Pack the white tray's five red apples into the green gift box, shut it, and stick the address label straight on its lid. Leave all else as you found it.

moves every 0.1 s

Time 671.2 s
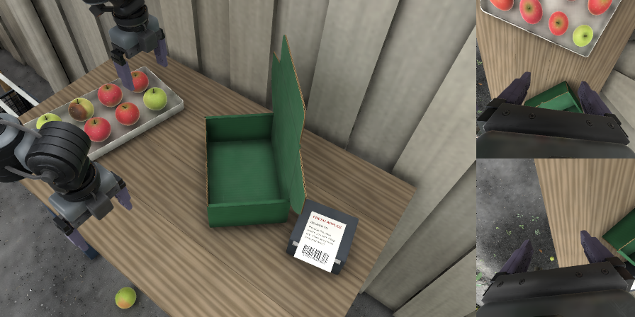C553 R440655327500600500560500580094e352590341 L449638414500600500561500580094e372590461

R500500500500500500460 L500500500500500500460
R501500499500498500460 L501501499500498500460
R501500497500494500460 L503502498500494500460
R502499494500489500500 L506504496500489500500
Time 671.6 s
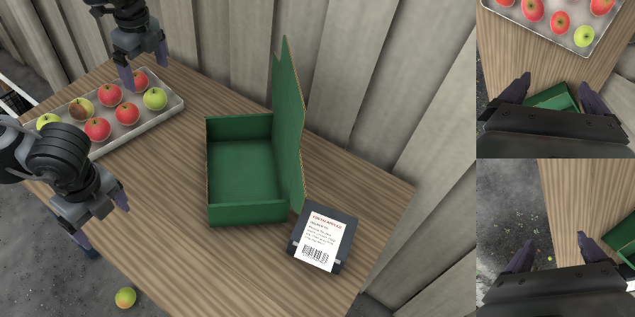C553 R441655326500600500555500584076e352590341 L450639413500600500555500583093e373590461

R503499492500484500462 L508506494500484500500
R504500490500482500500 L509507493500482500460
R503500490500482500500 L510507493500481500500
R503499490500481500500 L510507494500481500500
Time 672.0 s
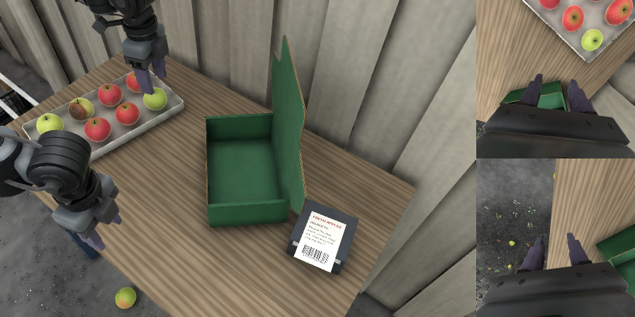C553 R442655322500600500531500595045e354589338 L454642410500600500530500595046e378592460

R504499491500481500500 L509507494500481500500
R504500491500482500500 L509507494500481500500
R503500490500482500500 L509508493500481500500
R503499490500481500500 L509508493500482500500
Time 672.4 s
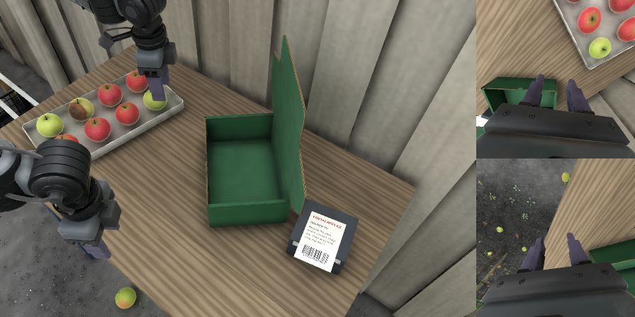C553 R444655318500600500503500600045e357587335 L458645408500600500502500600046e383593458

R504499490500481500500 L510507493500482500500
R504499491500481500500 L510507494500481500500
R503500491500482500500 L510507493500481499500
R503500491500482500500 L509507494500481500500
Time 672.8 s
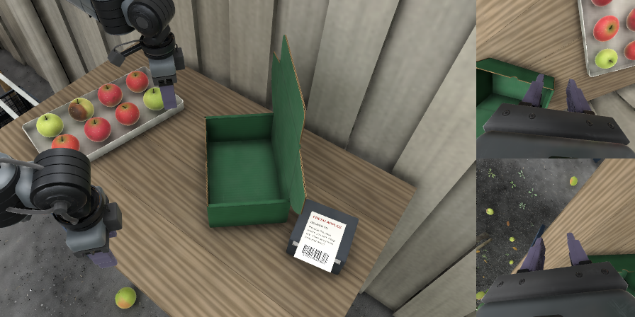C553 R445654315500600500478500597045e360585331 L462648405500600500477500597046e388594456

R504500491500481500500 L509507494500481500500
R505499490500481500500 L509507493500482500500
R503499490500482500500 L509507493500482500500
R503499490500482500500 L509507493500481500500
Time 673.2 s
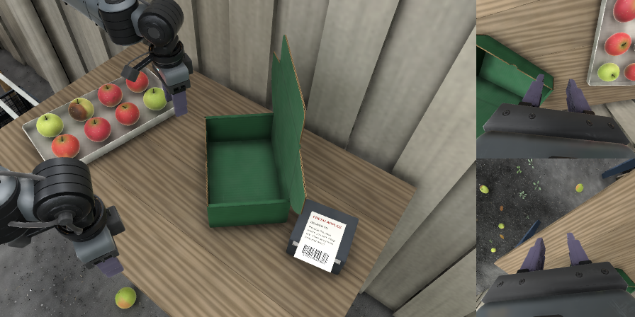C553 R447654310500600500448500585045e363582327 L467651402500600500447500585046e393595452

R503500490500482500500 L509507494500481500500
R504499491500481500500 L510507494500482500500
R504499491500481500500 L510507493500481500500
R504500490500482500500 L510507493500481499500
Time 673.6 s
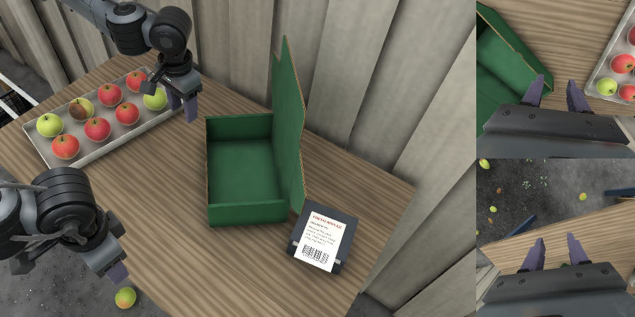C553 R449654306500600500426500567045e367579322 L471655399500600500425500566046e397595447

R503500490500482500500 L509508493500482499500
R503499491500481500500 L509507494500482500500
R504499491500481500500 L509507494500481500500
R504499491501482500500 L510507493500481500500
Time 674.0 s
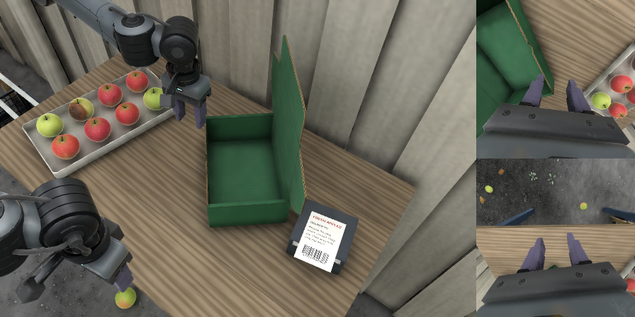C553 R451654302500600500410500543045e370574317 L475658396500600500409500542046e401595442

R503499490500482500500 L509507493500481500500
R503500491500484500500 L509507493500481500500
R502500494500488500500 L509507494500481500500
R501500497500493500500 L510507493500482500500
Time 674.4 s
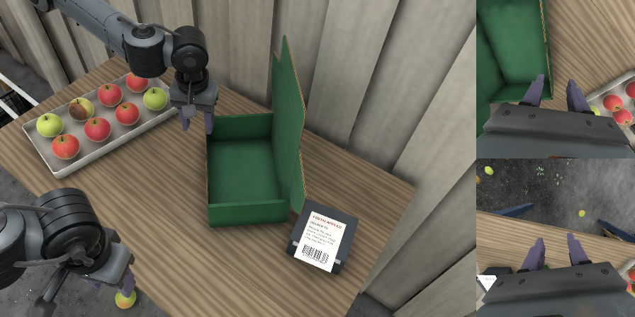C553 R452654299500600500403500524045e374569313 L479661394500600500402500517046e404594434

L509507494500482500500
L508506494500484500500
L506505496500488500500
R500500500 L503503498500493500500
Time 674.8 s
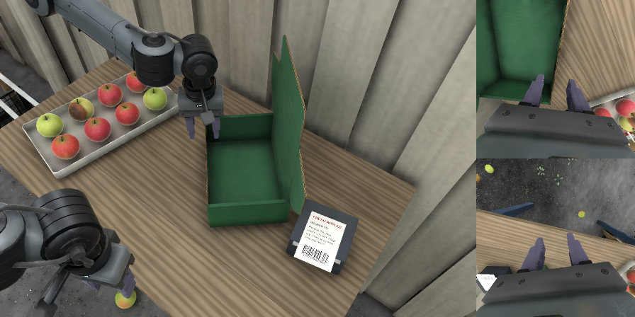C553 R452654298500600500402500522045e374569313 L483664391499600500400499493046e407593427

L501501499
hold
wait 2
R500499500 L500499501
Re500506500 Le502507506
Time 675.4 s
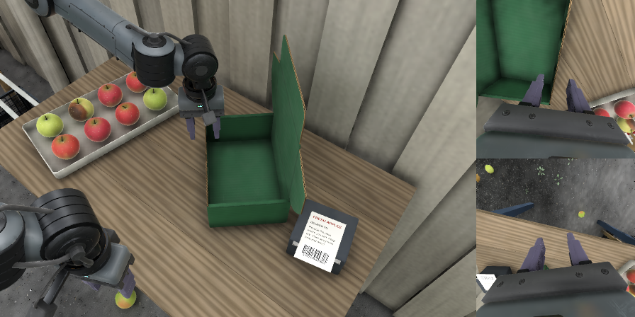C553 R452653298500600500402500522045e374569313 L483664391500600500400500492046e408593427

Re499512500 Le504513509
Re499516500 L500500500e505516511
Re500515501 Le506516512
R501500500e501514501 Le506515511
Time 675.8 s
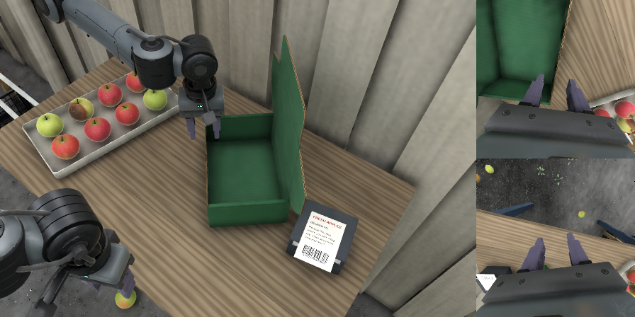C553 R452654298500600500403500522045e374575313 L483664391500600500400500492046e409599431

Re501511501 L500500500e505511508
Le503506503
hold
hold
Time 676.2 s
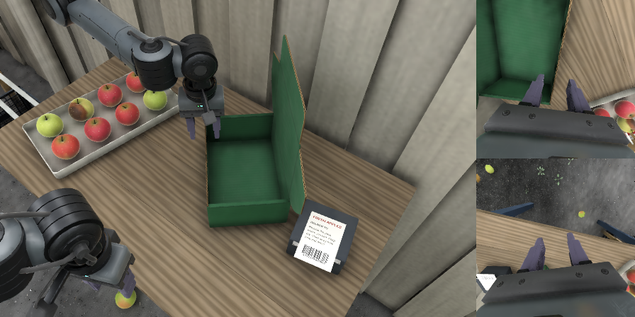C553 R452654298500600500403500522045e374578313 L483664391500600500400500492046e411602434

hold
L500506500
L500513500501499499500
L500522500
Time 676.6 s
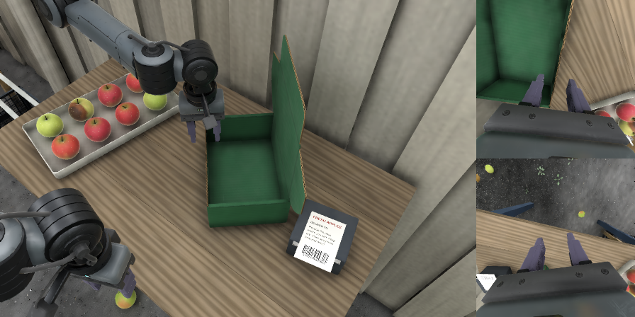C553 R452654298500600500402500522045e374578313 L483668391500600500400500491046e410602431

L500528500500500500495
L499524500
L499516500
L500508501
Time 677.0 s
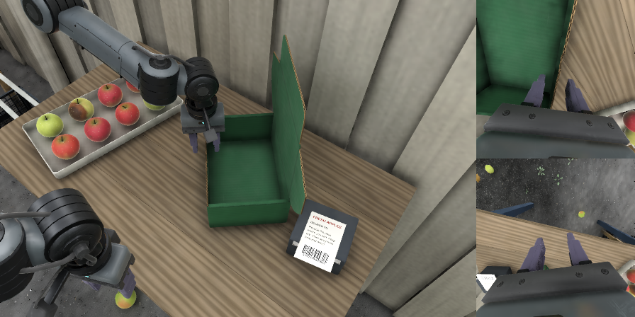C553 R452654298500600500403500522045e374578313 L483676391500600500400500491042e407601424

L500503500500500499495
L501500500
L500500500500500500495
hold
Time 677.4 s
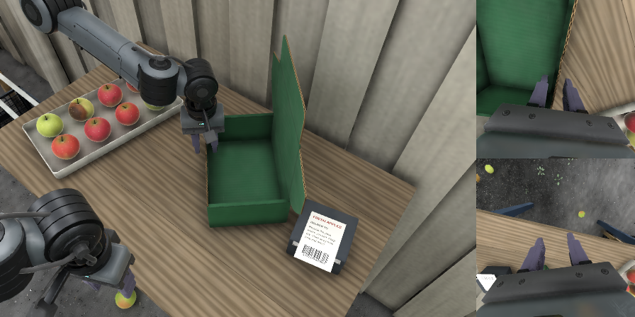C553 R452654298500600500402500522045e374578313 L483677391500600500400500491032e406601424

L500500500500500500495
hold
L500499500500500500495
hold
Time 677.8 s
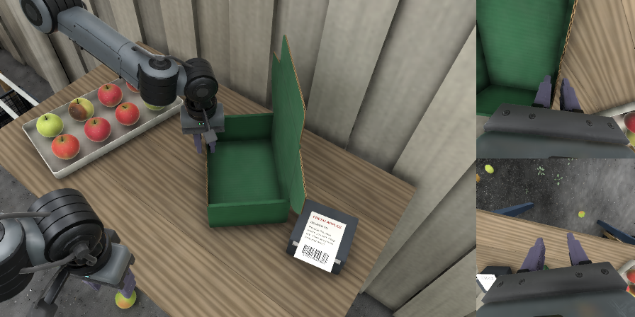C553 R452654298500600500403500522045e374578313 L483677391500600500400500491022e406601424

L501500500500500500495
hold
L500500500500500500495
hold
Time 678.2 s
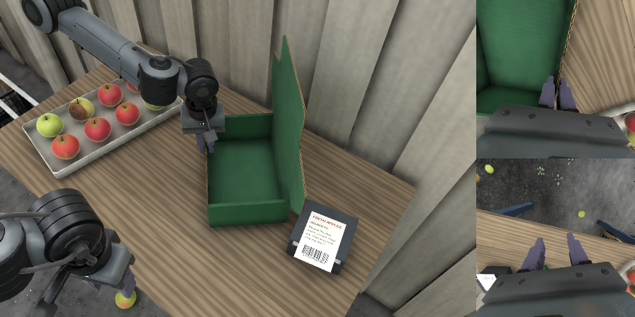C553 R452654298500600500402500522045e374578313 L483677391500600500400500491012e407601424

L500500500500500500497
L500500500
L500500500500500500497
hold
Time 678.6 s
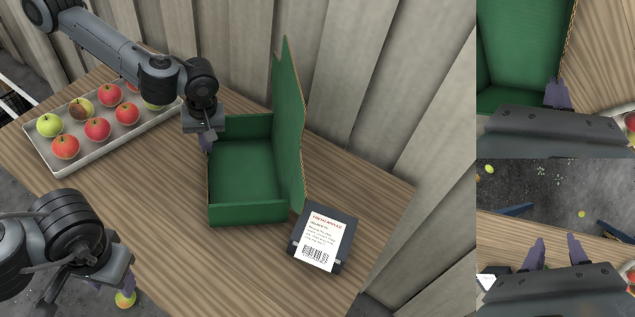C553 R452654298500600500402500522045e374578313 L483677391501600500400501491003e407601424

hold
L489501501500502500500
L477500501500505500497
L466500501500507500500
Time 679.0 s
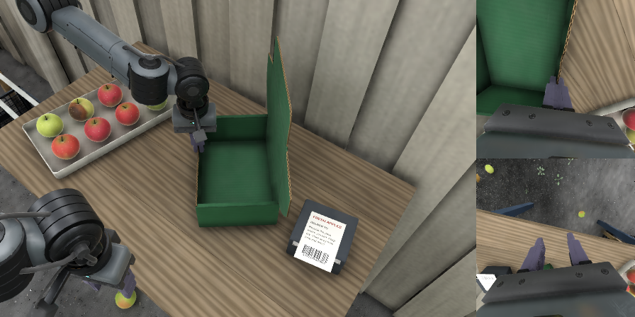C553 R452654298500600500403500522045e374578313 L476677392501600500400501496003e403601426

L462500502500509500500
L460500502500510501505
L459501501500509501500
L459501501500509500500
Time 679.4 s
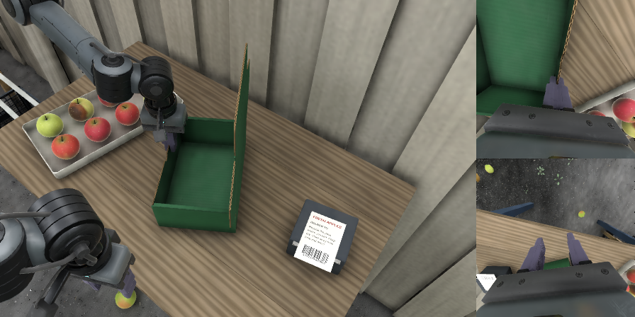C553 R452654298500600500402500522045e374578313 L459677392501600500401501511003e390603434

L460501501500509500530
L467501501500508501500
L475501500500506501500
L486502500
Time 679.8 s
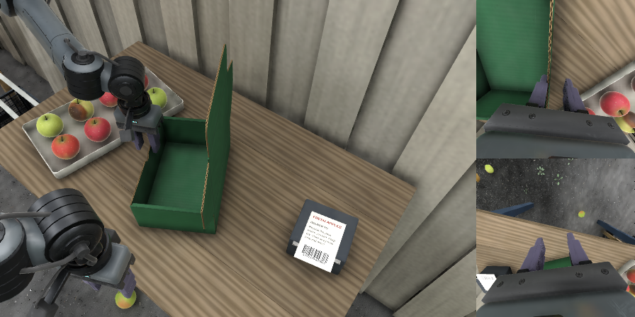C553 R452654298500600500402500522045e374578313 L446677392501600500402501521033e381602441

L494502500
hold
L499501500501501501500
hold
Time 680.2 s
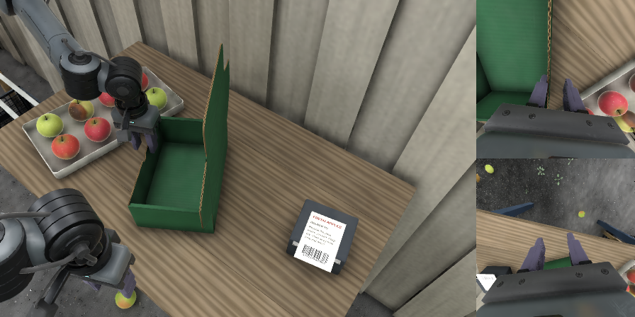C553 R452654298500600500403500522045e374578313 L445677392500600500402500522033e381602442

L500501500500500500500
hold
L500501500
hold
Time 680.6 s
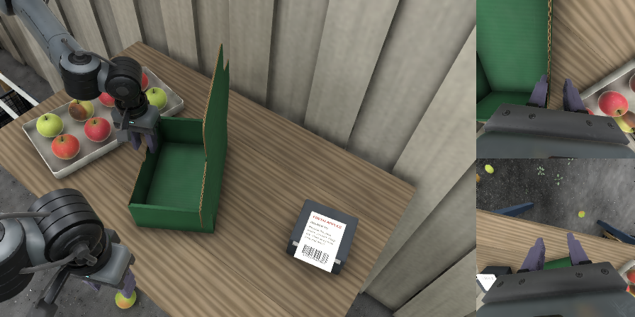C553 R452654298500600500403500522045e374578313 L445677392501600500402501522033e380602442

R500495500e500495500 L500496500e502496503
R500487500e501487500 L500488500e502487503
R500479500e501480500 L501479500e502481502
R500475500e501479501 L501474500e504480503
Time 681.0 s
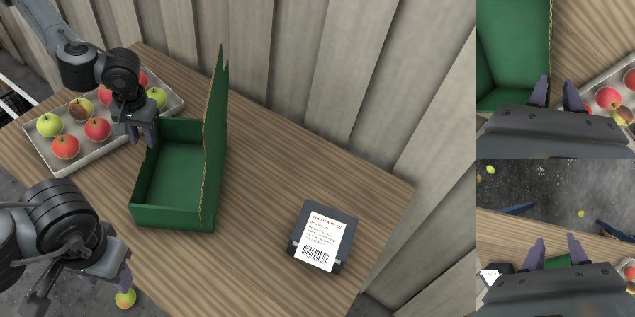C553 R452647298500600500402500522045e374573313 L445670392500600500402500522033e381597443

R500476500e501480501 L500476500e504481504
R500480501e500480501 L500480500e501481501
R500481500e500480500 L500481500e500480499
R500484500e500480500 L500484500e498479496
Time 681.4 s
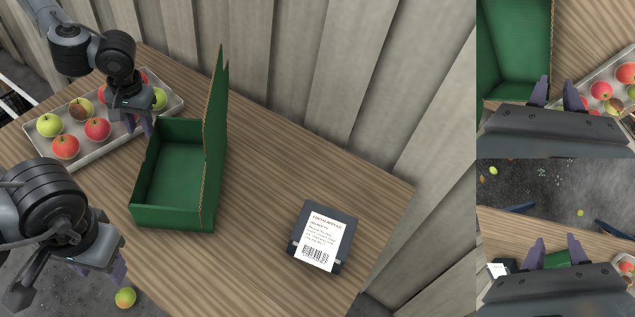C553 R452637298500600500403500522045e374564313 L445661392500600500402500522033e382589444

R500491500e500484499 L500491500e496483494
Re500493500
hold
hold
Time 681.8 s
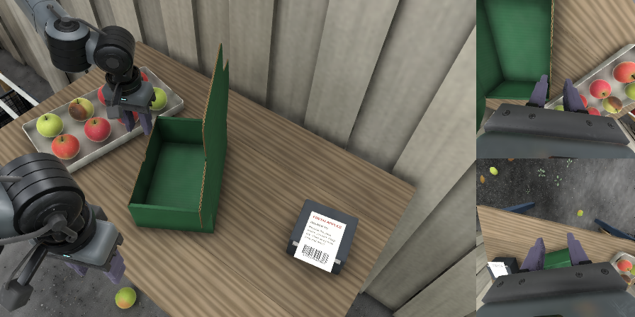C553 R452636298500600500402500522045e374560313 L445660392500600500402500522033e380584442

hold
L499500505500504500540
L497501512500508500540
L495503520500512500540
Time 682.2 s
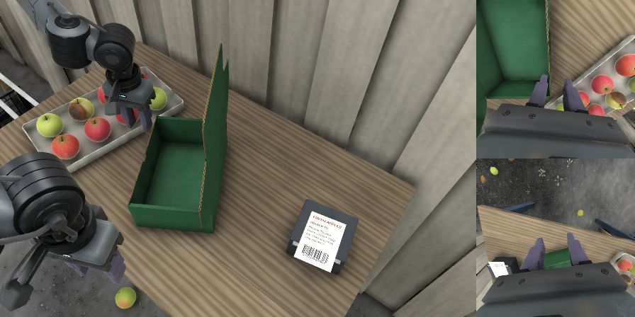C553 R452636298500600500402500522045e374561313 L444660395500600500405500530035e379584444

L493504525500516500540
L492504528500518500540
L492504528500518500531
L493504527500518500500
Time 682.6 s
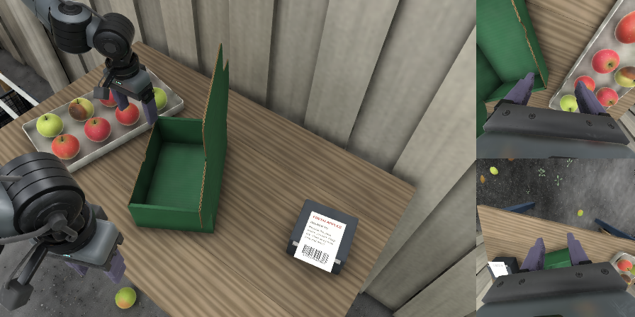C553 R452636298500600500402500522045e374561313 L441662407500600500416500554087e371582451

L493504527500519500500
L493504527500518500500
L493504527500518500500
L492505528500518500500e483491509
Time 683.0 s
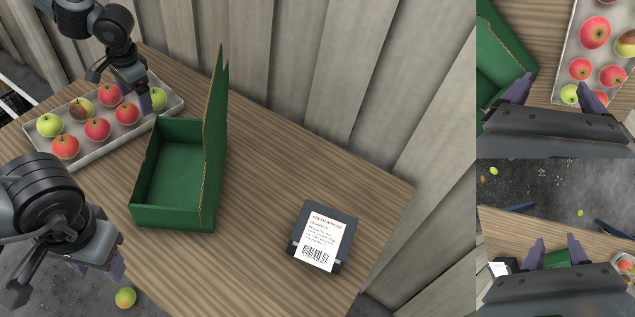C553 R452636298500600500402500522045e374561313 L437664419500600500435500576088e362578454

L492504528500518500500e485491512
L493504528500518500500e487492512
L493504527500518500500e490492512
L493504527500518500500e490492510
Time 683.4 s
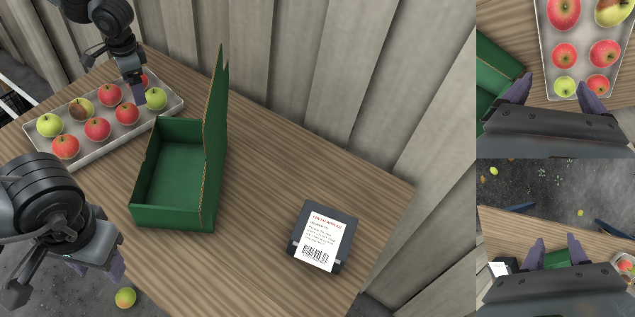C553 R452636298500600500403500522045e374561313 L434665431500600500458500591088e356574459

L493504527500518500500e491493508
L492504527500518500500e494494513
L492504528500518500500e496494516
L493504529500518500500e497494514
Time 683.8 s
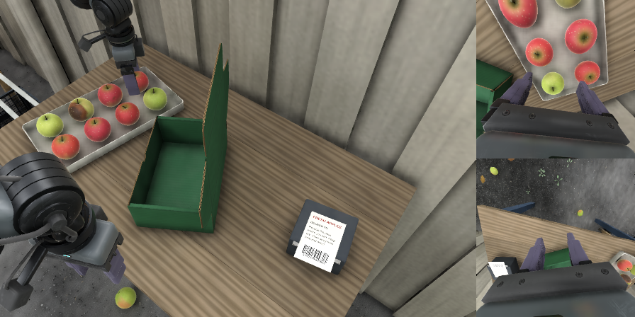C553 R452636298500600500403500522045e374561313 L430667443500600500485500599088e354572465

L493504527500518500500e498494513
L492504526500518500500e499494515
L493504527500518500500e501494517
L493504527500518501500e500494515
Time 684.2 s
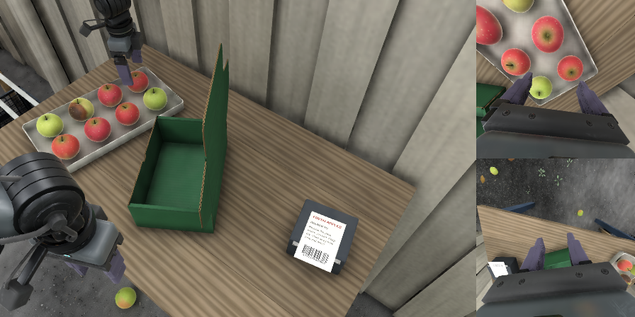C553 R452636298500600500403500522045e374561313 L427669454500600500509500600088e353569472

L493504526500518500500e500494514
L494503521500514500500e500494513
L496502515500509500500
L499501507500505500500
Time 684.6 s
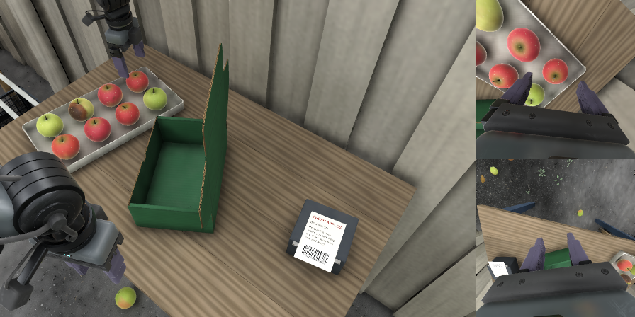C553 R452636298500600500402500522045e374561313 L425670463500600500531500595088e353566477

L499501502
hold
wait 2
R499500499 L501500500 B500499501
R498500499 L503500500 B500498503
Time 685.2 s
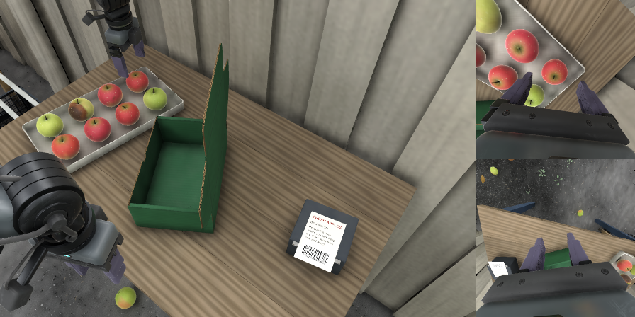C553 R452636298500600500402500522045e374561313 L425670463500600500531500595088e353566478

R497500499500501500500 L504500500500501500500 B501497506
R496500499500502500500 L506500500500502500500 B501495508
R495500499500502500500 L508500500500502500500 B502494511
R493500498500503500500 L508500500500503500500 B502492513
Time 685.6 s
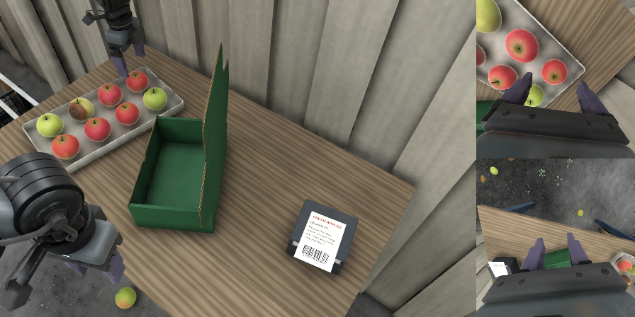C553 R452636298500600500402500522045e373562312 L425670463500600500531500595088e352567476

R494500499500503500500 L510500500500503500500 B502491514
R493500498500503500500 L511500500500503500500 B502490516
R491500498500504500500 L512500500500504500500 B502490518
R491500498500504500500 L514500501500504500500 B503489520
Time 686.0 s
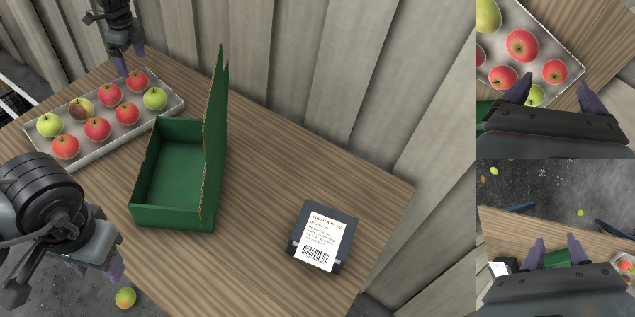C553 R452636298500600500403500522045e373565310 L425670463500600500532500595088e351569473

R491500498500504500500 L514500501500504500500 B503488521
R490500497500504500500 L515500500500504500500 B503487521
R489500497500504501500 L515500501500504500500 B503486522
R489501497500505501500 L516500501500505500500 B504486523
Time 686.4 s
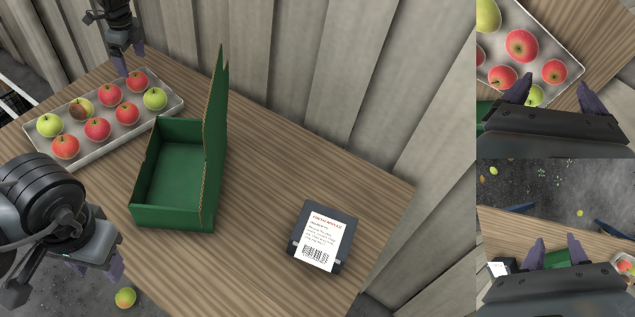C553 R452636298500600500402500522045e373567307 L425670464500600500531500595088e350572468

R490499497500505500500 L517500500500505500500 B504486523
R489500497500504500500 L517500501500504500500 B503486523
R489500498500504500500 L515500501500504500500 B503486523
R490500498500505500500 L515500501500505500500 B503487523
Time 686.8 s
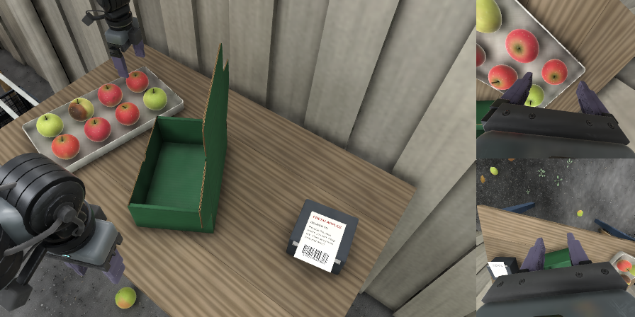C553 R452636298500600500402500522045e374571304 L425671463500600500531500595088e349575464

R491500498500505500500 L516499500500505500500 B503487522
R491500498500504500500 L515499501500504500500 B503487521
R490501497500504500500 L513500501500504500500 B503488520
R491500497500504500500 L513500500500504500500 B503489519
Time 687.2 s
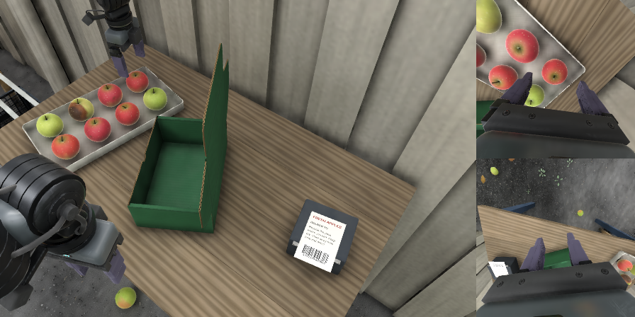C553 R452636298500600500403500522045e375573303 L425670463500600500532500595088e349577460

R492500499500503500500 L512500501500503500500 B502490517
R493500498500503500500 L510500501500503500500 B502491515
R494501498 L508500500 B502492513
R496500499500502500500 L508500500500502500500 B502494511
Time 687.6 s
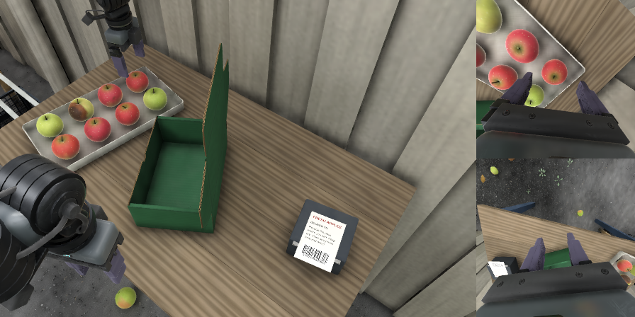C553 R452636298500600500402500522045e375575302 L425670463500600500531500595088e349578456

R497499499500502500500 L507500500500502500500 B501495509
R497500500 L504500501 B501496507
L502500500 B501497504
R499500499500501500500
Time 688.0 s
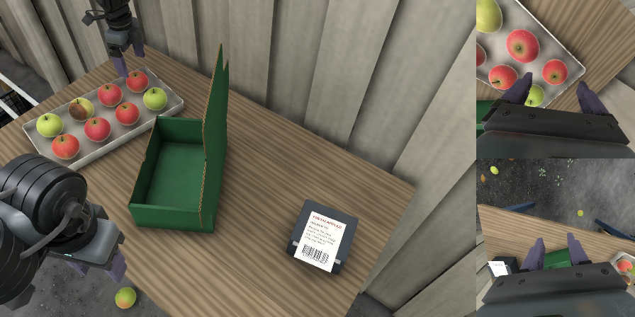C553 R452636298500600500402500522045e376575303 L425670463500600500531500595088e349578455

R500500500
L500500501500501500500
hold
L500500500500500500500
hold
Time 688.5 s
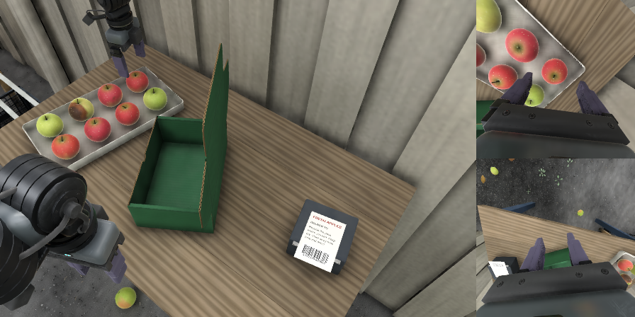C553 R452636298500600500403500522045e376576303 L425670464500600500531500595088e349578455

hold
L500504500
L500509500
L500517499
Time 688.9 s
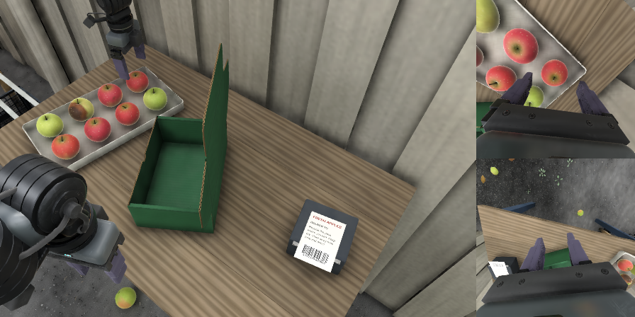C553 R452636298500600500403500522045e376576303 L425673464500600500531500595088e349578456

L500523499
L500526499
L500525499500500500497
L499519499
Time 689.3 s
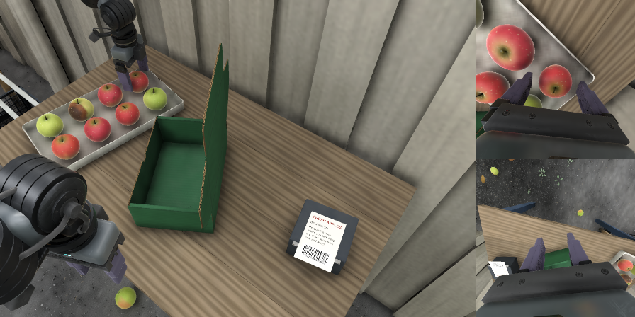C553 R452636298500600500403500522045e376576303 L425684463500600500531500595088e353579458

L499511500
L500505501
L500502500500500500497
hold
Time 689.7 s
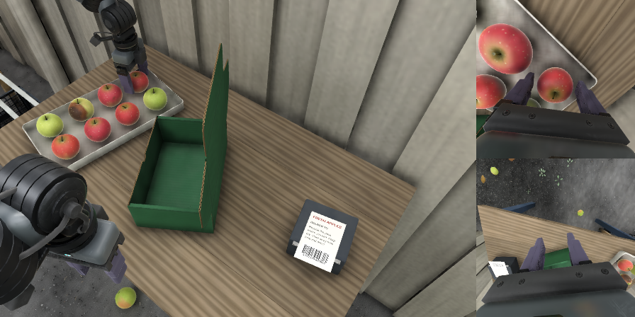C553 R452636298500600500403500522045e376576303 L425686463500600500531500595082e355579458

L500499500500500500497
L500499500
L500500500500500500497
hold
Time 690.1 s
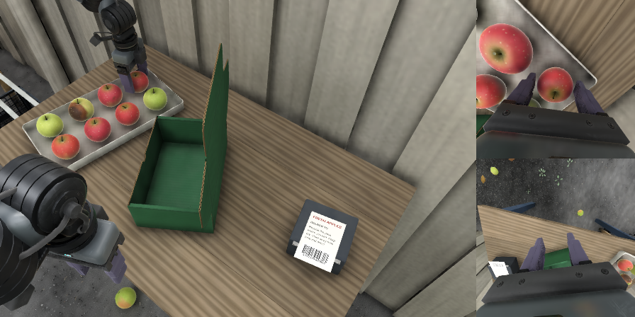C553 R452636298500600500403500522045e376576303 L425686463500600500531500595076e355579458

L500500500500500500497
hold
L500500500500500500497
hold
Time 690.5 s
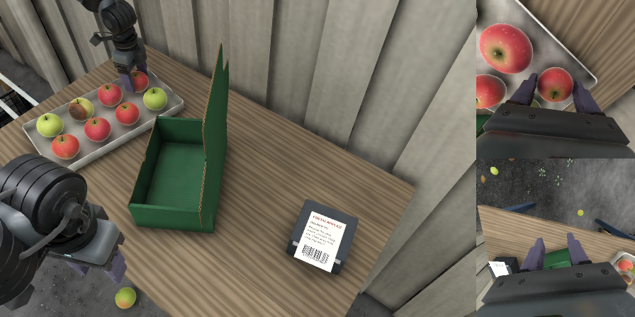C553 R452636298500600500403500522045e376576303 L425686463500600500531500595070e355579458

L500500500500500500497
hold
L500500500500500500497
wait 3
L500494500500500500497
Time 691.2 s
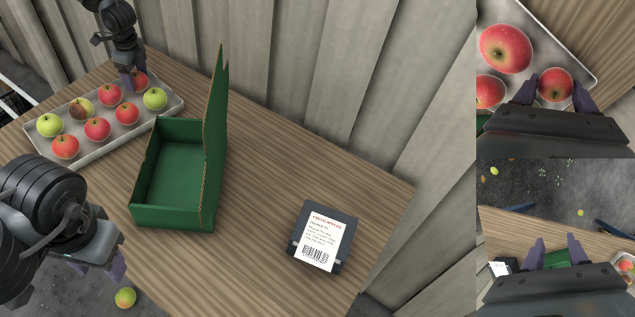C553 R452636298500600500403500522045e376576303 L425686463500600500531500595066e355579458

L500486499
L501473499
L502462498
L505457491500500499500
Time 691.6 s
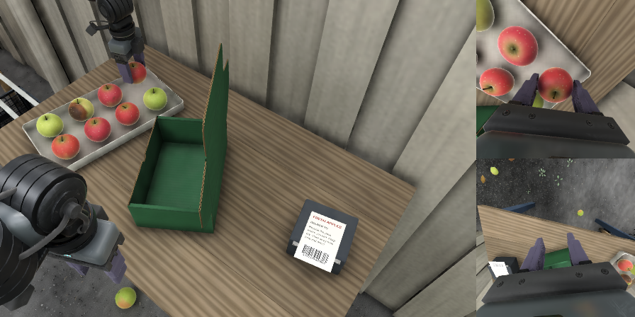C553 R452636298500600500403500522045e376576303 L425675462500600500531500595065e350578457

L509457481500499499500
L515466469499498498500
L521478460499497497500
L523489454499497497500
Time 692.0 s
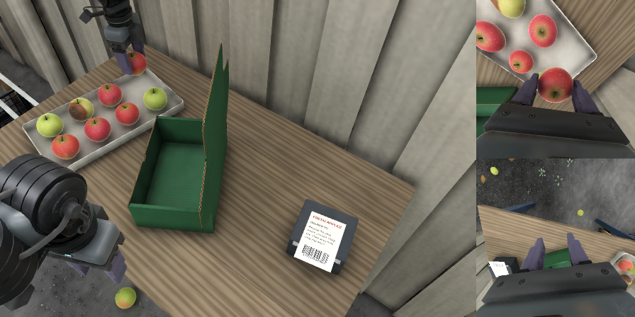C553 R452636298500600500403500522045e376576303 L430661453503600499529500596065e349581446

L525496452499497497500
L525500452499497497500
L524500453499497497500
L524499453499497497500
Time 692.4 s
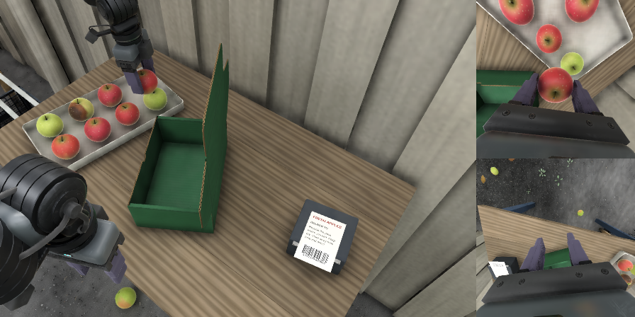C553 R452636298500600500403500522045e376576303 L442660430508600499524499597065e355583445

L524499452499497497500
L524500453499497496500
L524500453499497496500
L524499453499497497500
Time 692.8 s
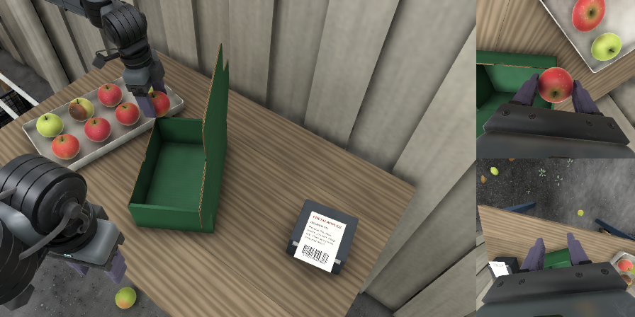C553 R452636298500600500403500522045e376576303 L453660409513599498519499598065e367584445

L524499452499497497500
L524499452499497496500
L524499453499497496500
L524499453499497497500
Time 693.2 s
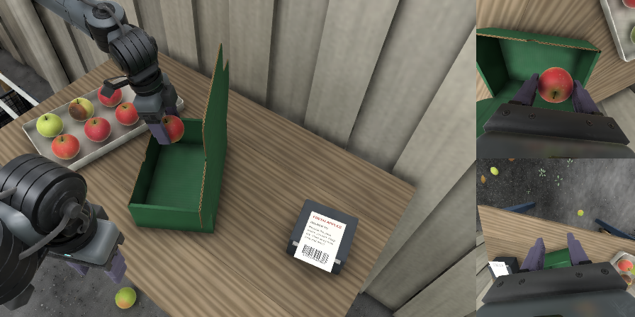C553 R452636298500600500403500522045e376576303 L464660388518598498515499599065e382585439

L523499452499498497500
L523502453499498497500
L522506456499497497500
L518514464499497497500
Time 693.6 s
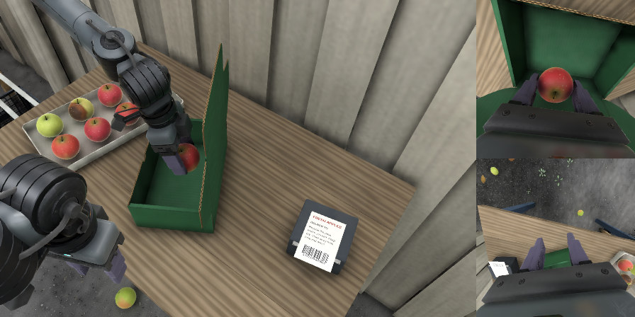C553 R452636298500600500403500522045e376576303 L475661368522598498510500599065e396583426

L512524475
L506531487
L503534494
L501536498
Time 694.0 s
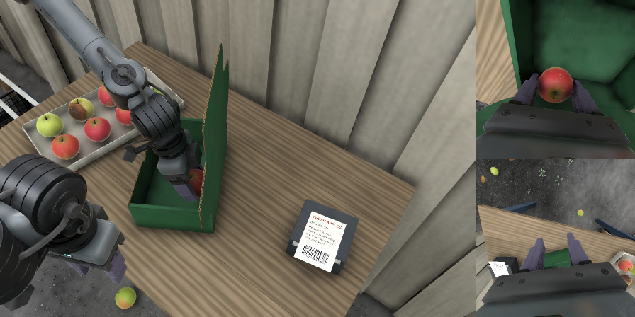C553 R452636298500600500403500522045e376576303 L479674361523597498509500600065e405578415

L500534499
L499525499500500499500
L499516500500500499510
L499509501
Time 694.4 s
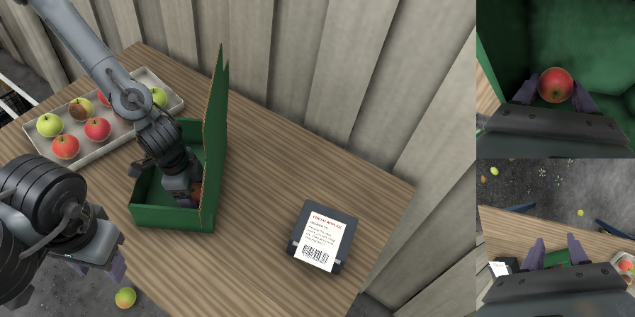C553 R452636298500600500403500522045e376576303 L478685360524597498509500600065e411573404

hold
hold
L499500500
hold
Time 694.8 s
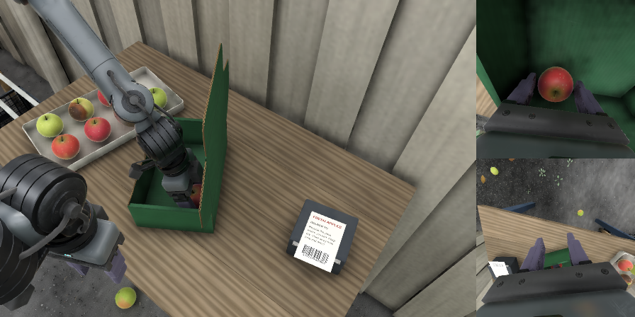C553 R452636298500600500403500522045e376576303 L479686361524597498509500600075e412572403

hold
hold
L500494500
L500485500
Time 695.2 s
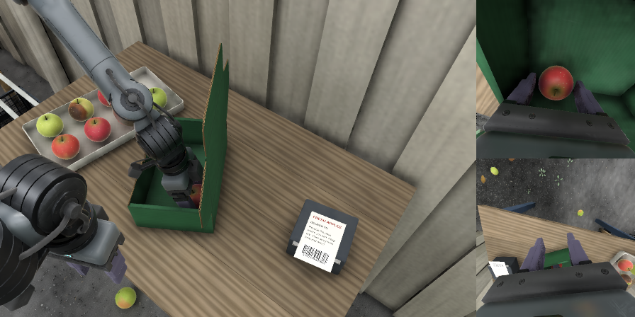C553 R452636298500600500403500522045e376576303 L479684360524597498509500600075e411573405

L499473502
L498463503500500501513e482516534
L493458511e479515538
L487460522500501501500
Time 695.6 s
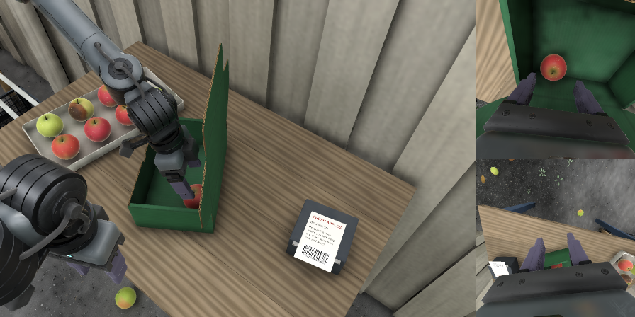C553 R452636298500600500403500522045e376576303 L476668364524597498509500600075e402580419

L479474535501502503500
L475488543501502503500
L473497546501501503500
L471501547501501504500
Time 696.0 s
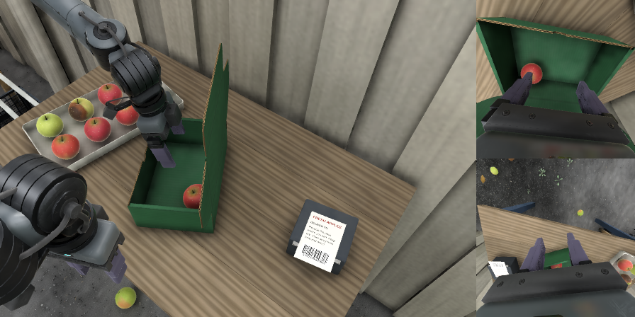C553 R452636298500600500403500522045e376576303 L465662382519598498512499599088e388584435

L471502546500502504500
L470502546500502503500
L469503545501502503500
L468503544501502504500
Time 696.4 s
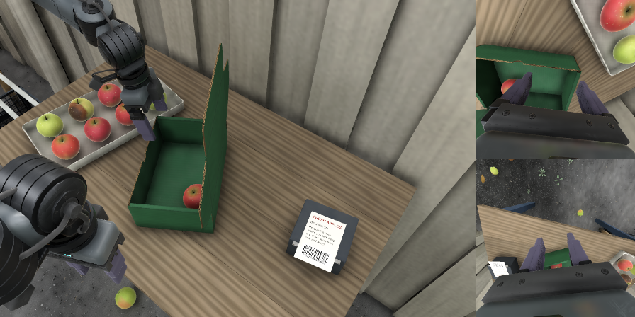C553 R452636298500600500403500522045e376576303 L451663402514599498515500599088e371584445

L468504543501502504500
L467505542501502503500
L466506541501502503500e470491517
L464506540501502504500e471489516
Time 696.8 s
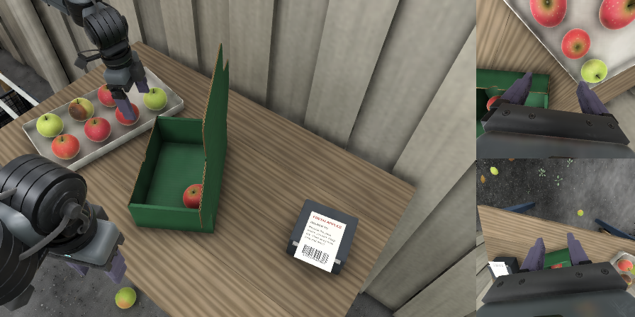C553 R452636298500600500403500522045e376576303 L436665420509600499519500598088e356581452

L464506539501502504500
L463507538501502503500
L463508538501502503500
L463507538501502504500
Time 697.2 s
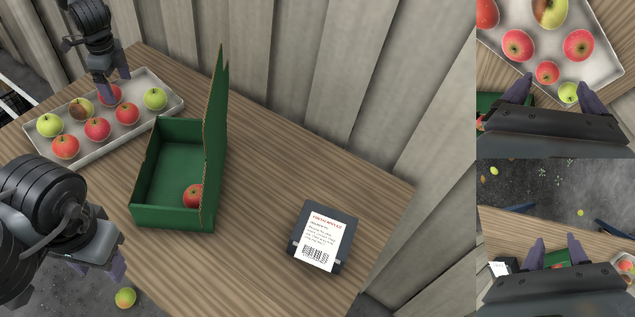C553 R452636298500600500403500522045e376575302 L419668436504600500522499598088e343575458

L466506535500502503500
L469506530500502503500
L477505522
L487503514501501501500
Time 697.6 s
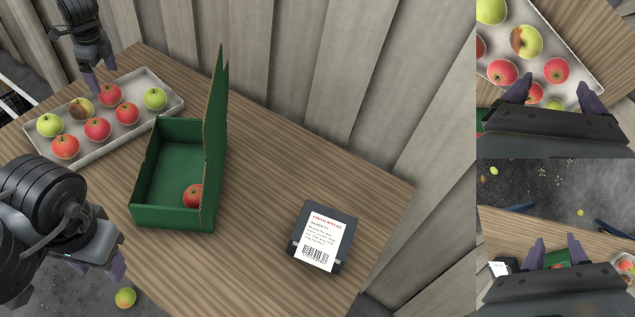C553 R452636298500600500403500522045e376575302 L407670448500600500524500597088e335569463

L495501506
hold
L500500499
hold
L500501500
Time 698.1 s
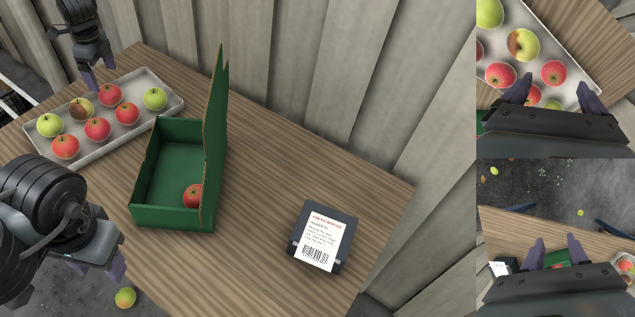C553 R452636298500600500403500522045e376575302 L407671449500600500524500597088e335568464

L500504500
L501509499
L501516499
L501522499
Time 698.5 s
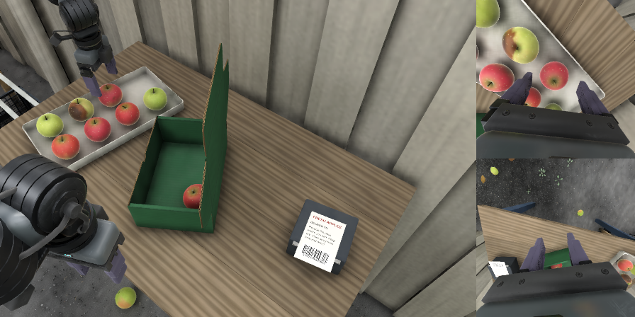C553 R452636298500600500403500522045e376576302 L407676448500600500524500597088e337569464

L501525498
L502524498500500500497
L501518499
L501512499
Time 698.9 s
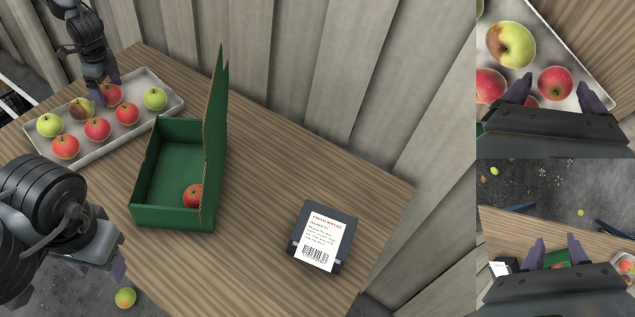C553 R452636298500600500403500522045e376576302 L407685448500600500524500597088e342572464

hold
hold
L499500500500500500497
hold
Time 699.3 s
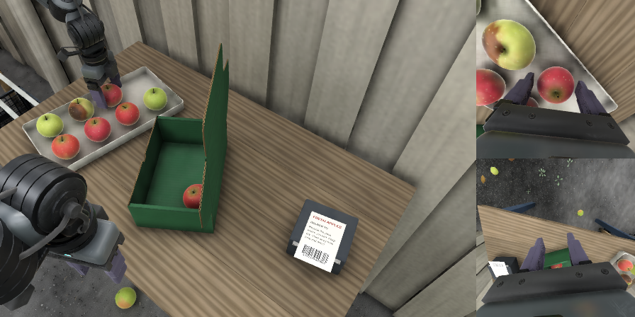C553 R452636298500600500403500522045e376575302 L407686448500600500524500597082e343573464

L500500500500500500497
hold
L500500500500500500497
L500500500
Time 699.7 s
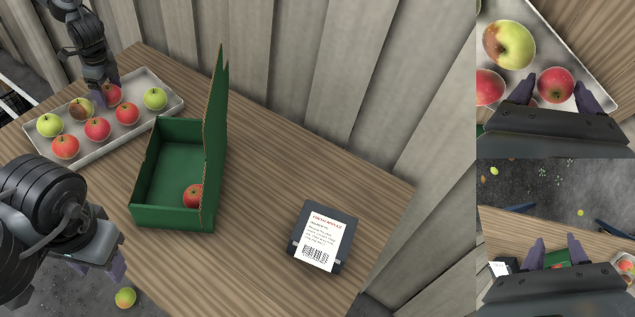C553 R452636298500600500403500522045e376575302 L407686448500600500524500597076e342573464

L500500500500500500497
hold
L500500500500500500497
hold
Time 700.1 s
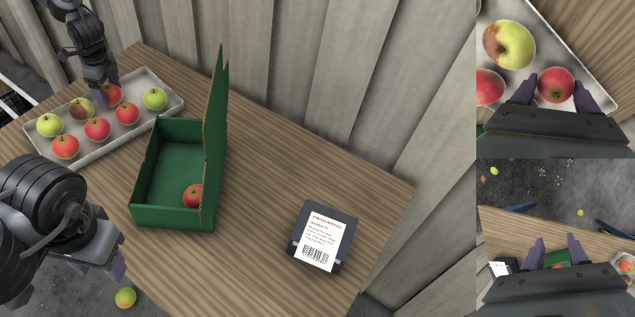C553 R452636298500600500403500522045e376575302 L407686448500600500524500597070e343573464

L500500500500500500497
hold
L500500500500500500497
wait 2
L500494500
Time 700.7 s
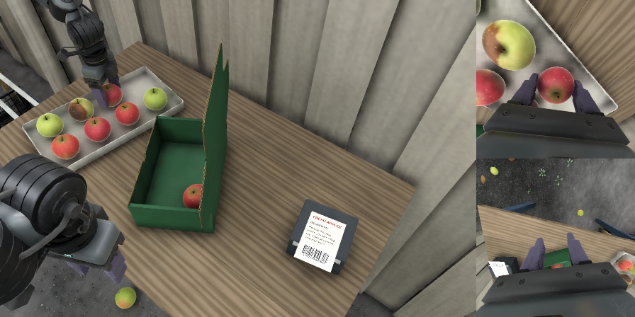C553 R452636298500600500403500522045e376575302 L407686448500600500524500597067e343573464

L500486500
L501474500
L503463498
L508456494500499499500
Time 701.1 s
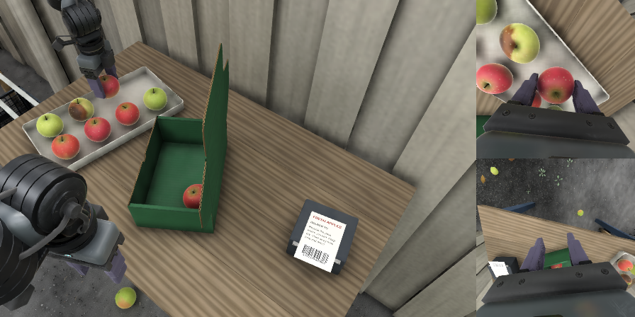C553 R452636298500600500403500522045e376575302 L408675447500600500524500597067e338570464

L516457488499499498500
L527466479499498498500
L537478472499498497500
L542489468499498496500
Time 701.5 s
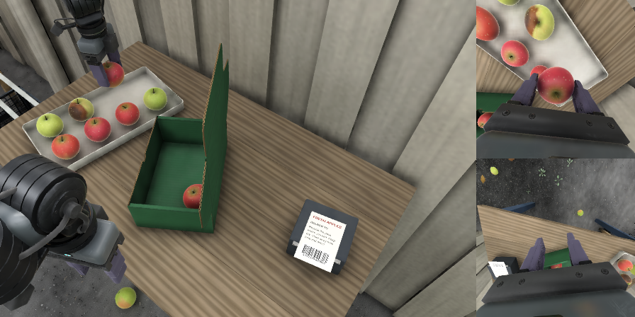C553 R452636298500600500403500522045e376576302 L416661441503600499522500598067e339574456

L542496468500497496500
L542499468500497496500
L542500467499498496500
L542500467499498496500
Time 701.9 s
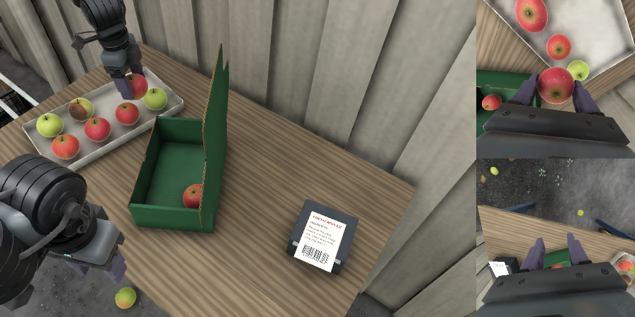C553 R452636298500600500403500522045e376576302 L438660425510600499518499598067e353580452

L542499467499497496500
L542499468499497496500
L542499468499498496500
L542499468499498495500
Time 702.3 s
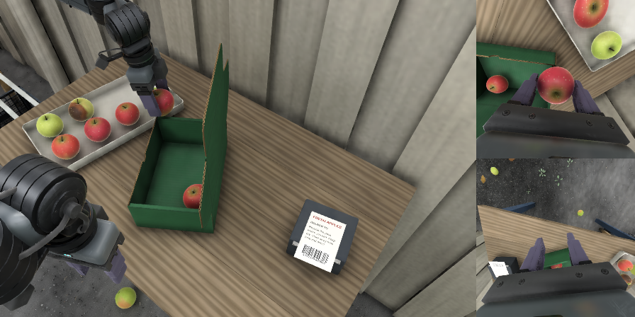C553 R452636298500600500403500522045e376576302 L456660411515599498514499599067e369584447

L542500467499497495500
L541502468499497496500
L539506469499498496500
L531515475499498497500
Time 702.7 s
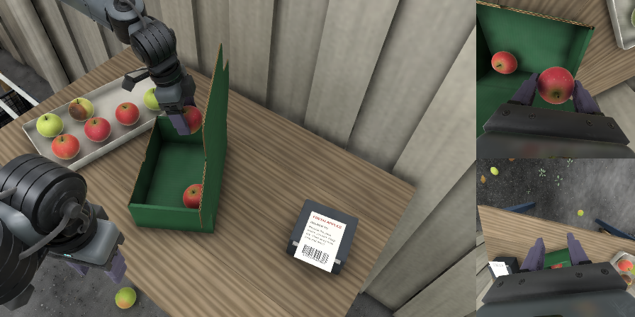C553 R452636298500600500403500522045e376576302 L475661398522598498510500599067e387584441

L521524483499499498500
L511531491
L505534496500500499500
L501535499
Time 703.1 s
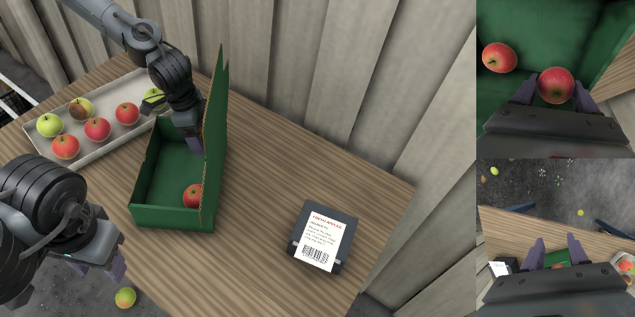C553 R452636298500600500403500522045e376576302 L481672393524597498509500600067e398582435

L499533500
L499525500
L500516500500500500510
L500508500
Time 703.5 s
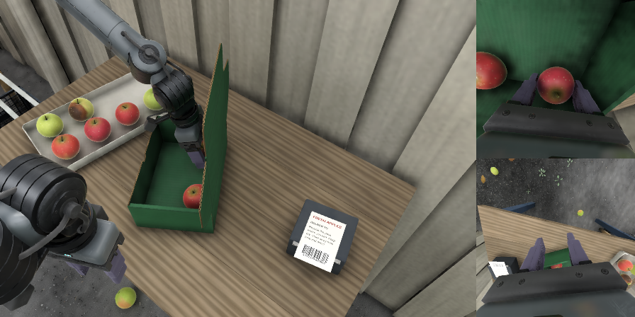C553 R452636298500600500403500522045e376576302 L481685393524597498509500600067e403580429

L499503500
hold
hold
hold
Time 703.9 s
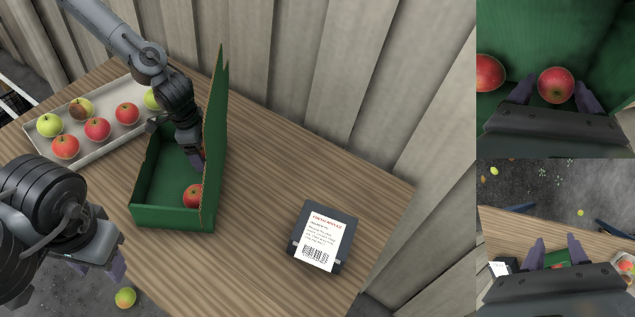C553 R452636298500600500403500522045e376575302 L481686393524597498509500600077e403580429

L500494500
L500485500
L499473501e488504518
L496463501500500500511e484505522
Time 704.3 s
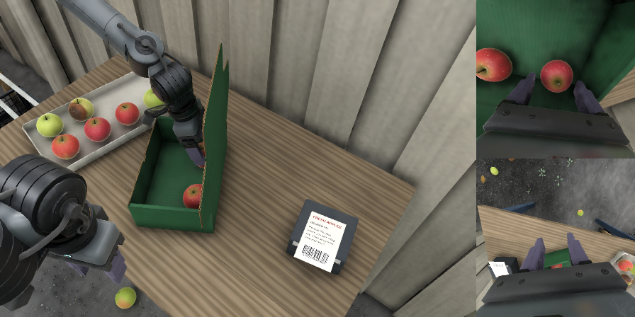C553 R452636298500600500403500522045e376576303 L481677393524597498509500600077e400581433

L486459502500500501500
L472462502500501502500
L459477503501502503500
L450493504501503504500
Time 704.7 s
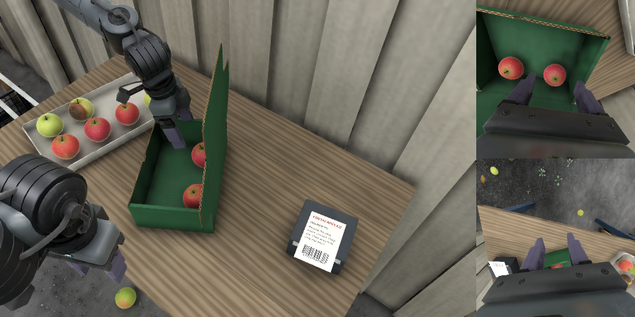C553 R452636298500600500403500522045e376576303 L467664393521598498511500599077e387584442

L445502505501503505500
L445505505501503505500
L446506504501503504500
L446506504501502504500
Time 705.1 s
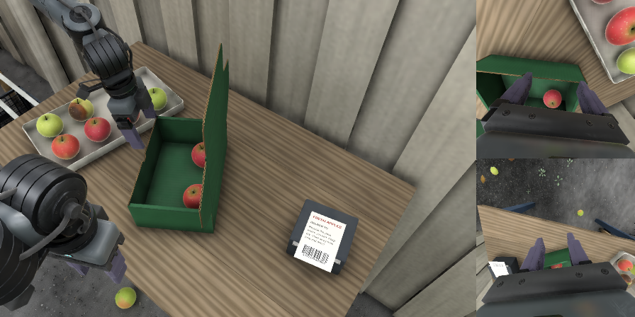C553 R452636298500600500403500522045e376576303 L443666395515599498515499599088e371584449

L445506505501502505500
L446505505501503505500
L446505504500503504500
L446505504500502504500
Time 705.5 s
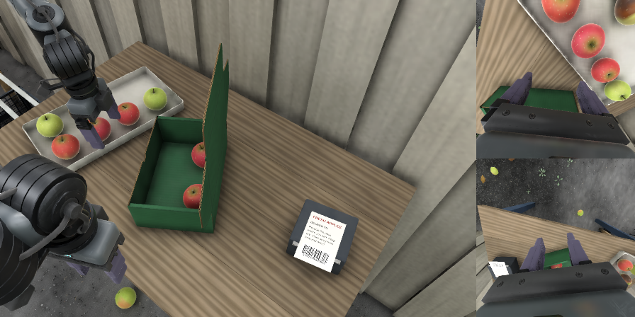C553 R452636298500600500403500522045e376576303 L419668397508600499519500598088e359580457

L446505504501502504500e487488522
L447505504501503504500e491488522
L451505505501503504500e492489518
L456505504500502504500e493491514
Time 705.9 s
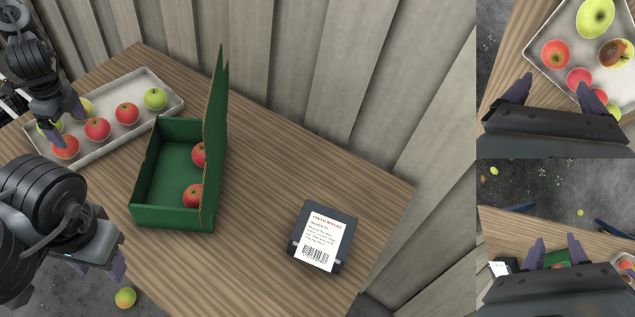C553 R452636298500600500403500522045e376575303 L397670398502600500523500597088e354575466

L468503502500501503500e495494509
L481502501e497497505
L492501500500501501500
L498500500
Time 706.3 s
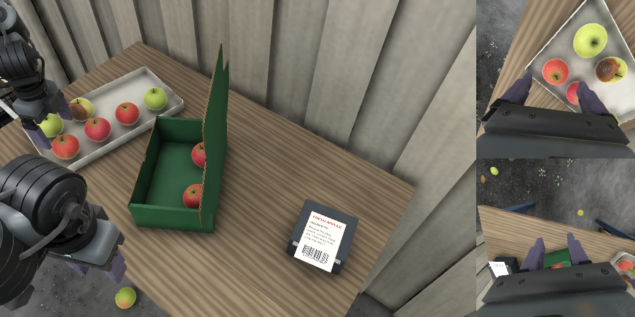C553 R452636298500600500403500522045e376576303 L389671399500600500524500597088e352573469

hold
L500500500
L500501500
L500504500
L500509500
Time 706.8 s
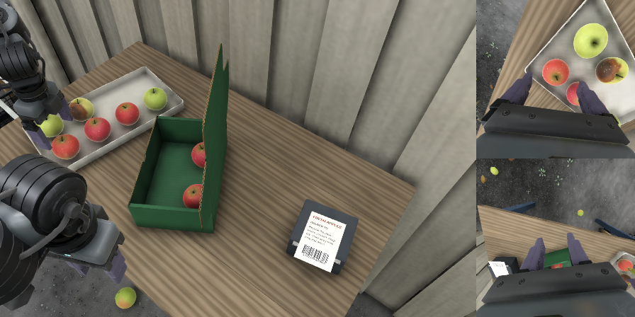C553 R452636298500600500403500522045e376576303 L389672398500600500524500597088e352573469

L500516500
L500522500
L500525500
L500524500500500500497
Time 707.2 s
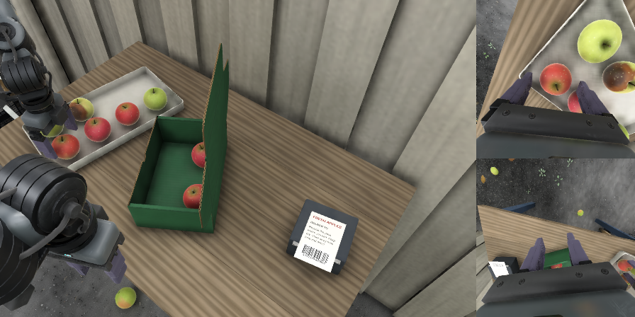C553 R452636298500600500403500522045e376576303 L389682399500600500524500597088e354576465

L500518501
L500512500
L500506500500500499497
hold
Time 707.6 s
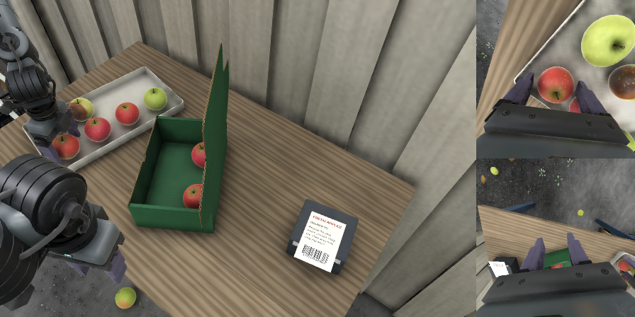C553 R452636298500600500403500522045e376576303 L389686399500600500524500597083e356577463

L500500501500500500497
hold
L500499500500500500497
hold
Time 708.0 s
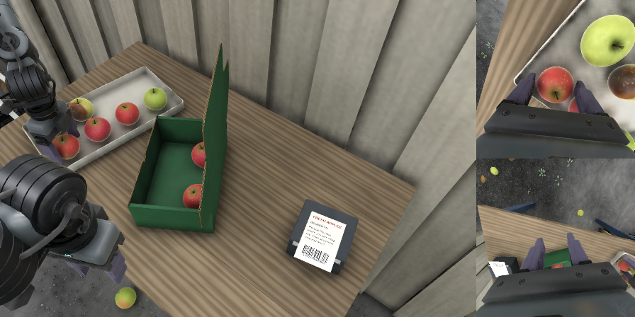C553 R452636298500600500403500522045e376576303 L389686399500600500524500597077e356577463

L500500500500500500497
hold
L500500500500500500497
hold
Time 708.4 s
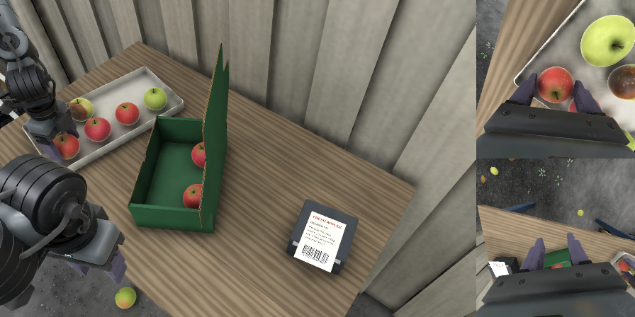C553 R452636298500600500403500522045e376576303 L389686399500600500524500597071e356577463

L500500500500500500497
hold
L500500500500500500497
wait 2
L500500500500500500497
hold
L500497500
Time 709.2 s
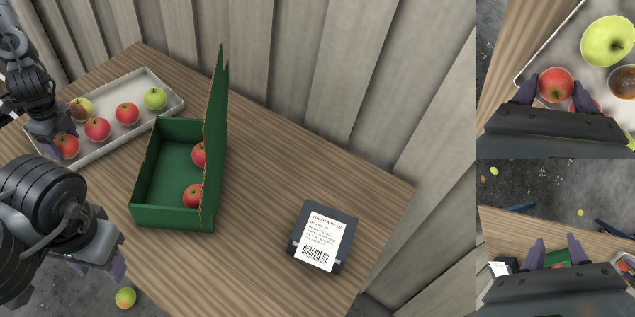C553 R452636298500600500403500522045e376576303 L389686399500600500524500597066e356577463

L500491500
L500482500
L501469500
L505460497
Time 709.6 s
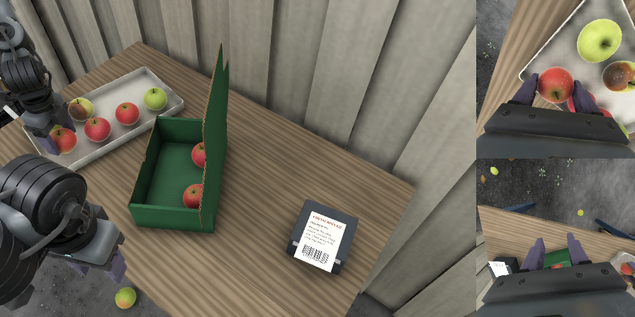C553 R452636298500600500403500522045e376576303 L389678399500600500524500597066e354575467

L513456494500499499500
L523460487500498498500
L534471482500498498500
L542482477499498498500
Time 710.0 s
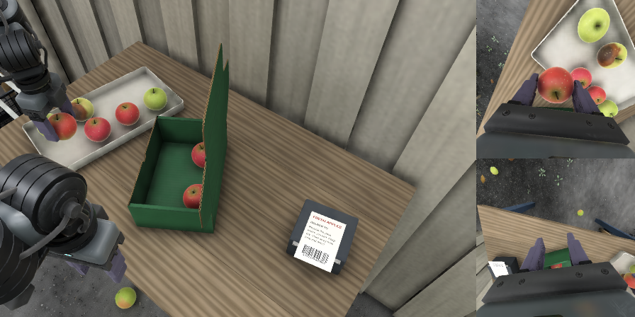C553 R452636299500600500403500522045e376576303 L399662394502600500522500597066e352575465

L546492475499497497500
L547498475500497496500
L547500475500497496500
L547500475499497497500
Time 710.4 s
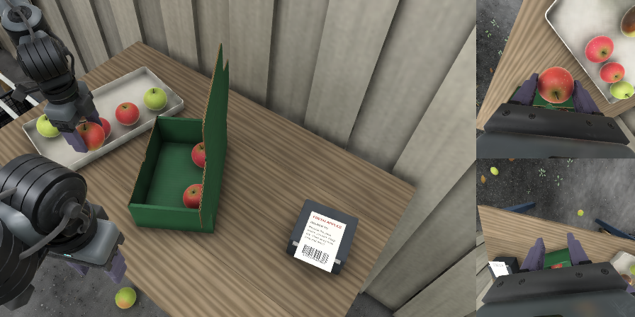C553 R452636298500600500403500522045e376576303 L420660383507600499518499598066e361582452

L547499475499497497500
L547499475499497496500
L547499476499497496500
L546501476499497497500
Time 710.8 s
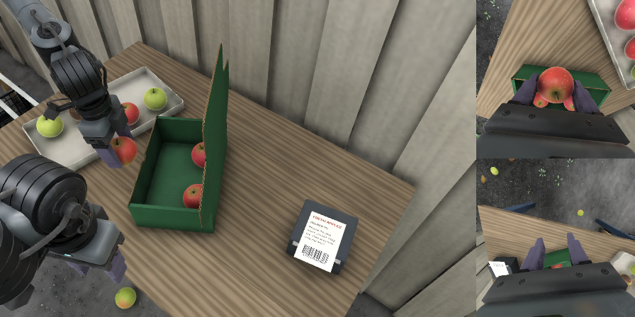C553 R452636298500600500403500522045e376576303 L438660374512599499514500599066e374586439

L545503475499497497500
L540509478500497497500e536496475
L531519484500498497500
L520528491
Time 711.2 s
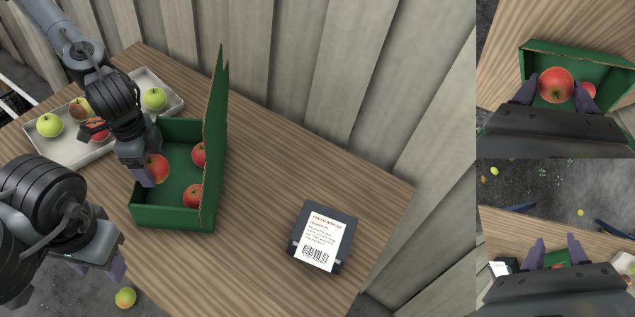C553 R452636298500600500403500522045e376575302 L458664364517599499509500600066e390584427

L508533495
L503535498
L501535500
L500530500
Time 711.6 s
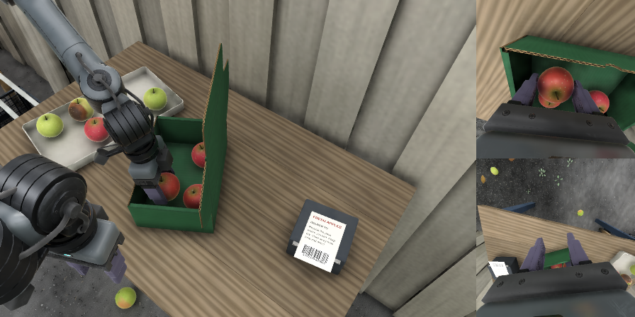C553 R452636298500600500403500522045e376575302 L461680362517599499509500600066e396582420

L499521500
L499512500499499499510
L500505500
L500502500500500500500
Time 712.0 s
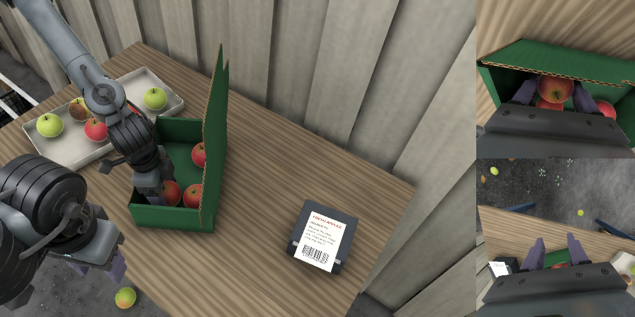C553 R452636298500600500403500522045e376575302 L461686362518598498508500600066e398581416

L500500500
hold
hold
hold
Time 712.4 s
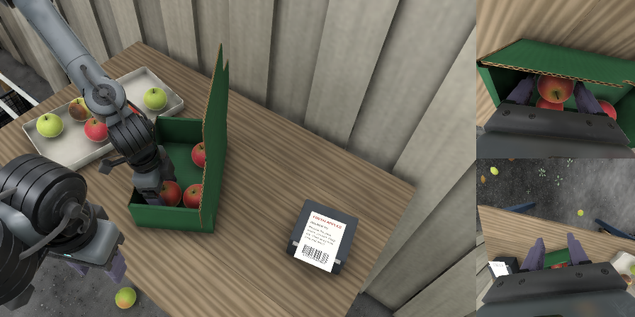C553 R452636298500600500403500522045e376575302 L461686362517598498509500600076e398581416

hold
L500494500
L500487500
L500475500
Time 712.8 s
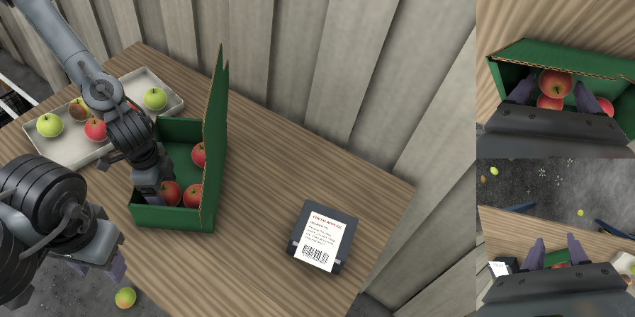C553 R452636298500600500403500522045e376575302 L461683362517598498509500600076e397582418

L499464502500500500512
L492460509500500501500
L483462518500499502500
L473475527501499503500
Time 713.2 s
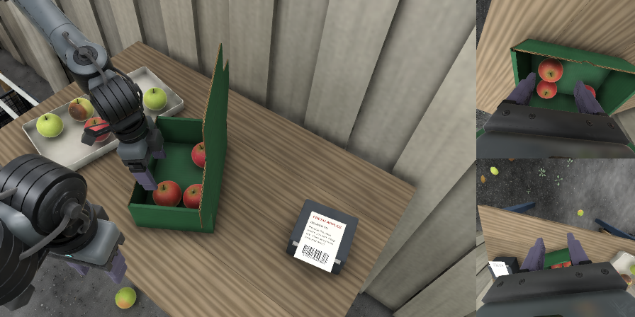C553 R452636298500600500403500522045e376575302 L455665367516599498508501600080e388585429

L466490533501499503500
L463501537500499503500
L462506538500499504500e466498530
L463507537501499504500e468496527
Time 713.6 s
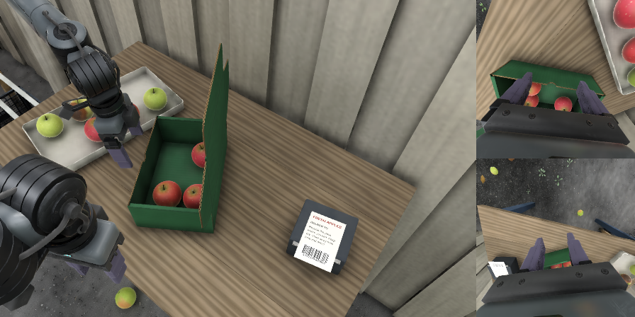C553 R452636298500600500403500522045e376575303 L439666383511599499507500600088e372585442

L464506537501499504500e466494525
L463506536500499504500
L463506537500499503500
L463506537501499503500
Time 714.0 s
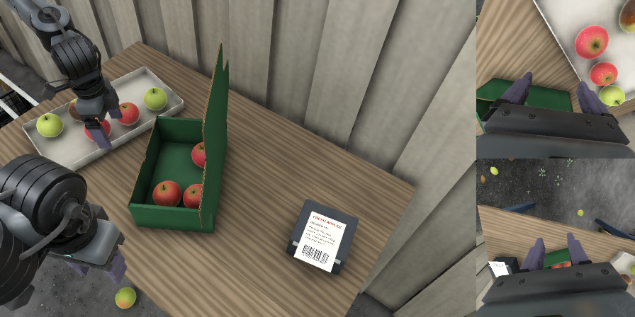C553 R452636298500600500403500522045e376576303 L423668399506600499505501600088e357581452

L464506536501499504500
L467505533500499504500
L471505528500499503500
L479504521
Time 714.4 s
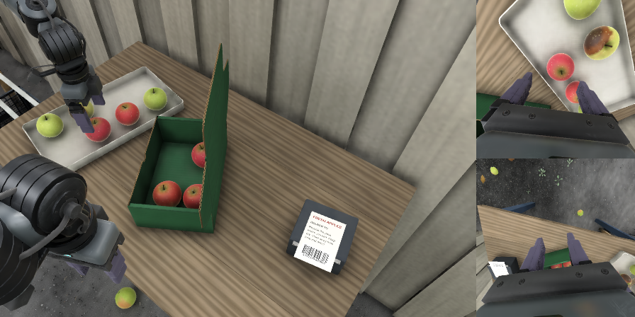C553 R452636298500600500403500522045e376576303 L409670412501600500504500600088e344576458

L487502513
L495500505
L499500501501500501500
hold
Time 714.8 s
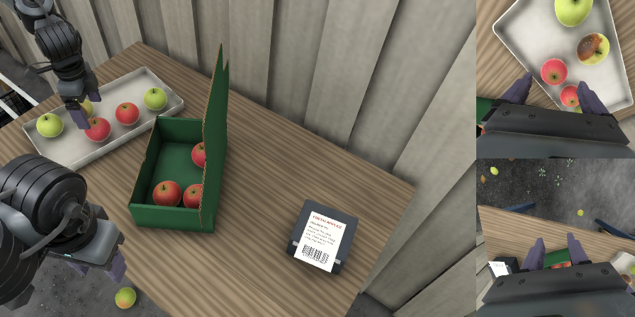C553 R452636298500600500403500522045e376576303 L407671414500600500504500600088e341574460

hold
L500504500
L500509500
L501517500
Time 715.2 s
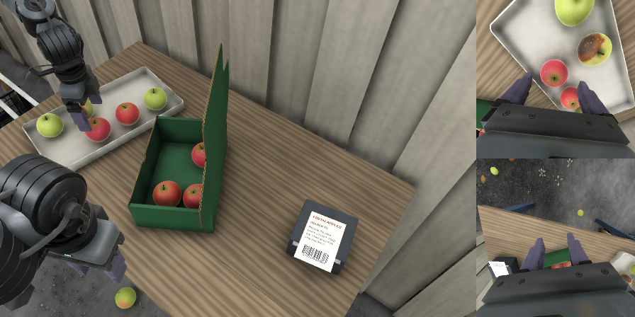C553 R452636298500600500403500522045e376576303 L406673414500600500504500600088e342574460

L501523500
L501525499
L500524499499500500497
L500518500
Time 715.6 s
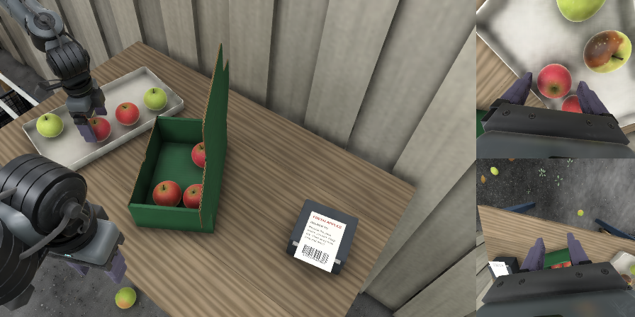C553 R452636298500600500403500522045e376576303 L407683414500600500504500600088e347577458

L500511500
L500505500
hold
L500500500500500500497
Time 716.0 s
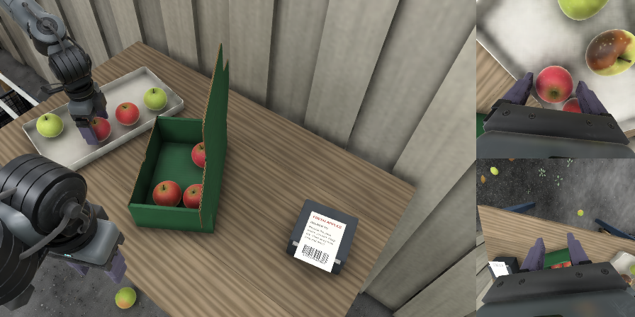C553 R452636298500600500403500522045e376576303 L407686414500600500504500600082e348578457

hold
L500500500500500500497
hold
L500500500500500500497
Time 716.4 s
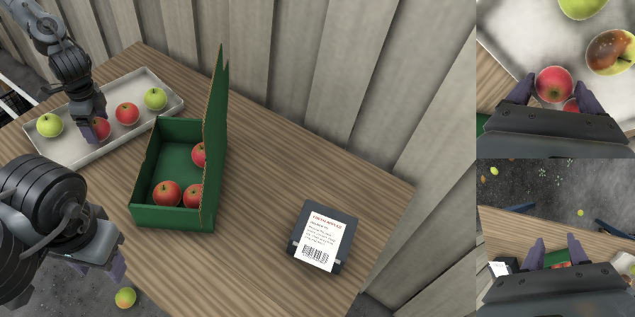C553 R452636298500600500403500522045e376576303 L407686414500600500504500600076e348578457

hold
L500500500500500500497
hold
L500500500500500500497
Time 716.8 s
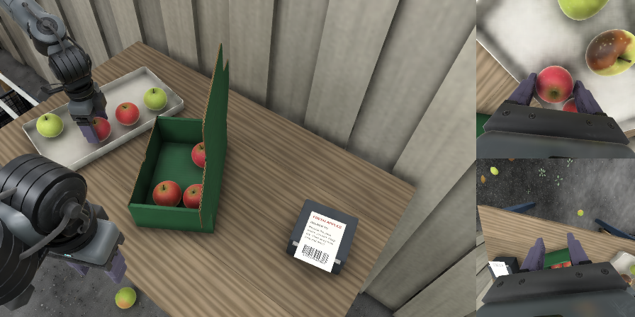C553 R452636298500600500403500522045e376576303 L407686414500600500504500600070e348578457

hold
L500500500500500500497
hold
L500500500500500500497
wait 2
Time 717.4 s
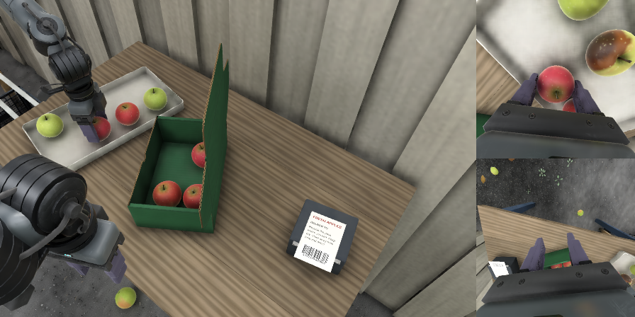C553 R452636298500600500403500522045e376576303 L407686414500600500504500600068e348578457

L500494500
L500485500
L501473500
L503462499
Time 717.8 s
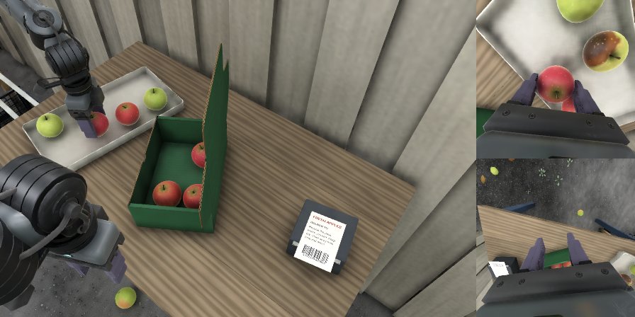C553 R452636298500600500403500522045e376576303 L407680414500600500504500600068e345576458

L511456496500500499500
L522457492500500498500
L535467487500501497500
L545479484500501496500
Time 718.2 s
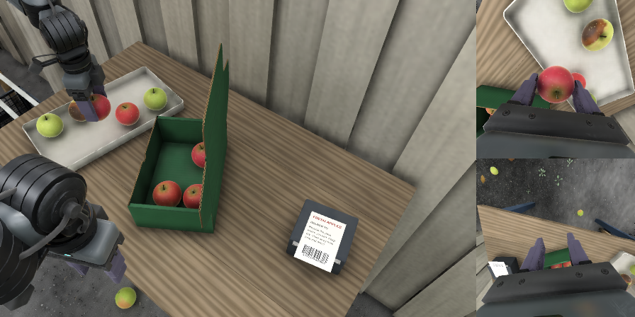C553 R452636298500600500403500522045e376576303 L416662411503600499504500600068e342576454

L550490482500501495500
L550497481500502495500
L551499482500502496500
L551499482499501496500e543509487
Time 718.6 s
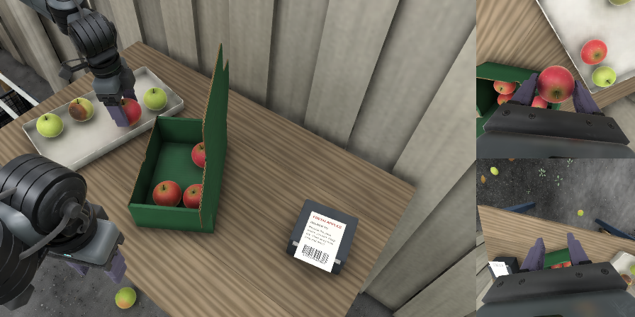C553 R452636298500600500403500522045e376576303 L438660404509600500507500600068e358583448

L551501481499501495500e544506489
L549505483500501495500
L539515485500501496500
L528524490500501497500
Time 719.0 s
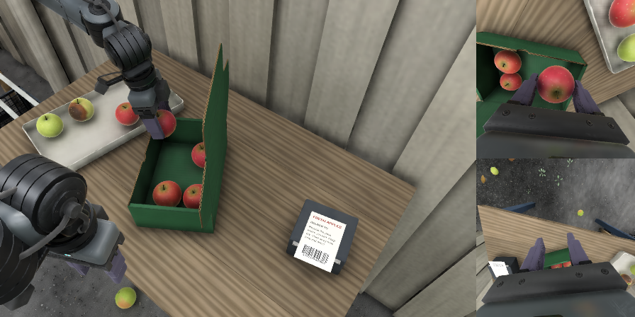C553 R452636298500600500403500522045e376576302 L459663396516599499508500600068e377585443

L516531495
L507534498
L502535499
L500534500
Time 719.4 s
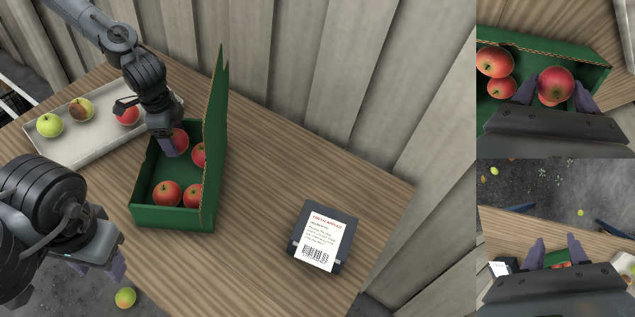C553 R452636298500600500403500522045e376575302 L464678395517599499509499600068e387584440

L499525500
L499516500500500499510
L500508500
L500503500499500500500
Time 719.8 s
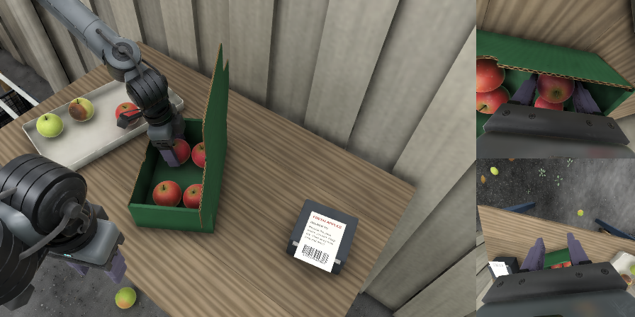C553 R452636298500600500403500522045e376575302 L464686395518598499509499600073e390584437

hold
hold
hold
hold
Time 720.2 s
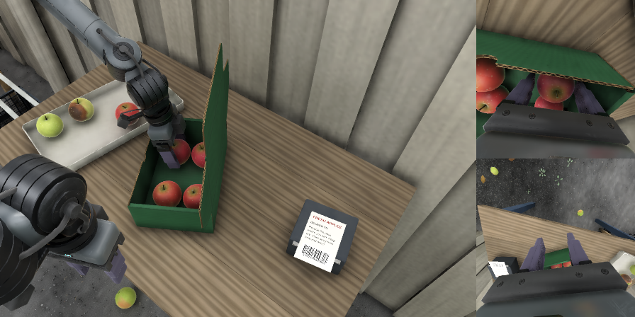C553 R452636298500600500403500522045e376575302 L464686395518598498509500600078e390584437

L500494500
L500486500
L499475501
L497465502501500500510
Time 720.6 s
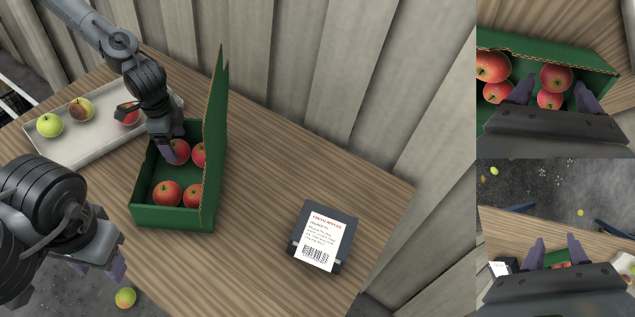C553 R452636298500600500403500522045e376575302 L463678395518598498509500600078e387584439

L491460509501502501500
L482463516500503503500
L472478526501504504500
L464493532501505505500
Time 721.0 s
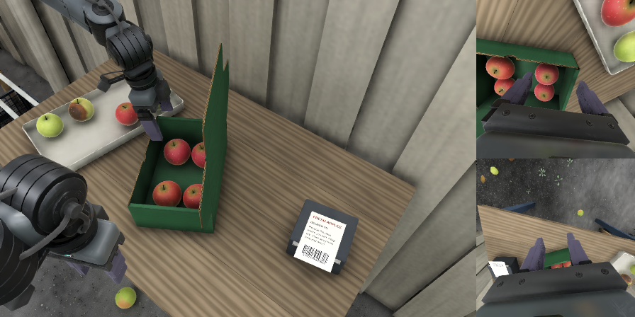C553 R452636298500600500403500522045e376575302 L454665403513599498514500599088e374584445

L460503536501506505500
L460508536501506505500e470494518
L461509535501506505500
L463508534501506505500
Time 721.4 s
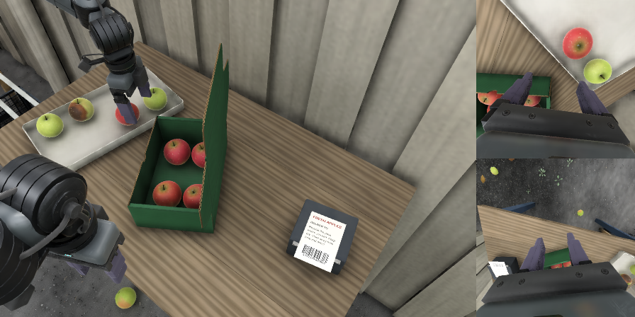C553 R452636298500600500403500522045e376576303 L436668418506600499523500597088e360582452

L464508531501506505500
L469507528501505504500
L478505520501503503500
L487503512501502502500
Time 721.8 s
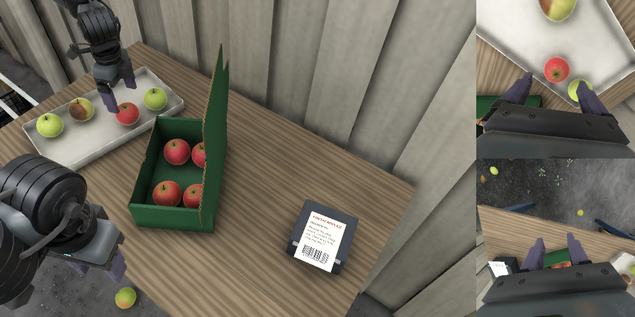C553 R452636299500600500403500522045e376576303 L424671429501600500529500596088e351578458

L494501505
hold
hold
hold
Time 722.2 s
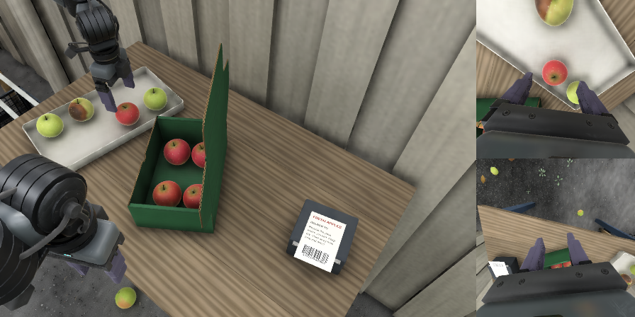C553 R452636298500600500403500522045e376576303 L423671429500600500530500596088e350578458

L501504500
L501510500
L501517499
L500522498
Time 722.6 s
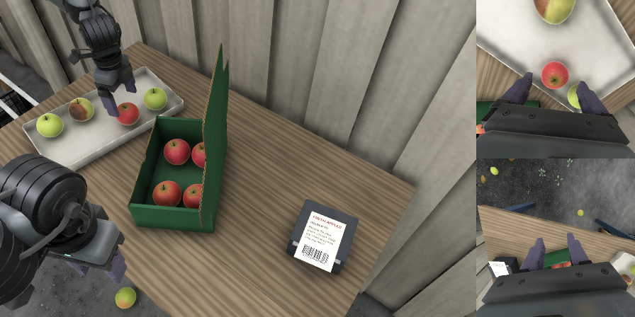C553 R452636298500600500403500522045e376576303 L424676429500600500529500596088e353578459

L501525499
L501524500500500500497
L501518500
L500511500
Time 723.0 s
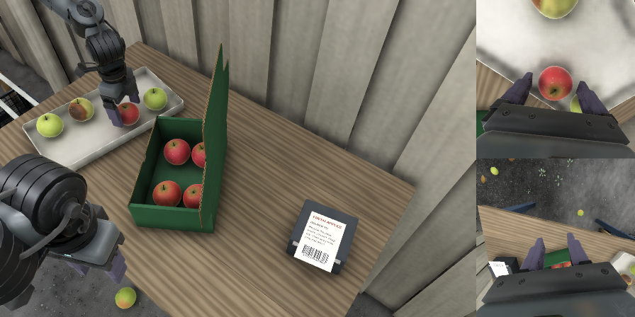C553 R452636298500600500403500522045e376576303 L424685429500600500530500596088e358579459

L500505500
L500502500500500500497
L500500500
L500500500500500500497
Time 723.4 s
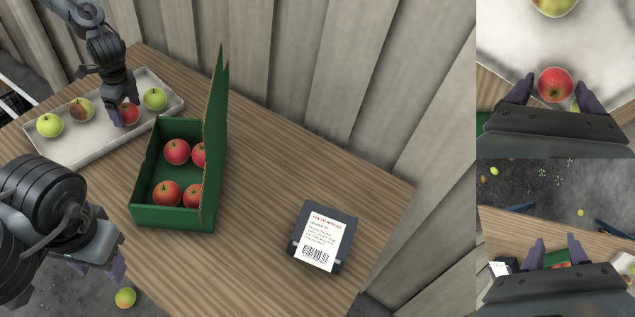C553 R452636298500600500403500522045e376576303 L424686429500600500529500596079e359579459

hold
L500500500500500500497
hold
L500499500500500500497
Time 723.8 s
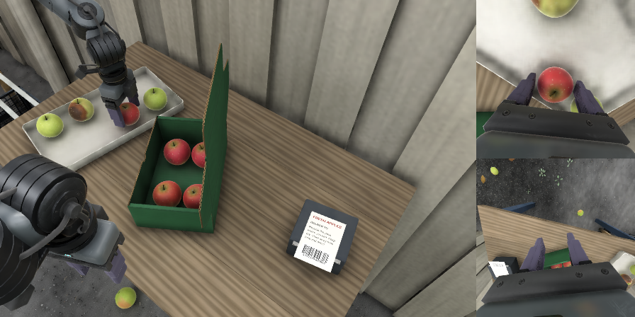C553 R452636298500600500403500522045e376576303 L424686429500600500529500596073e359579459

hold
L499500500500500500497
hold
L500500500500500500497
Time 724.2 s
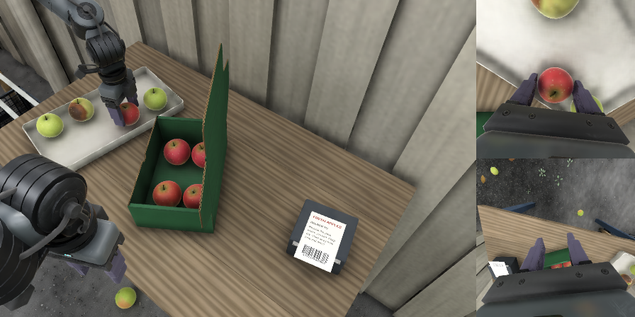C553 R452636298500600500403500522045e376576303 L424686429500600500529500596067e358579459

hold
L501500500500500500497
hold
L500500500500500500497
hold
L500498500
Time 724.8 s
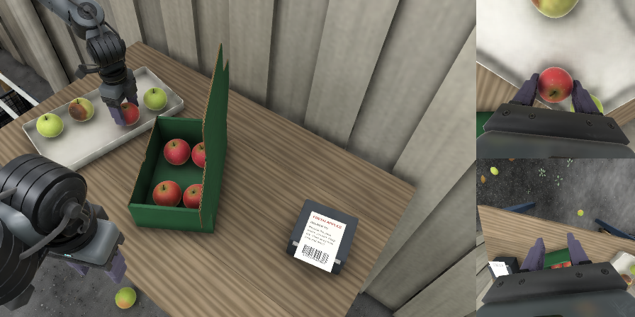C553 R452636298500600500403500522045e376576303 L424686429500600500529500596065e358579459

L500492499
L500482499
L501468499
L503459497500503500500
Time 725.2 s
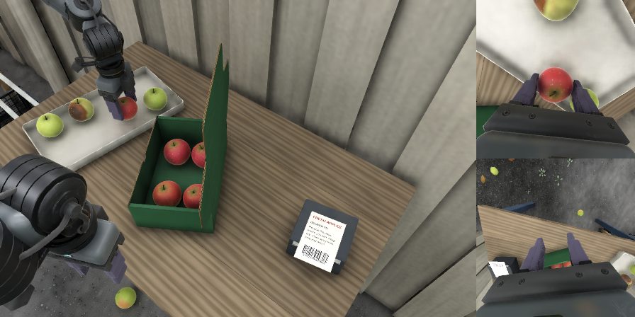C553 R452636298500600500403500522045e376576303 L424678429500600500529500596065e354578459

L510456490500508499500
L515461484501513499500
L520472479502516498500
L522484476502517498500
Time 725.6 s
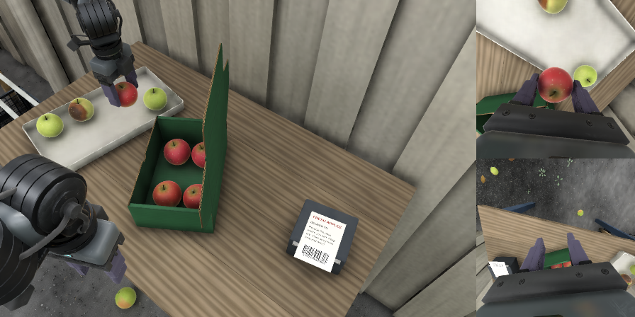C553 R452636298500600500403500522045e376576303 L430662423502600501546498589065e354580455

L523492476501518498500
L522496476501519498500
L522499476501518498500
L522500475501518498500
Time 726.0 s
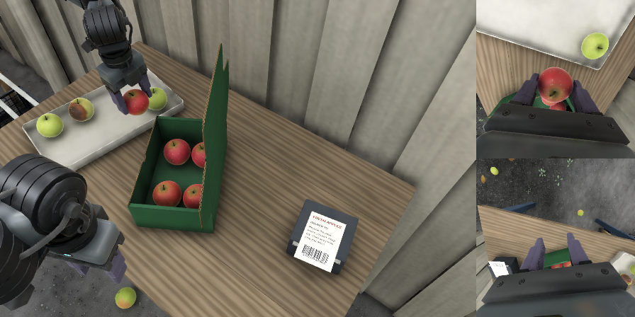C553 R452636298500600500403500522045e376576303 L439660413505600502566495575065e367582454

L522500475501518498500
L522499476501518498500
L522499476501518498500
L522499476501518498500
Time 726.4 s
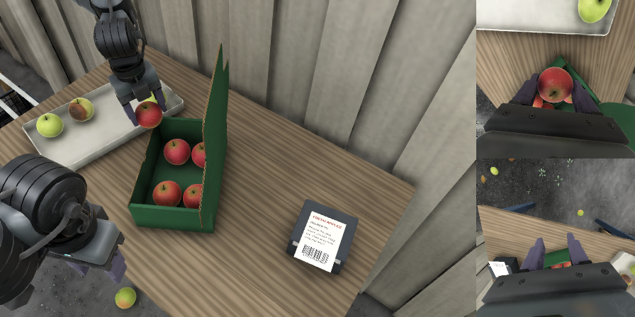C553 R452636298500600500403500522045e376576303 L448660403509600502584491554065e381582452

L522499476501518498500
L521499476501518498500
L521500475501518497500
L522501475501519497500
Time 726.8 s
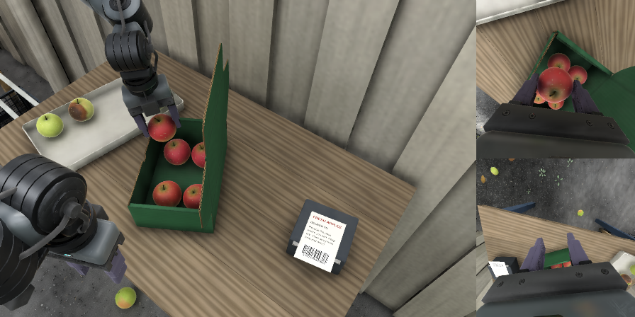C553 R452636298500600500403500522045e376576303 L458660392513599501595487529065e395581449

L522502476501519498500
L521507476501517498500
L518517477501515498500
L514525482501513499500
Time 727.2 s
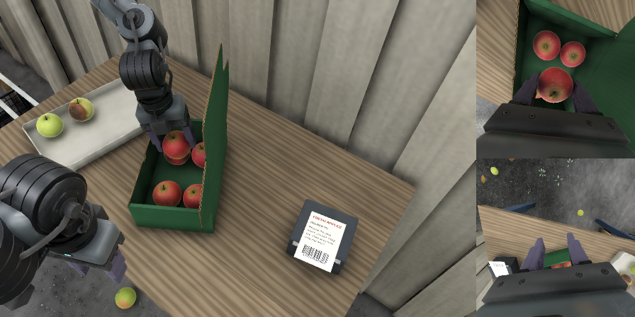C553 R452636298500600500403500522045e376576303 L469664381516599499599484499065e408577442

L509531489500508499500
L504535495500504499500
L500536499
L500532500
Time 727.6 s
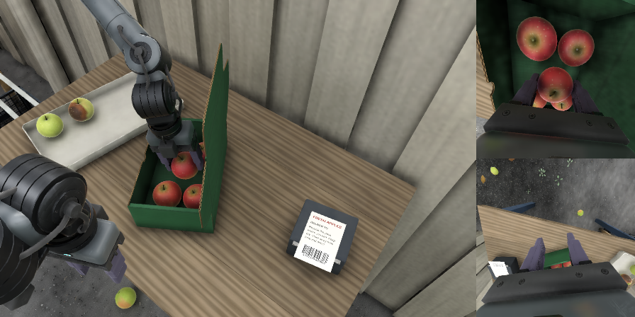C553 R452636298500600500403500522045e376576303 L471679378517599499598483491065e413575434

L500523500
L500514500500500500510
L500506500
L500501500
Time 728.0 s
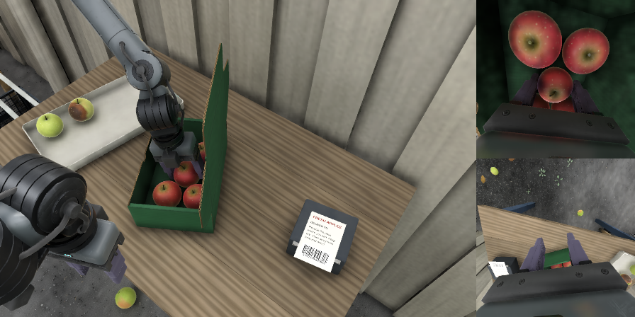C553 R452636298500600500403500522045e376576303 L471686378517598499598483491065e414575428

hold
hold
hold
hold
hold
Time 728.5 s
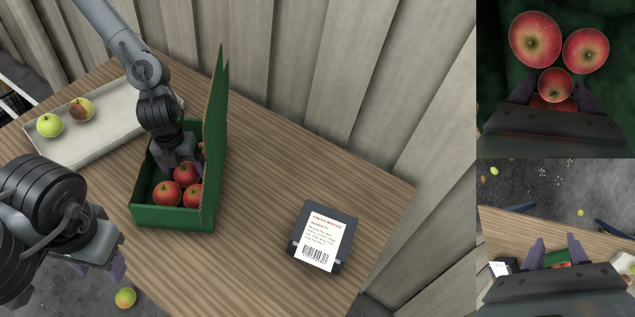C553 R452636298500600500403500522045e376576303 L471686378517598499598483491075e414575428

R504499504 L500494500
R510498509500499500500 L500486500
R520496517500498500500e510494501 L501473501
R528493523500497500500e515491504 L500462502500500500497
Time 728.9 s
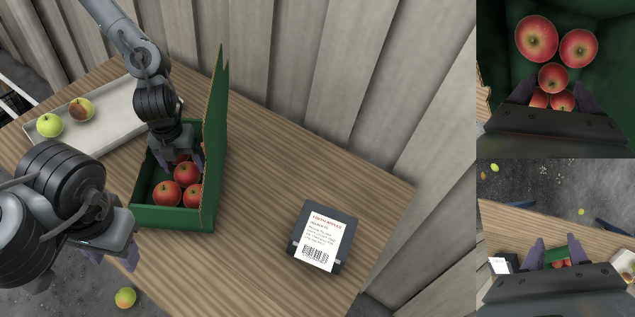C553 R458635304500600500402500520045e379574303 L471677378517598498598483491075e413575433

R534492530500496500500e524485503 L499455506
R538491533500496500500 L499451511500499501500
R540491534500496499500 L500452520500500502497
R539491534500495499500 L499456528500500503500
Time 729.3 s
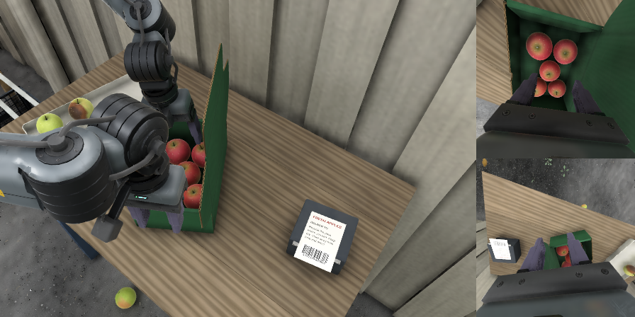C553 R473632316500600500401500515045e392565304 L471659383517599498598483491070e409576444

R535492531500496500500 L497461535501500504497e490502512
R531493526500497500500 L497465538501500504500
R521495517 L501471532500500503497e505494511
R511497510501499499500 L502476525500500502500e530474530
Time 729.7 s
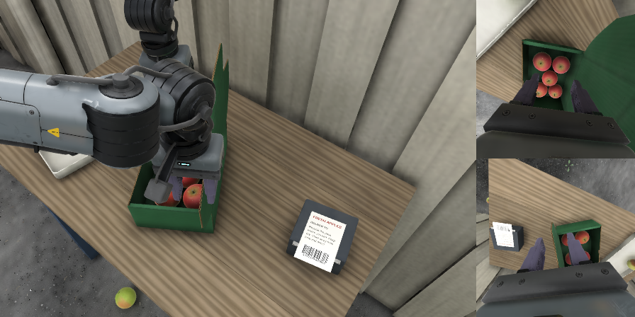C553 R486629328500600500401500510045e405550309 L470642398513599498599487491064e407576450

R506499506 L501479524501500503497e544458543
R505499504500499500500 L506478532501500505500e542453541
L514476537501499506497e535452534
L526477536501499506500e531455522
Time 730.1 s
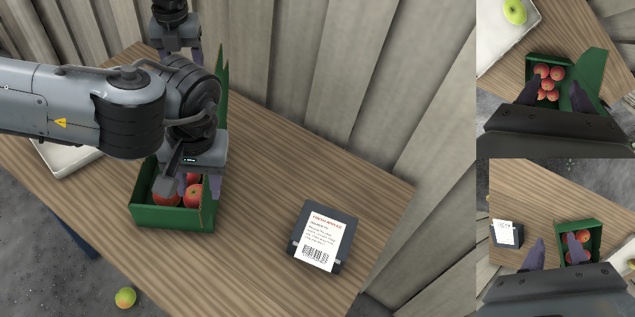C553 R487629330500600500400500509045e407547311 L473633410508600500599492491058e423557467

L536483531500500505497e530461509
L541491522500500504500e529468497
L541497516500500504497e528473487
L533499510e523479484
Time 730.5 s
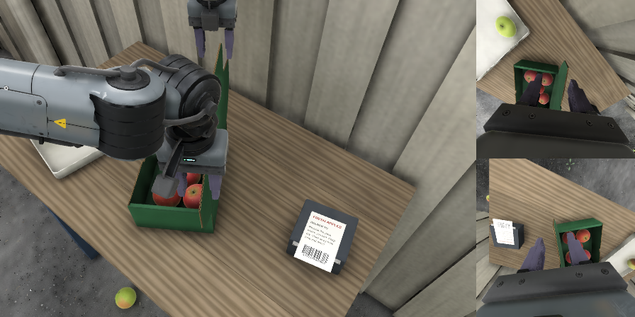C553 R487628329500600500400500509045e407548311 L491628422501600500600499491052e436542467

L522500506500500501497e515485488
R499500500 L511501502e508492493
L503501500500500500497
L500500500
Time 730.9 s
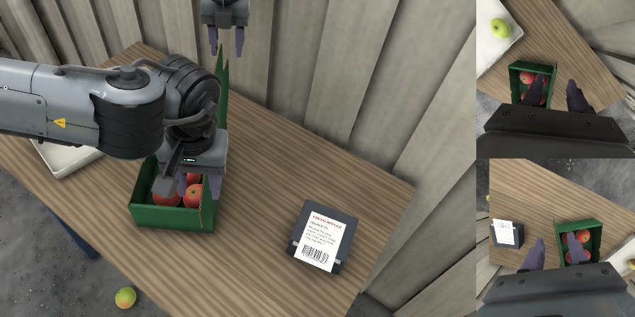C553 R487628329500600500400500509045e407547311 L496629423500600500600500491046e440538464

hold
L500500500
R500500499 L501500498 B500500501
R499500497500501500500 L502500496 B500500503
R498500494 L502500494501501500500 B500499506
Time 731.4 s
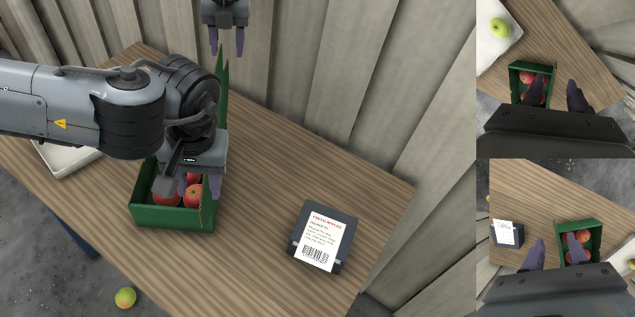C553 R487628329500600500400500509045e407548311 L496628423500600500600500492046e440538464

R498500492500502500500 L503500492501502500500 B499499509
R497500489500503500500 L505500488500503500500 B499499512
R497500488500503500500 L506500487500503500500 B499498514
R496500486500503500500 L506500485500503500500 B500498516
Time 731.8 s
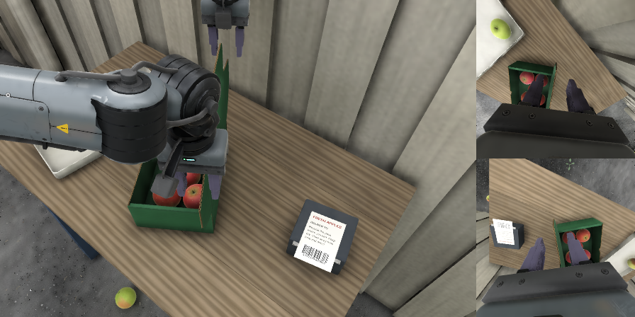C553 R487628330500600500400500509045e407550310 L496629423500600500600500491046e439538462

R495500483500503500500 L506500482500504500500 B500498518
R495501483500504500500 L508500481500504500500 B499498520
R495500482500504500500 L509500480500504500500 B499497521
R494500481500504500500 L508500479500504500500 B499497522
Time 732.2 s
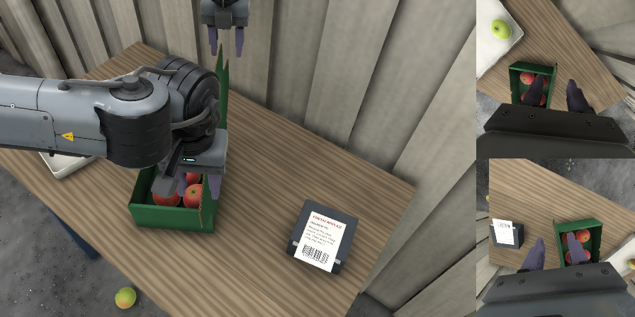C553 R487629329500600500400500509045e407554308 L496629423500600500600500491046e436538458

R495500480500505500500 L509500478500504500500 B499498523
R495500481500505500500 L509500479500504500500 B499498523
R494500481500504500500 L509500479500505500500 B499497522
R495500481500504500500 L508500478500505500500 B499497522
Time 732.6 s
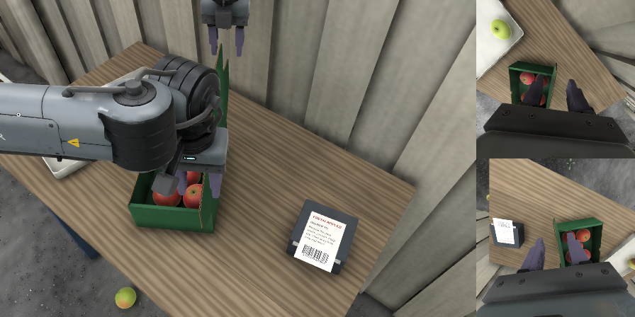C553 R487628330500600500400500509045e408558308 L496629423500600500600500491046e434537454

R495501481500504500500 L507500480500504500500 B499498521
R496500484500504500500 L508499483500503499500 B499498520
R495500485500503500500 L508500483500503500500 B499498518
R496500485500503500500 L506501484500503500500 B499498516
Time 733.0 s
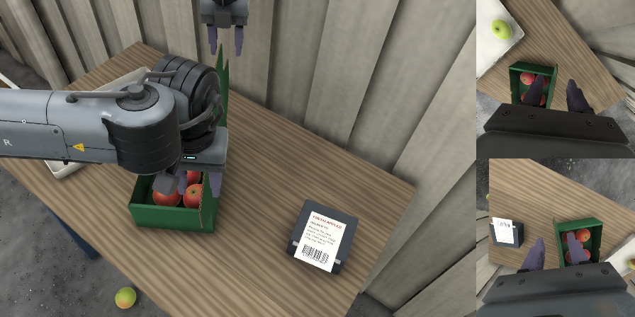C553 R487628330500600500400500508045e408561308 L495629423500600500600500492046e432536449

R497500487500503500500 L506500487500503500500 B499498514
R497500491500502500500 L504500491500502500500 B500499511
R498500493500502500500 L503499491500502500500 B500499509
R499500495 L503500494 B500499506
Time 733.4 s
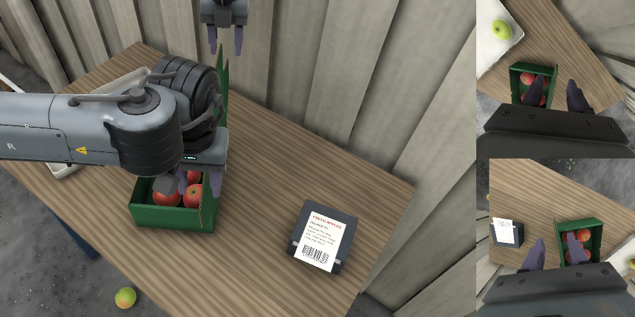C553 R487628331500600500400500509045e409562308 L495628424500600500600500492046e430535446

hold
R500500499 L500500499
hold
hold
hold
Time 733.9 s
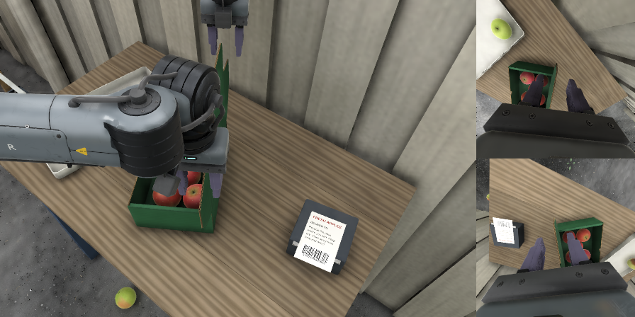C553 R487628330500600500400500508045e409562308 L495629423500600500600500492046e431535444

R500501500 L500501500
R500505500e500505500 L500505500e500505500
R500512500e500513500 L500512500e500513500
R499518500e500519500 L499518500e500518501
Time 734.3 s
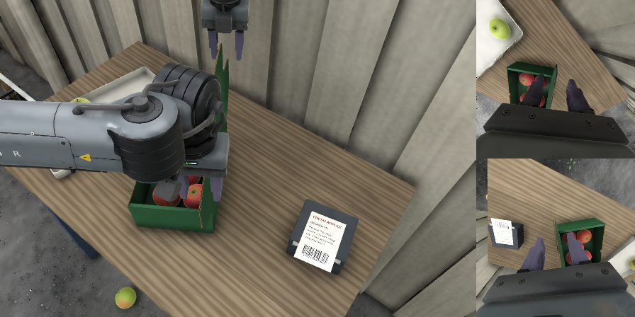C553 R488631330500600500400500508045e409565307 L496631423500600500600500492046e431537444

R500517500e500518500 L499517500e500517501
R500510500e500511500 L501510500e500511500
Re500503500
hold
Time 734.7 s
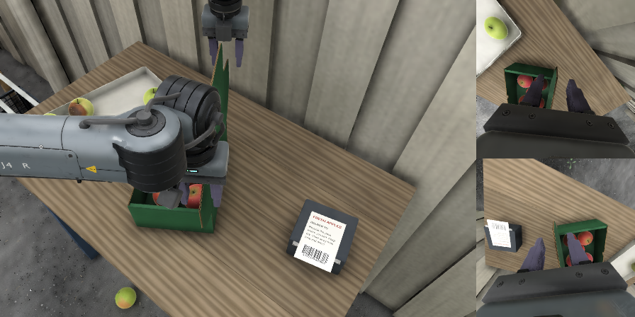C553 R487636330500600500400500508045e409570308 L496636423500600500600500492046e431542444

hold
hold
hold
R500505499 L499505499
R500511497500500500494 L498510498500500500494
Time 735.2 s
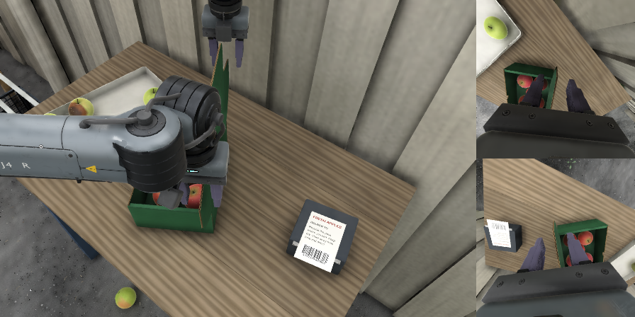C553 R487637330500600500400500508045e409570307 L495637423500600500600500492046e430543444

R499513496500499501500 L498513496
R500511497 L499512496500501500500
R500506499500500500494
L500502500500500500494
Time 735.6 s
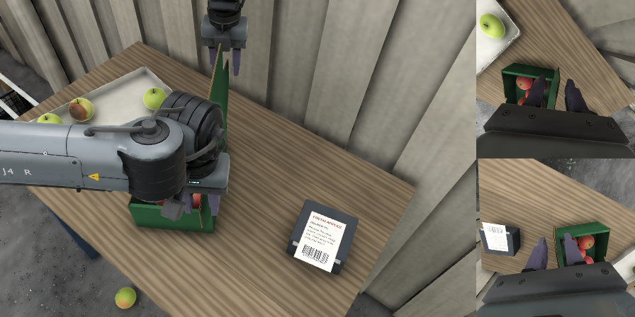C553 R487641329499600500400499508035e409569306 L495641422500600500600500491040e430544441

R500501500500500500494
L500500500500500500494
R500500500500500500494
L500500501500500500494
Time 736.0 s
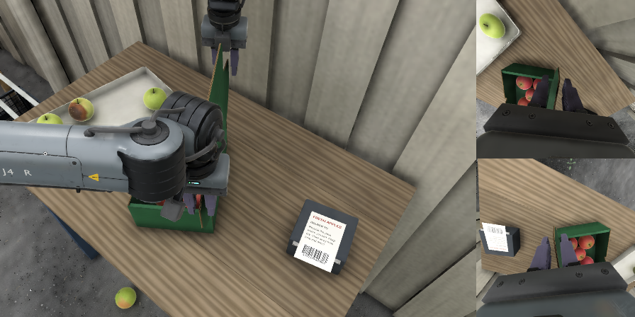C553 R487641329499600500400499508023e409569305 L495641422500600500600500491029e430544440

R500500500500500500494 L500500500
L500500500500500500494
R500500500500500500494
L500500500500500500494
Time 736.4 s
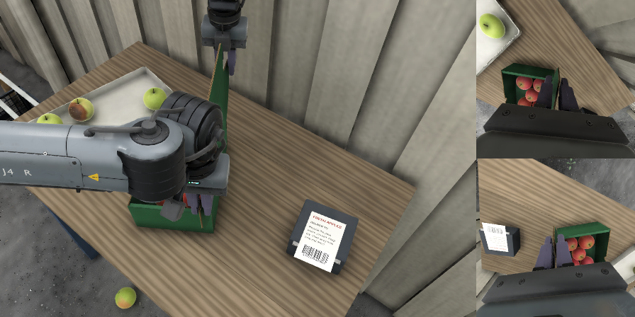C553 R487641329499600500400499508011e409569305 L495641422500600500600500491017e430544440

R500500500500500500497
L500500500500500500496
R500500500500500500497
L500500500500500500497
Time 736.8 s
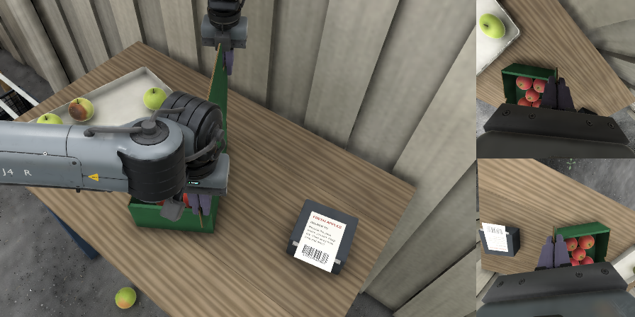C553 R487642329499600500400499508006e409569305 L495641422500600500600500491007e430544440

L500500500500499500500
R497500501500504500500 L498500500500495500500
R495500501500509500500 L495500500500491500500
R492500502500514500500 L492500500500487500500
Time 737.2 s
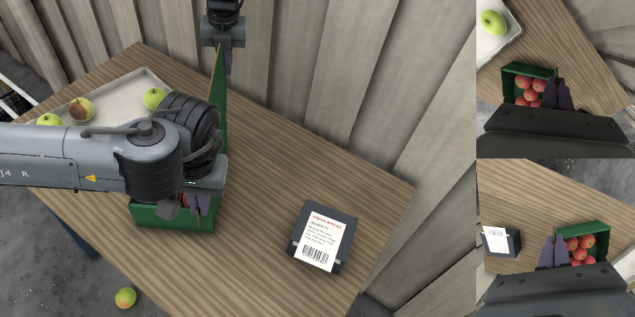C553 R486642329499600500401499514006e408571306 L494641422500600500600500498006e430545443

R490500503500517500500 L490500499500483500500
R490500503500518500500 L489500499500482500500
R491500504500519500500 L489500498500482500500
R491499505500519500500 L490500496500482500500
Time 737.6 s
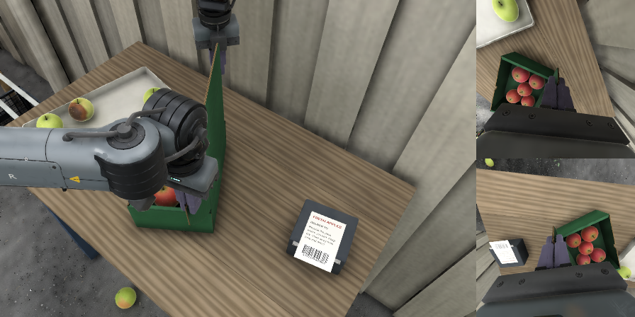C553 R482642330500600500408500540006e401576308 L490641422500600500597500524006e426548449

R491499506500518500500 L490500495500482501500
R492499507500518500500 L490500495499482501500
R492499508500518500500 L491500494499482500500
R493500508500518500500 L491500494500482500500
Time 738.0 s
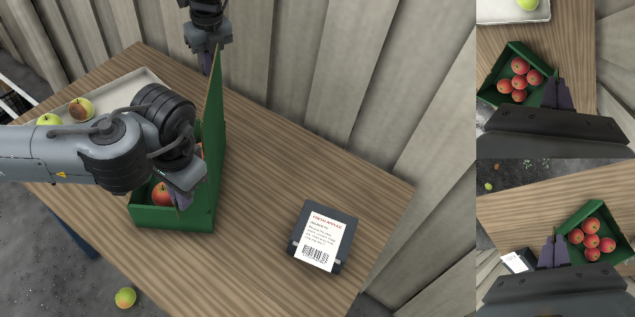C553 R478642332500600500423500564006e395580311 L485641420500600500587500550006e423552452

R493500509500518500500 L491500493500482500500
R494499510500518500500 L492500492500482501500
R494499510501518500500 L492500491500482501500
R495500510501518500500 L493500491500483500500
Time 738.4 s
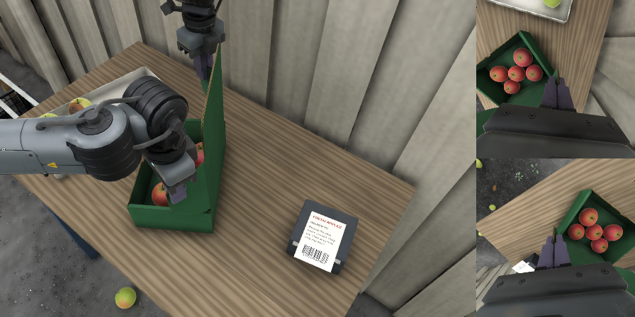C553 R475642335500600500441500580006e391582314 L482641418499600500572500570006e421554453

R496500510500518500500 L493500490499483500500
R496500511500518500500 L494500490499482500500
R497500511500518500500 L495500489500482500500
R497500511500518500500 L495500489500482500500
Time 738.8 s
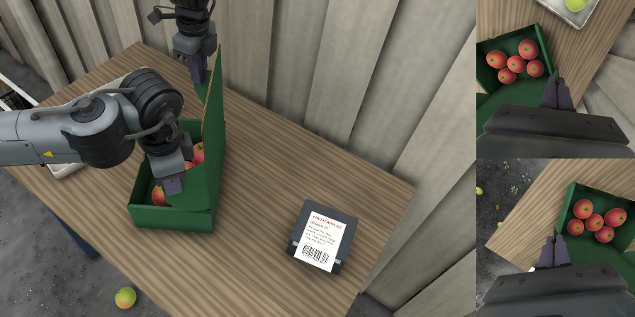C553 R473641340499600500469500595006e388584315 L479641414500600500547500588006e420557452

R498500511500518500500 L496500489500482500500
R498500512500518499500 L496500489500483499500
R498501511500517498500 L496501489499483499500
R497502511500517496500 L495502489499483497500
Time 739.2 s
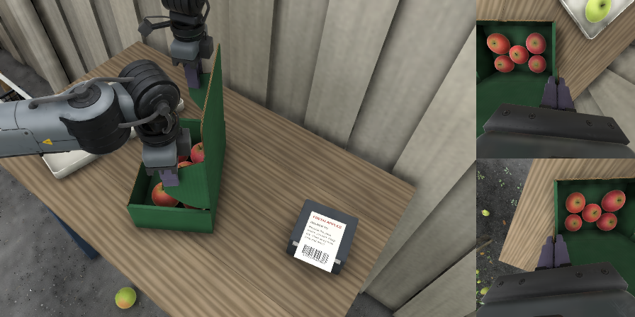C553 R472642344501600500495500600006e386584317 L477641410501600500522500598006e418560451

R495503511500516494500 L494504490499484494500
R492506509500513490500 L490507492498487490500
R489509508500510486500 L487510495497490487500
R486512506499506484500 L485513497497494485500
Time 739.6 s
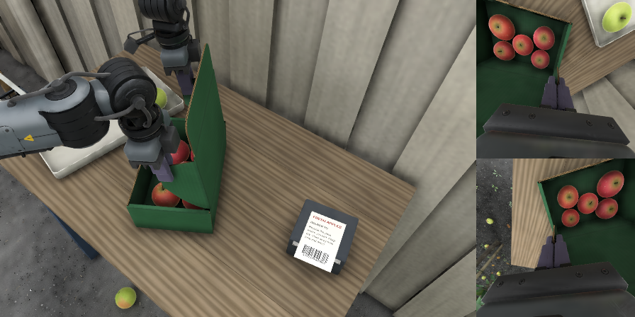C553 R468644348515599498516499599006e378588310 L473644407515599499502501600006e409567458

R486514504499502483500 L485515499497497483500
R486515503499500483500 L485516500498500482500
R486517503498499482500 L485518501498501482500
R488518502497497482500 L487519501498502483500
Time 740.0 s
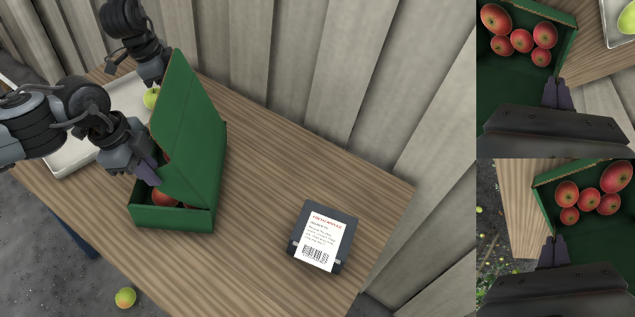C553 R462650349541591496518496598006e373589291 L467650407541591497500504600006e394570472

R489518501497497483500 L488520502499503483500
R490519500497497483500 L490520503500504482500e496494512
R491520498496496483500e522489490 L491520504501504482500e500498503
R493520497495496483500e519493502 L493520505501504482500e500506493
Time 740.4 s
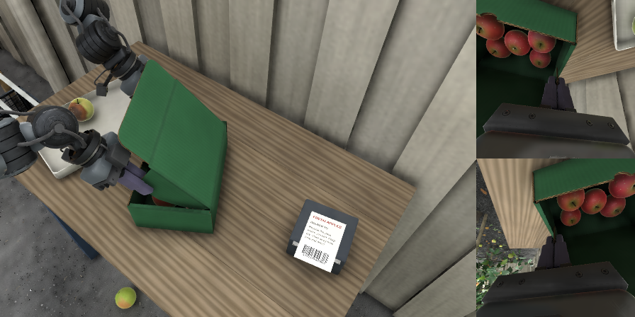C553 R457658349563577495513497599006e382583280 L463658408563578494505503600006e391568478

R494519497495496484500 L494520504502504482520e498512486
R496516498495497486500 L496517504502503485500e497514483
R497512499496498489500 L497513502502502488500
R499507500 L499507501
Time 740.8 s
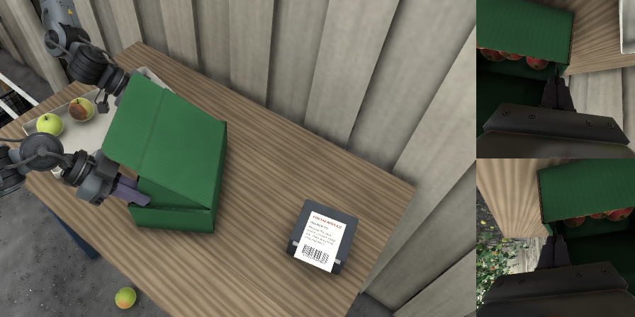C553 R456665348579561493508501600006e384584287 L461665409578562493509500600006e390573471

L499503500501501498500
R500501501500500500500
hold
hold
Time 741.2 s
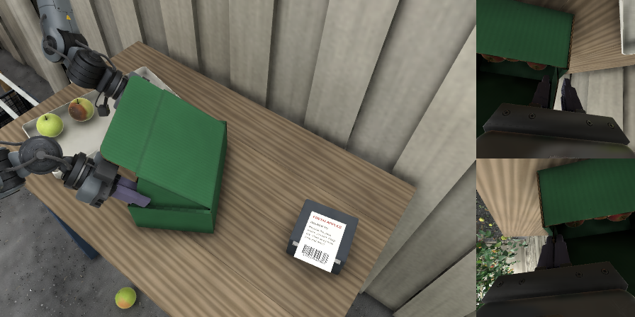C553 R456666348580560493508501600006e384584288 L461666409579560493510499600026e389574471

hold
hold
L495496501
L488490502
L477483504
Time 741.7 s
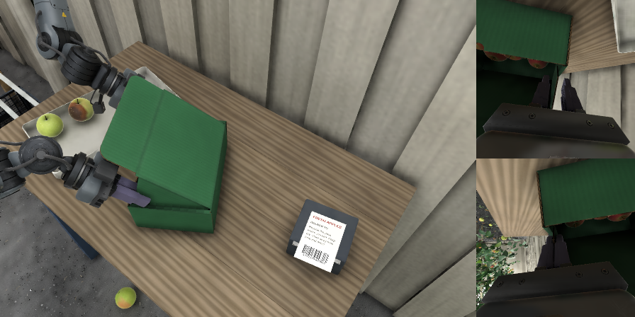C553 R456666348580560493508501600006e384584288 L458664409579560493510499600026e389573472

L468476504501501500509
L466473502504503499500e495492515
L469474498507505499500
L478479494511508499500
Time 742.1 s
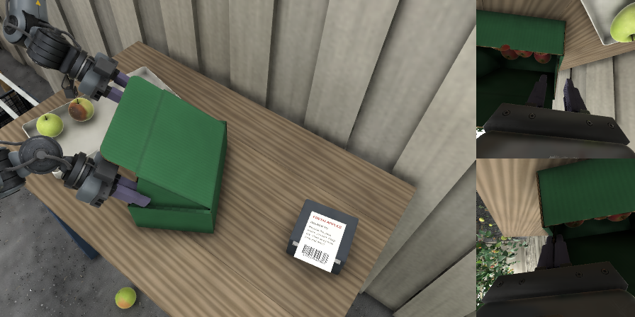C553 R456666348580560493508501600006e384584288 L443652409579561493516491598035e386570479

R500500500 L485484491514511498500
L490487489515512498500
L492489489515511498500
L493489490515511498500
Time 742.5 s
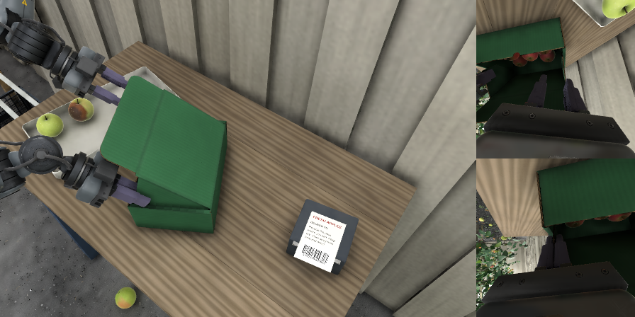C553 R456666348580560493508501600006e384584288 L439646404579560493532469590035e387571477

L493489490515512499500e509500492
L493490490515512499500e506502492
L494490490515512498500e494508493
L492490489515511498500e485511495
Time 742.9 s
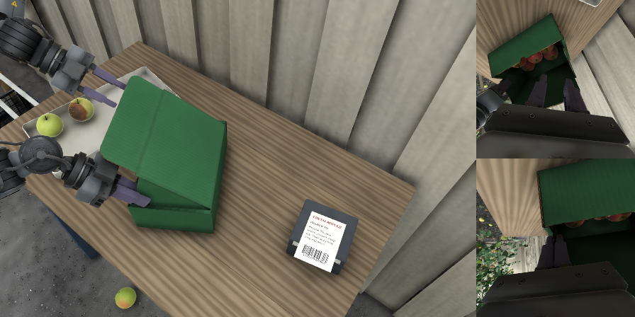C553 R456666348580560493508501600006e384584288 L436641400579561492546450573035e388572475

L493489489515511498500e483512495
L494490490516512498500e483512495
L494490490516512499500e482511495
L496489490515511499500e482511494
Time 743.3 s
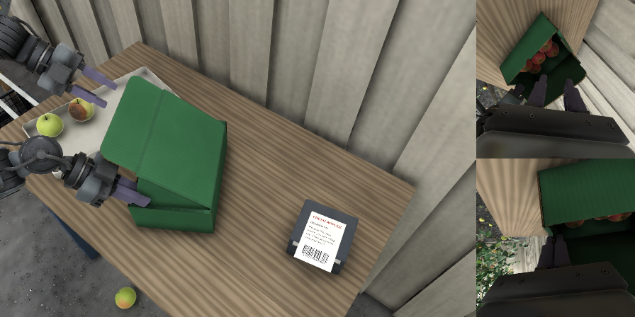C553 R456666348580560493508501600006e384584288 L433637395579562493556434551035e381577472

L498490489515512498500e482511493
L501491489515512498500e483510492
L503491489515511498500e483510491
L505491489515512498500e484510490
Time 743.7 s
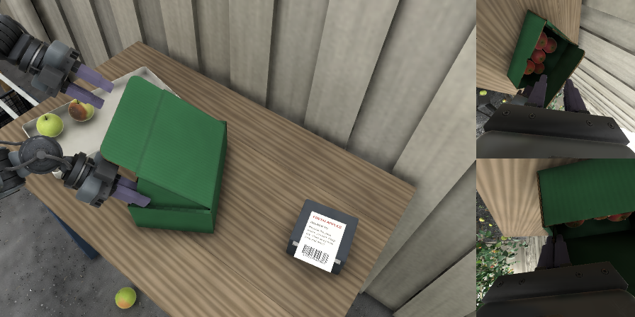C553 R456666348580560493508501600006e384584288 L434633390579561493561425524035e373581469

L507492489515512498500e486509490
L509492489515511498500e487509488
L511495489514511499500e489508487
L516503492509507499500e498504492
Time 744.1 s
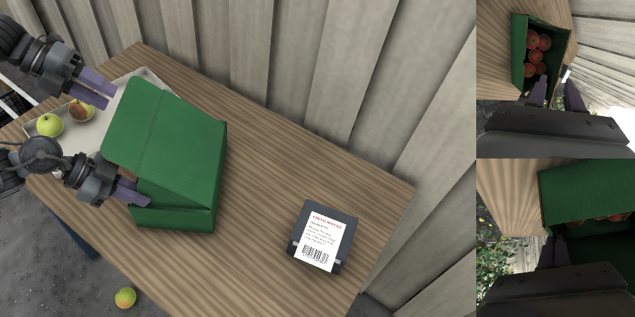C553 R456666348580560493508501600006e384584288 L437630386579562493562421500035e368585464

R500500501500500500520 L519511496504503499500
L518512498
L513510499
L506505500
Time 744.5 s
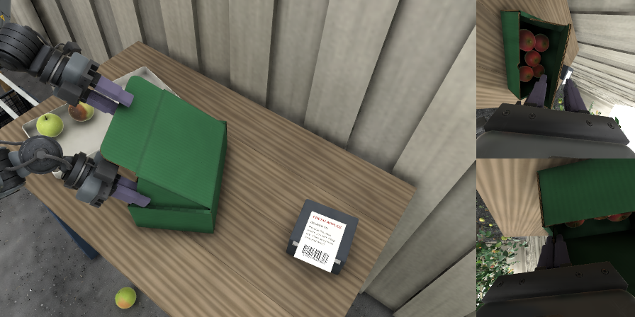C553 R456666348580560493508501600010e384584288 L445635385579561493561421495035e370585462

L502501500
hold
L500500500500500500494
hold
hold
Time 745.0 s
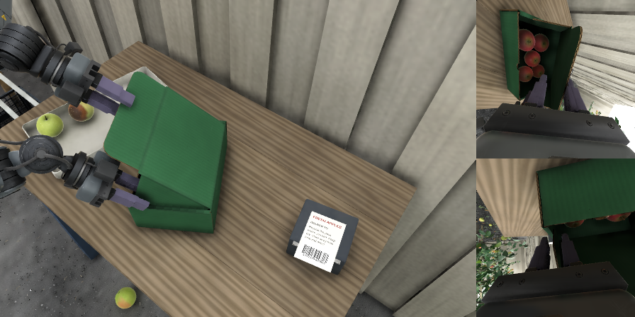C553 R456666348580560493508501600026e384584288 L445635385579561493561421495035e371585462

hold
L499500500500500500494
hold
L499501500500500501494
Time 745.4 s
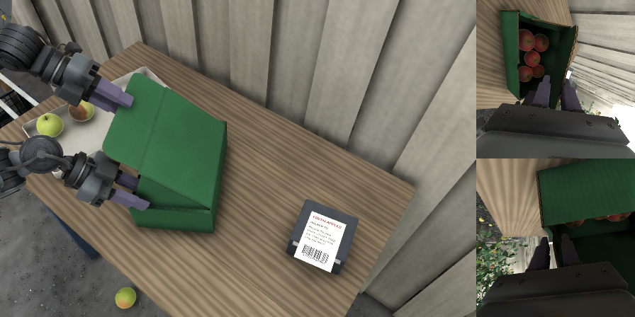C553 R456666348580560493508501600026e384584288 L445635385579561493561421495019e371585462

hold
L500500500500500500494
hold
L500500500500500500496
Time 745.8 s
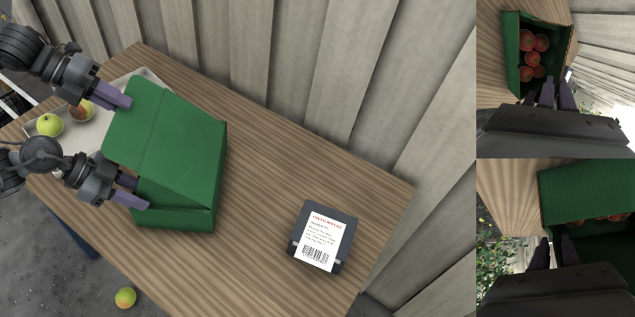C553 R456666348580560493508501600026e384584288 L445635385579561493561421495007e371585462

hold
L500500500500500500497
hold
R499500500
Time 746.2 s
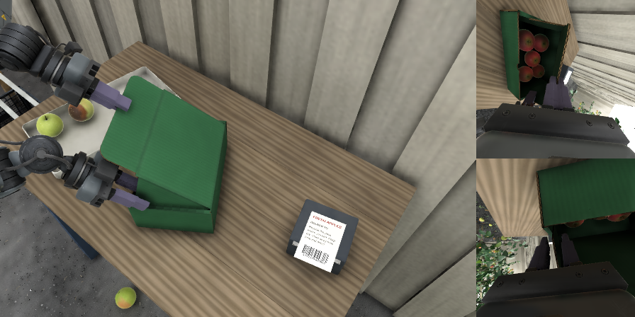C553 R456666348580560493508501600026e384584288 L445635385579561493561421495002e371585462

R495497500
R489492501 L500501500500500500497
R479485501
R473481497
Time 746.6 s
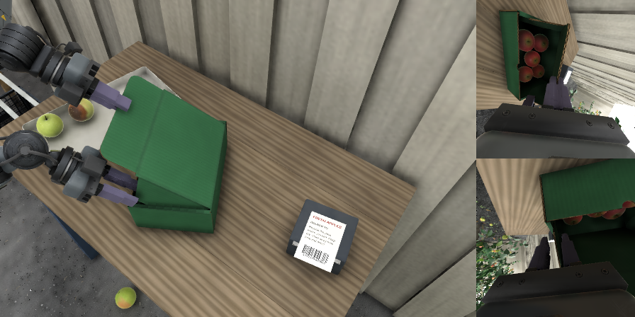C553 R449661348580560493507501600026e383584286 L445635385579561493561421494002e371585462

R479486478e498492475 L500500500500500501504
R490496458500500501540e498487463
R504505449502501503540e495484457
R514512454504501505540e493483460 L500501500
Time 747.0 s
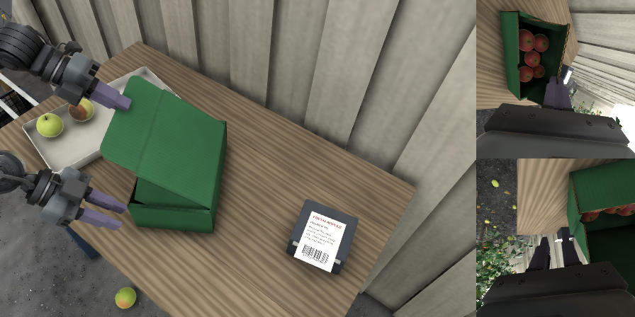C553 R447660331578563494508499600028e382579271 L445635385579561493561421494002e371585463

R524518462506502508540e495484469 L499502500499499496500
R532522469508503511540e499487480 L498504500499499491500
R538522476509503513540e504492491 L498506500499500487500
R542519482510503514531e510496501 L498507500498500485500
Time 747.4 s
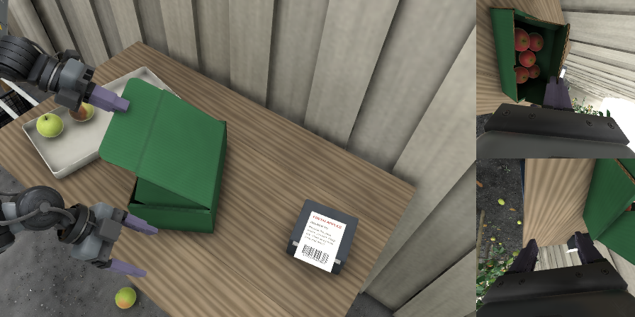C553 R462670318566575499514490599080e382574262 L444637385587549492548413495002e369586461

R545514493510503514500e519499512 L498507500498499483500
R547509502510503513500e527500523 L499507500498499483500e487508484
R547504509509503513500 L500506500498500482500e482508482
R544501514509502513500 L501506500498500482500e480508478
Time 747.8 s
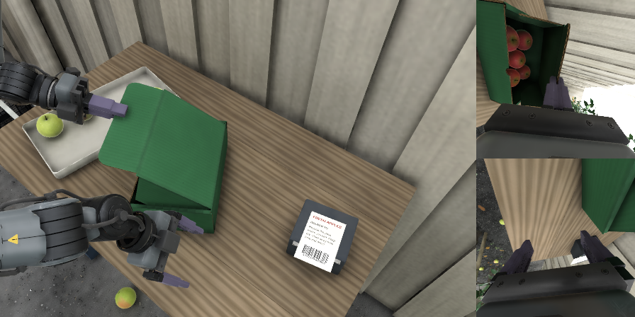C553 R483673320551586507522479595094e392573272 L443640385596525491525403498002e363589455

R537502520507501510500 L501507500498499482500e481509473
R527505524504501507500 L501507500498499483500e484509470
R515509528502501504500 L500506501498499486500e486507471
R508509529 L500504501499499489540e488504474
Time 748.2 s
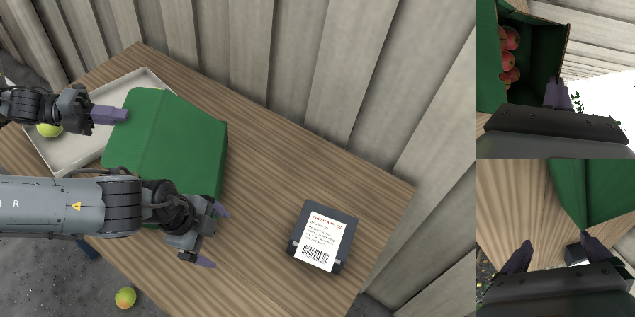C553 R493676331543590512525475593094e405571292 L443643385600502491502400500002e356592444

R504508523 L500502501499499493540e493502483
R502506515 L499500501499499498540
R498503508 L495498501499499502540
R495501503 L491495501498498505540e488498510
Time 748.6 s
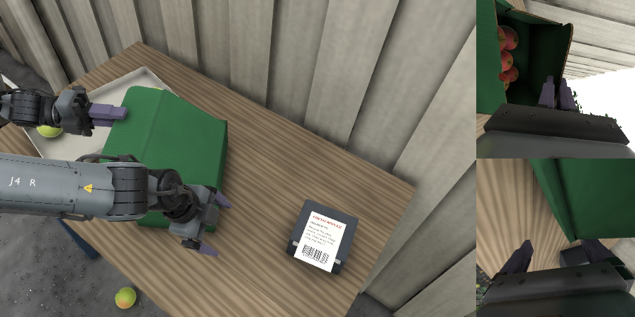C553 R493678337543589513525475594094e407571300 L442642385600501492502400501020e354593441

R493500501 L486491502496497510540e481496518
R493500501 L486485504495497514540e482494526
R495501501 L490479504495497516540e489493527
L495475503495497516539
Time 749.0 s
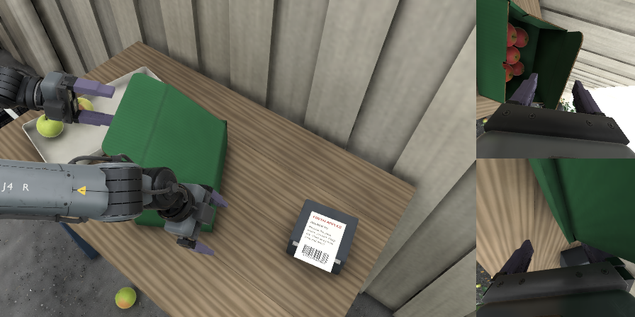C553 R491677337543589512525475593094e405572297 L437635386597522496523403509077e347591451

R498502500 L497475502495497516500
L498477501495496516500
L500479498495496516500
L503481495495497516500
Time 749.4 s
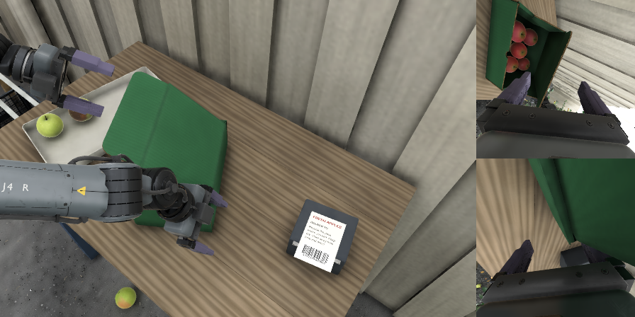C553 R491677337543589513525475593094e405573297 L437625386589545498545412518094e345589455

L506485491495497516500
L508488487494496516500
L511491483494496516500e506508463
L514493481495497516500e503508451
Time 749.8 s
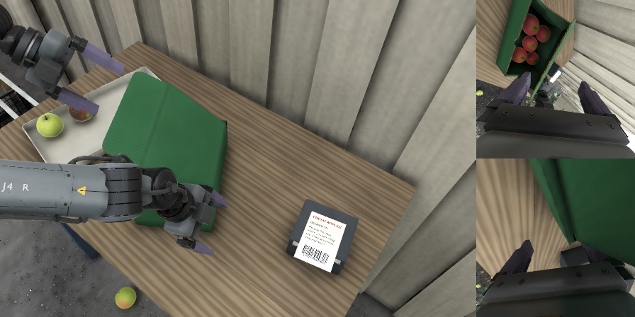C553 R491677337543589513525475593094e405572297 L441620380576565497563428528094e347592444

L515495479495497516500e501505440
L514496479495497515500e502500434
L511496483496497512500e506497445
L507498489498498508500e508496462
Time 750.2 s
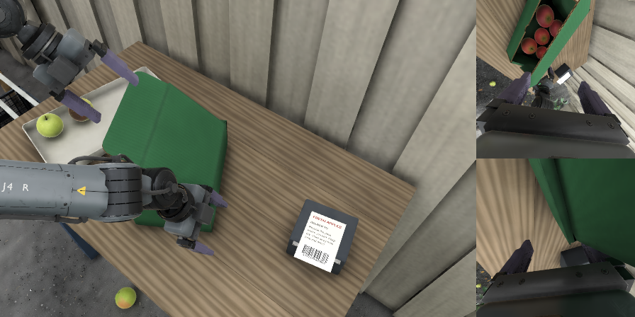C553 R491677337543589512525475593094e405573298 L447618372561579495575444535094e349593419

L504499495499499504500e505497481
Le501499494
hold
hold
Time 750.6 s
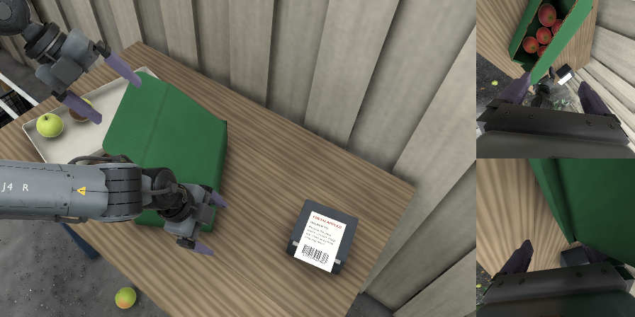C553 R491678337543589512525475593094e405573297 L448618371560580495576446536094e350592414

L501504502500501500500
L503508504500502500500
L505510503
L506511501
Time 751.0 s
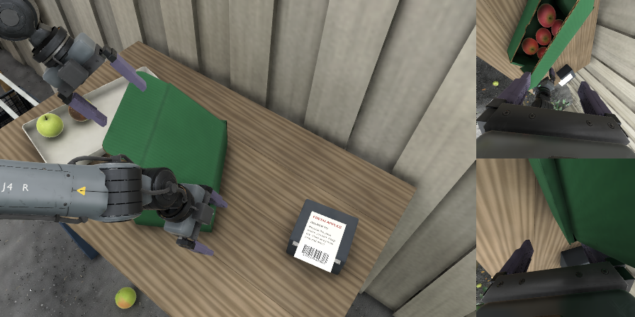C553 R491678337543589512525475593094e405573297 L450621372559580494577446535094e350592416

L506511499500500499500
L504512499
L502515500500500497500
L500519500500500495500
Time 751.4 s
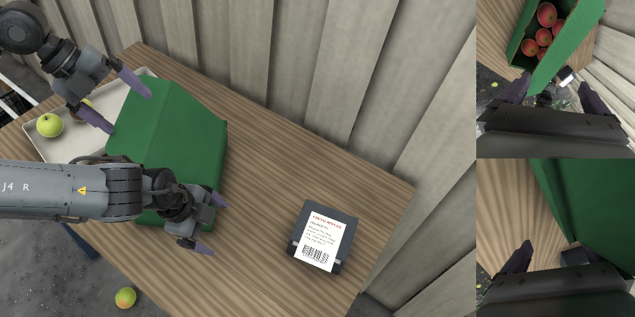C553 R491678337543589512525475593094e405572298 L451627372561579494576445535094e348593418

L497523501500500494500
L496525501499500493500
L495526501499500493500
L496526501500500493500
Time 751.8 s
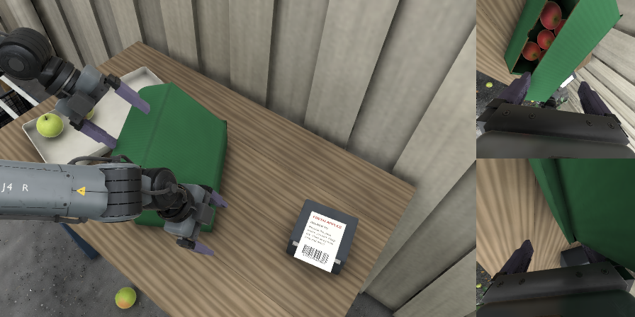C553 R491678337543589512526475593094e405573297 L449638372567574492571439535094e341592423

L498526501500499493500
L500526500499500493500
L502526500499502497500
L505524499500503503500
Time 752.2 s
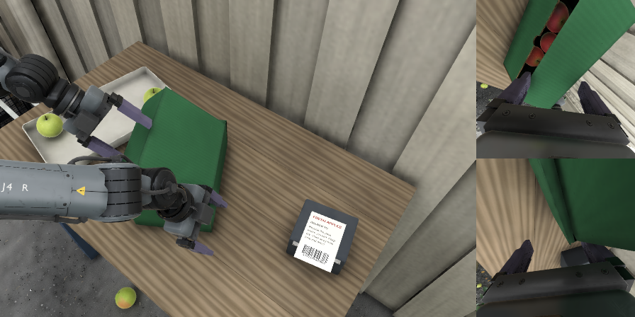C553 R491678337543589512526475593094e405573297 L449648372572569491567435535094e339592426

L509519498500505509500
L512516497500507514500
L513514497500507517500
L513513497499508517500
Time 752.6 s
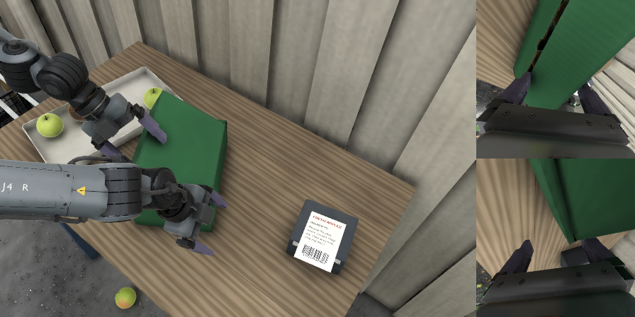C553 R491678337543589512526475593094e405573297 L454656371553583483583452528094e347593425

L515513496497510515500
L516513496496511512500
L514511496495510508500
L510507497496507505500
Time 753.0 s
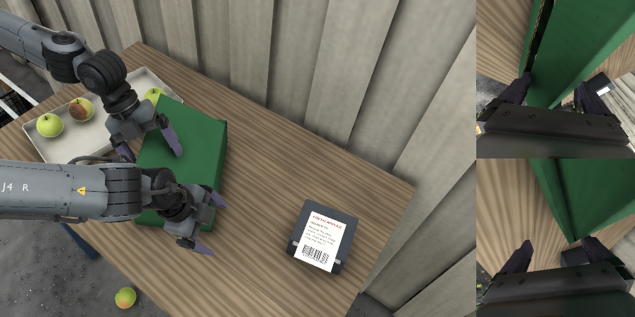C553 R491678337543589512526475593094e405573297 L459661369536589471593468517094e356593417

L505504498498504503500
hold
hold
hold
L498504500
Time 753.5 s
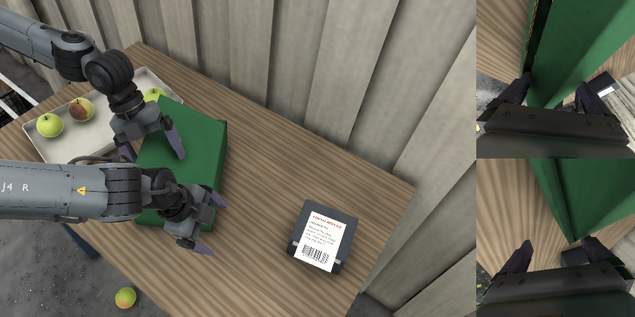C553 R491678337543589512526475593094e405573297 L460661369533589469594470515094e359592416

L496507500
L492510500500500505500
L489511501501500511500
L486511501502499514500
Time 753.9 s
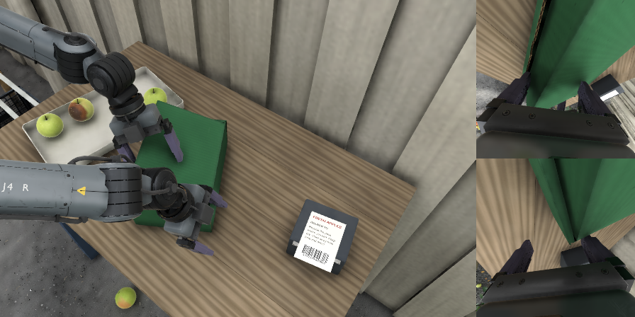C553 R491678337543589512525475593094e405573297 L458664369529591469596475514094e360592415

L484512501501499514500
L485512501500500511500
L489511501501500507500e507499500
L492511501501500504500e506500504
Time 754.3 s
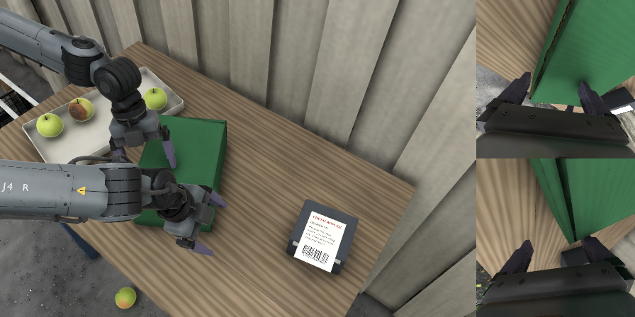C553 R490678337543590512525475594094e405573298 L453669369516594471598488515094e362591413

L496509501
L498506501
hold
hold
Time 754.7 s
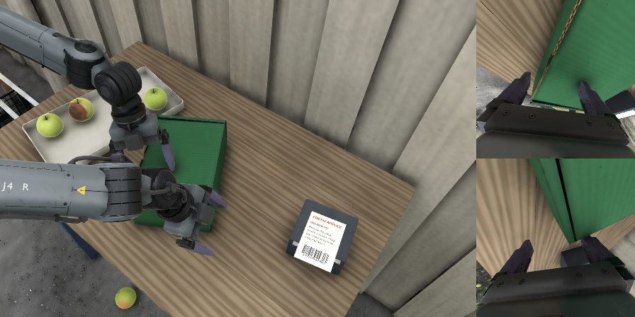C553 R491678337543589512525475594094e405572298 L452671369515595471598489515094e363592414

hold
R502495500 L499495500
R504489499500500500494 L499488501500499501500
R508480496502501498500 L502478506500498500500
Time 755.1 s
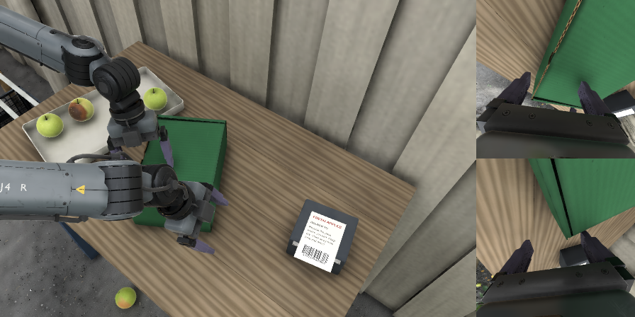C553 R492674337543589512525475593094e405572296 L452667370514595471598490516094e362592414

R512474493505502497500 L503472515501497499500
R512475489509503495500 L504479530501493497500
R512479487512505492494 L506489544502489495500
R509484486513506491494 L507496551502488494500
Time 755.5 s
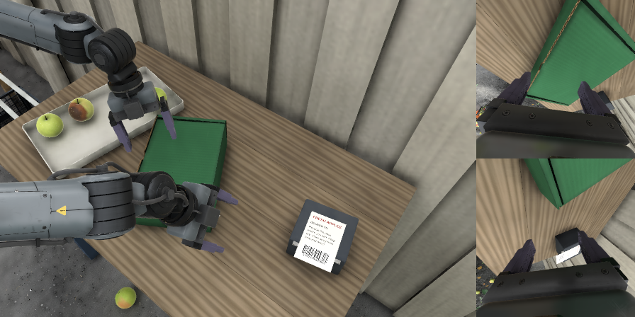C553 R497664332552582522528459587082e402572285 L454660385523594475595484527094e355593417

R508487486513505491494 L508498552502488494500
R509487485513505491494 L508498551503488494500e486501514
R509487484513506491494 L507498551503488494500
R508487484513506491494 L507499551503488494500
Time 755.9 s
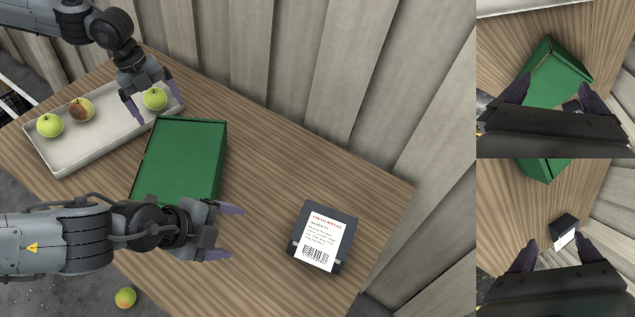C553 R501658325564569532528440574070e395574277 L457659407535592484587475543094e349593423

R508488485513505492494 L507498551503488494500
R507490488510504493494 L507498547502489494500
R504494492506503495494 L506499540502490495500
R502497496503501498494 L503499529502493497500
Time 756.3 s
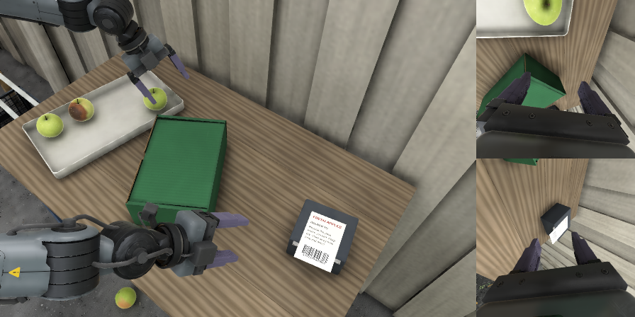C553 R503654321572559537526428564058e391575274 L459658427544590494577467555094e346593429

R500499499501500499494 L502499517501496498500
R500500500500500500496 L502500507
L500500502
hold
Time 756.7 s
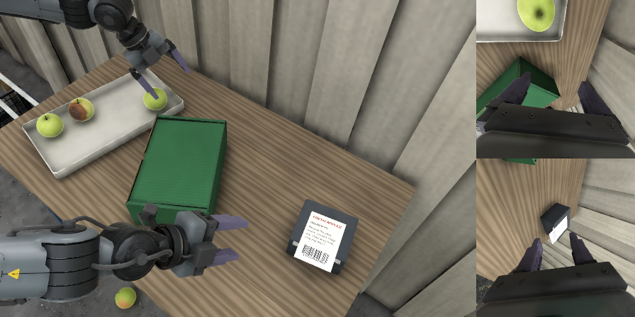C553 R503654321572559537526428564054e391575274 L459658430545589495575465556094e346593430

L500500500
hold
R500500500e502499496 Le500502496
Re501502494 L500499500e499505495
Re498507493 L500499499e498509497
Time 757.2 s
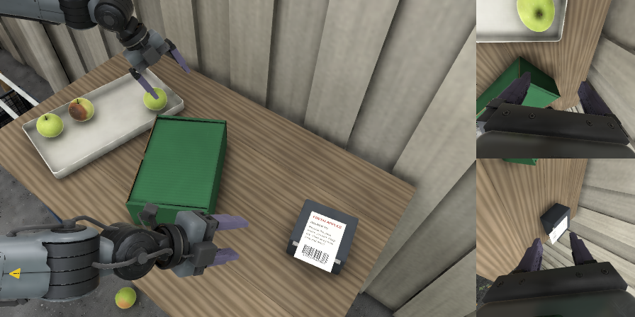C553 R504654321572559537526428564054e392575273 L459658430545589495575465556094e345594429

Re497510492 Le498512499
R500499501e497512490 Le498515498
Re496513489 Le498517497
Re496514489 Le499519497
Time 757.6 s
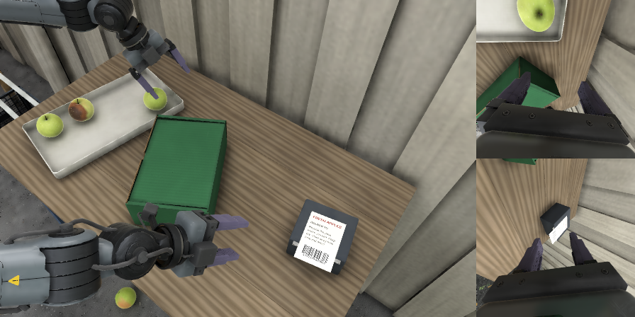C553 R504654321572559537526428564054e390581269 L459658430545589495575465556094e345600428

Re497515489 Le499520497
Re497515489 Le500520496
Re497515490 Le500520495
R500500500e498514491 Le501519495
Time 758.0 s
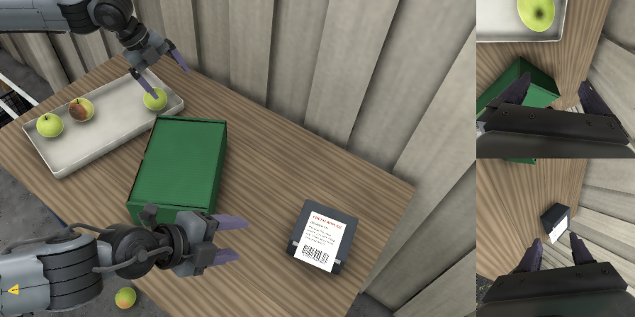C553 R504654321572559537526428564054e389587264 L459658429545589495575465556094e344609426

Re498513492 Le501517496
Re499511494 Le501514496
Re499509495 L501501500e501512497
R500501500 Le501509498
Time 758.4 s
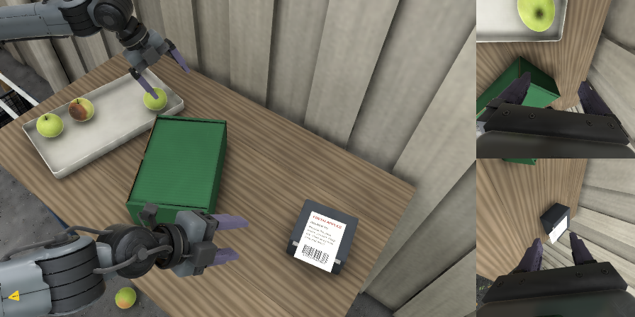C553 R503654321572559537526428564054e388592261 L459658430545589495575465556094e345616424

L500501500
hold
hold
hold
hold
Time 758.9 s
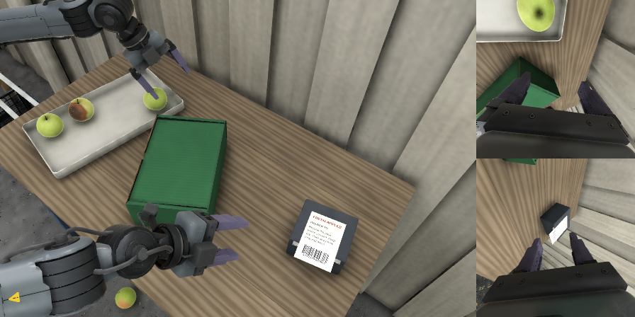C553 R503654321572559537526428564054e388593261 L459658430545589495575465556094e345617424

R499500499 L499500499
R498500497 L499500497 B501502501
R497501494 L499500495 B502503502
R496501493500501500500 L498500494 B504504503
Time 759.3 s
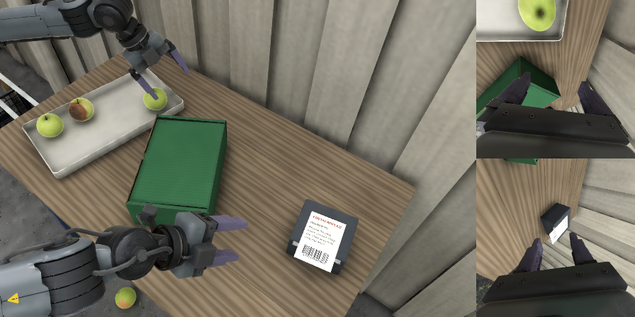C553 R503654321572559537526428564054e388593261 L459658429545589495575465557094e345617425

R494500490 L497500492500501500500 B505506504
R492500487500501500500 L496500489 B505507505
R492499486 L496500488500501500500 B506508506
R490500484500502500500 L495500486500502500500 B507509507
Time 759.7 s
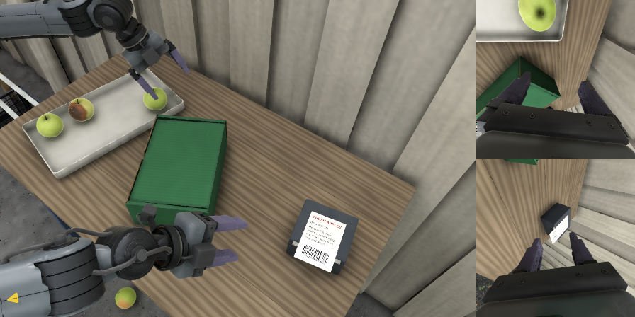C553 R503654320572559537526428564054e389592261 L459658429545589495575465557094e344617431

R489500482 L495500485 B508510507
R488501482500502500500 L494500484500502500500 B508511508
R487501480 L494501482 B509511508
R487500479500502500500 L494500481500502500500 B509512509
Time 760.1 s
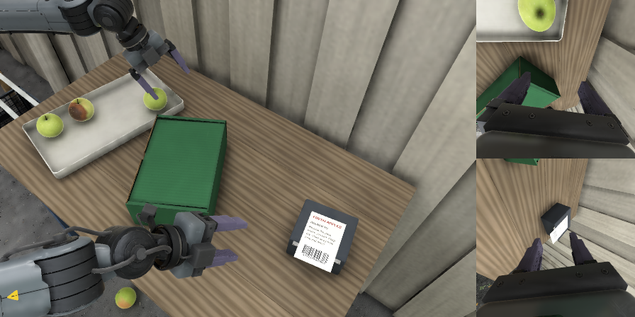C553 R503655320572559537526428564054e389590261 L459658429545589495575465556094e345616440

R487499477e487491483 L494500480 B510512509
R486500478500502500500e487490483 L493500481500502500500 B510513509
R486500478500502500500 L493500480500502500500 B510513509
R486500478 L493500480500502500500 B510513509
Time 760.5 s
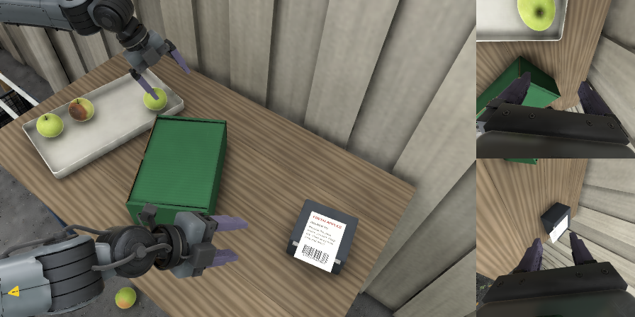C553 R503654320572559537526428564054e391586260 L459658429545589495575465556094e347616452

R486501478500502500500 L493500481500502500500 B510512509
R487500478 L494500481499502500500 B509512509
R487500479500502500500 L494500482 B509512509
R488500481 L493500483500502500500 B508511508
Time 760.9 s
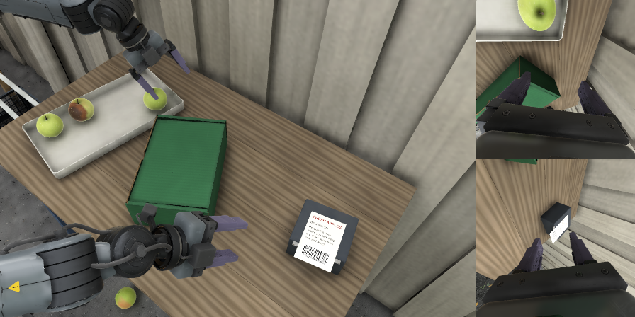C553 R503654320572559537527428564054e392582261 L459658429545589495575466557094e350616463

R490501483500501500500 L495500485 B508510507
R490500483500501500500 L495500485500501500500 B507509507
R491500485500501500500 L496500486500501500500 B507508506
R491501487500501500500 L496500488500502500500 B506507505
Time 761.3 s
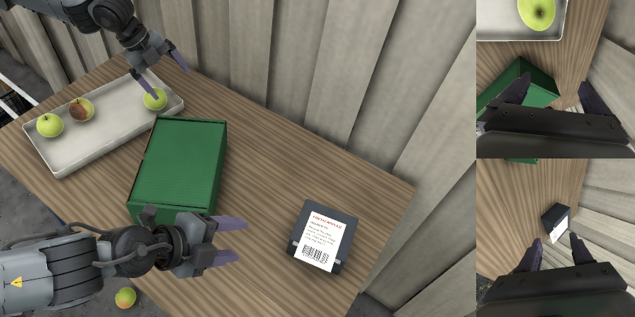C553 R503654320572559537526428564054e394578262 L459658429545589495575465557094e354615472

R494500490 L497500491 B505506504
R495500492500501500500 L497500493 B503505504
R496500494 L498500494 B502504503
R497500496 L499500497
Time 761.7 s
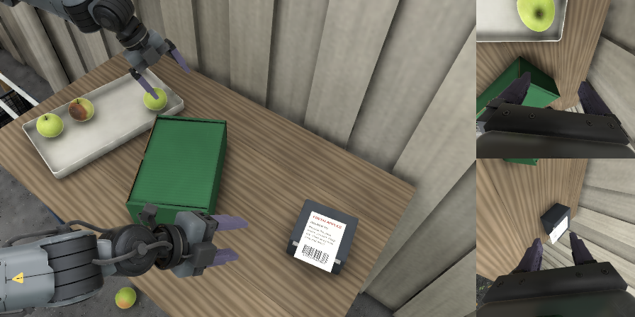C553 R503654321572559537526428564054e395576263 L459658430545589495575465557094e356615476

B501501500
hold
hold
hold
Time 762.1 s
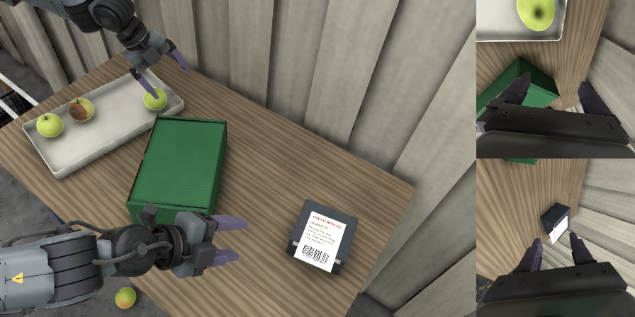C553 R503654321572559537526428564054e395576263 L459658430545589495575465557094e357615477

hold
hold
R501500500
R505503499502501499500
R510506498504501498500
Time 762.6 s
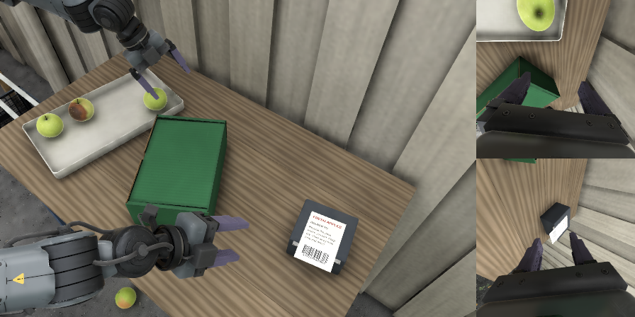C553 R504655320572558537526427563054e395577264 L459658429545589495575465557094e356615477

R520511497506503496500
R530515496509504493500
R537519496512505492500
R540521494513506492500
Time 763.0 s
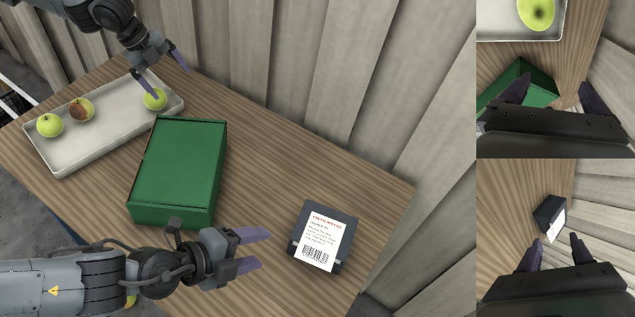C553 R514660319578548540523419554054e400588273 L459658429545589495575465557094e357615477

R538520493512505492500
R533517494510505492500
R524512496508504495500
R514508498505502497500
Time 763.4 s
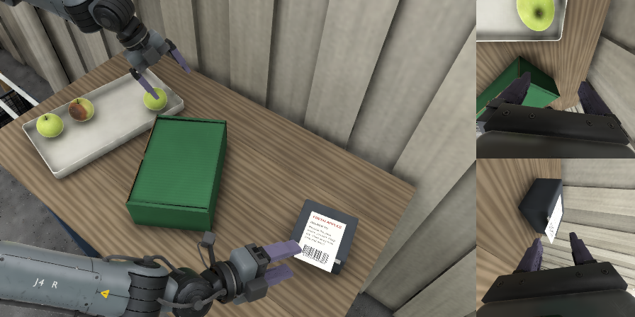C553 R530668317586531541516408536054e411597290 L459658430545589495575465557094e357615477

R506504498
R501502499500501500500
R500500499
hold
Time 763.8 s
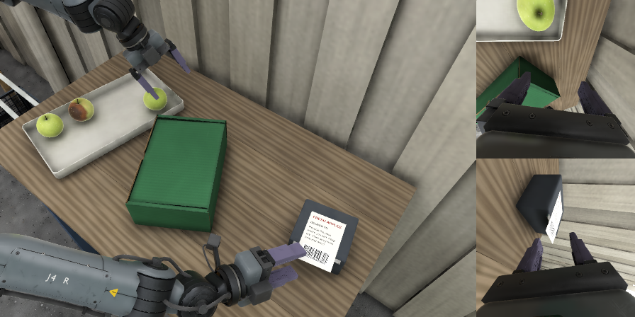C553 R532670317586530541516407534054e413598293 L459658430545589495575465557094e356615477

R501500500
R505501502
R510503504
R516505507
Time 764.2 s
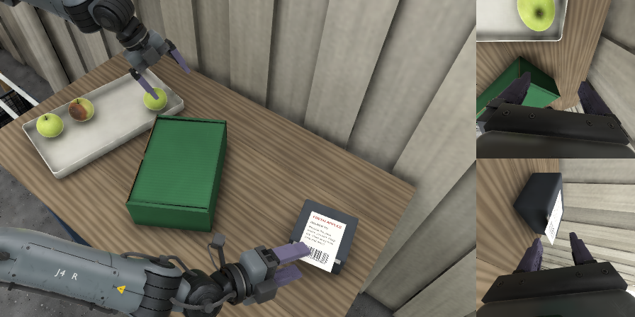C553 R535670318586530541516407534054e415598296 L459658429545589495575465557094e356615477

R519506508500501500494
R517505508
R512504506
hold
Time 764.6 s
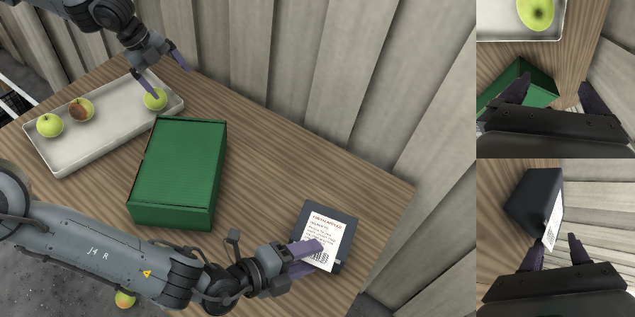C553 R541672321587529540516407534048e425597306 L459658430545589495575465557094e357615477

R501501500500500500494
R500501499
R500500500500500500494
hold
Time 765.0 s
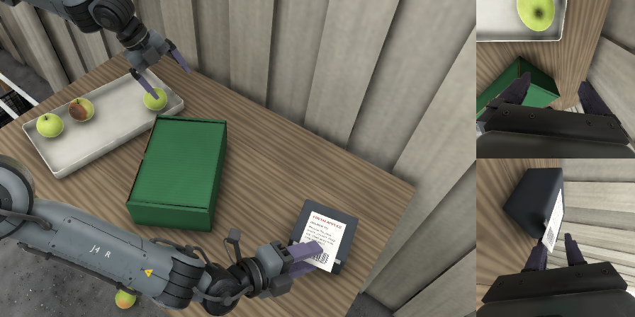C553 R541673321587529540516407534036e426597307 L459658430545589495575465557094e356615477

R500500500500500500494
hold
R501499500500500500494
R500500500
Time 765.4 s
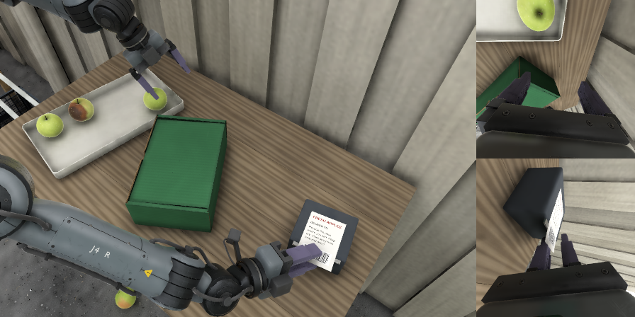C553 R541672320587529540516407534024e426597307 L459658429545589495575465557094e356615477

R500500501500500500494
R500500501
R501500501500500500494
hold
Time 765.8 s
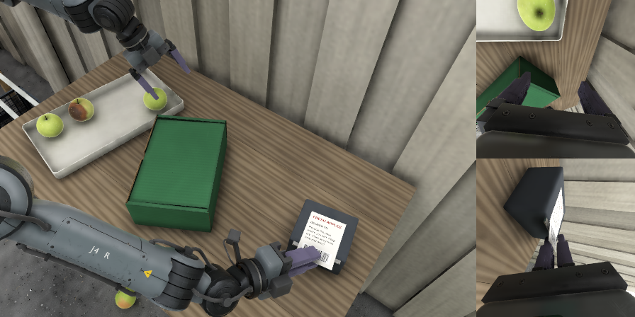C553 R541673320587530540516407534012e426597307 L459658429545589495575465557094e356615477

R501499502500500500496
R501499502
R501500502500500500497
hold
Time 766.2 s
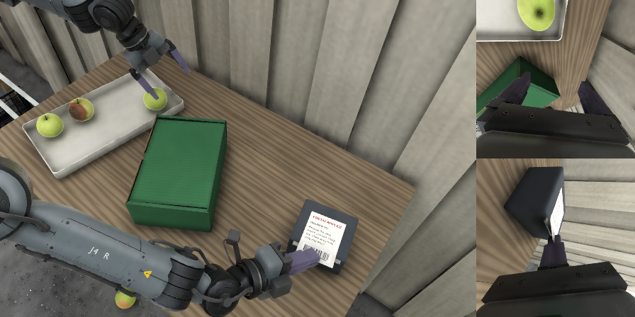C553 R541673320587530540516407534000e426597306 L459658429545589495575465557094e356615477

hold
hold
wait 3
R501493502
R501486502
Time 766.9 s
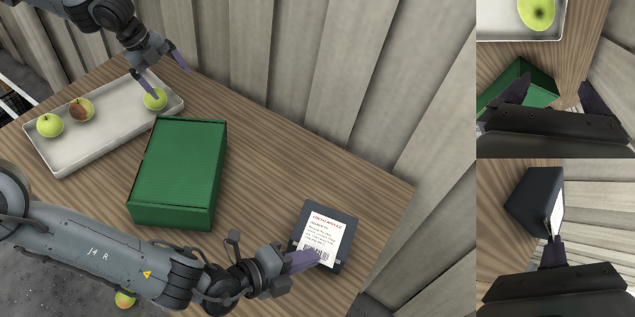C553 R541672320587530540516407534000e425597305 L459658429545589495575465557094e356615477

R501479502
R500473501500499500500
R499464499499498500500e483489465
R497457501497498500500e483484462
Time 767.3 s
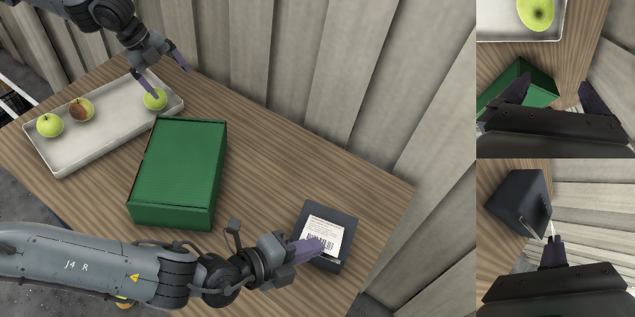C553 R541662321586530541516408535000e418595292 L459658430545589495575465557094e356615477

R487458510496497501500
R475466520495495501500
R465481529495495501500
R460492534494495501500
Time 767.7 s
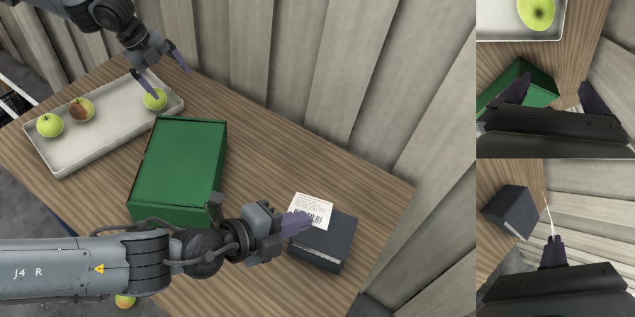C553 R534646326584534543515410542000e407589278 L459658429545589495575465557094e356615477

R458498536494494501500
R458498535494495500500
R458499534495495501500e484495490
R457499535495495501500e487495491
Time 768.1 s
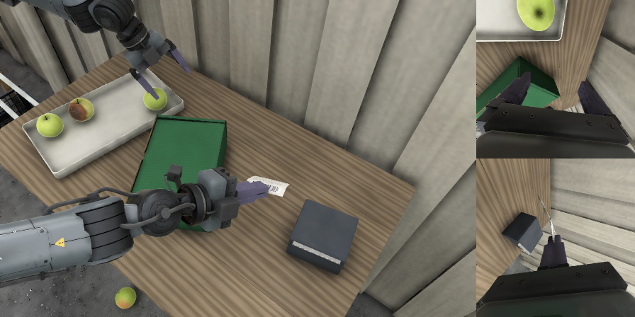C553 R512645343579540546513415552000e399587273 L459658430545589495575465557094e356615477

R458499534494495501500
R457500534494495501500
R458499534494495501500
R458499534494495501500
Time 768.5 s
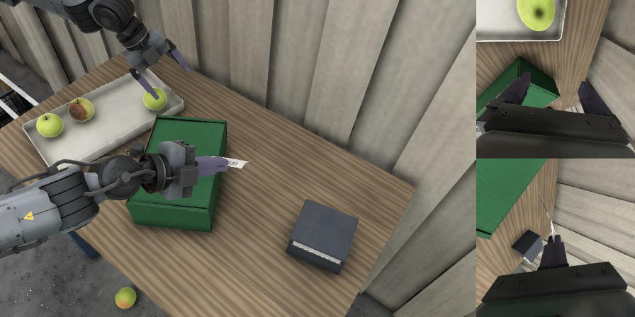C553 R493644358575546547510421560000e393587271 L459658429545589495575465557094e356615477

R458499534494495501500
R458500534494495501500
R461499532495495501500
R465499528496496501500e493508507
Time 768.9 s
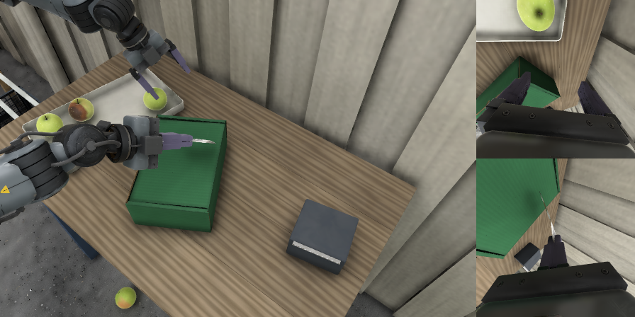C553 R477644370572550548507426567000e388591273 L459658429545589495575465557094e356615477

R475500520497497501500
R486500512498498500500
R494500506499499500500
R498500501
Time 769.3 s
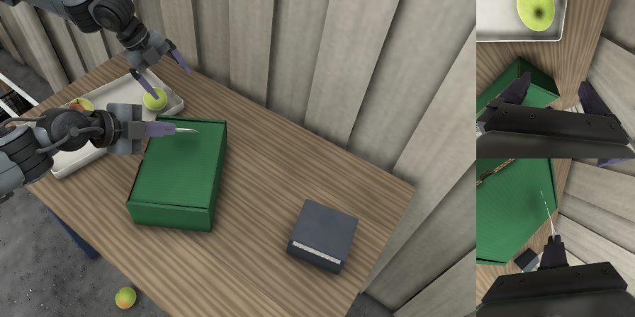C553 R467644378569553549504429570000e386593275 L459658430545589495575465557094e356615477

hold
hold
R500505500
R500511500
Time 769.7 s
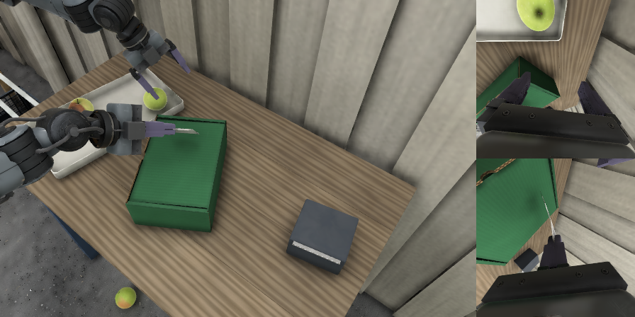C553 R467644378569553549504429570000e386593275 L459658429545589495575465557094e356615477

R499516498
R500518495
R500519490
R499517487
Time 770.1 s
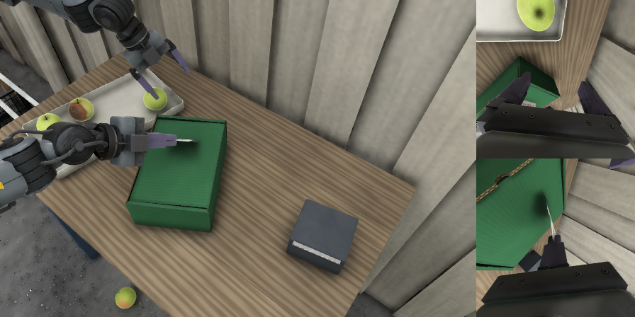C553 R467651376569553549504429570000e385594276 L459658430545589495575465557094e356615477

R499517486
R500518488
R500520491
R499520494
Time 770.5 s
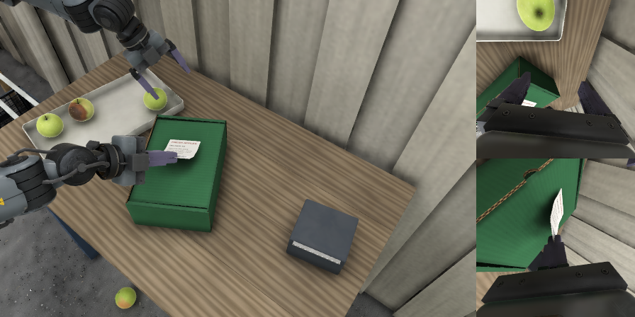C553 R467660370569553549504429570000e384593275 L459658429545589495575465557094e356615477

R499517496
R500512498500500500513
R501506501
R501500502
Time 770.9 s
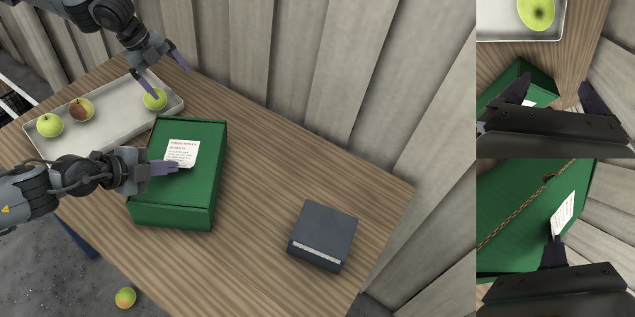C553 R467665370569553549504429570000e383595277 L459658429545589495575465557094e356615477

hold
hold
hold
hold
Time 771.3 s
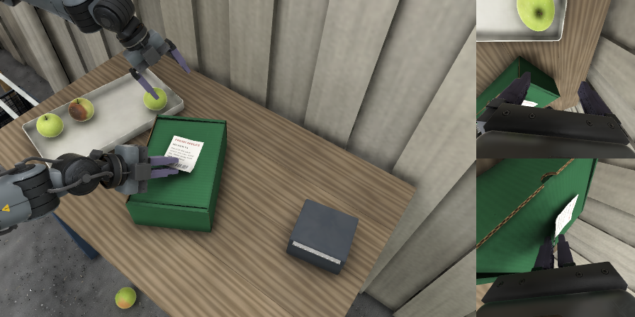C553 R467665370569553549504429570014e383595277 L459658430545589495575465557094e356615477

hold
R499497497
R499494494
R499491490
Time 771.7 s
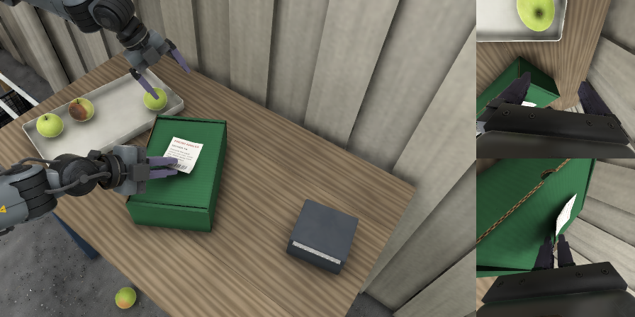C553 R467663368569553549505429570014e383594276 L459658430545589495575465557094e356615477

R498489489500501501507
R498491492500506505500e502492493
R499494495501511510500e502499499
R500496498501514512500e500504503
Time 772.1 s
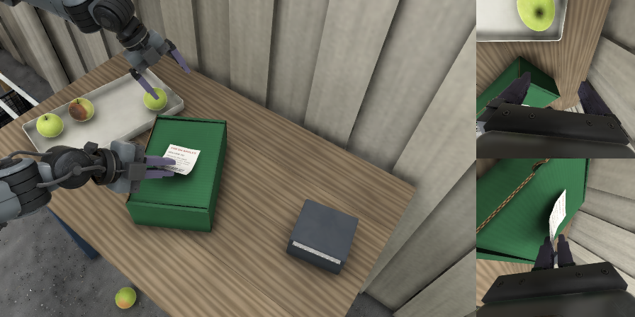C553 R466660365569560541520430569018e383591273 L459658430545589495575465557094e356615477

R500497498501514512500
R500497499501514512500
R500498500501514513500
R501498502501514513500
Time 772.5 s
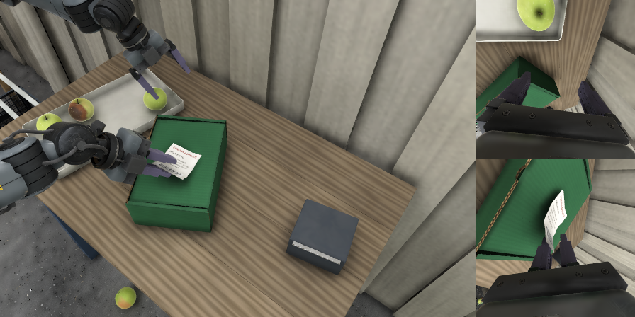C553 R466659364565571529543434562021e384594276 L459658429545589495575465557094e357615477

R501499503501514512500
R500500504500514512500
R500500506501514513500
R501501507501514513500
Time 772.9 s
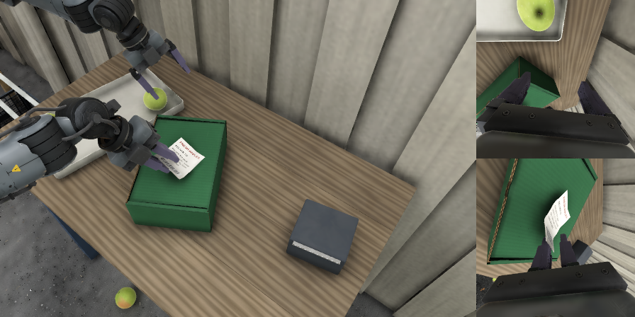C553 R467658366554583516570446547021e384601284 L459658429545589495575465557094e357615477

R501502507501514512500
R501503508501514512500
R501503509501514513500
R501504511501514513500
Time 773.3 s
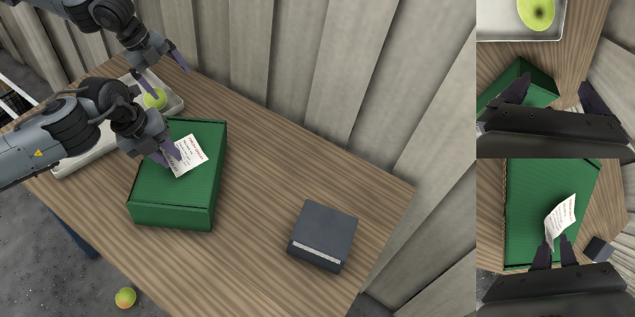C553 R467660370539592507587461529021e378612304 L459658430545589495575465557094e357615477

R502504512500514512500
R503505512500514512500
R503505514501513512500
R502506516501513512500
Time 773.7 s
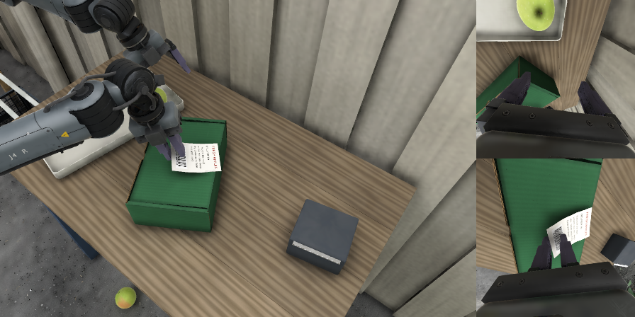C553 R468662376522597502597478510021e380617325 L459658429545589495575465557094e357615477

R502506516501514512500
R503507517501514512500
R503508517501513512500
R502512511500508507500
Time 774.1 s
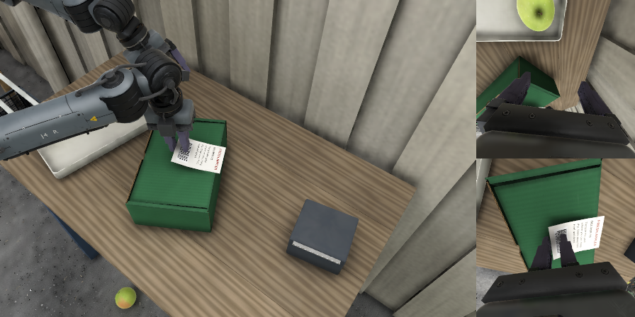C553 R469665383505600500599495490021e386617339 L459658430545589495575465557094e357615477

R501516504500503502500
R500517498
R501513499
R501509500
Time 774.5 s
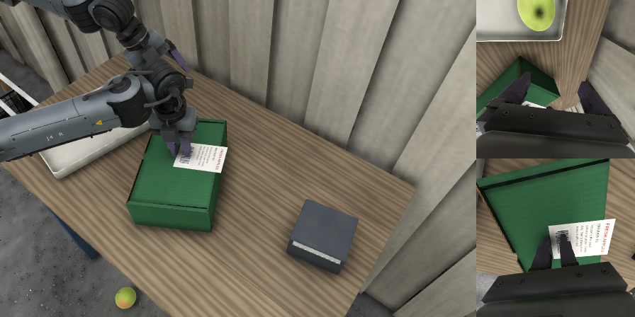C553 R469671383504600500599496489020e388617339 L459658429545589495575465557094e356615477

R500504500
R500497500
R499490497
R498489482
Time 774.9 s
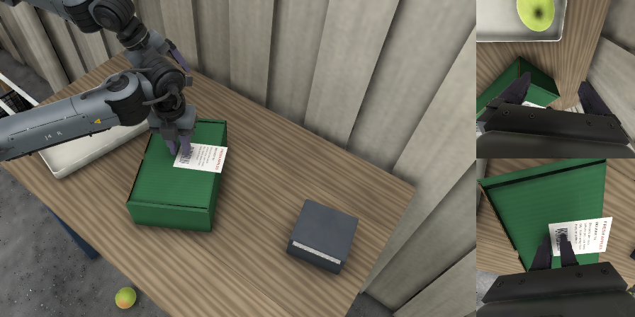C553 R469668382504600500599496489021e387617339 L459658430545589495575465557094e356615477

R496494468
R496502475
R499508491
R501511501
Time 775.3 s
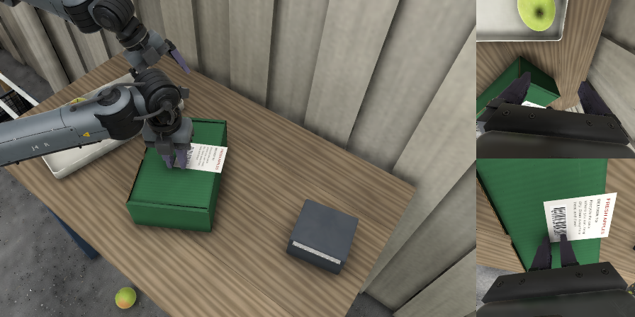C553 R468669374504600500599496489021e383618337 L459658429545589495575465557094e356615477

R501511501
hold
hold
hold
R501499499500500499500
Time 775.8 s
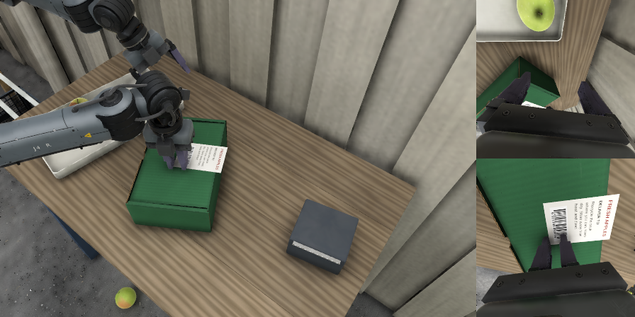C553 R468671374504600500599496490020e383617337 L459658430545589495575465557094e356615477

R500492499501500497540
R496480498503500493540
R489472496504500489540
R479474491505500485540
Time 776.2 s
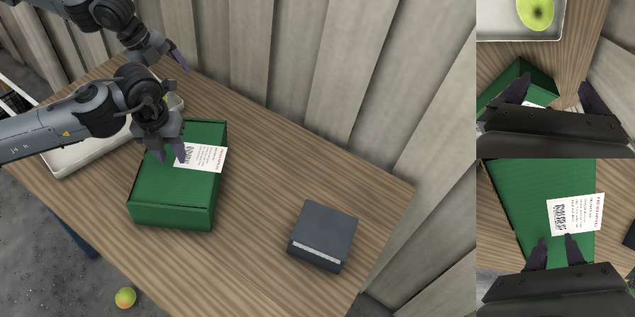C553 R465662373517598505598483489043e377618333 L460658430545589495575465557094e356615477

R472479488506500484540
R469482487507500484540
R472484489506500485529e465481440
R479488492505500489500e485480440
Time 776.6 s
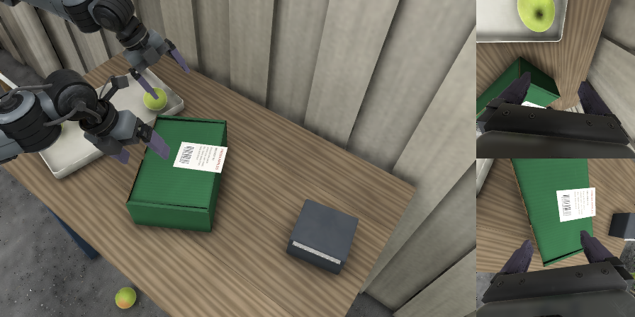C553 R452654367539591514592463486094e358613312 L459658430545589495575465557094e356615477

R487492495503500493500e496483456
R494496499502500497500e498491480
Re499498495
hold
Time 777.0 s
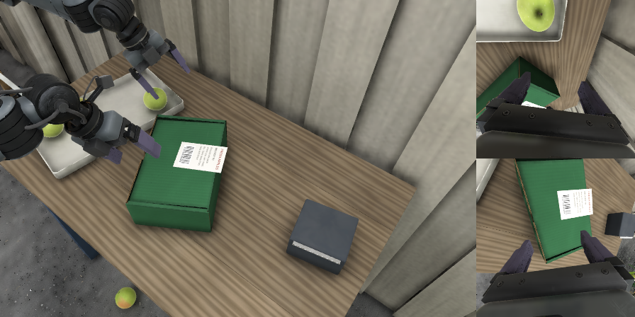C553 R450652367543589516590459485094e357608300 L459658430545589495575465557094e356615477

hold
hold
R499501498 L500500498 B500500502
R498500496500501500500 L500500495500501500500 B501501505
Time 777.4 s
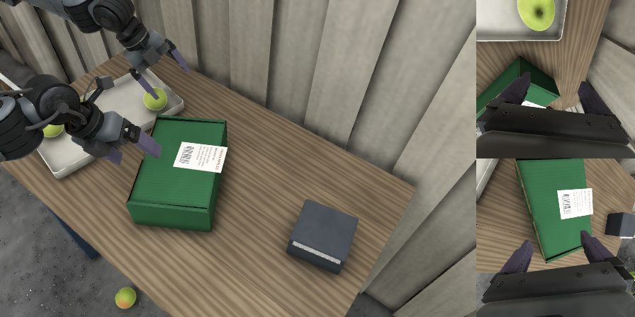C553 R450653366543589516590459486094e357608300 L459658429545589495575465557094e357615477

R497500493500502500500 L500500493500502500500 B502501508
R495500491500502500500 L501500490500503500500 B502502511
R494500489500503500500 L501500487500503500500 B503502514
R493500487500504500500 L500500485500503500500 B503503517
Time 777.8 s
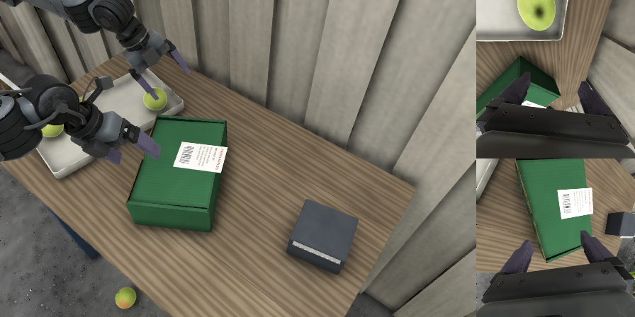C553 R450653366543589516590460485094e358606298 L459658429545589495575465556094e357615477

R493500485500504500500 L501500484500504500500 B503503519
R492500484500504500500 L501500483500504500500 B504503520
R491500483500504500500 L500500481500504500500 B504503521
R492500482500504500500 L502500481500504500500 B504504522
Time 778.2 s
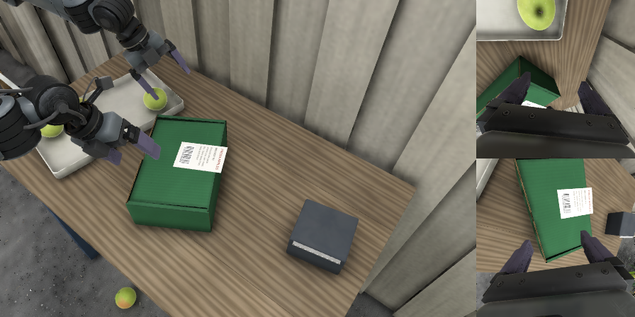C553 R450652366543589516590459485094e361601294 L460658429545589495575465557094e358616478

R491500483500505500500 L501500482500505500500 B504504522
R491500484500505500500 L500500482500505500500 B504503521
R493500484499504500500e499486482 L501500482500504500500 B504503520
R493500485499503500500 L501500483500503500500 B504503519
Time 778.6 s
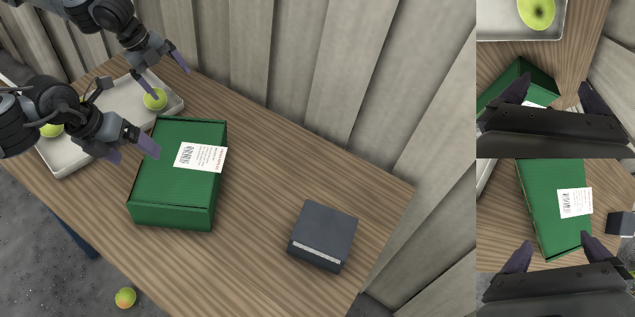C553 R450652366543589515590459485094e367596290 L460658429545589495575465556094e358616478

R493500488500503500500 L501500487500503500500 B503503517
R494501490500503500500 L500500489500503500500 B503502514
R495501491500502500500 L499500490499503500500 B502501511
R498499493 L501500492 B501501508
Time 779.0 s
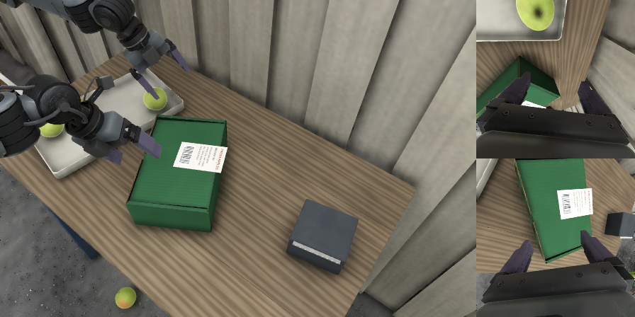C553 R450653366543589516590459486094e371591287 L460658429545589495575465557094e357616477

R498500496500501500500 L500500496 B501501505
hold
hold
hold
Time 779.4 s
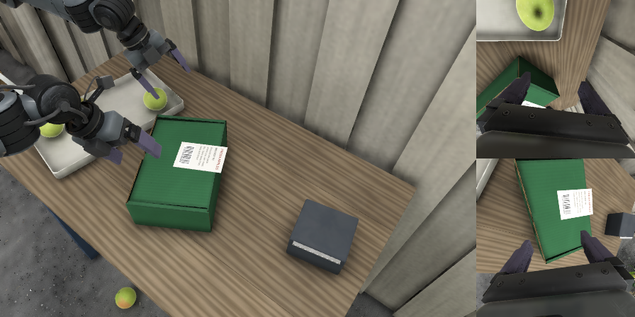C553 R450653366543589516590459486094e371591287 L460658430545589495575465557094e357616477

hold
L500500500
hold
hold
R503500500501497498494 L502501495500502500494
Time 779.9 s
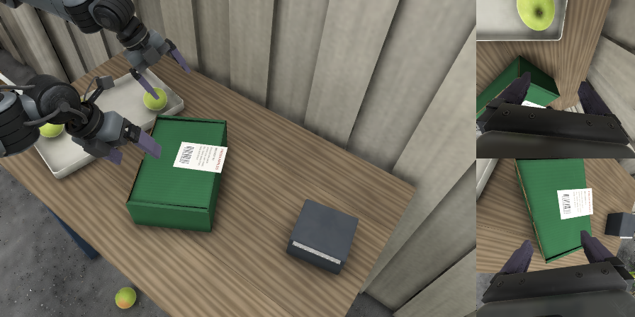C553 R450653366543589516590459486094e371591287 L459658429545589495575465557094e357616477

R507500501501493496500 L504502489499504499500
R511501501502489494500 L508503478498507498500
R514501501503486493500 L512505469497511497500
R514501501504484492494 L515505462497513496500
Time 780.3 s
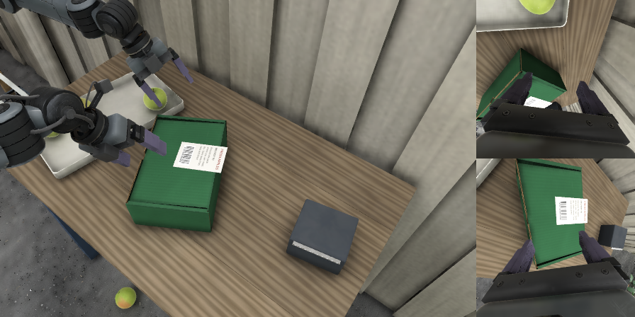C553 R454653367546585523588453496088e374588284 L462659423546588490578465551088e358617470

R515501501504483491500 L515506458497514496494
R515501502503484491494 L514506460497514496500
R515500502503484492500 L513505465497513496494
R514500502504484492494 L509503476498509497500
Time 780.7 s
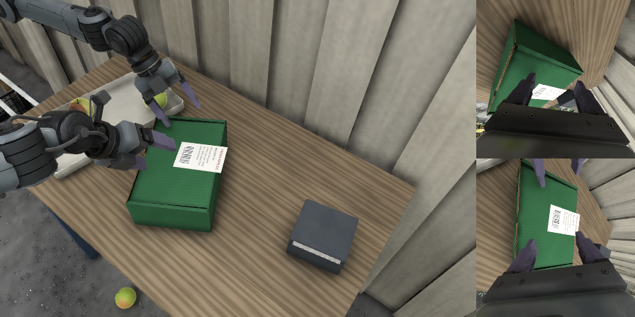C553 R460653368549578540580442514076e380583278 L469662405548584476585462535077e364617461

R514500501504484491500 L505502485498505499494
R514501502504484491494 L502501493
R514501502503484492500 L500500498500501500494
R514500501503484492500
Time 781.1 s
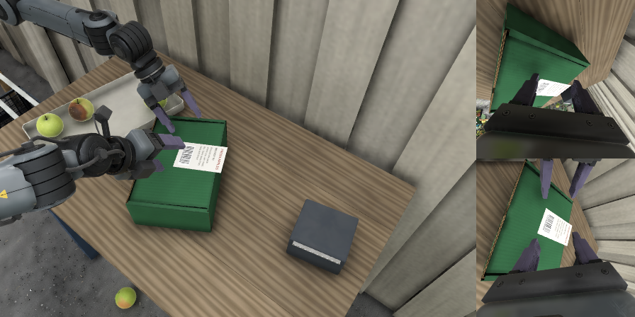C553 R467654369546568557565430530064e388580275 L471662400547583471587461530064e365617458

R513500501504484492500 L500500501500500500494
R513501501504484492500
R514501501503484491500 L500500500500500500494
R513501501503484491497
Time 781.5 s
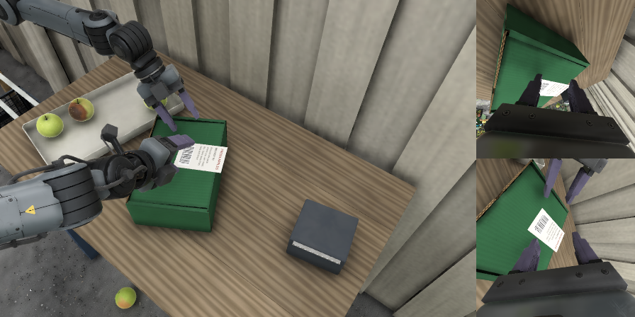C553 R473654369538559571546421540064e396580274 L471662400547583471587461530052e365617459

R512501501504484492500 L500500500500500500494
R512501501504484492500
R513500501503484491497 L500500500500500500494
R513500501503484491500
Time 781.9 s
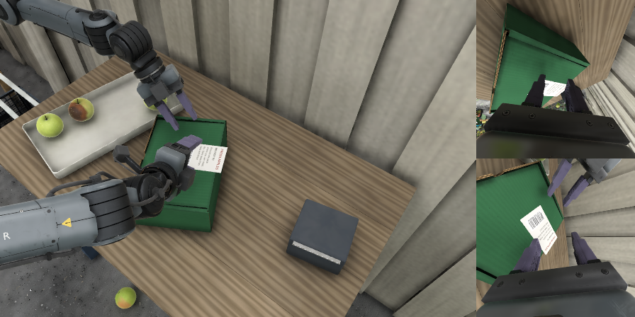C553 R478654370528551581528414544061e405581276 L471662400548583471587461530041e365617459

R512501500503484492500 L500500500500500500494
R512501500503484492500
R512501500503484492500 L500500500500500500494
R512501500503484491500
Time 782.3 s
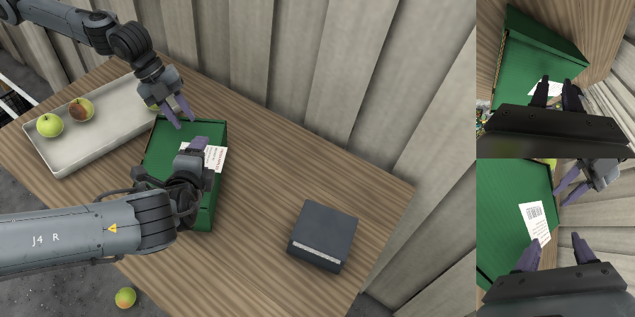C553 R484655370511543590503410543061e418582280 L471662400548583471587461530028e365617459

R511502500503484491500 L501500500500500500494
R511502500503484492500
R512501500503484492500 L500500500500500500494
R512501499503484492500
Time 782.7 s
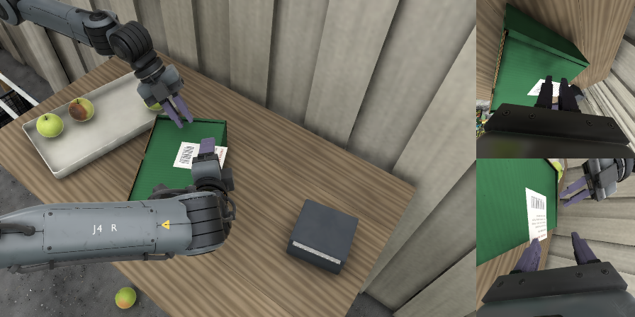C553 R489655370494538592481409536061e433583288 L471662400548583471587461530016e365617459

R511502499503484492500 L500500500500500500494
R511502500504484492500
R512502500504484491500 L500500500500500500497
R511501499503485492500 L500500501
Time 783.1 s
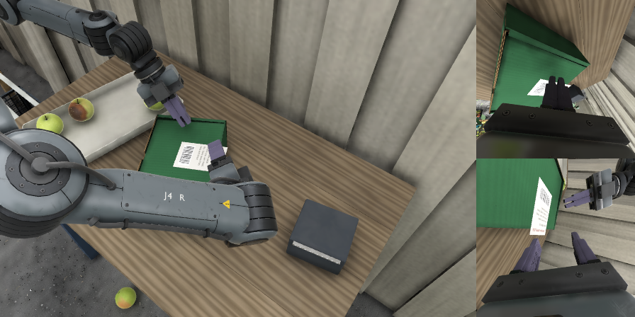C553 R494656369476534591463410523061e452579303 L471663400548583471587460530004e365617459

R510501499502487493500 L500500501499500500497
R508506500501488493500
R504513503501488493500 L499500499500500500500
R499515506502490495500
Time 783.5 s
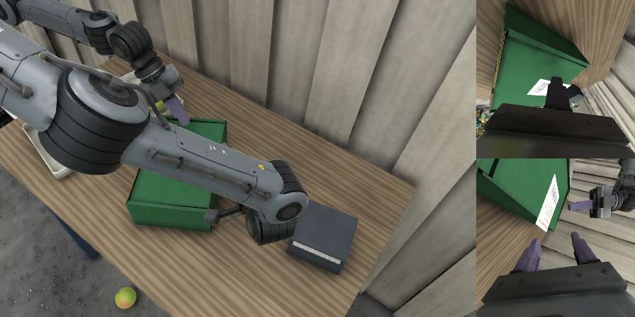C553 R498658370463534587450415512061e464575320 L471662400548583471587461530000e365617459

R495515507501495498500
R494512505
R497506502499500500500
hold
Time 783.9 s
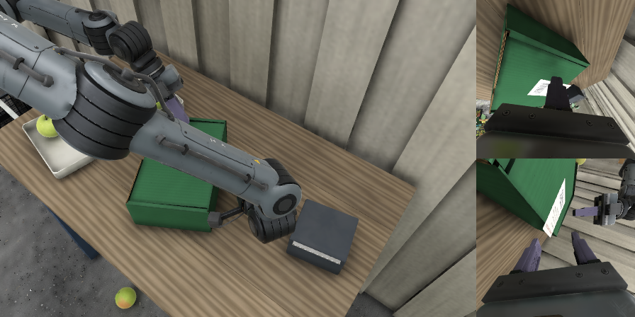C553 R496663372460534585447415509061e464578326 L471663400548583471587461530000e365617459

hold
hold
R497502503 L500504500
R495503508 L501508500
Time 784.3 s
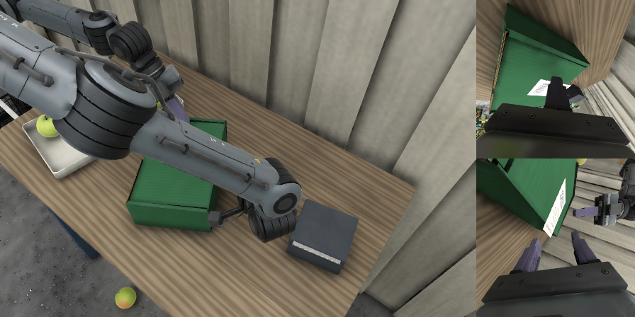C553 R496663372460534585447416509061e464578326 L471663400548583471587461530000e365617459

R493505512 L500511501
R493506514 L500512501
R494505513 L500511501
R496503510 L500509500
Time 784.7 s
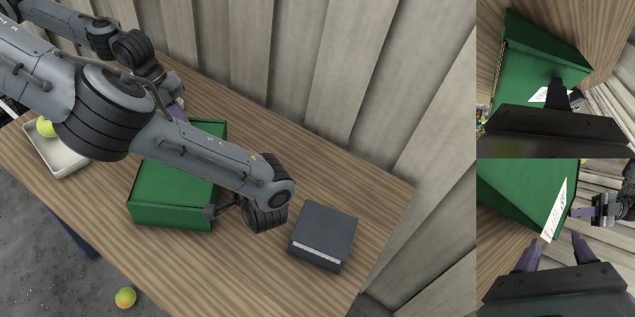C553 R493665378460534585447415509061e463580326 L471668400548583471587461530000e365617459

R498502505 L500505500
hold
R500500500
R500500500500500500494
hold
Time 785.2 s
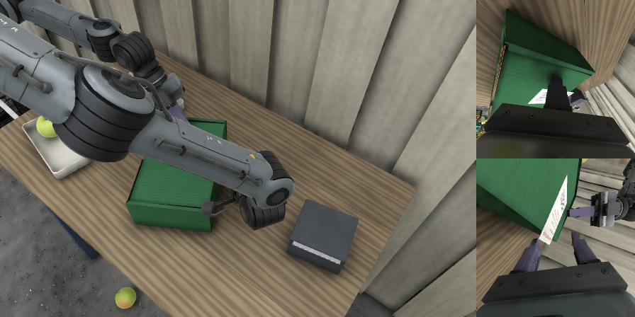C553 R492666379460534585447416509061e463580327 L471669400548583471587460530000e365617459

hold
hold
R500500500500500500494
hold
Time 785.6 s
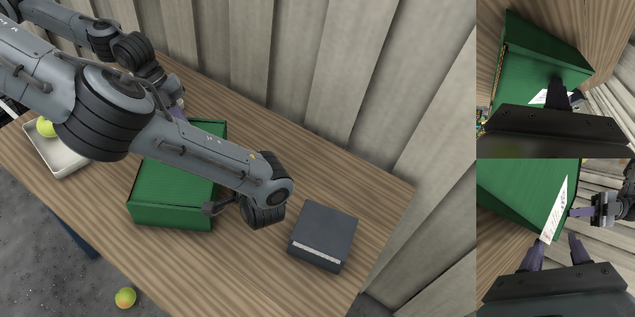C553 R492666379460534585447416509049e463580327 L471669400548583471587460530000e365617459

R500500500500500500494
hold
R500500500500500500494
hold
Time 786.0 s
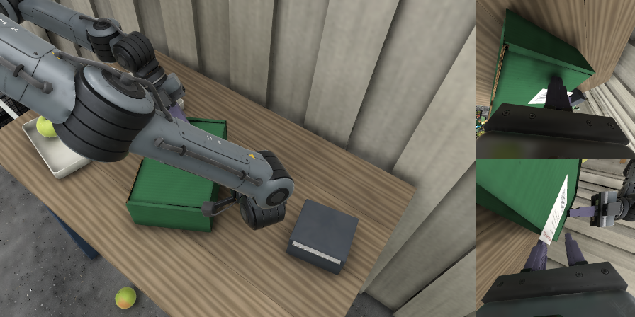C553 R492666379460534585447416509037e463580327 L471669400548583471587460530000e365617459

R500500500500500500494
hold
R500500500500500500494
hold
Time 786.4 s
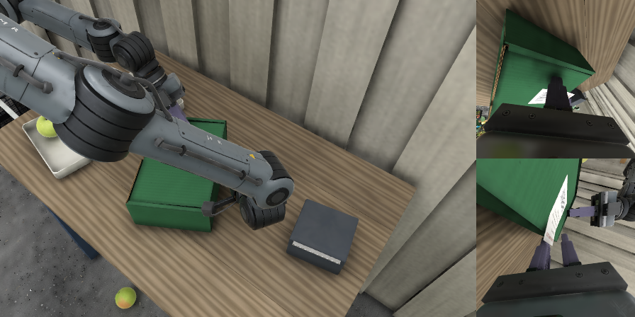C553 R492666379460534585447416509025e463580327 L471669400548583471587460530000e365617459

R500500499500500500494
hold
R500499500500500500494
hold
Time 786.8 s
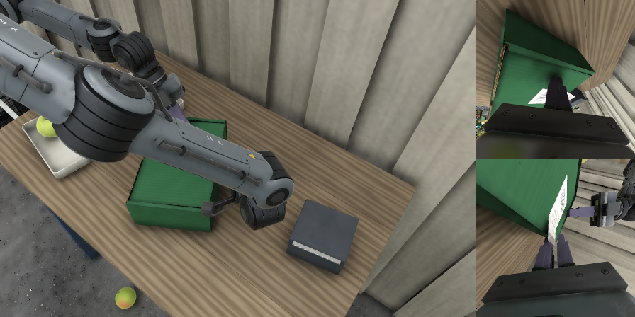C553 R492666379460534585447416509013e463580326 L471669400548583471587460530000e365617459

R500500500500500500496
hold
R500500500500500500497
hold
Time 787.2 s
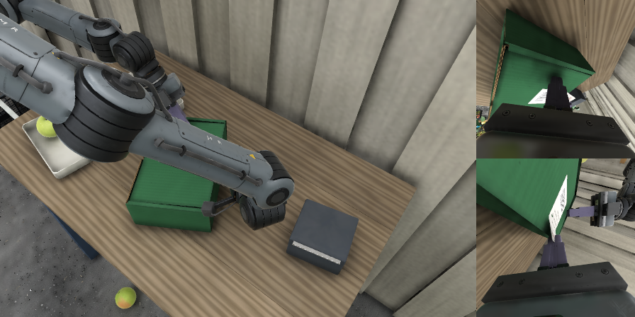C553 R492666379460534585447416509000e463580326 L471669400548583471587460530000e365617459

hold
hold
R499498500500500498500
R497494501499500495500
R495492501499500493500
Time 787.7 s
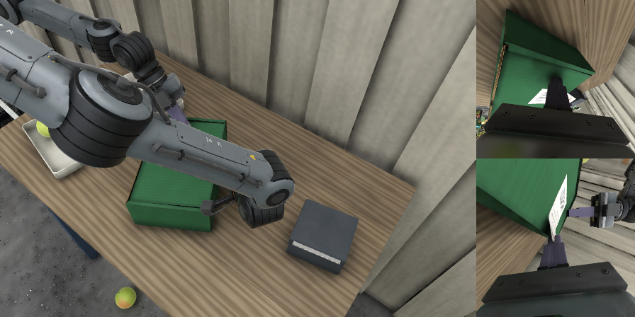C553 R492665379461536585444418510001e462579322 L471669400548583471587460530000e365617459

R494490501499500492500e488499470
R492490502498500492500e484502468
R492490501498499492500e481501468
R493491501499500492500
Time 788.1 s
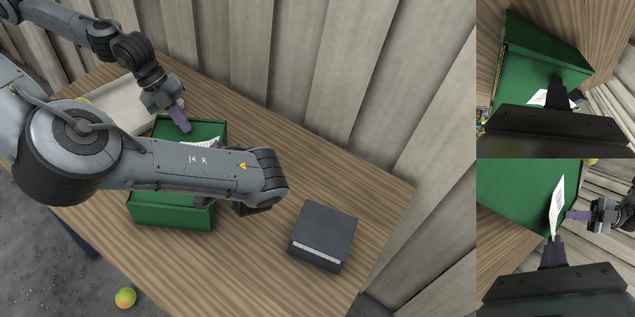C553 R489661380465542584436424511000e456579308 L471669400548583471587460530000e366617459

R495490500499500492500
R494490501499500494500
R495489501499500497500
R495489501500500499500
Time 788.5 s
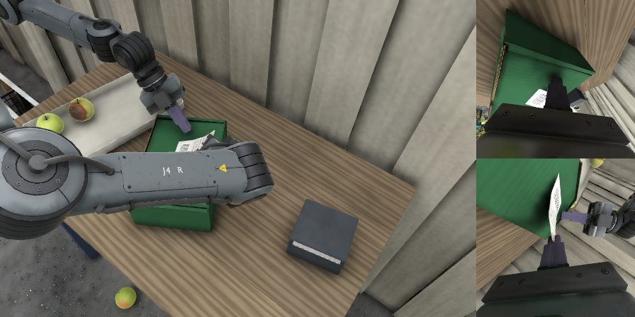C553 R487656380470547583428432512000e450578298 L471669400548583471587460530000e365617459

R495488501
R494488501
R492489501
R492490501
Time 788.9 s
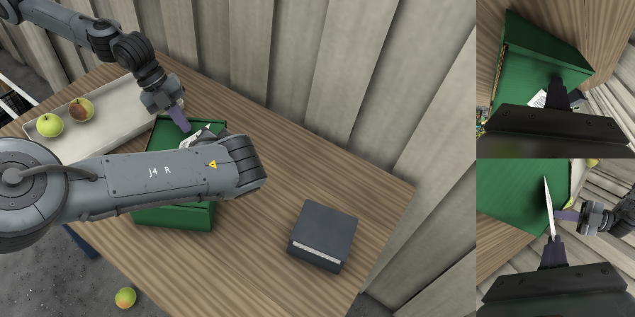C553 R484651381470547583428432512000e447576294 L471669400548583471587460530000e365617459

R492489501
R495486501
R497485501
R499485500
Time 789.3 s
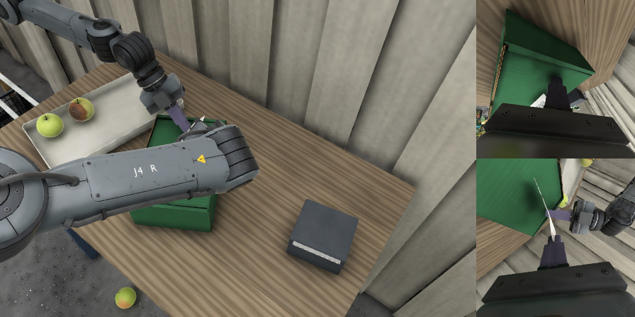C553 R482645381470547583428432513000e444574290 L471669400548583471587460530000e365617459

R499488500
R499493500
hold
hold
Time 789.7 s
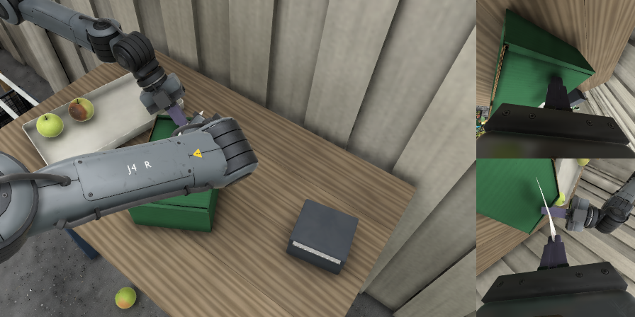C553 R481642381470547583428432512000e444573288 L471669400548583471587460530000e365617459

hold
R499500501500504500500 L500498500
R498500501500508500500 L500494500
R496501500500512500500 L500488500
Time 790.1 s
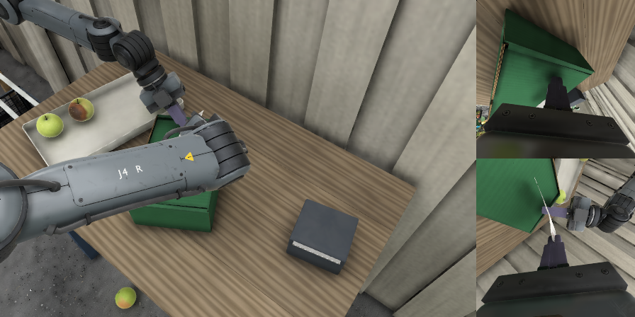C553 R481642381475547585429432517000e441573286 L471668400548583471587461530000e365617459

R496501500501516499500 L500485499
R495501500501518499500 L500487499
R495500499501518500500 L500490500
R495500499501518500500
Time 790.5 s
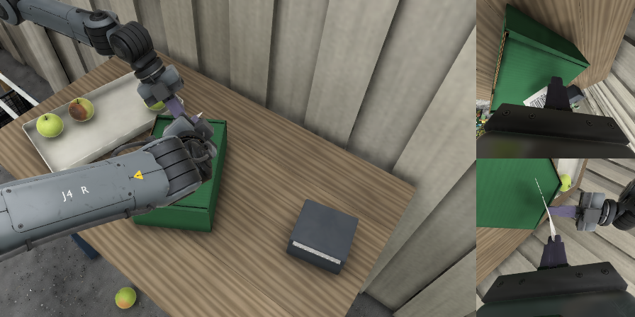C553 R479642381497546589435432533000e429571277 L471662400548583471587461530000e365617459

R495500500501519500500 L500498500
R495500500501519500500
R495500499501518500500
R496500498501518499500
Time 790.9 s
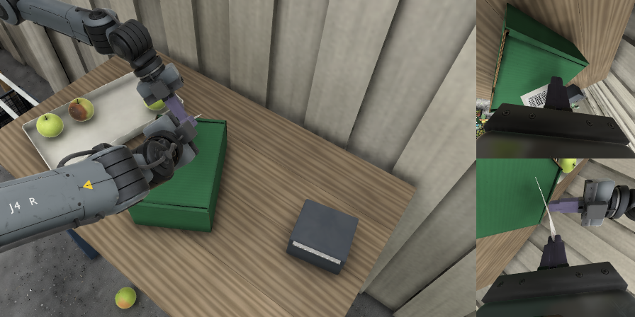C553 R477642381522545586446431549000e420568272 L471662400548583471587461530000e365617459

R496500498501518499500
R495500498501518500500
R494501498501518500500
R494501498501518500500
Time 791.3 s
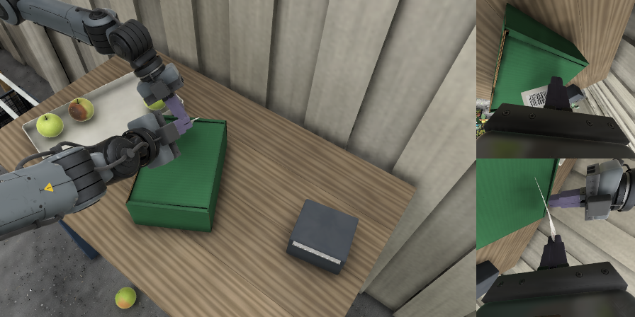C553 R475642380544544578461431561000e413569270 L471662400548583471587461530000e365617459

R494500498501518500500
R495500497501518499500
R495501497501519499500
R494501497501519500500
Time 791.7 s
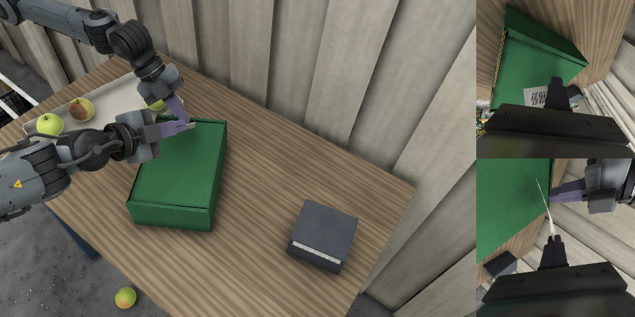C553 R472642379565543563479430568000e403576272 L471662400548583471587461530000e365617459

R493501497500518500500
R493500497500518500500e471525518
R494500497501517500500
R495500497501514500500
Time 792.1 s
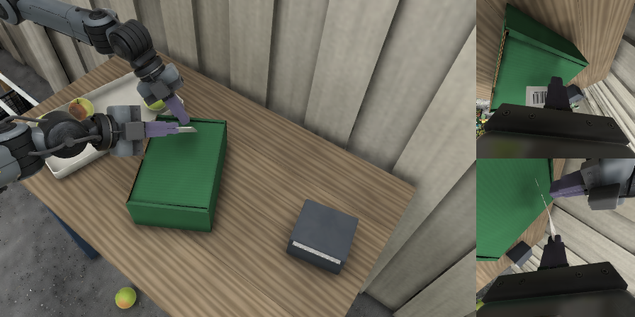C553 R470642377577543546496430571000e390587280 L471662400548583471587461530000e365617459

R496500497500510499500
R498500499500505499500
R500500500
L501500500
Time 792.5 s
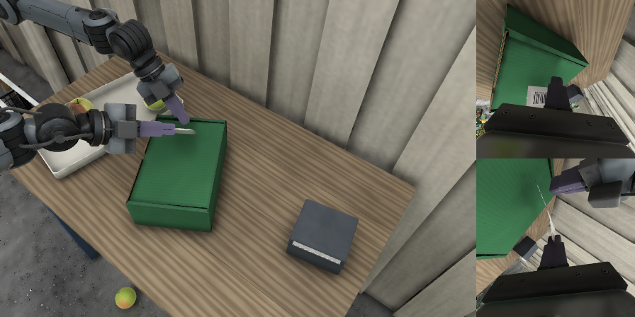C553 R468642376583542537505429570000e385591284 L471662400548583471587461530000e365617459

hold
R500501500
R500505500
R500510500
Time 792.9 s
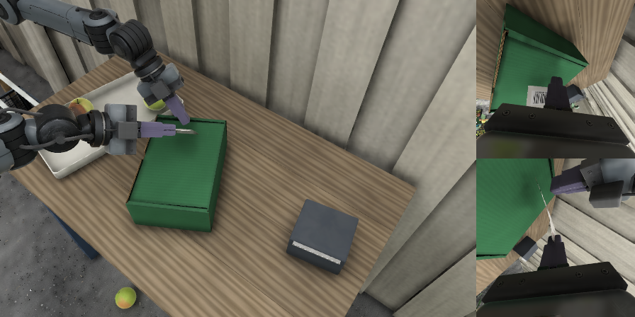C553 R469643376583542537504429570000e385591284 L471662400548583471587461530000e365617459

R500515498
R501518496
R500518491
R499516487
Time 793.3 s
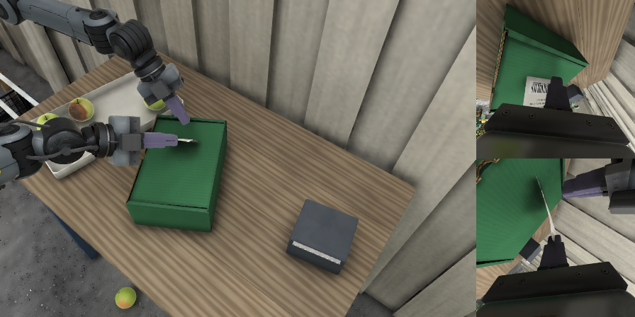C553 R469649375583542537504429570000e385592285 L471662400548583471587461530000e365617459

R499516486
R499517488 L500500499
R499519491 L500500496e500500496
R500519493 L501501490
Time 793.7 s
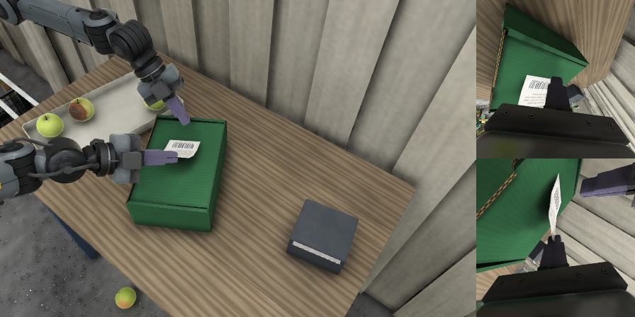C553 R468658369583542537504429570000e385591284 L471662399548583471587461530000e365617458

R500516495 L501502480
R500512497 L502502474
R500506499 L501505473
R500502500 L500509478
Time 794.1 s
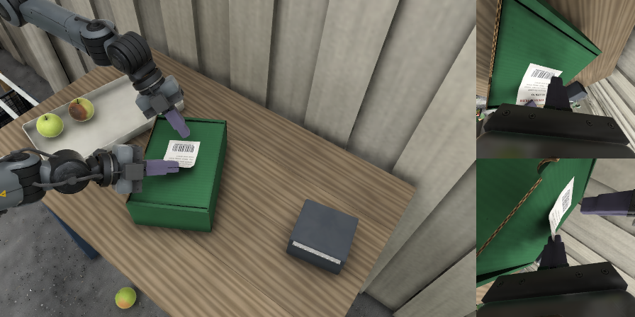C553 R468663368583542537504429570000e384592285 L472663391548583471587461530000e370616455

L500511486
L500510492
L500511497
L500511499
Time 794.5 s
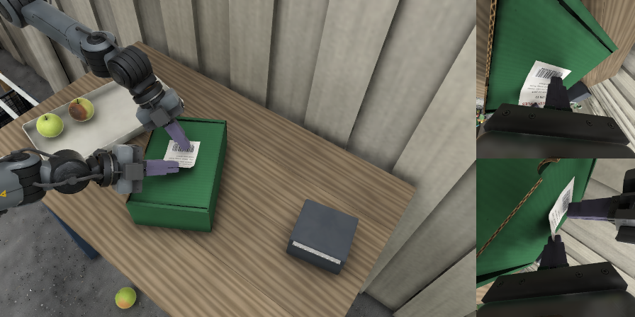C553 R468663368583542537504429570000e384592285 L472668385548583471587461530000e372616453

L500507500
hold
hold
R500500500500500501516
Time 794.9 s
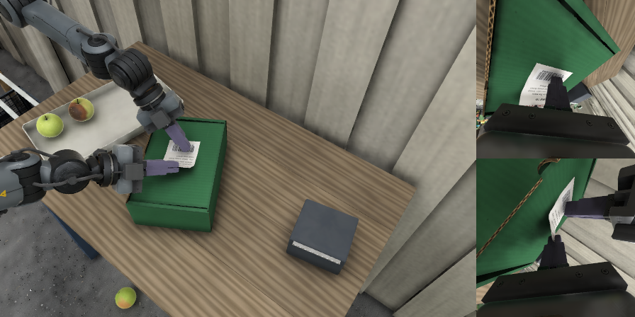C553 R468663368583542537504429571000e384592285 L472669385548583471587460530000e372616453

hold
R500500500500500500500
hold
hold
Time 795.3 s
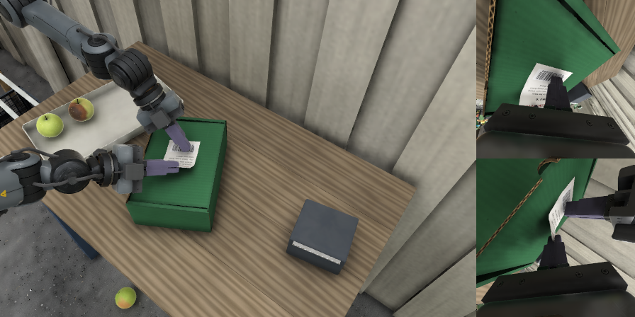C553 R468663368583542537505429571008e385592285 L472669385548583471587460530000e372616453

hold
hold
hold
R500498498
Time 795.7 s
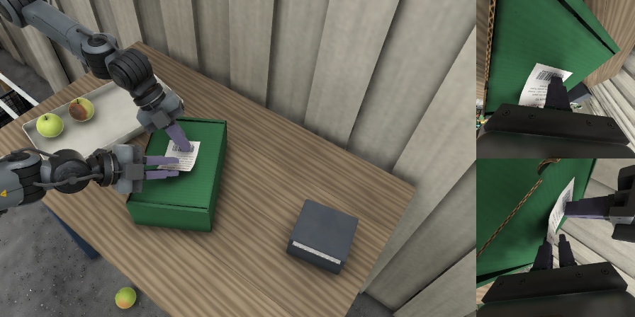C553 R468663368583542537505429571017e385592285 L472669385548583471587460530000e372616453

R499495495
R499492492
R498491490
R499488489500500500504
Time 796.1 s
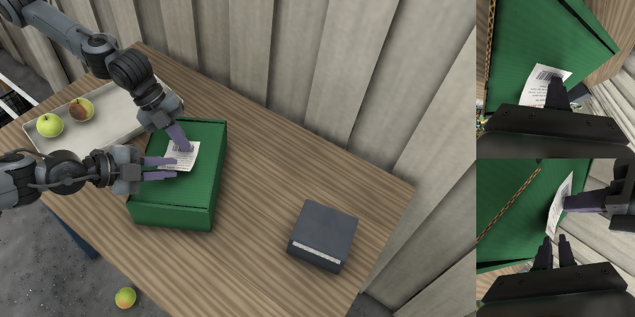C553 R468661365583543537505429571017e385589282 L472669385548583471587460530000e372616453

R499486489
R499487490e506487488
R498489491
R499492494
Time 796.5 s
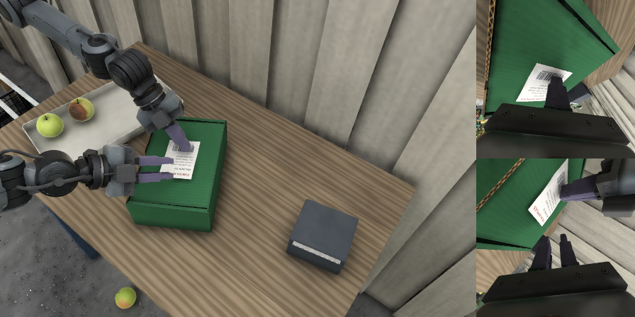C553 R467655361583543537505429571021e387583277 L472669385548583471587460530000e372616453

hold
hold
hold
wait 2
R500501502500503503500 L500497500
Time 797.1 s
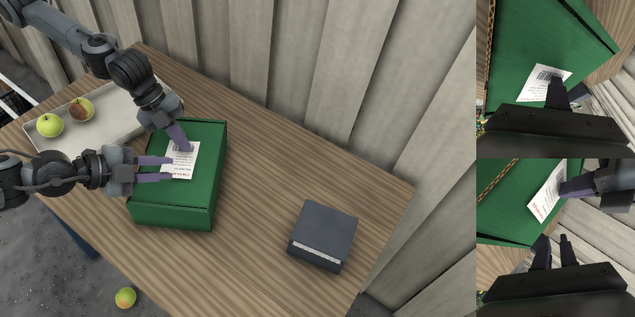C553 R467654360583542537505429571021e387583276 L472669385548583471587460530000e372616453

R501502504501506506500 L499490502500500500540
R502503507503509509500 L497480512500500500540
R503504509503511512500 L495476525500500500540
R503504510503512513500 L493481540500500500540
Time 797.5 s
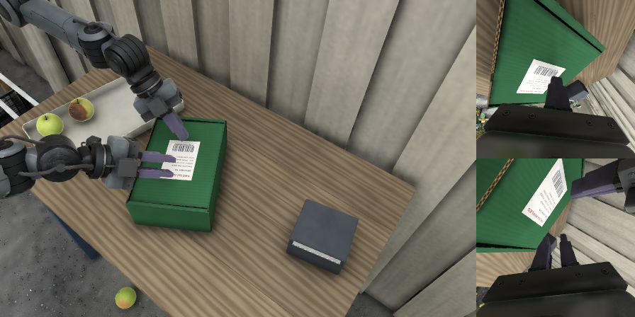C553 R468655362581550529520429568021e385587280 L471663388548583471587460530000e369617456

R502504510503513514500 L490489550500500500540
R502505510503513514500 L488493553500500500540e465502506
R502504510503512513500 L489493552500500500540
R502504510503512513500 L490493549500500500540
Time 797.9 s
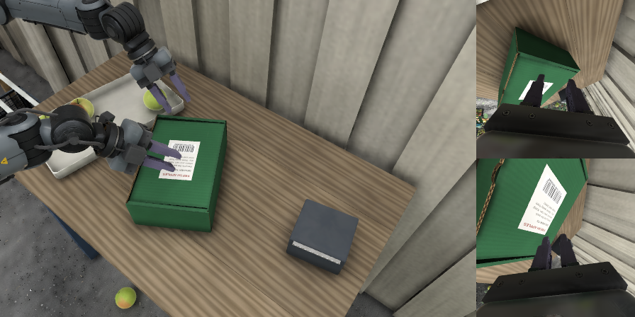C553 R469657367572567516549434557021e383595289 L466657412548583471587461530051e355618459

R502504510503513514500 L492494544500500500540
R502504511503513514500 L493496532500500500529
R502504510503513514500 L496498519
R502504509502513514500 L498499509
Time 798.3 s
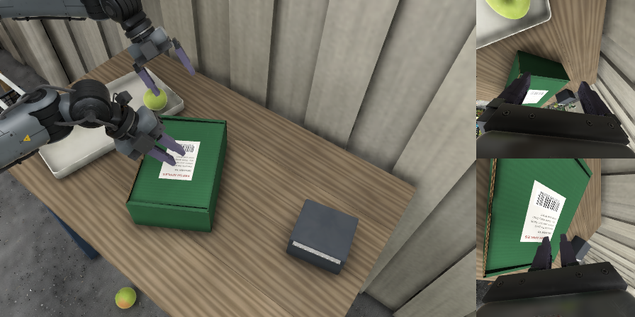C553 R470659371558581506572445542021e383605301 L462655427548583471587460530094e349617455

R501503510502512513500e518517526
R500503511503512513500e524513522 L501500500
R500504510503513514500e527511520
R501505510503513514500e527509519
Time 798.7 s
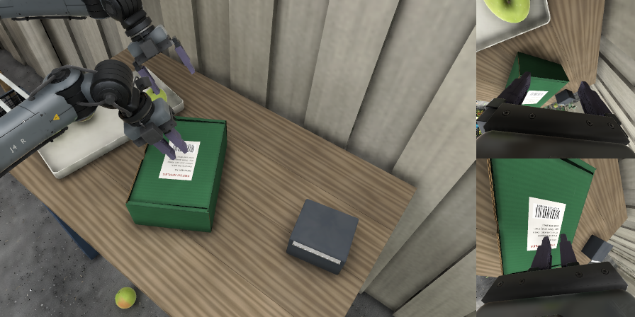C553 R470660376541591500588460525021e392611312 L462655428548583471587460530094e349617454

R500505510503512514500
R499506509503513514500
R499507509503513513500
R498507509503512513500
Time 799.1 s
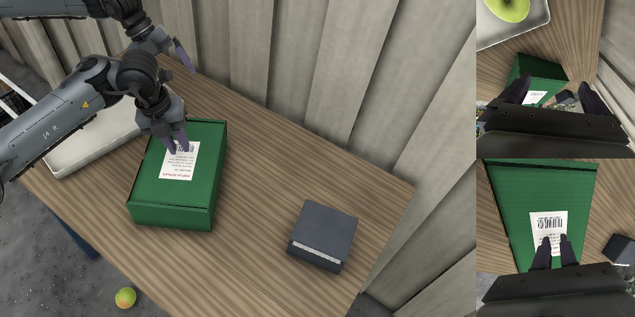C553 R470663380521598498598479505021e400614321 L462655428548583471587460530094e349617454

R497507508503512513500
R498506506502510511500
R499505504501507508500
R500510501
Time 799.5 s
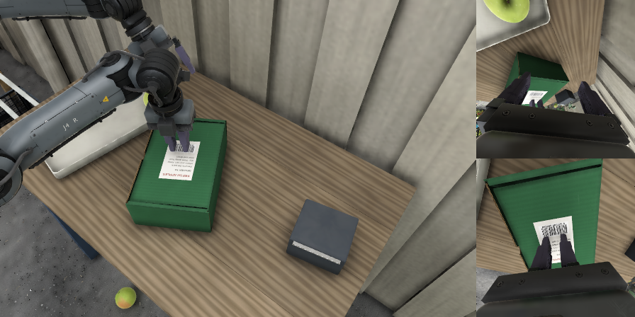C553 R469666383505600499599495490021e403616329 L462655428548583471587460530094e349617454

R500514500
R500515500
R501513500500500500500
hold
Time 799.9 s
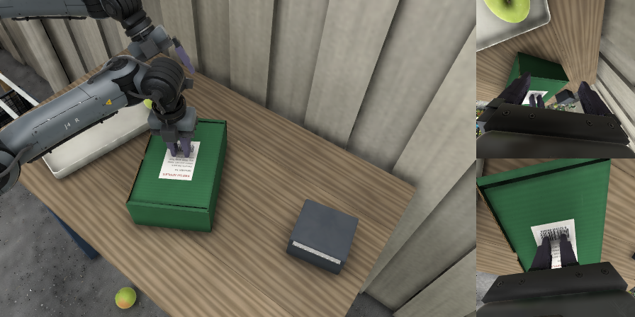C553 R469671383504600500599496489021e399617334 L462655427548583471587460530094e349617454

R500505500
R500498500
R499491497500500500500
R497489482
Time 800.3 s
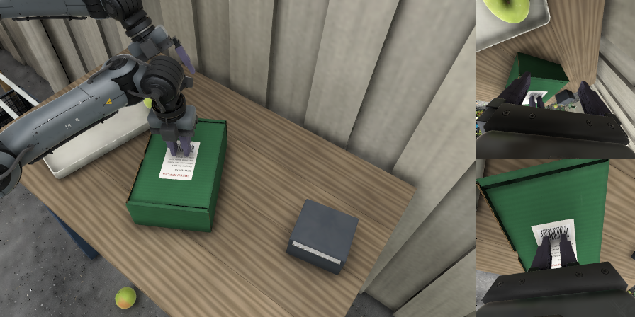C553 R469669383504600499599496489021e400617332 L462655428548583471587460530094e349617454

R496494467
R497503475
R499509492
R501511501
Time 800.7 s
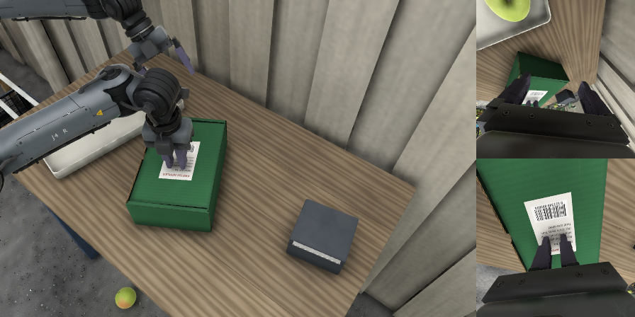C553 R468669373504600500599496489021e395616330 L462655427548583471587460530094e349617454

R501510501
R500506499
hold
hold
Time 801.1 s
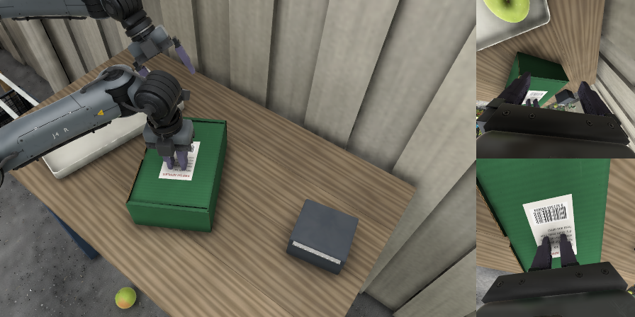C553 R468671374504600500599496489020e394617331 L462655428548583471587460530094e349617455

hold
R500501499500500499500
R501496499501500498500
R501495500501500498500e493499499
R500496501e489499501
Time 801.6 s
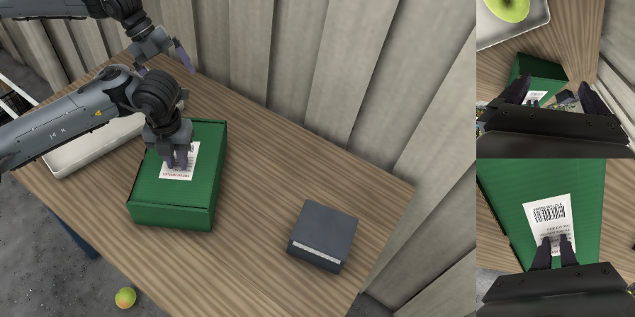C553 R468670373506600501599494489021e393617331 L462655428548583471587460530094e349617454

Re486499503
R500500500e487500505
Re488500505
Re489499505
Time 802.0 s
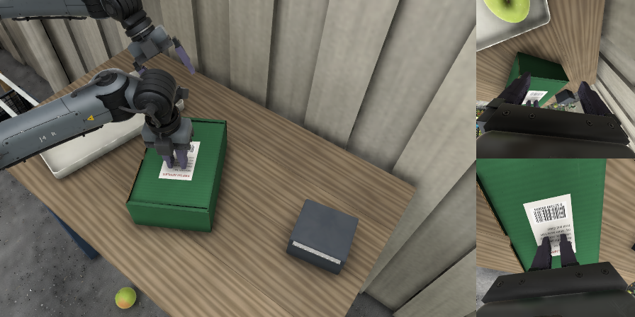C553 R468669374506600500599494489021e387617333 L462655428548583471587460530094e349617454

Re489499505
Re490500506
Re492500506
R498496499501500498540e489499504
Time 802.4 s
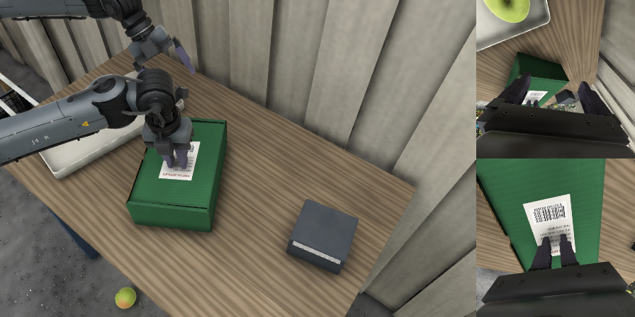C553 R468669374506600500599494489021e383616335 L462655428548583471587460530094e349617454

R494483498503500493540e479496495
R487474495504500489540e466491486
R477476490505500486540e451484482
R471480488507500484540e438475484
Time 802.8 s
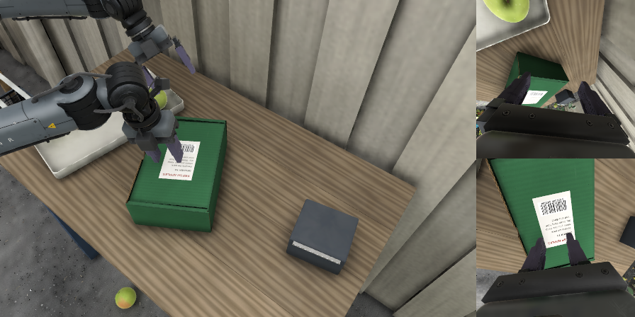C553 R462660371521598506597480488049e369612330 L463655428548583471587460530094e349617454

R469483489507500484540e433468495
R473484490506500486531e436465508
R481488492504500489500e453471512
R489493495502500493500e472481508
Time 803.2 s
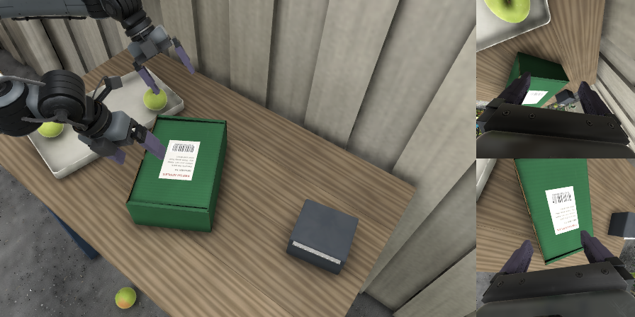C553 R451653367540590515591462486094e343599331 L462655428548583471587460530094e349617454

R496497498
hold
hold
hold
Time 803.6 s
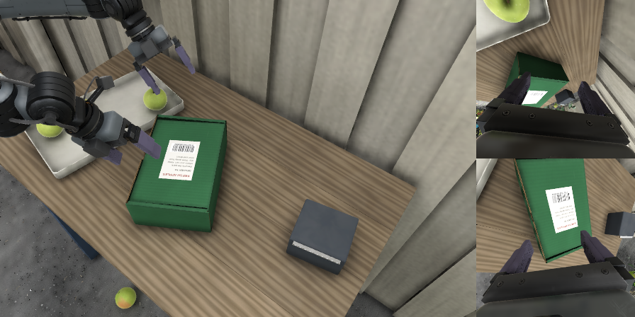C553 R450653366543589515590459485094e340597331 L462655428548583471587460530094e349617454

hold
hold
hold
hold
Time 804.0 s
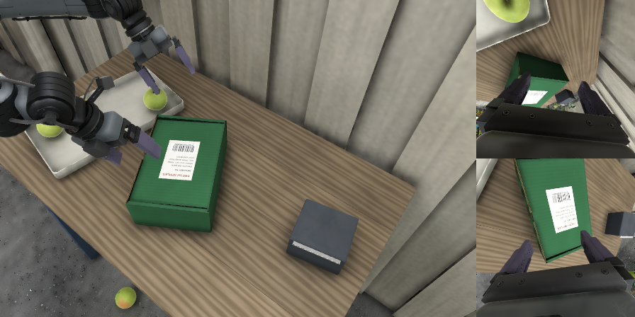C553 R450653366543589515590459485094e340597331 L462655428548583471587460530094e349617454

hold
hold
hold
hold
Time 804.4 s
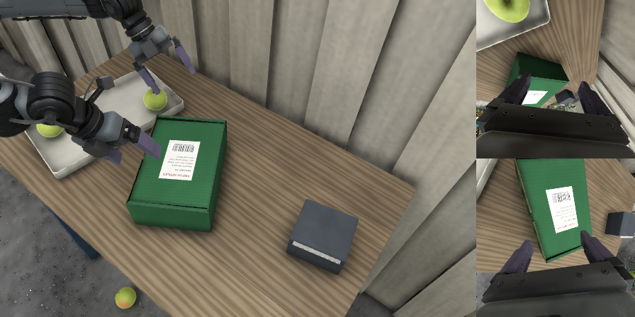C553 R450653366542589515590460485094e340597331 L462655428548583471587460530094e349617454

done
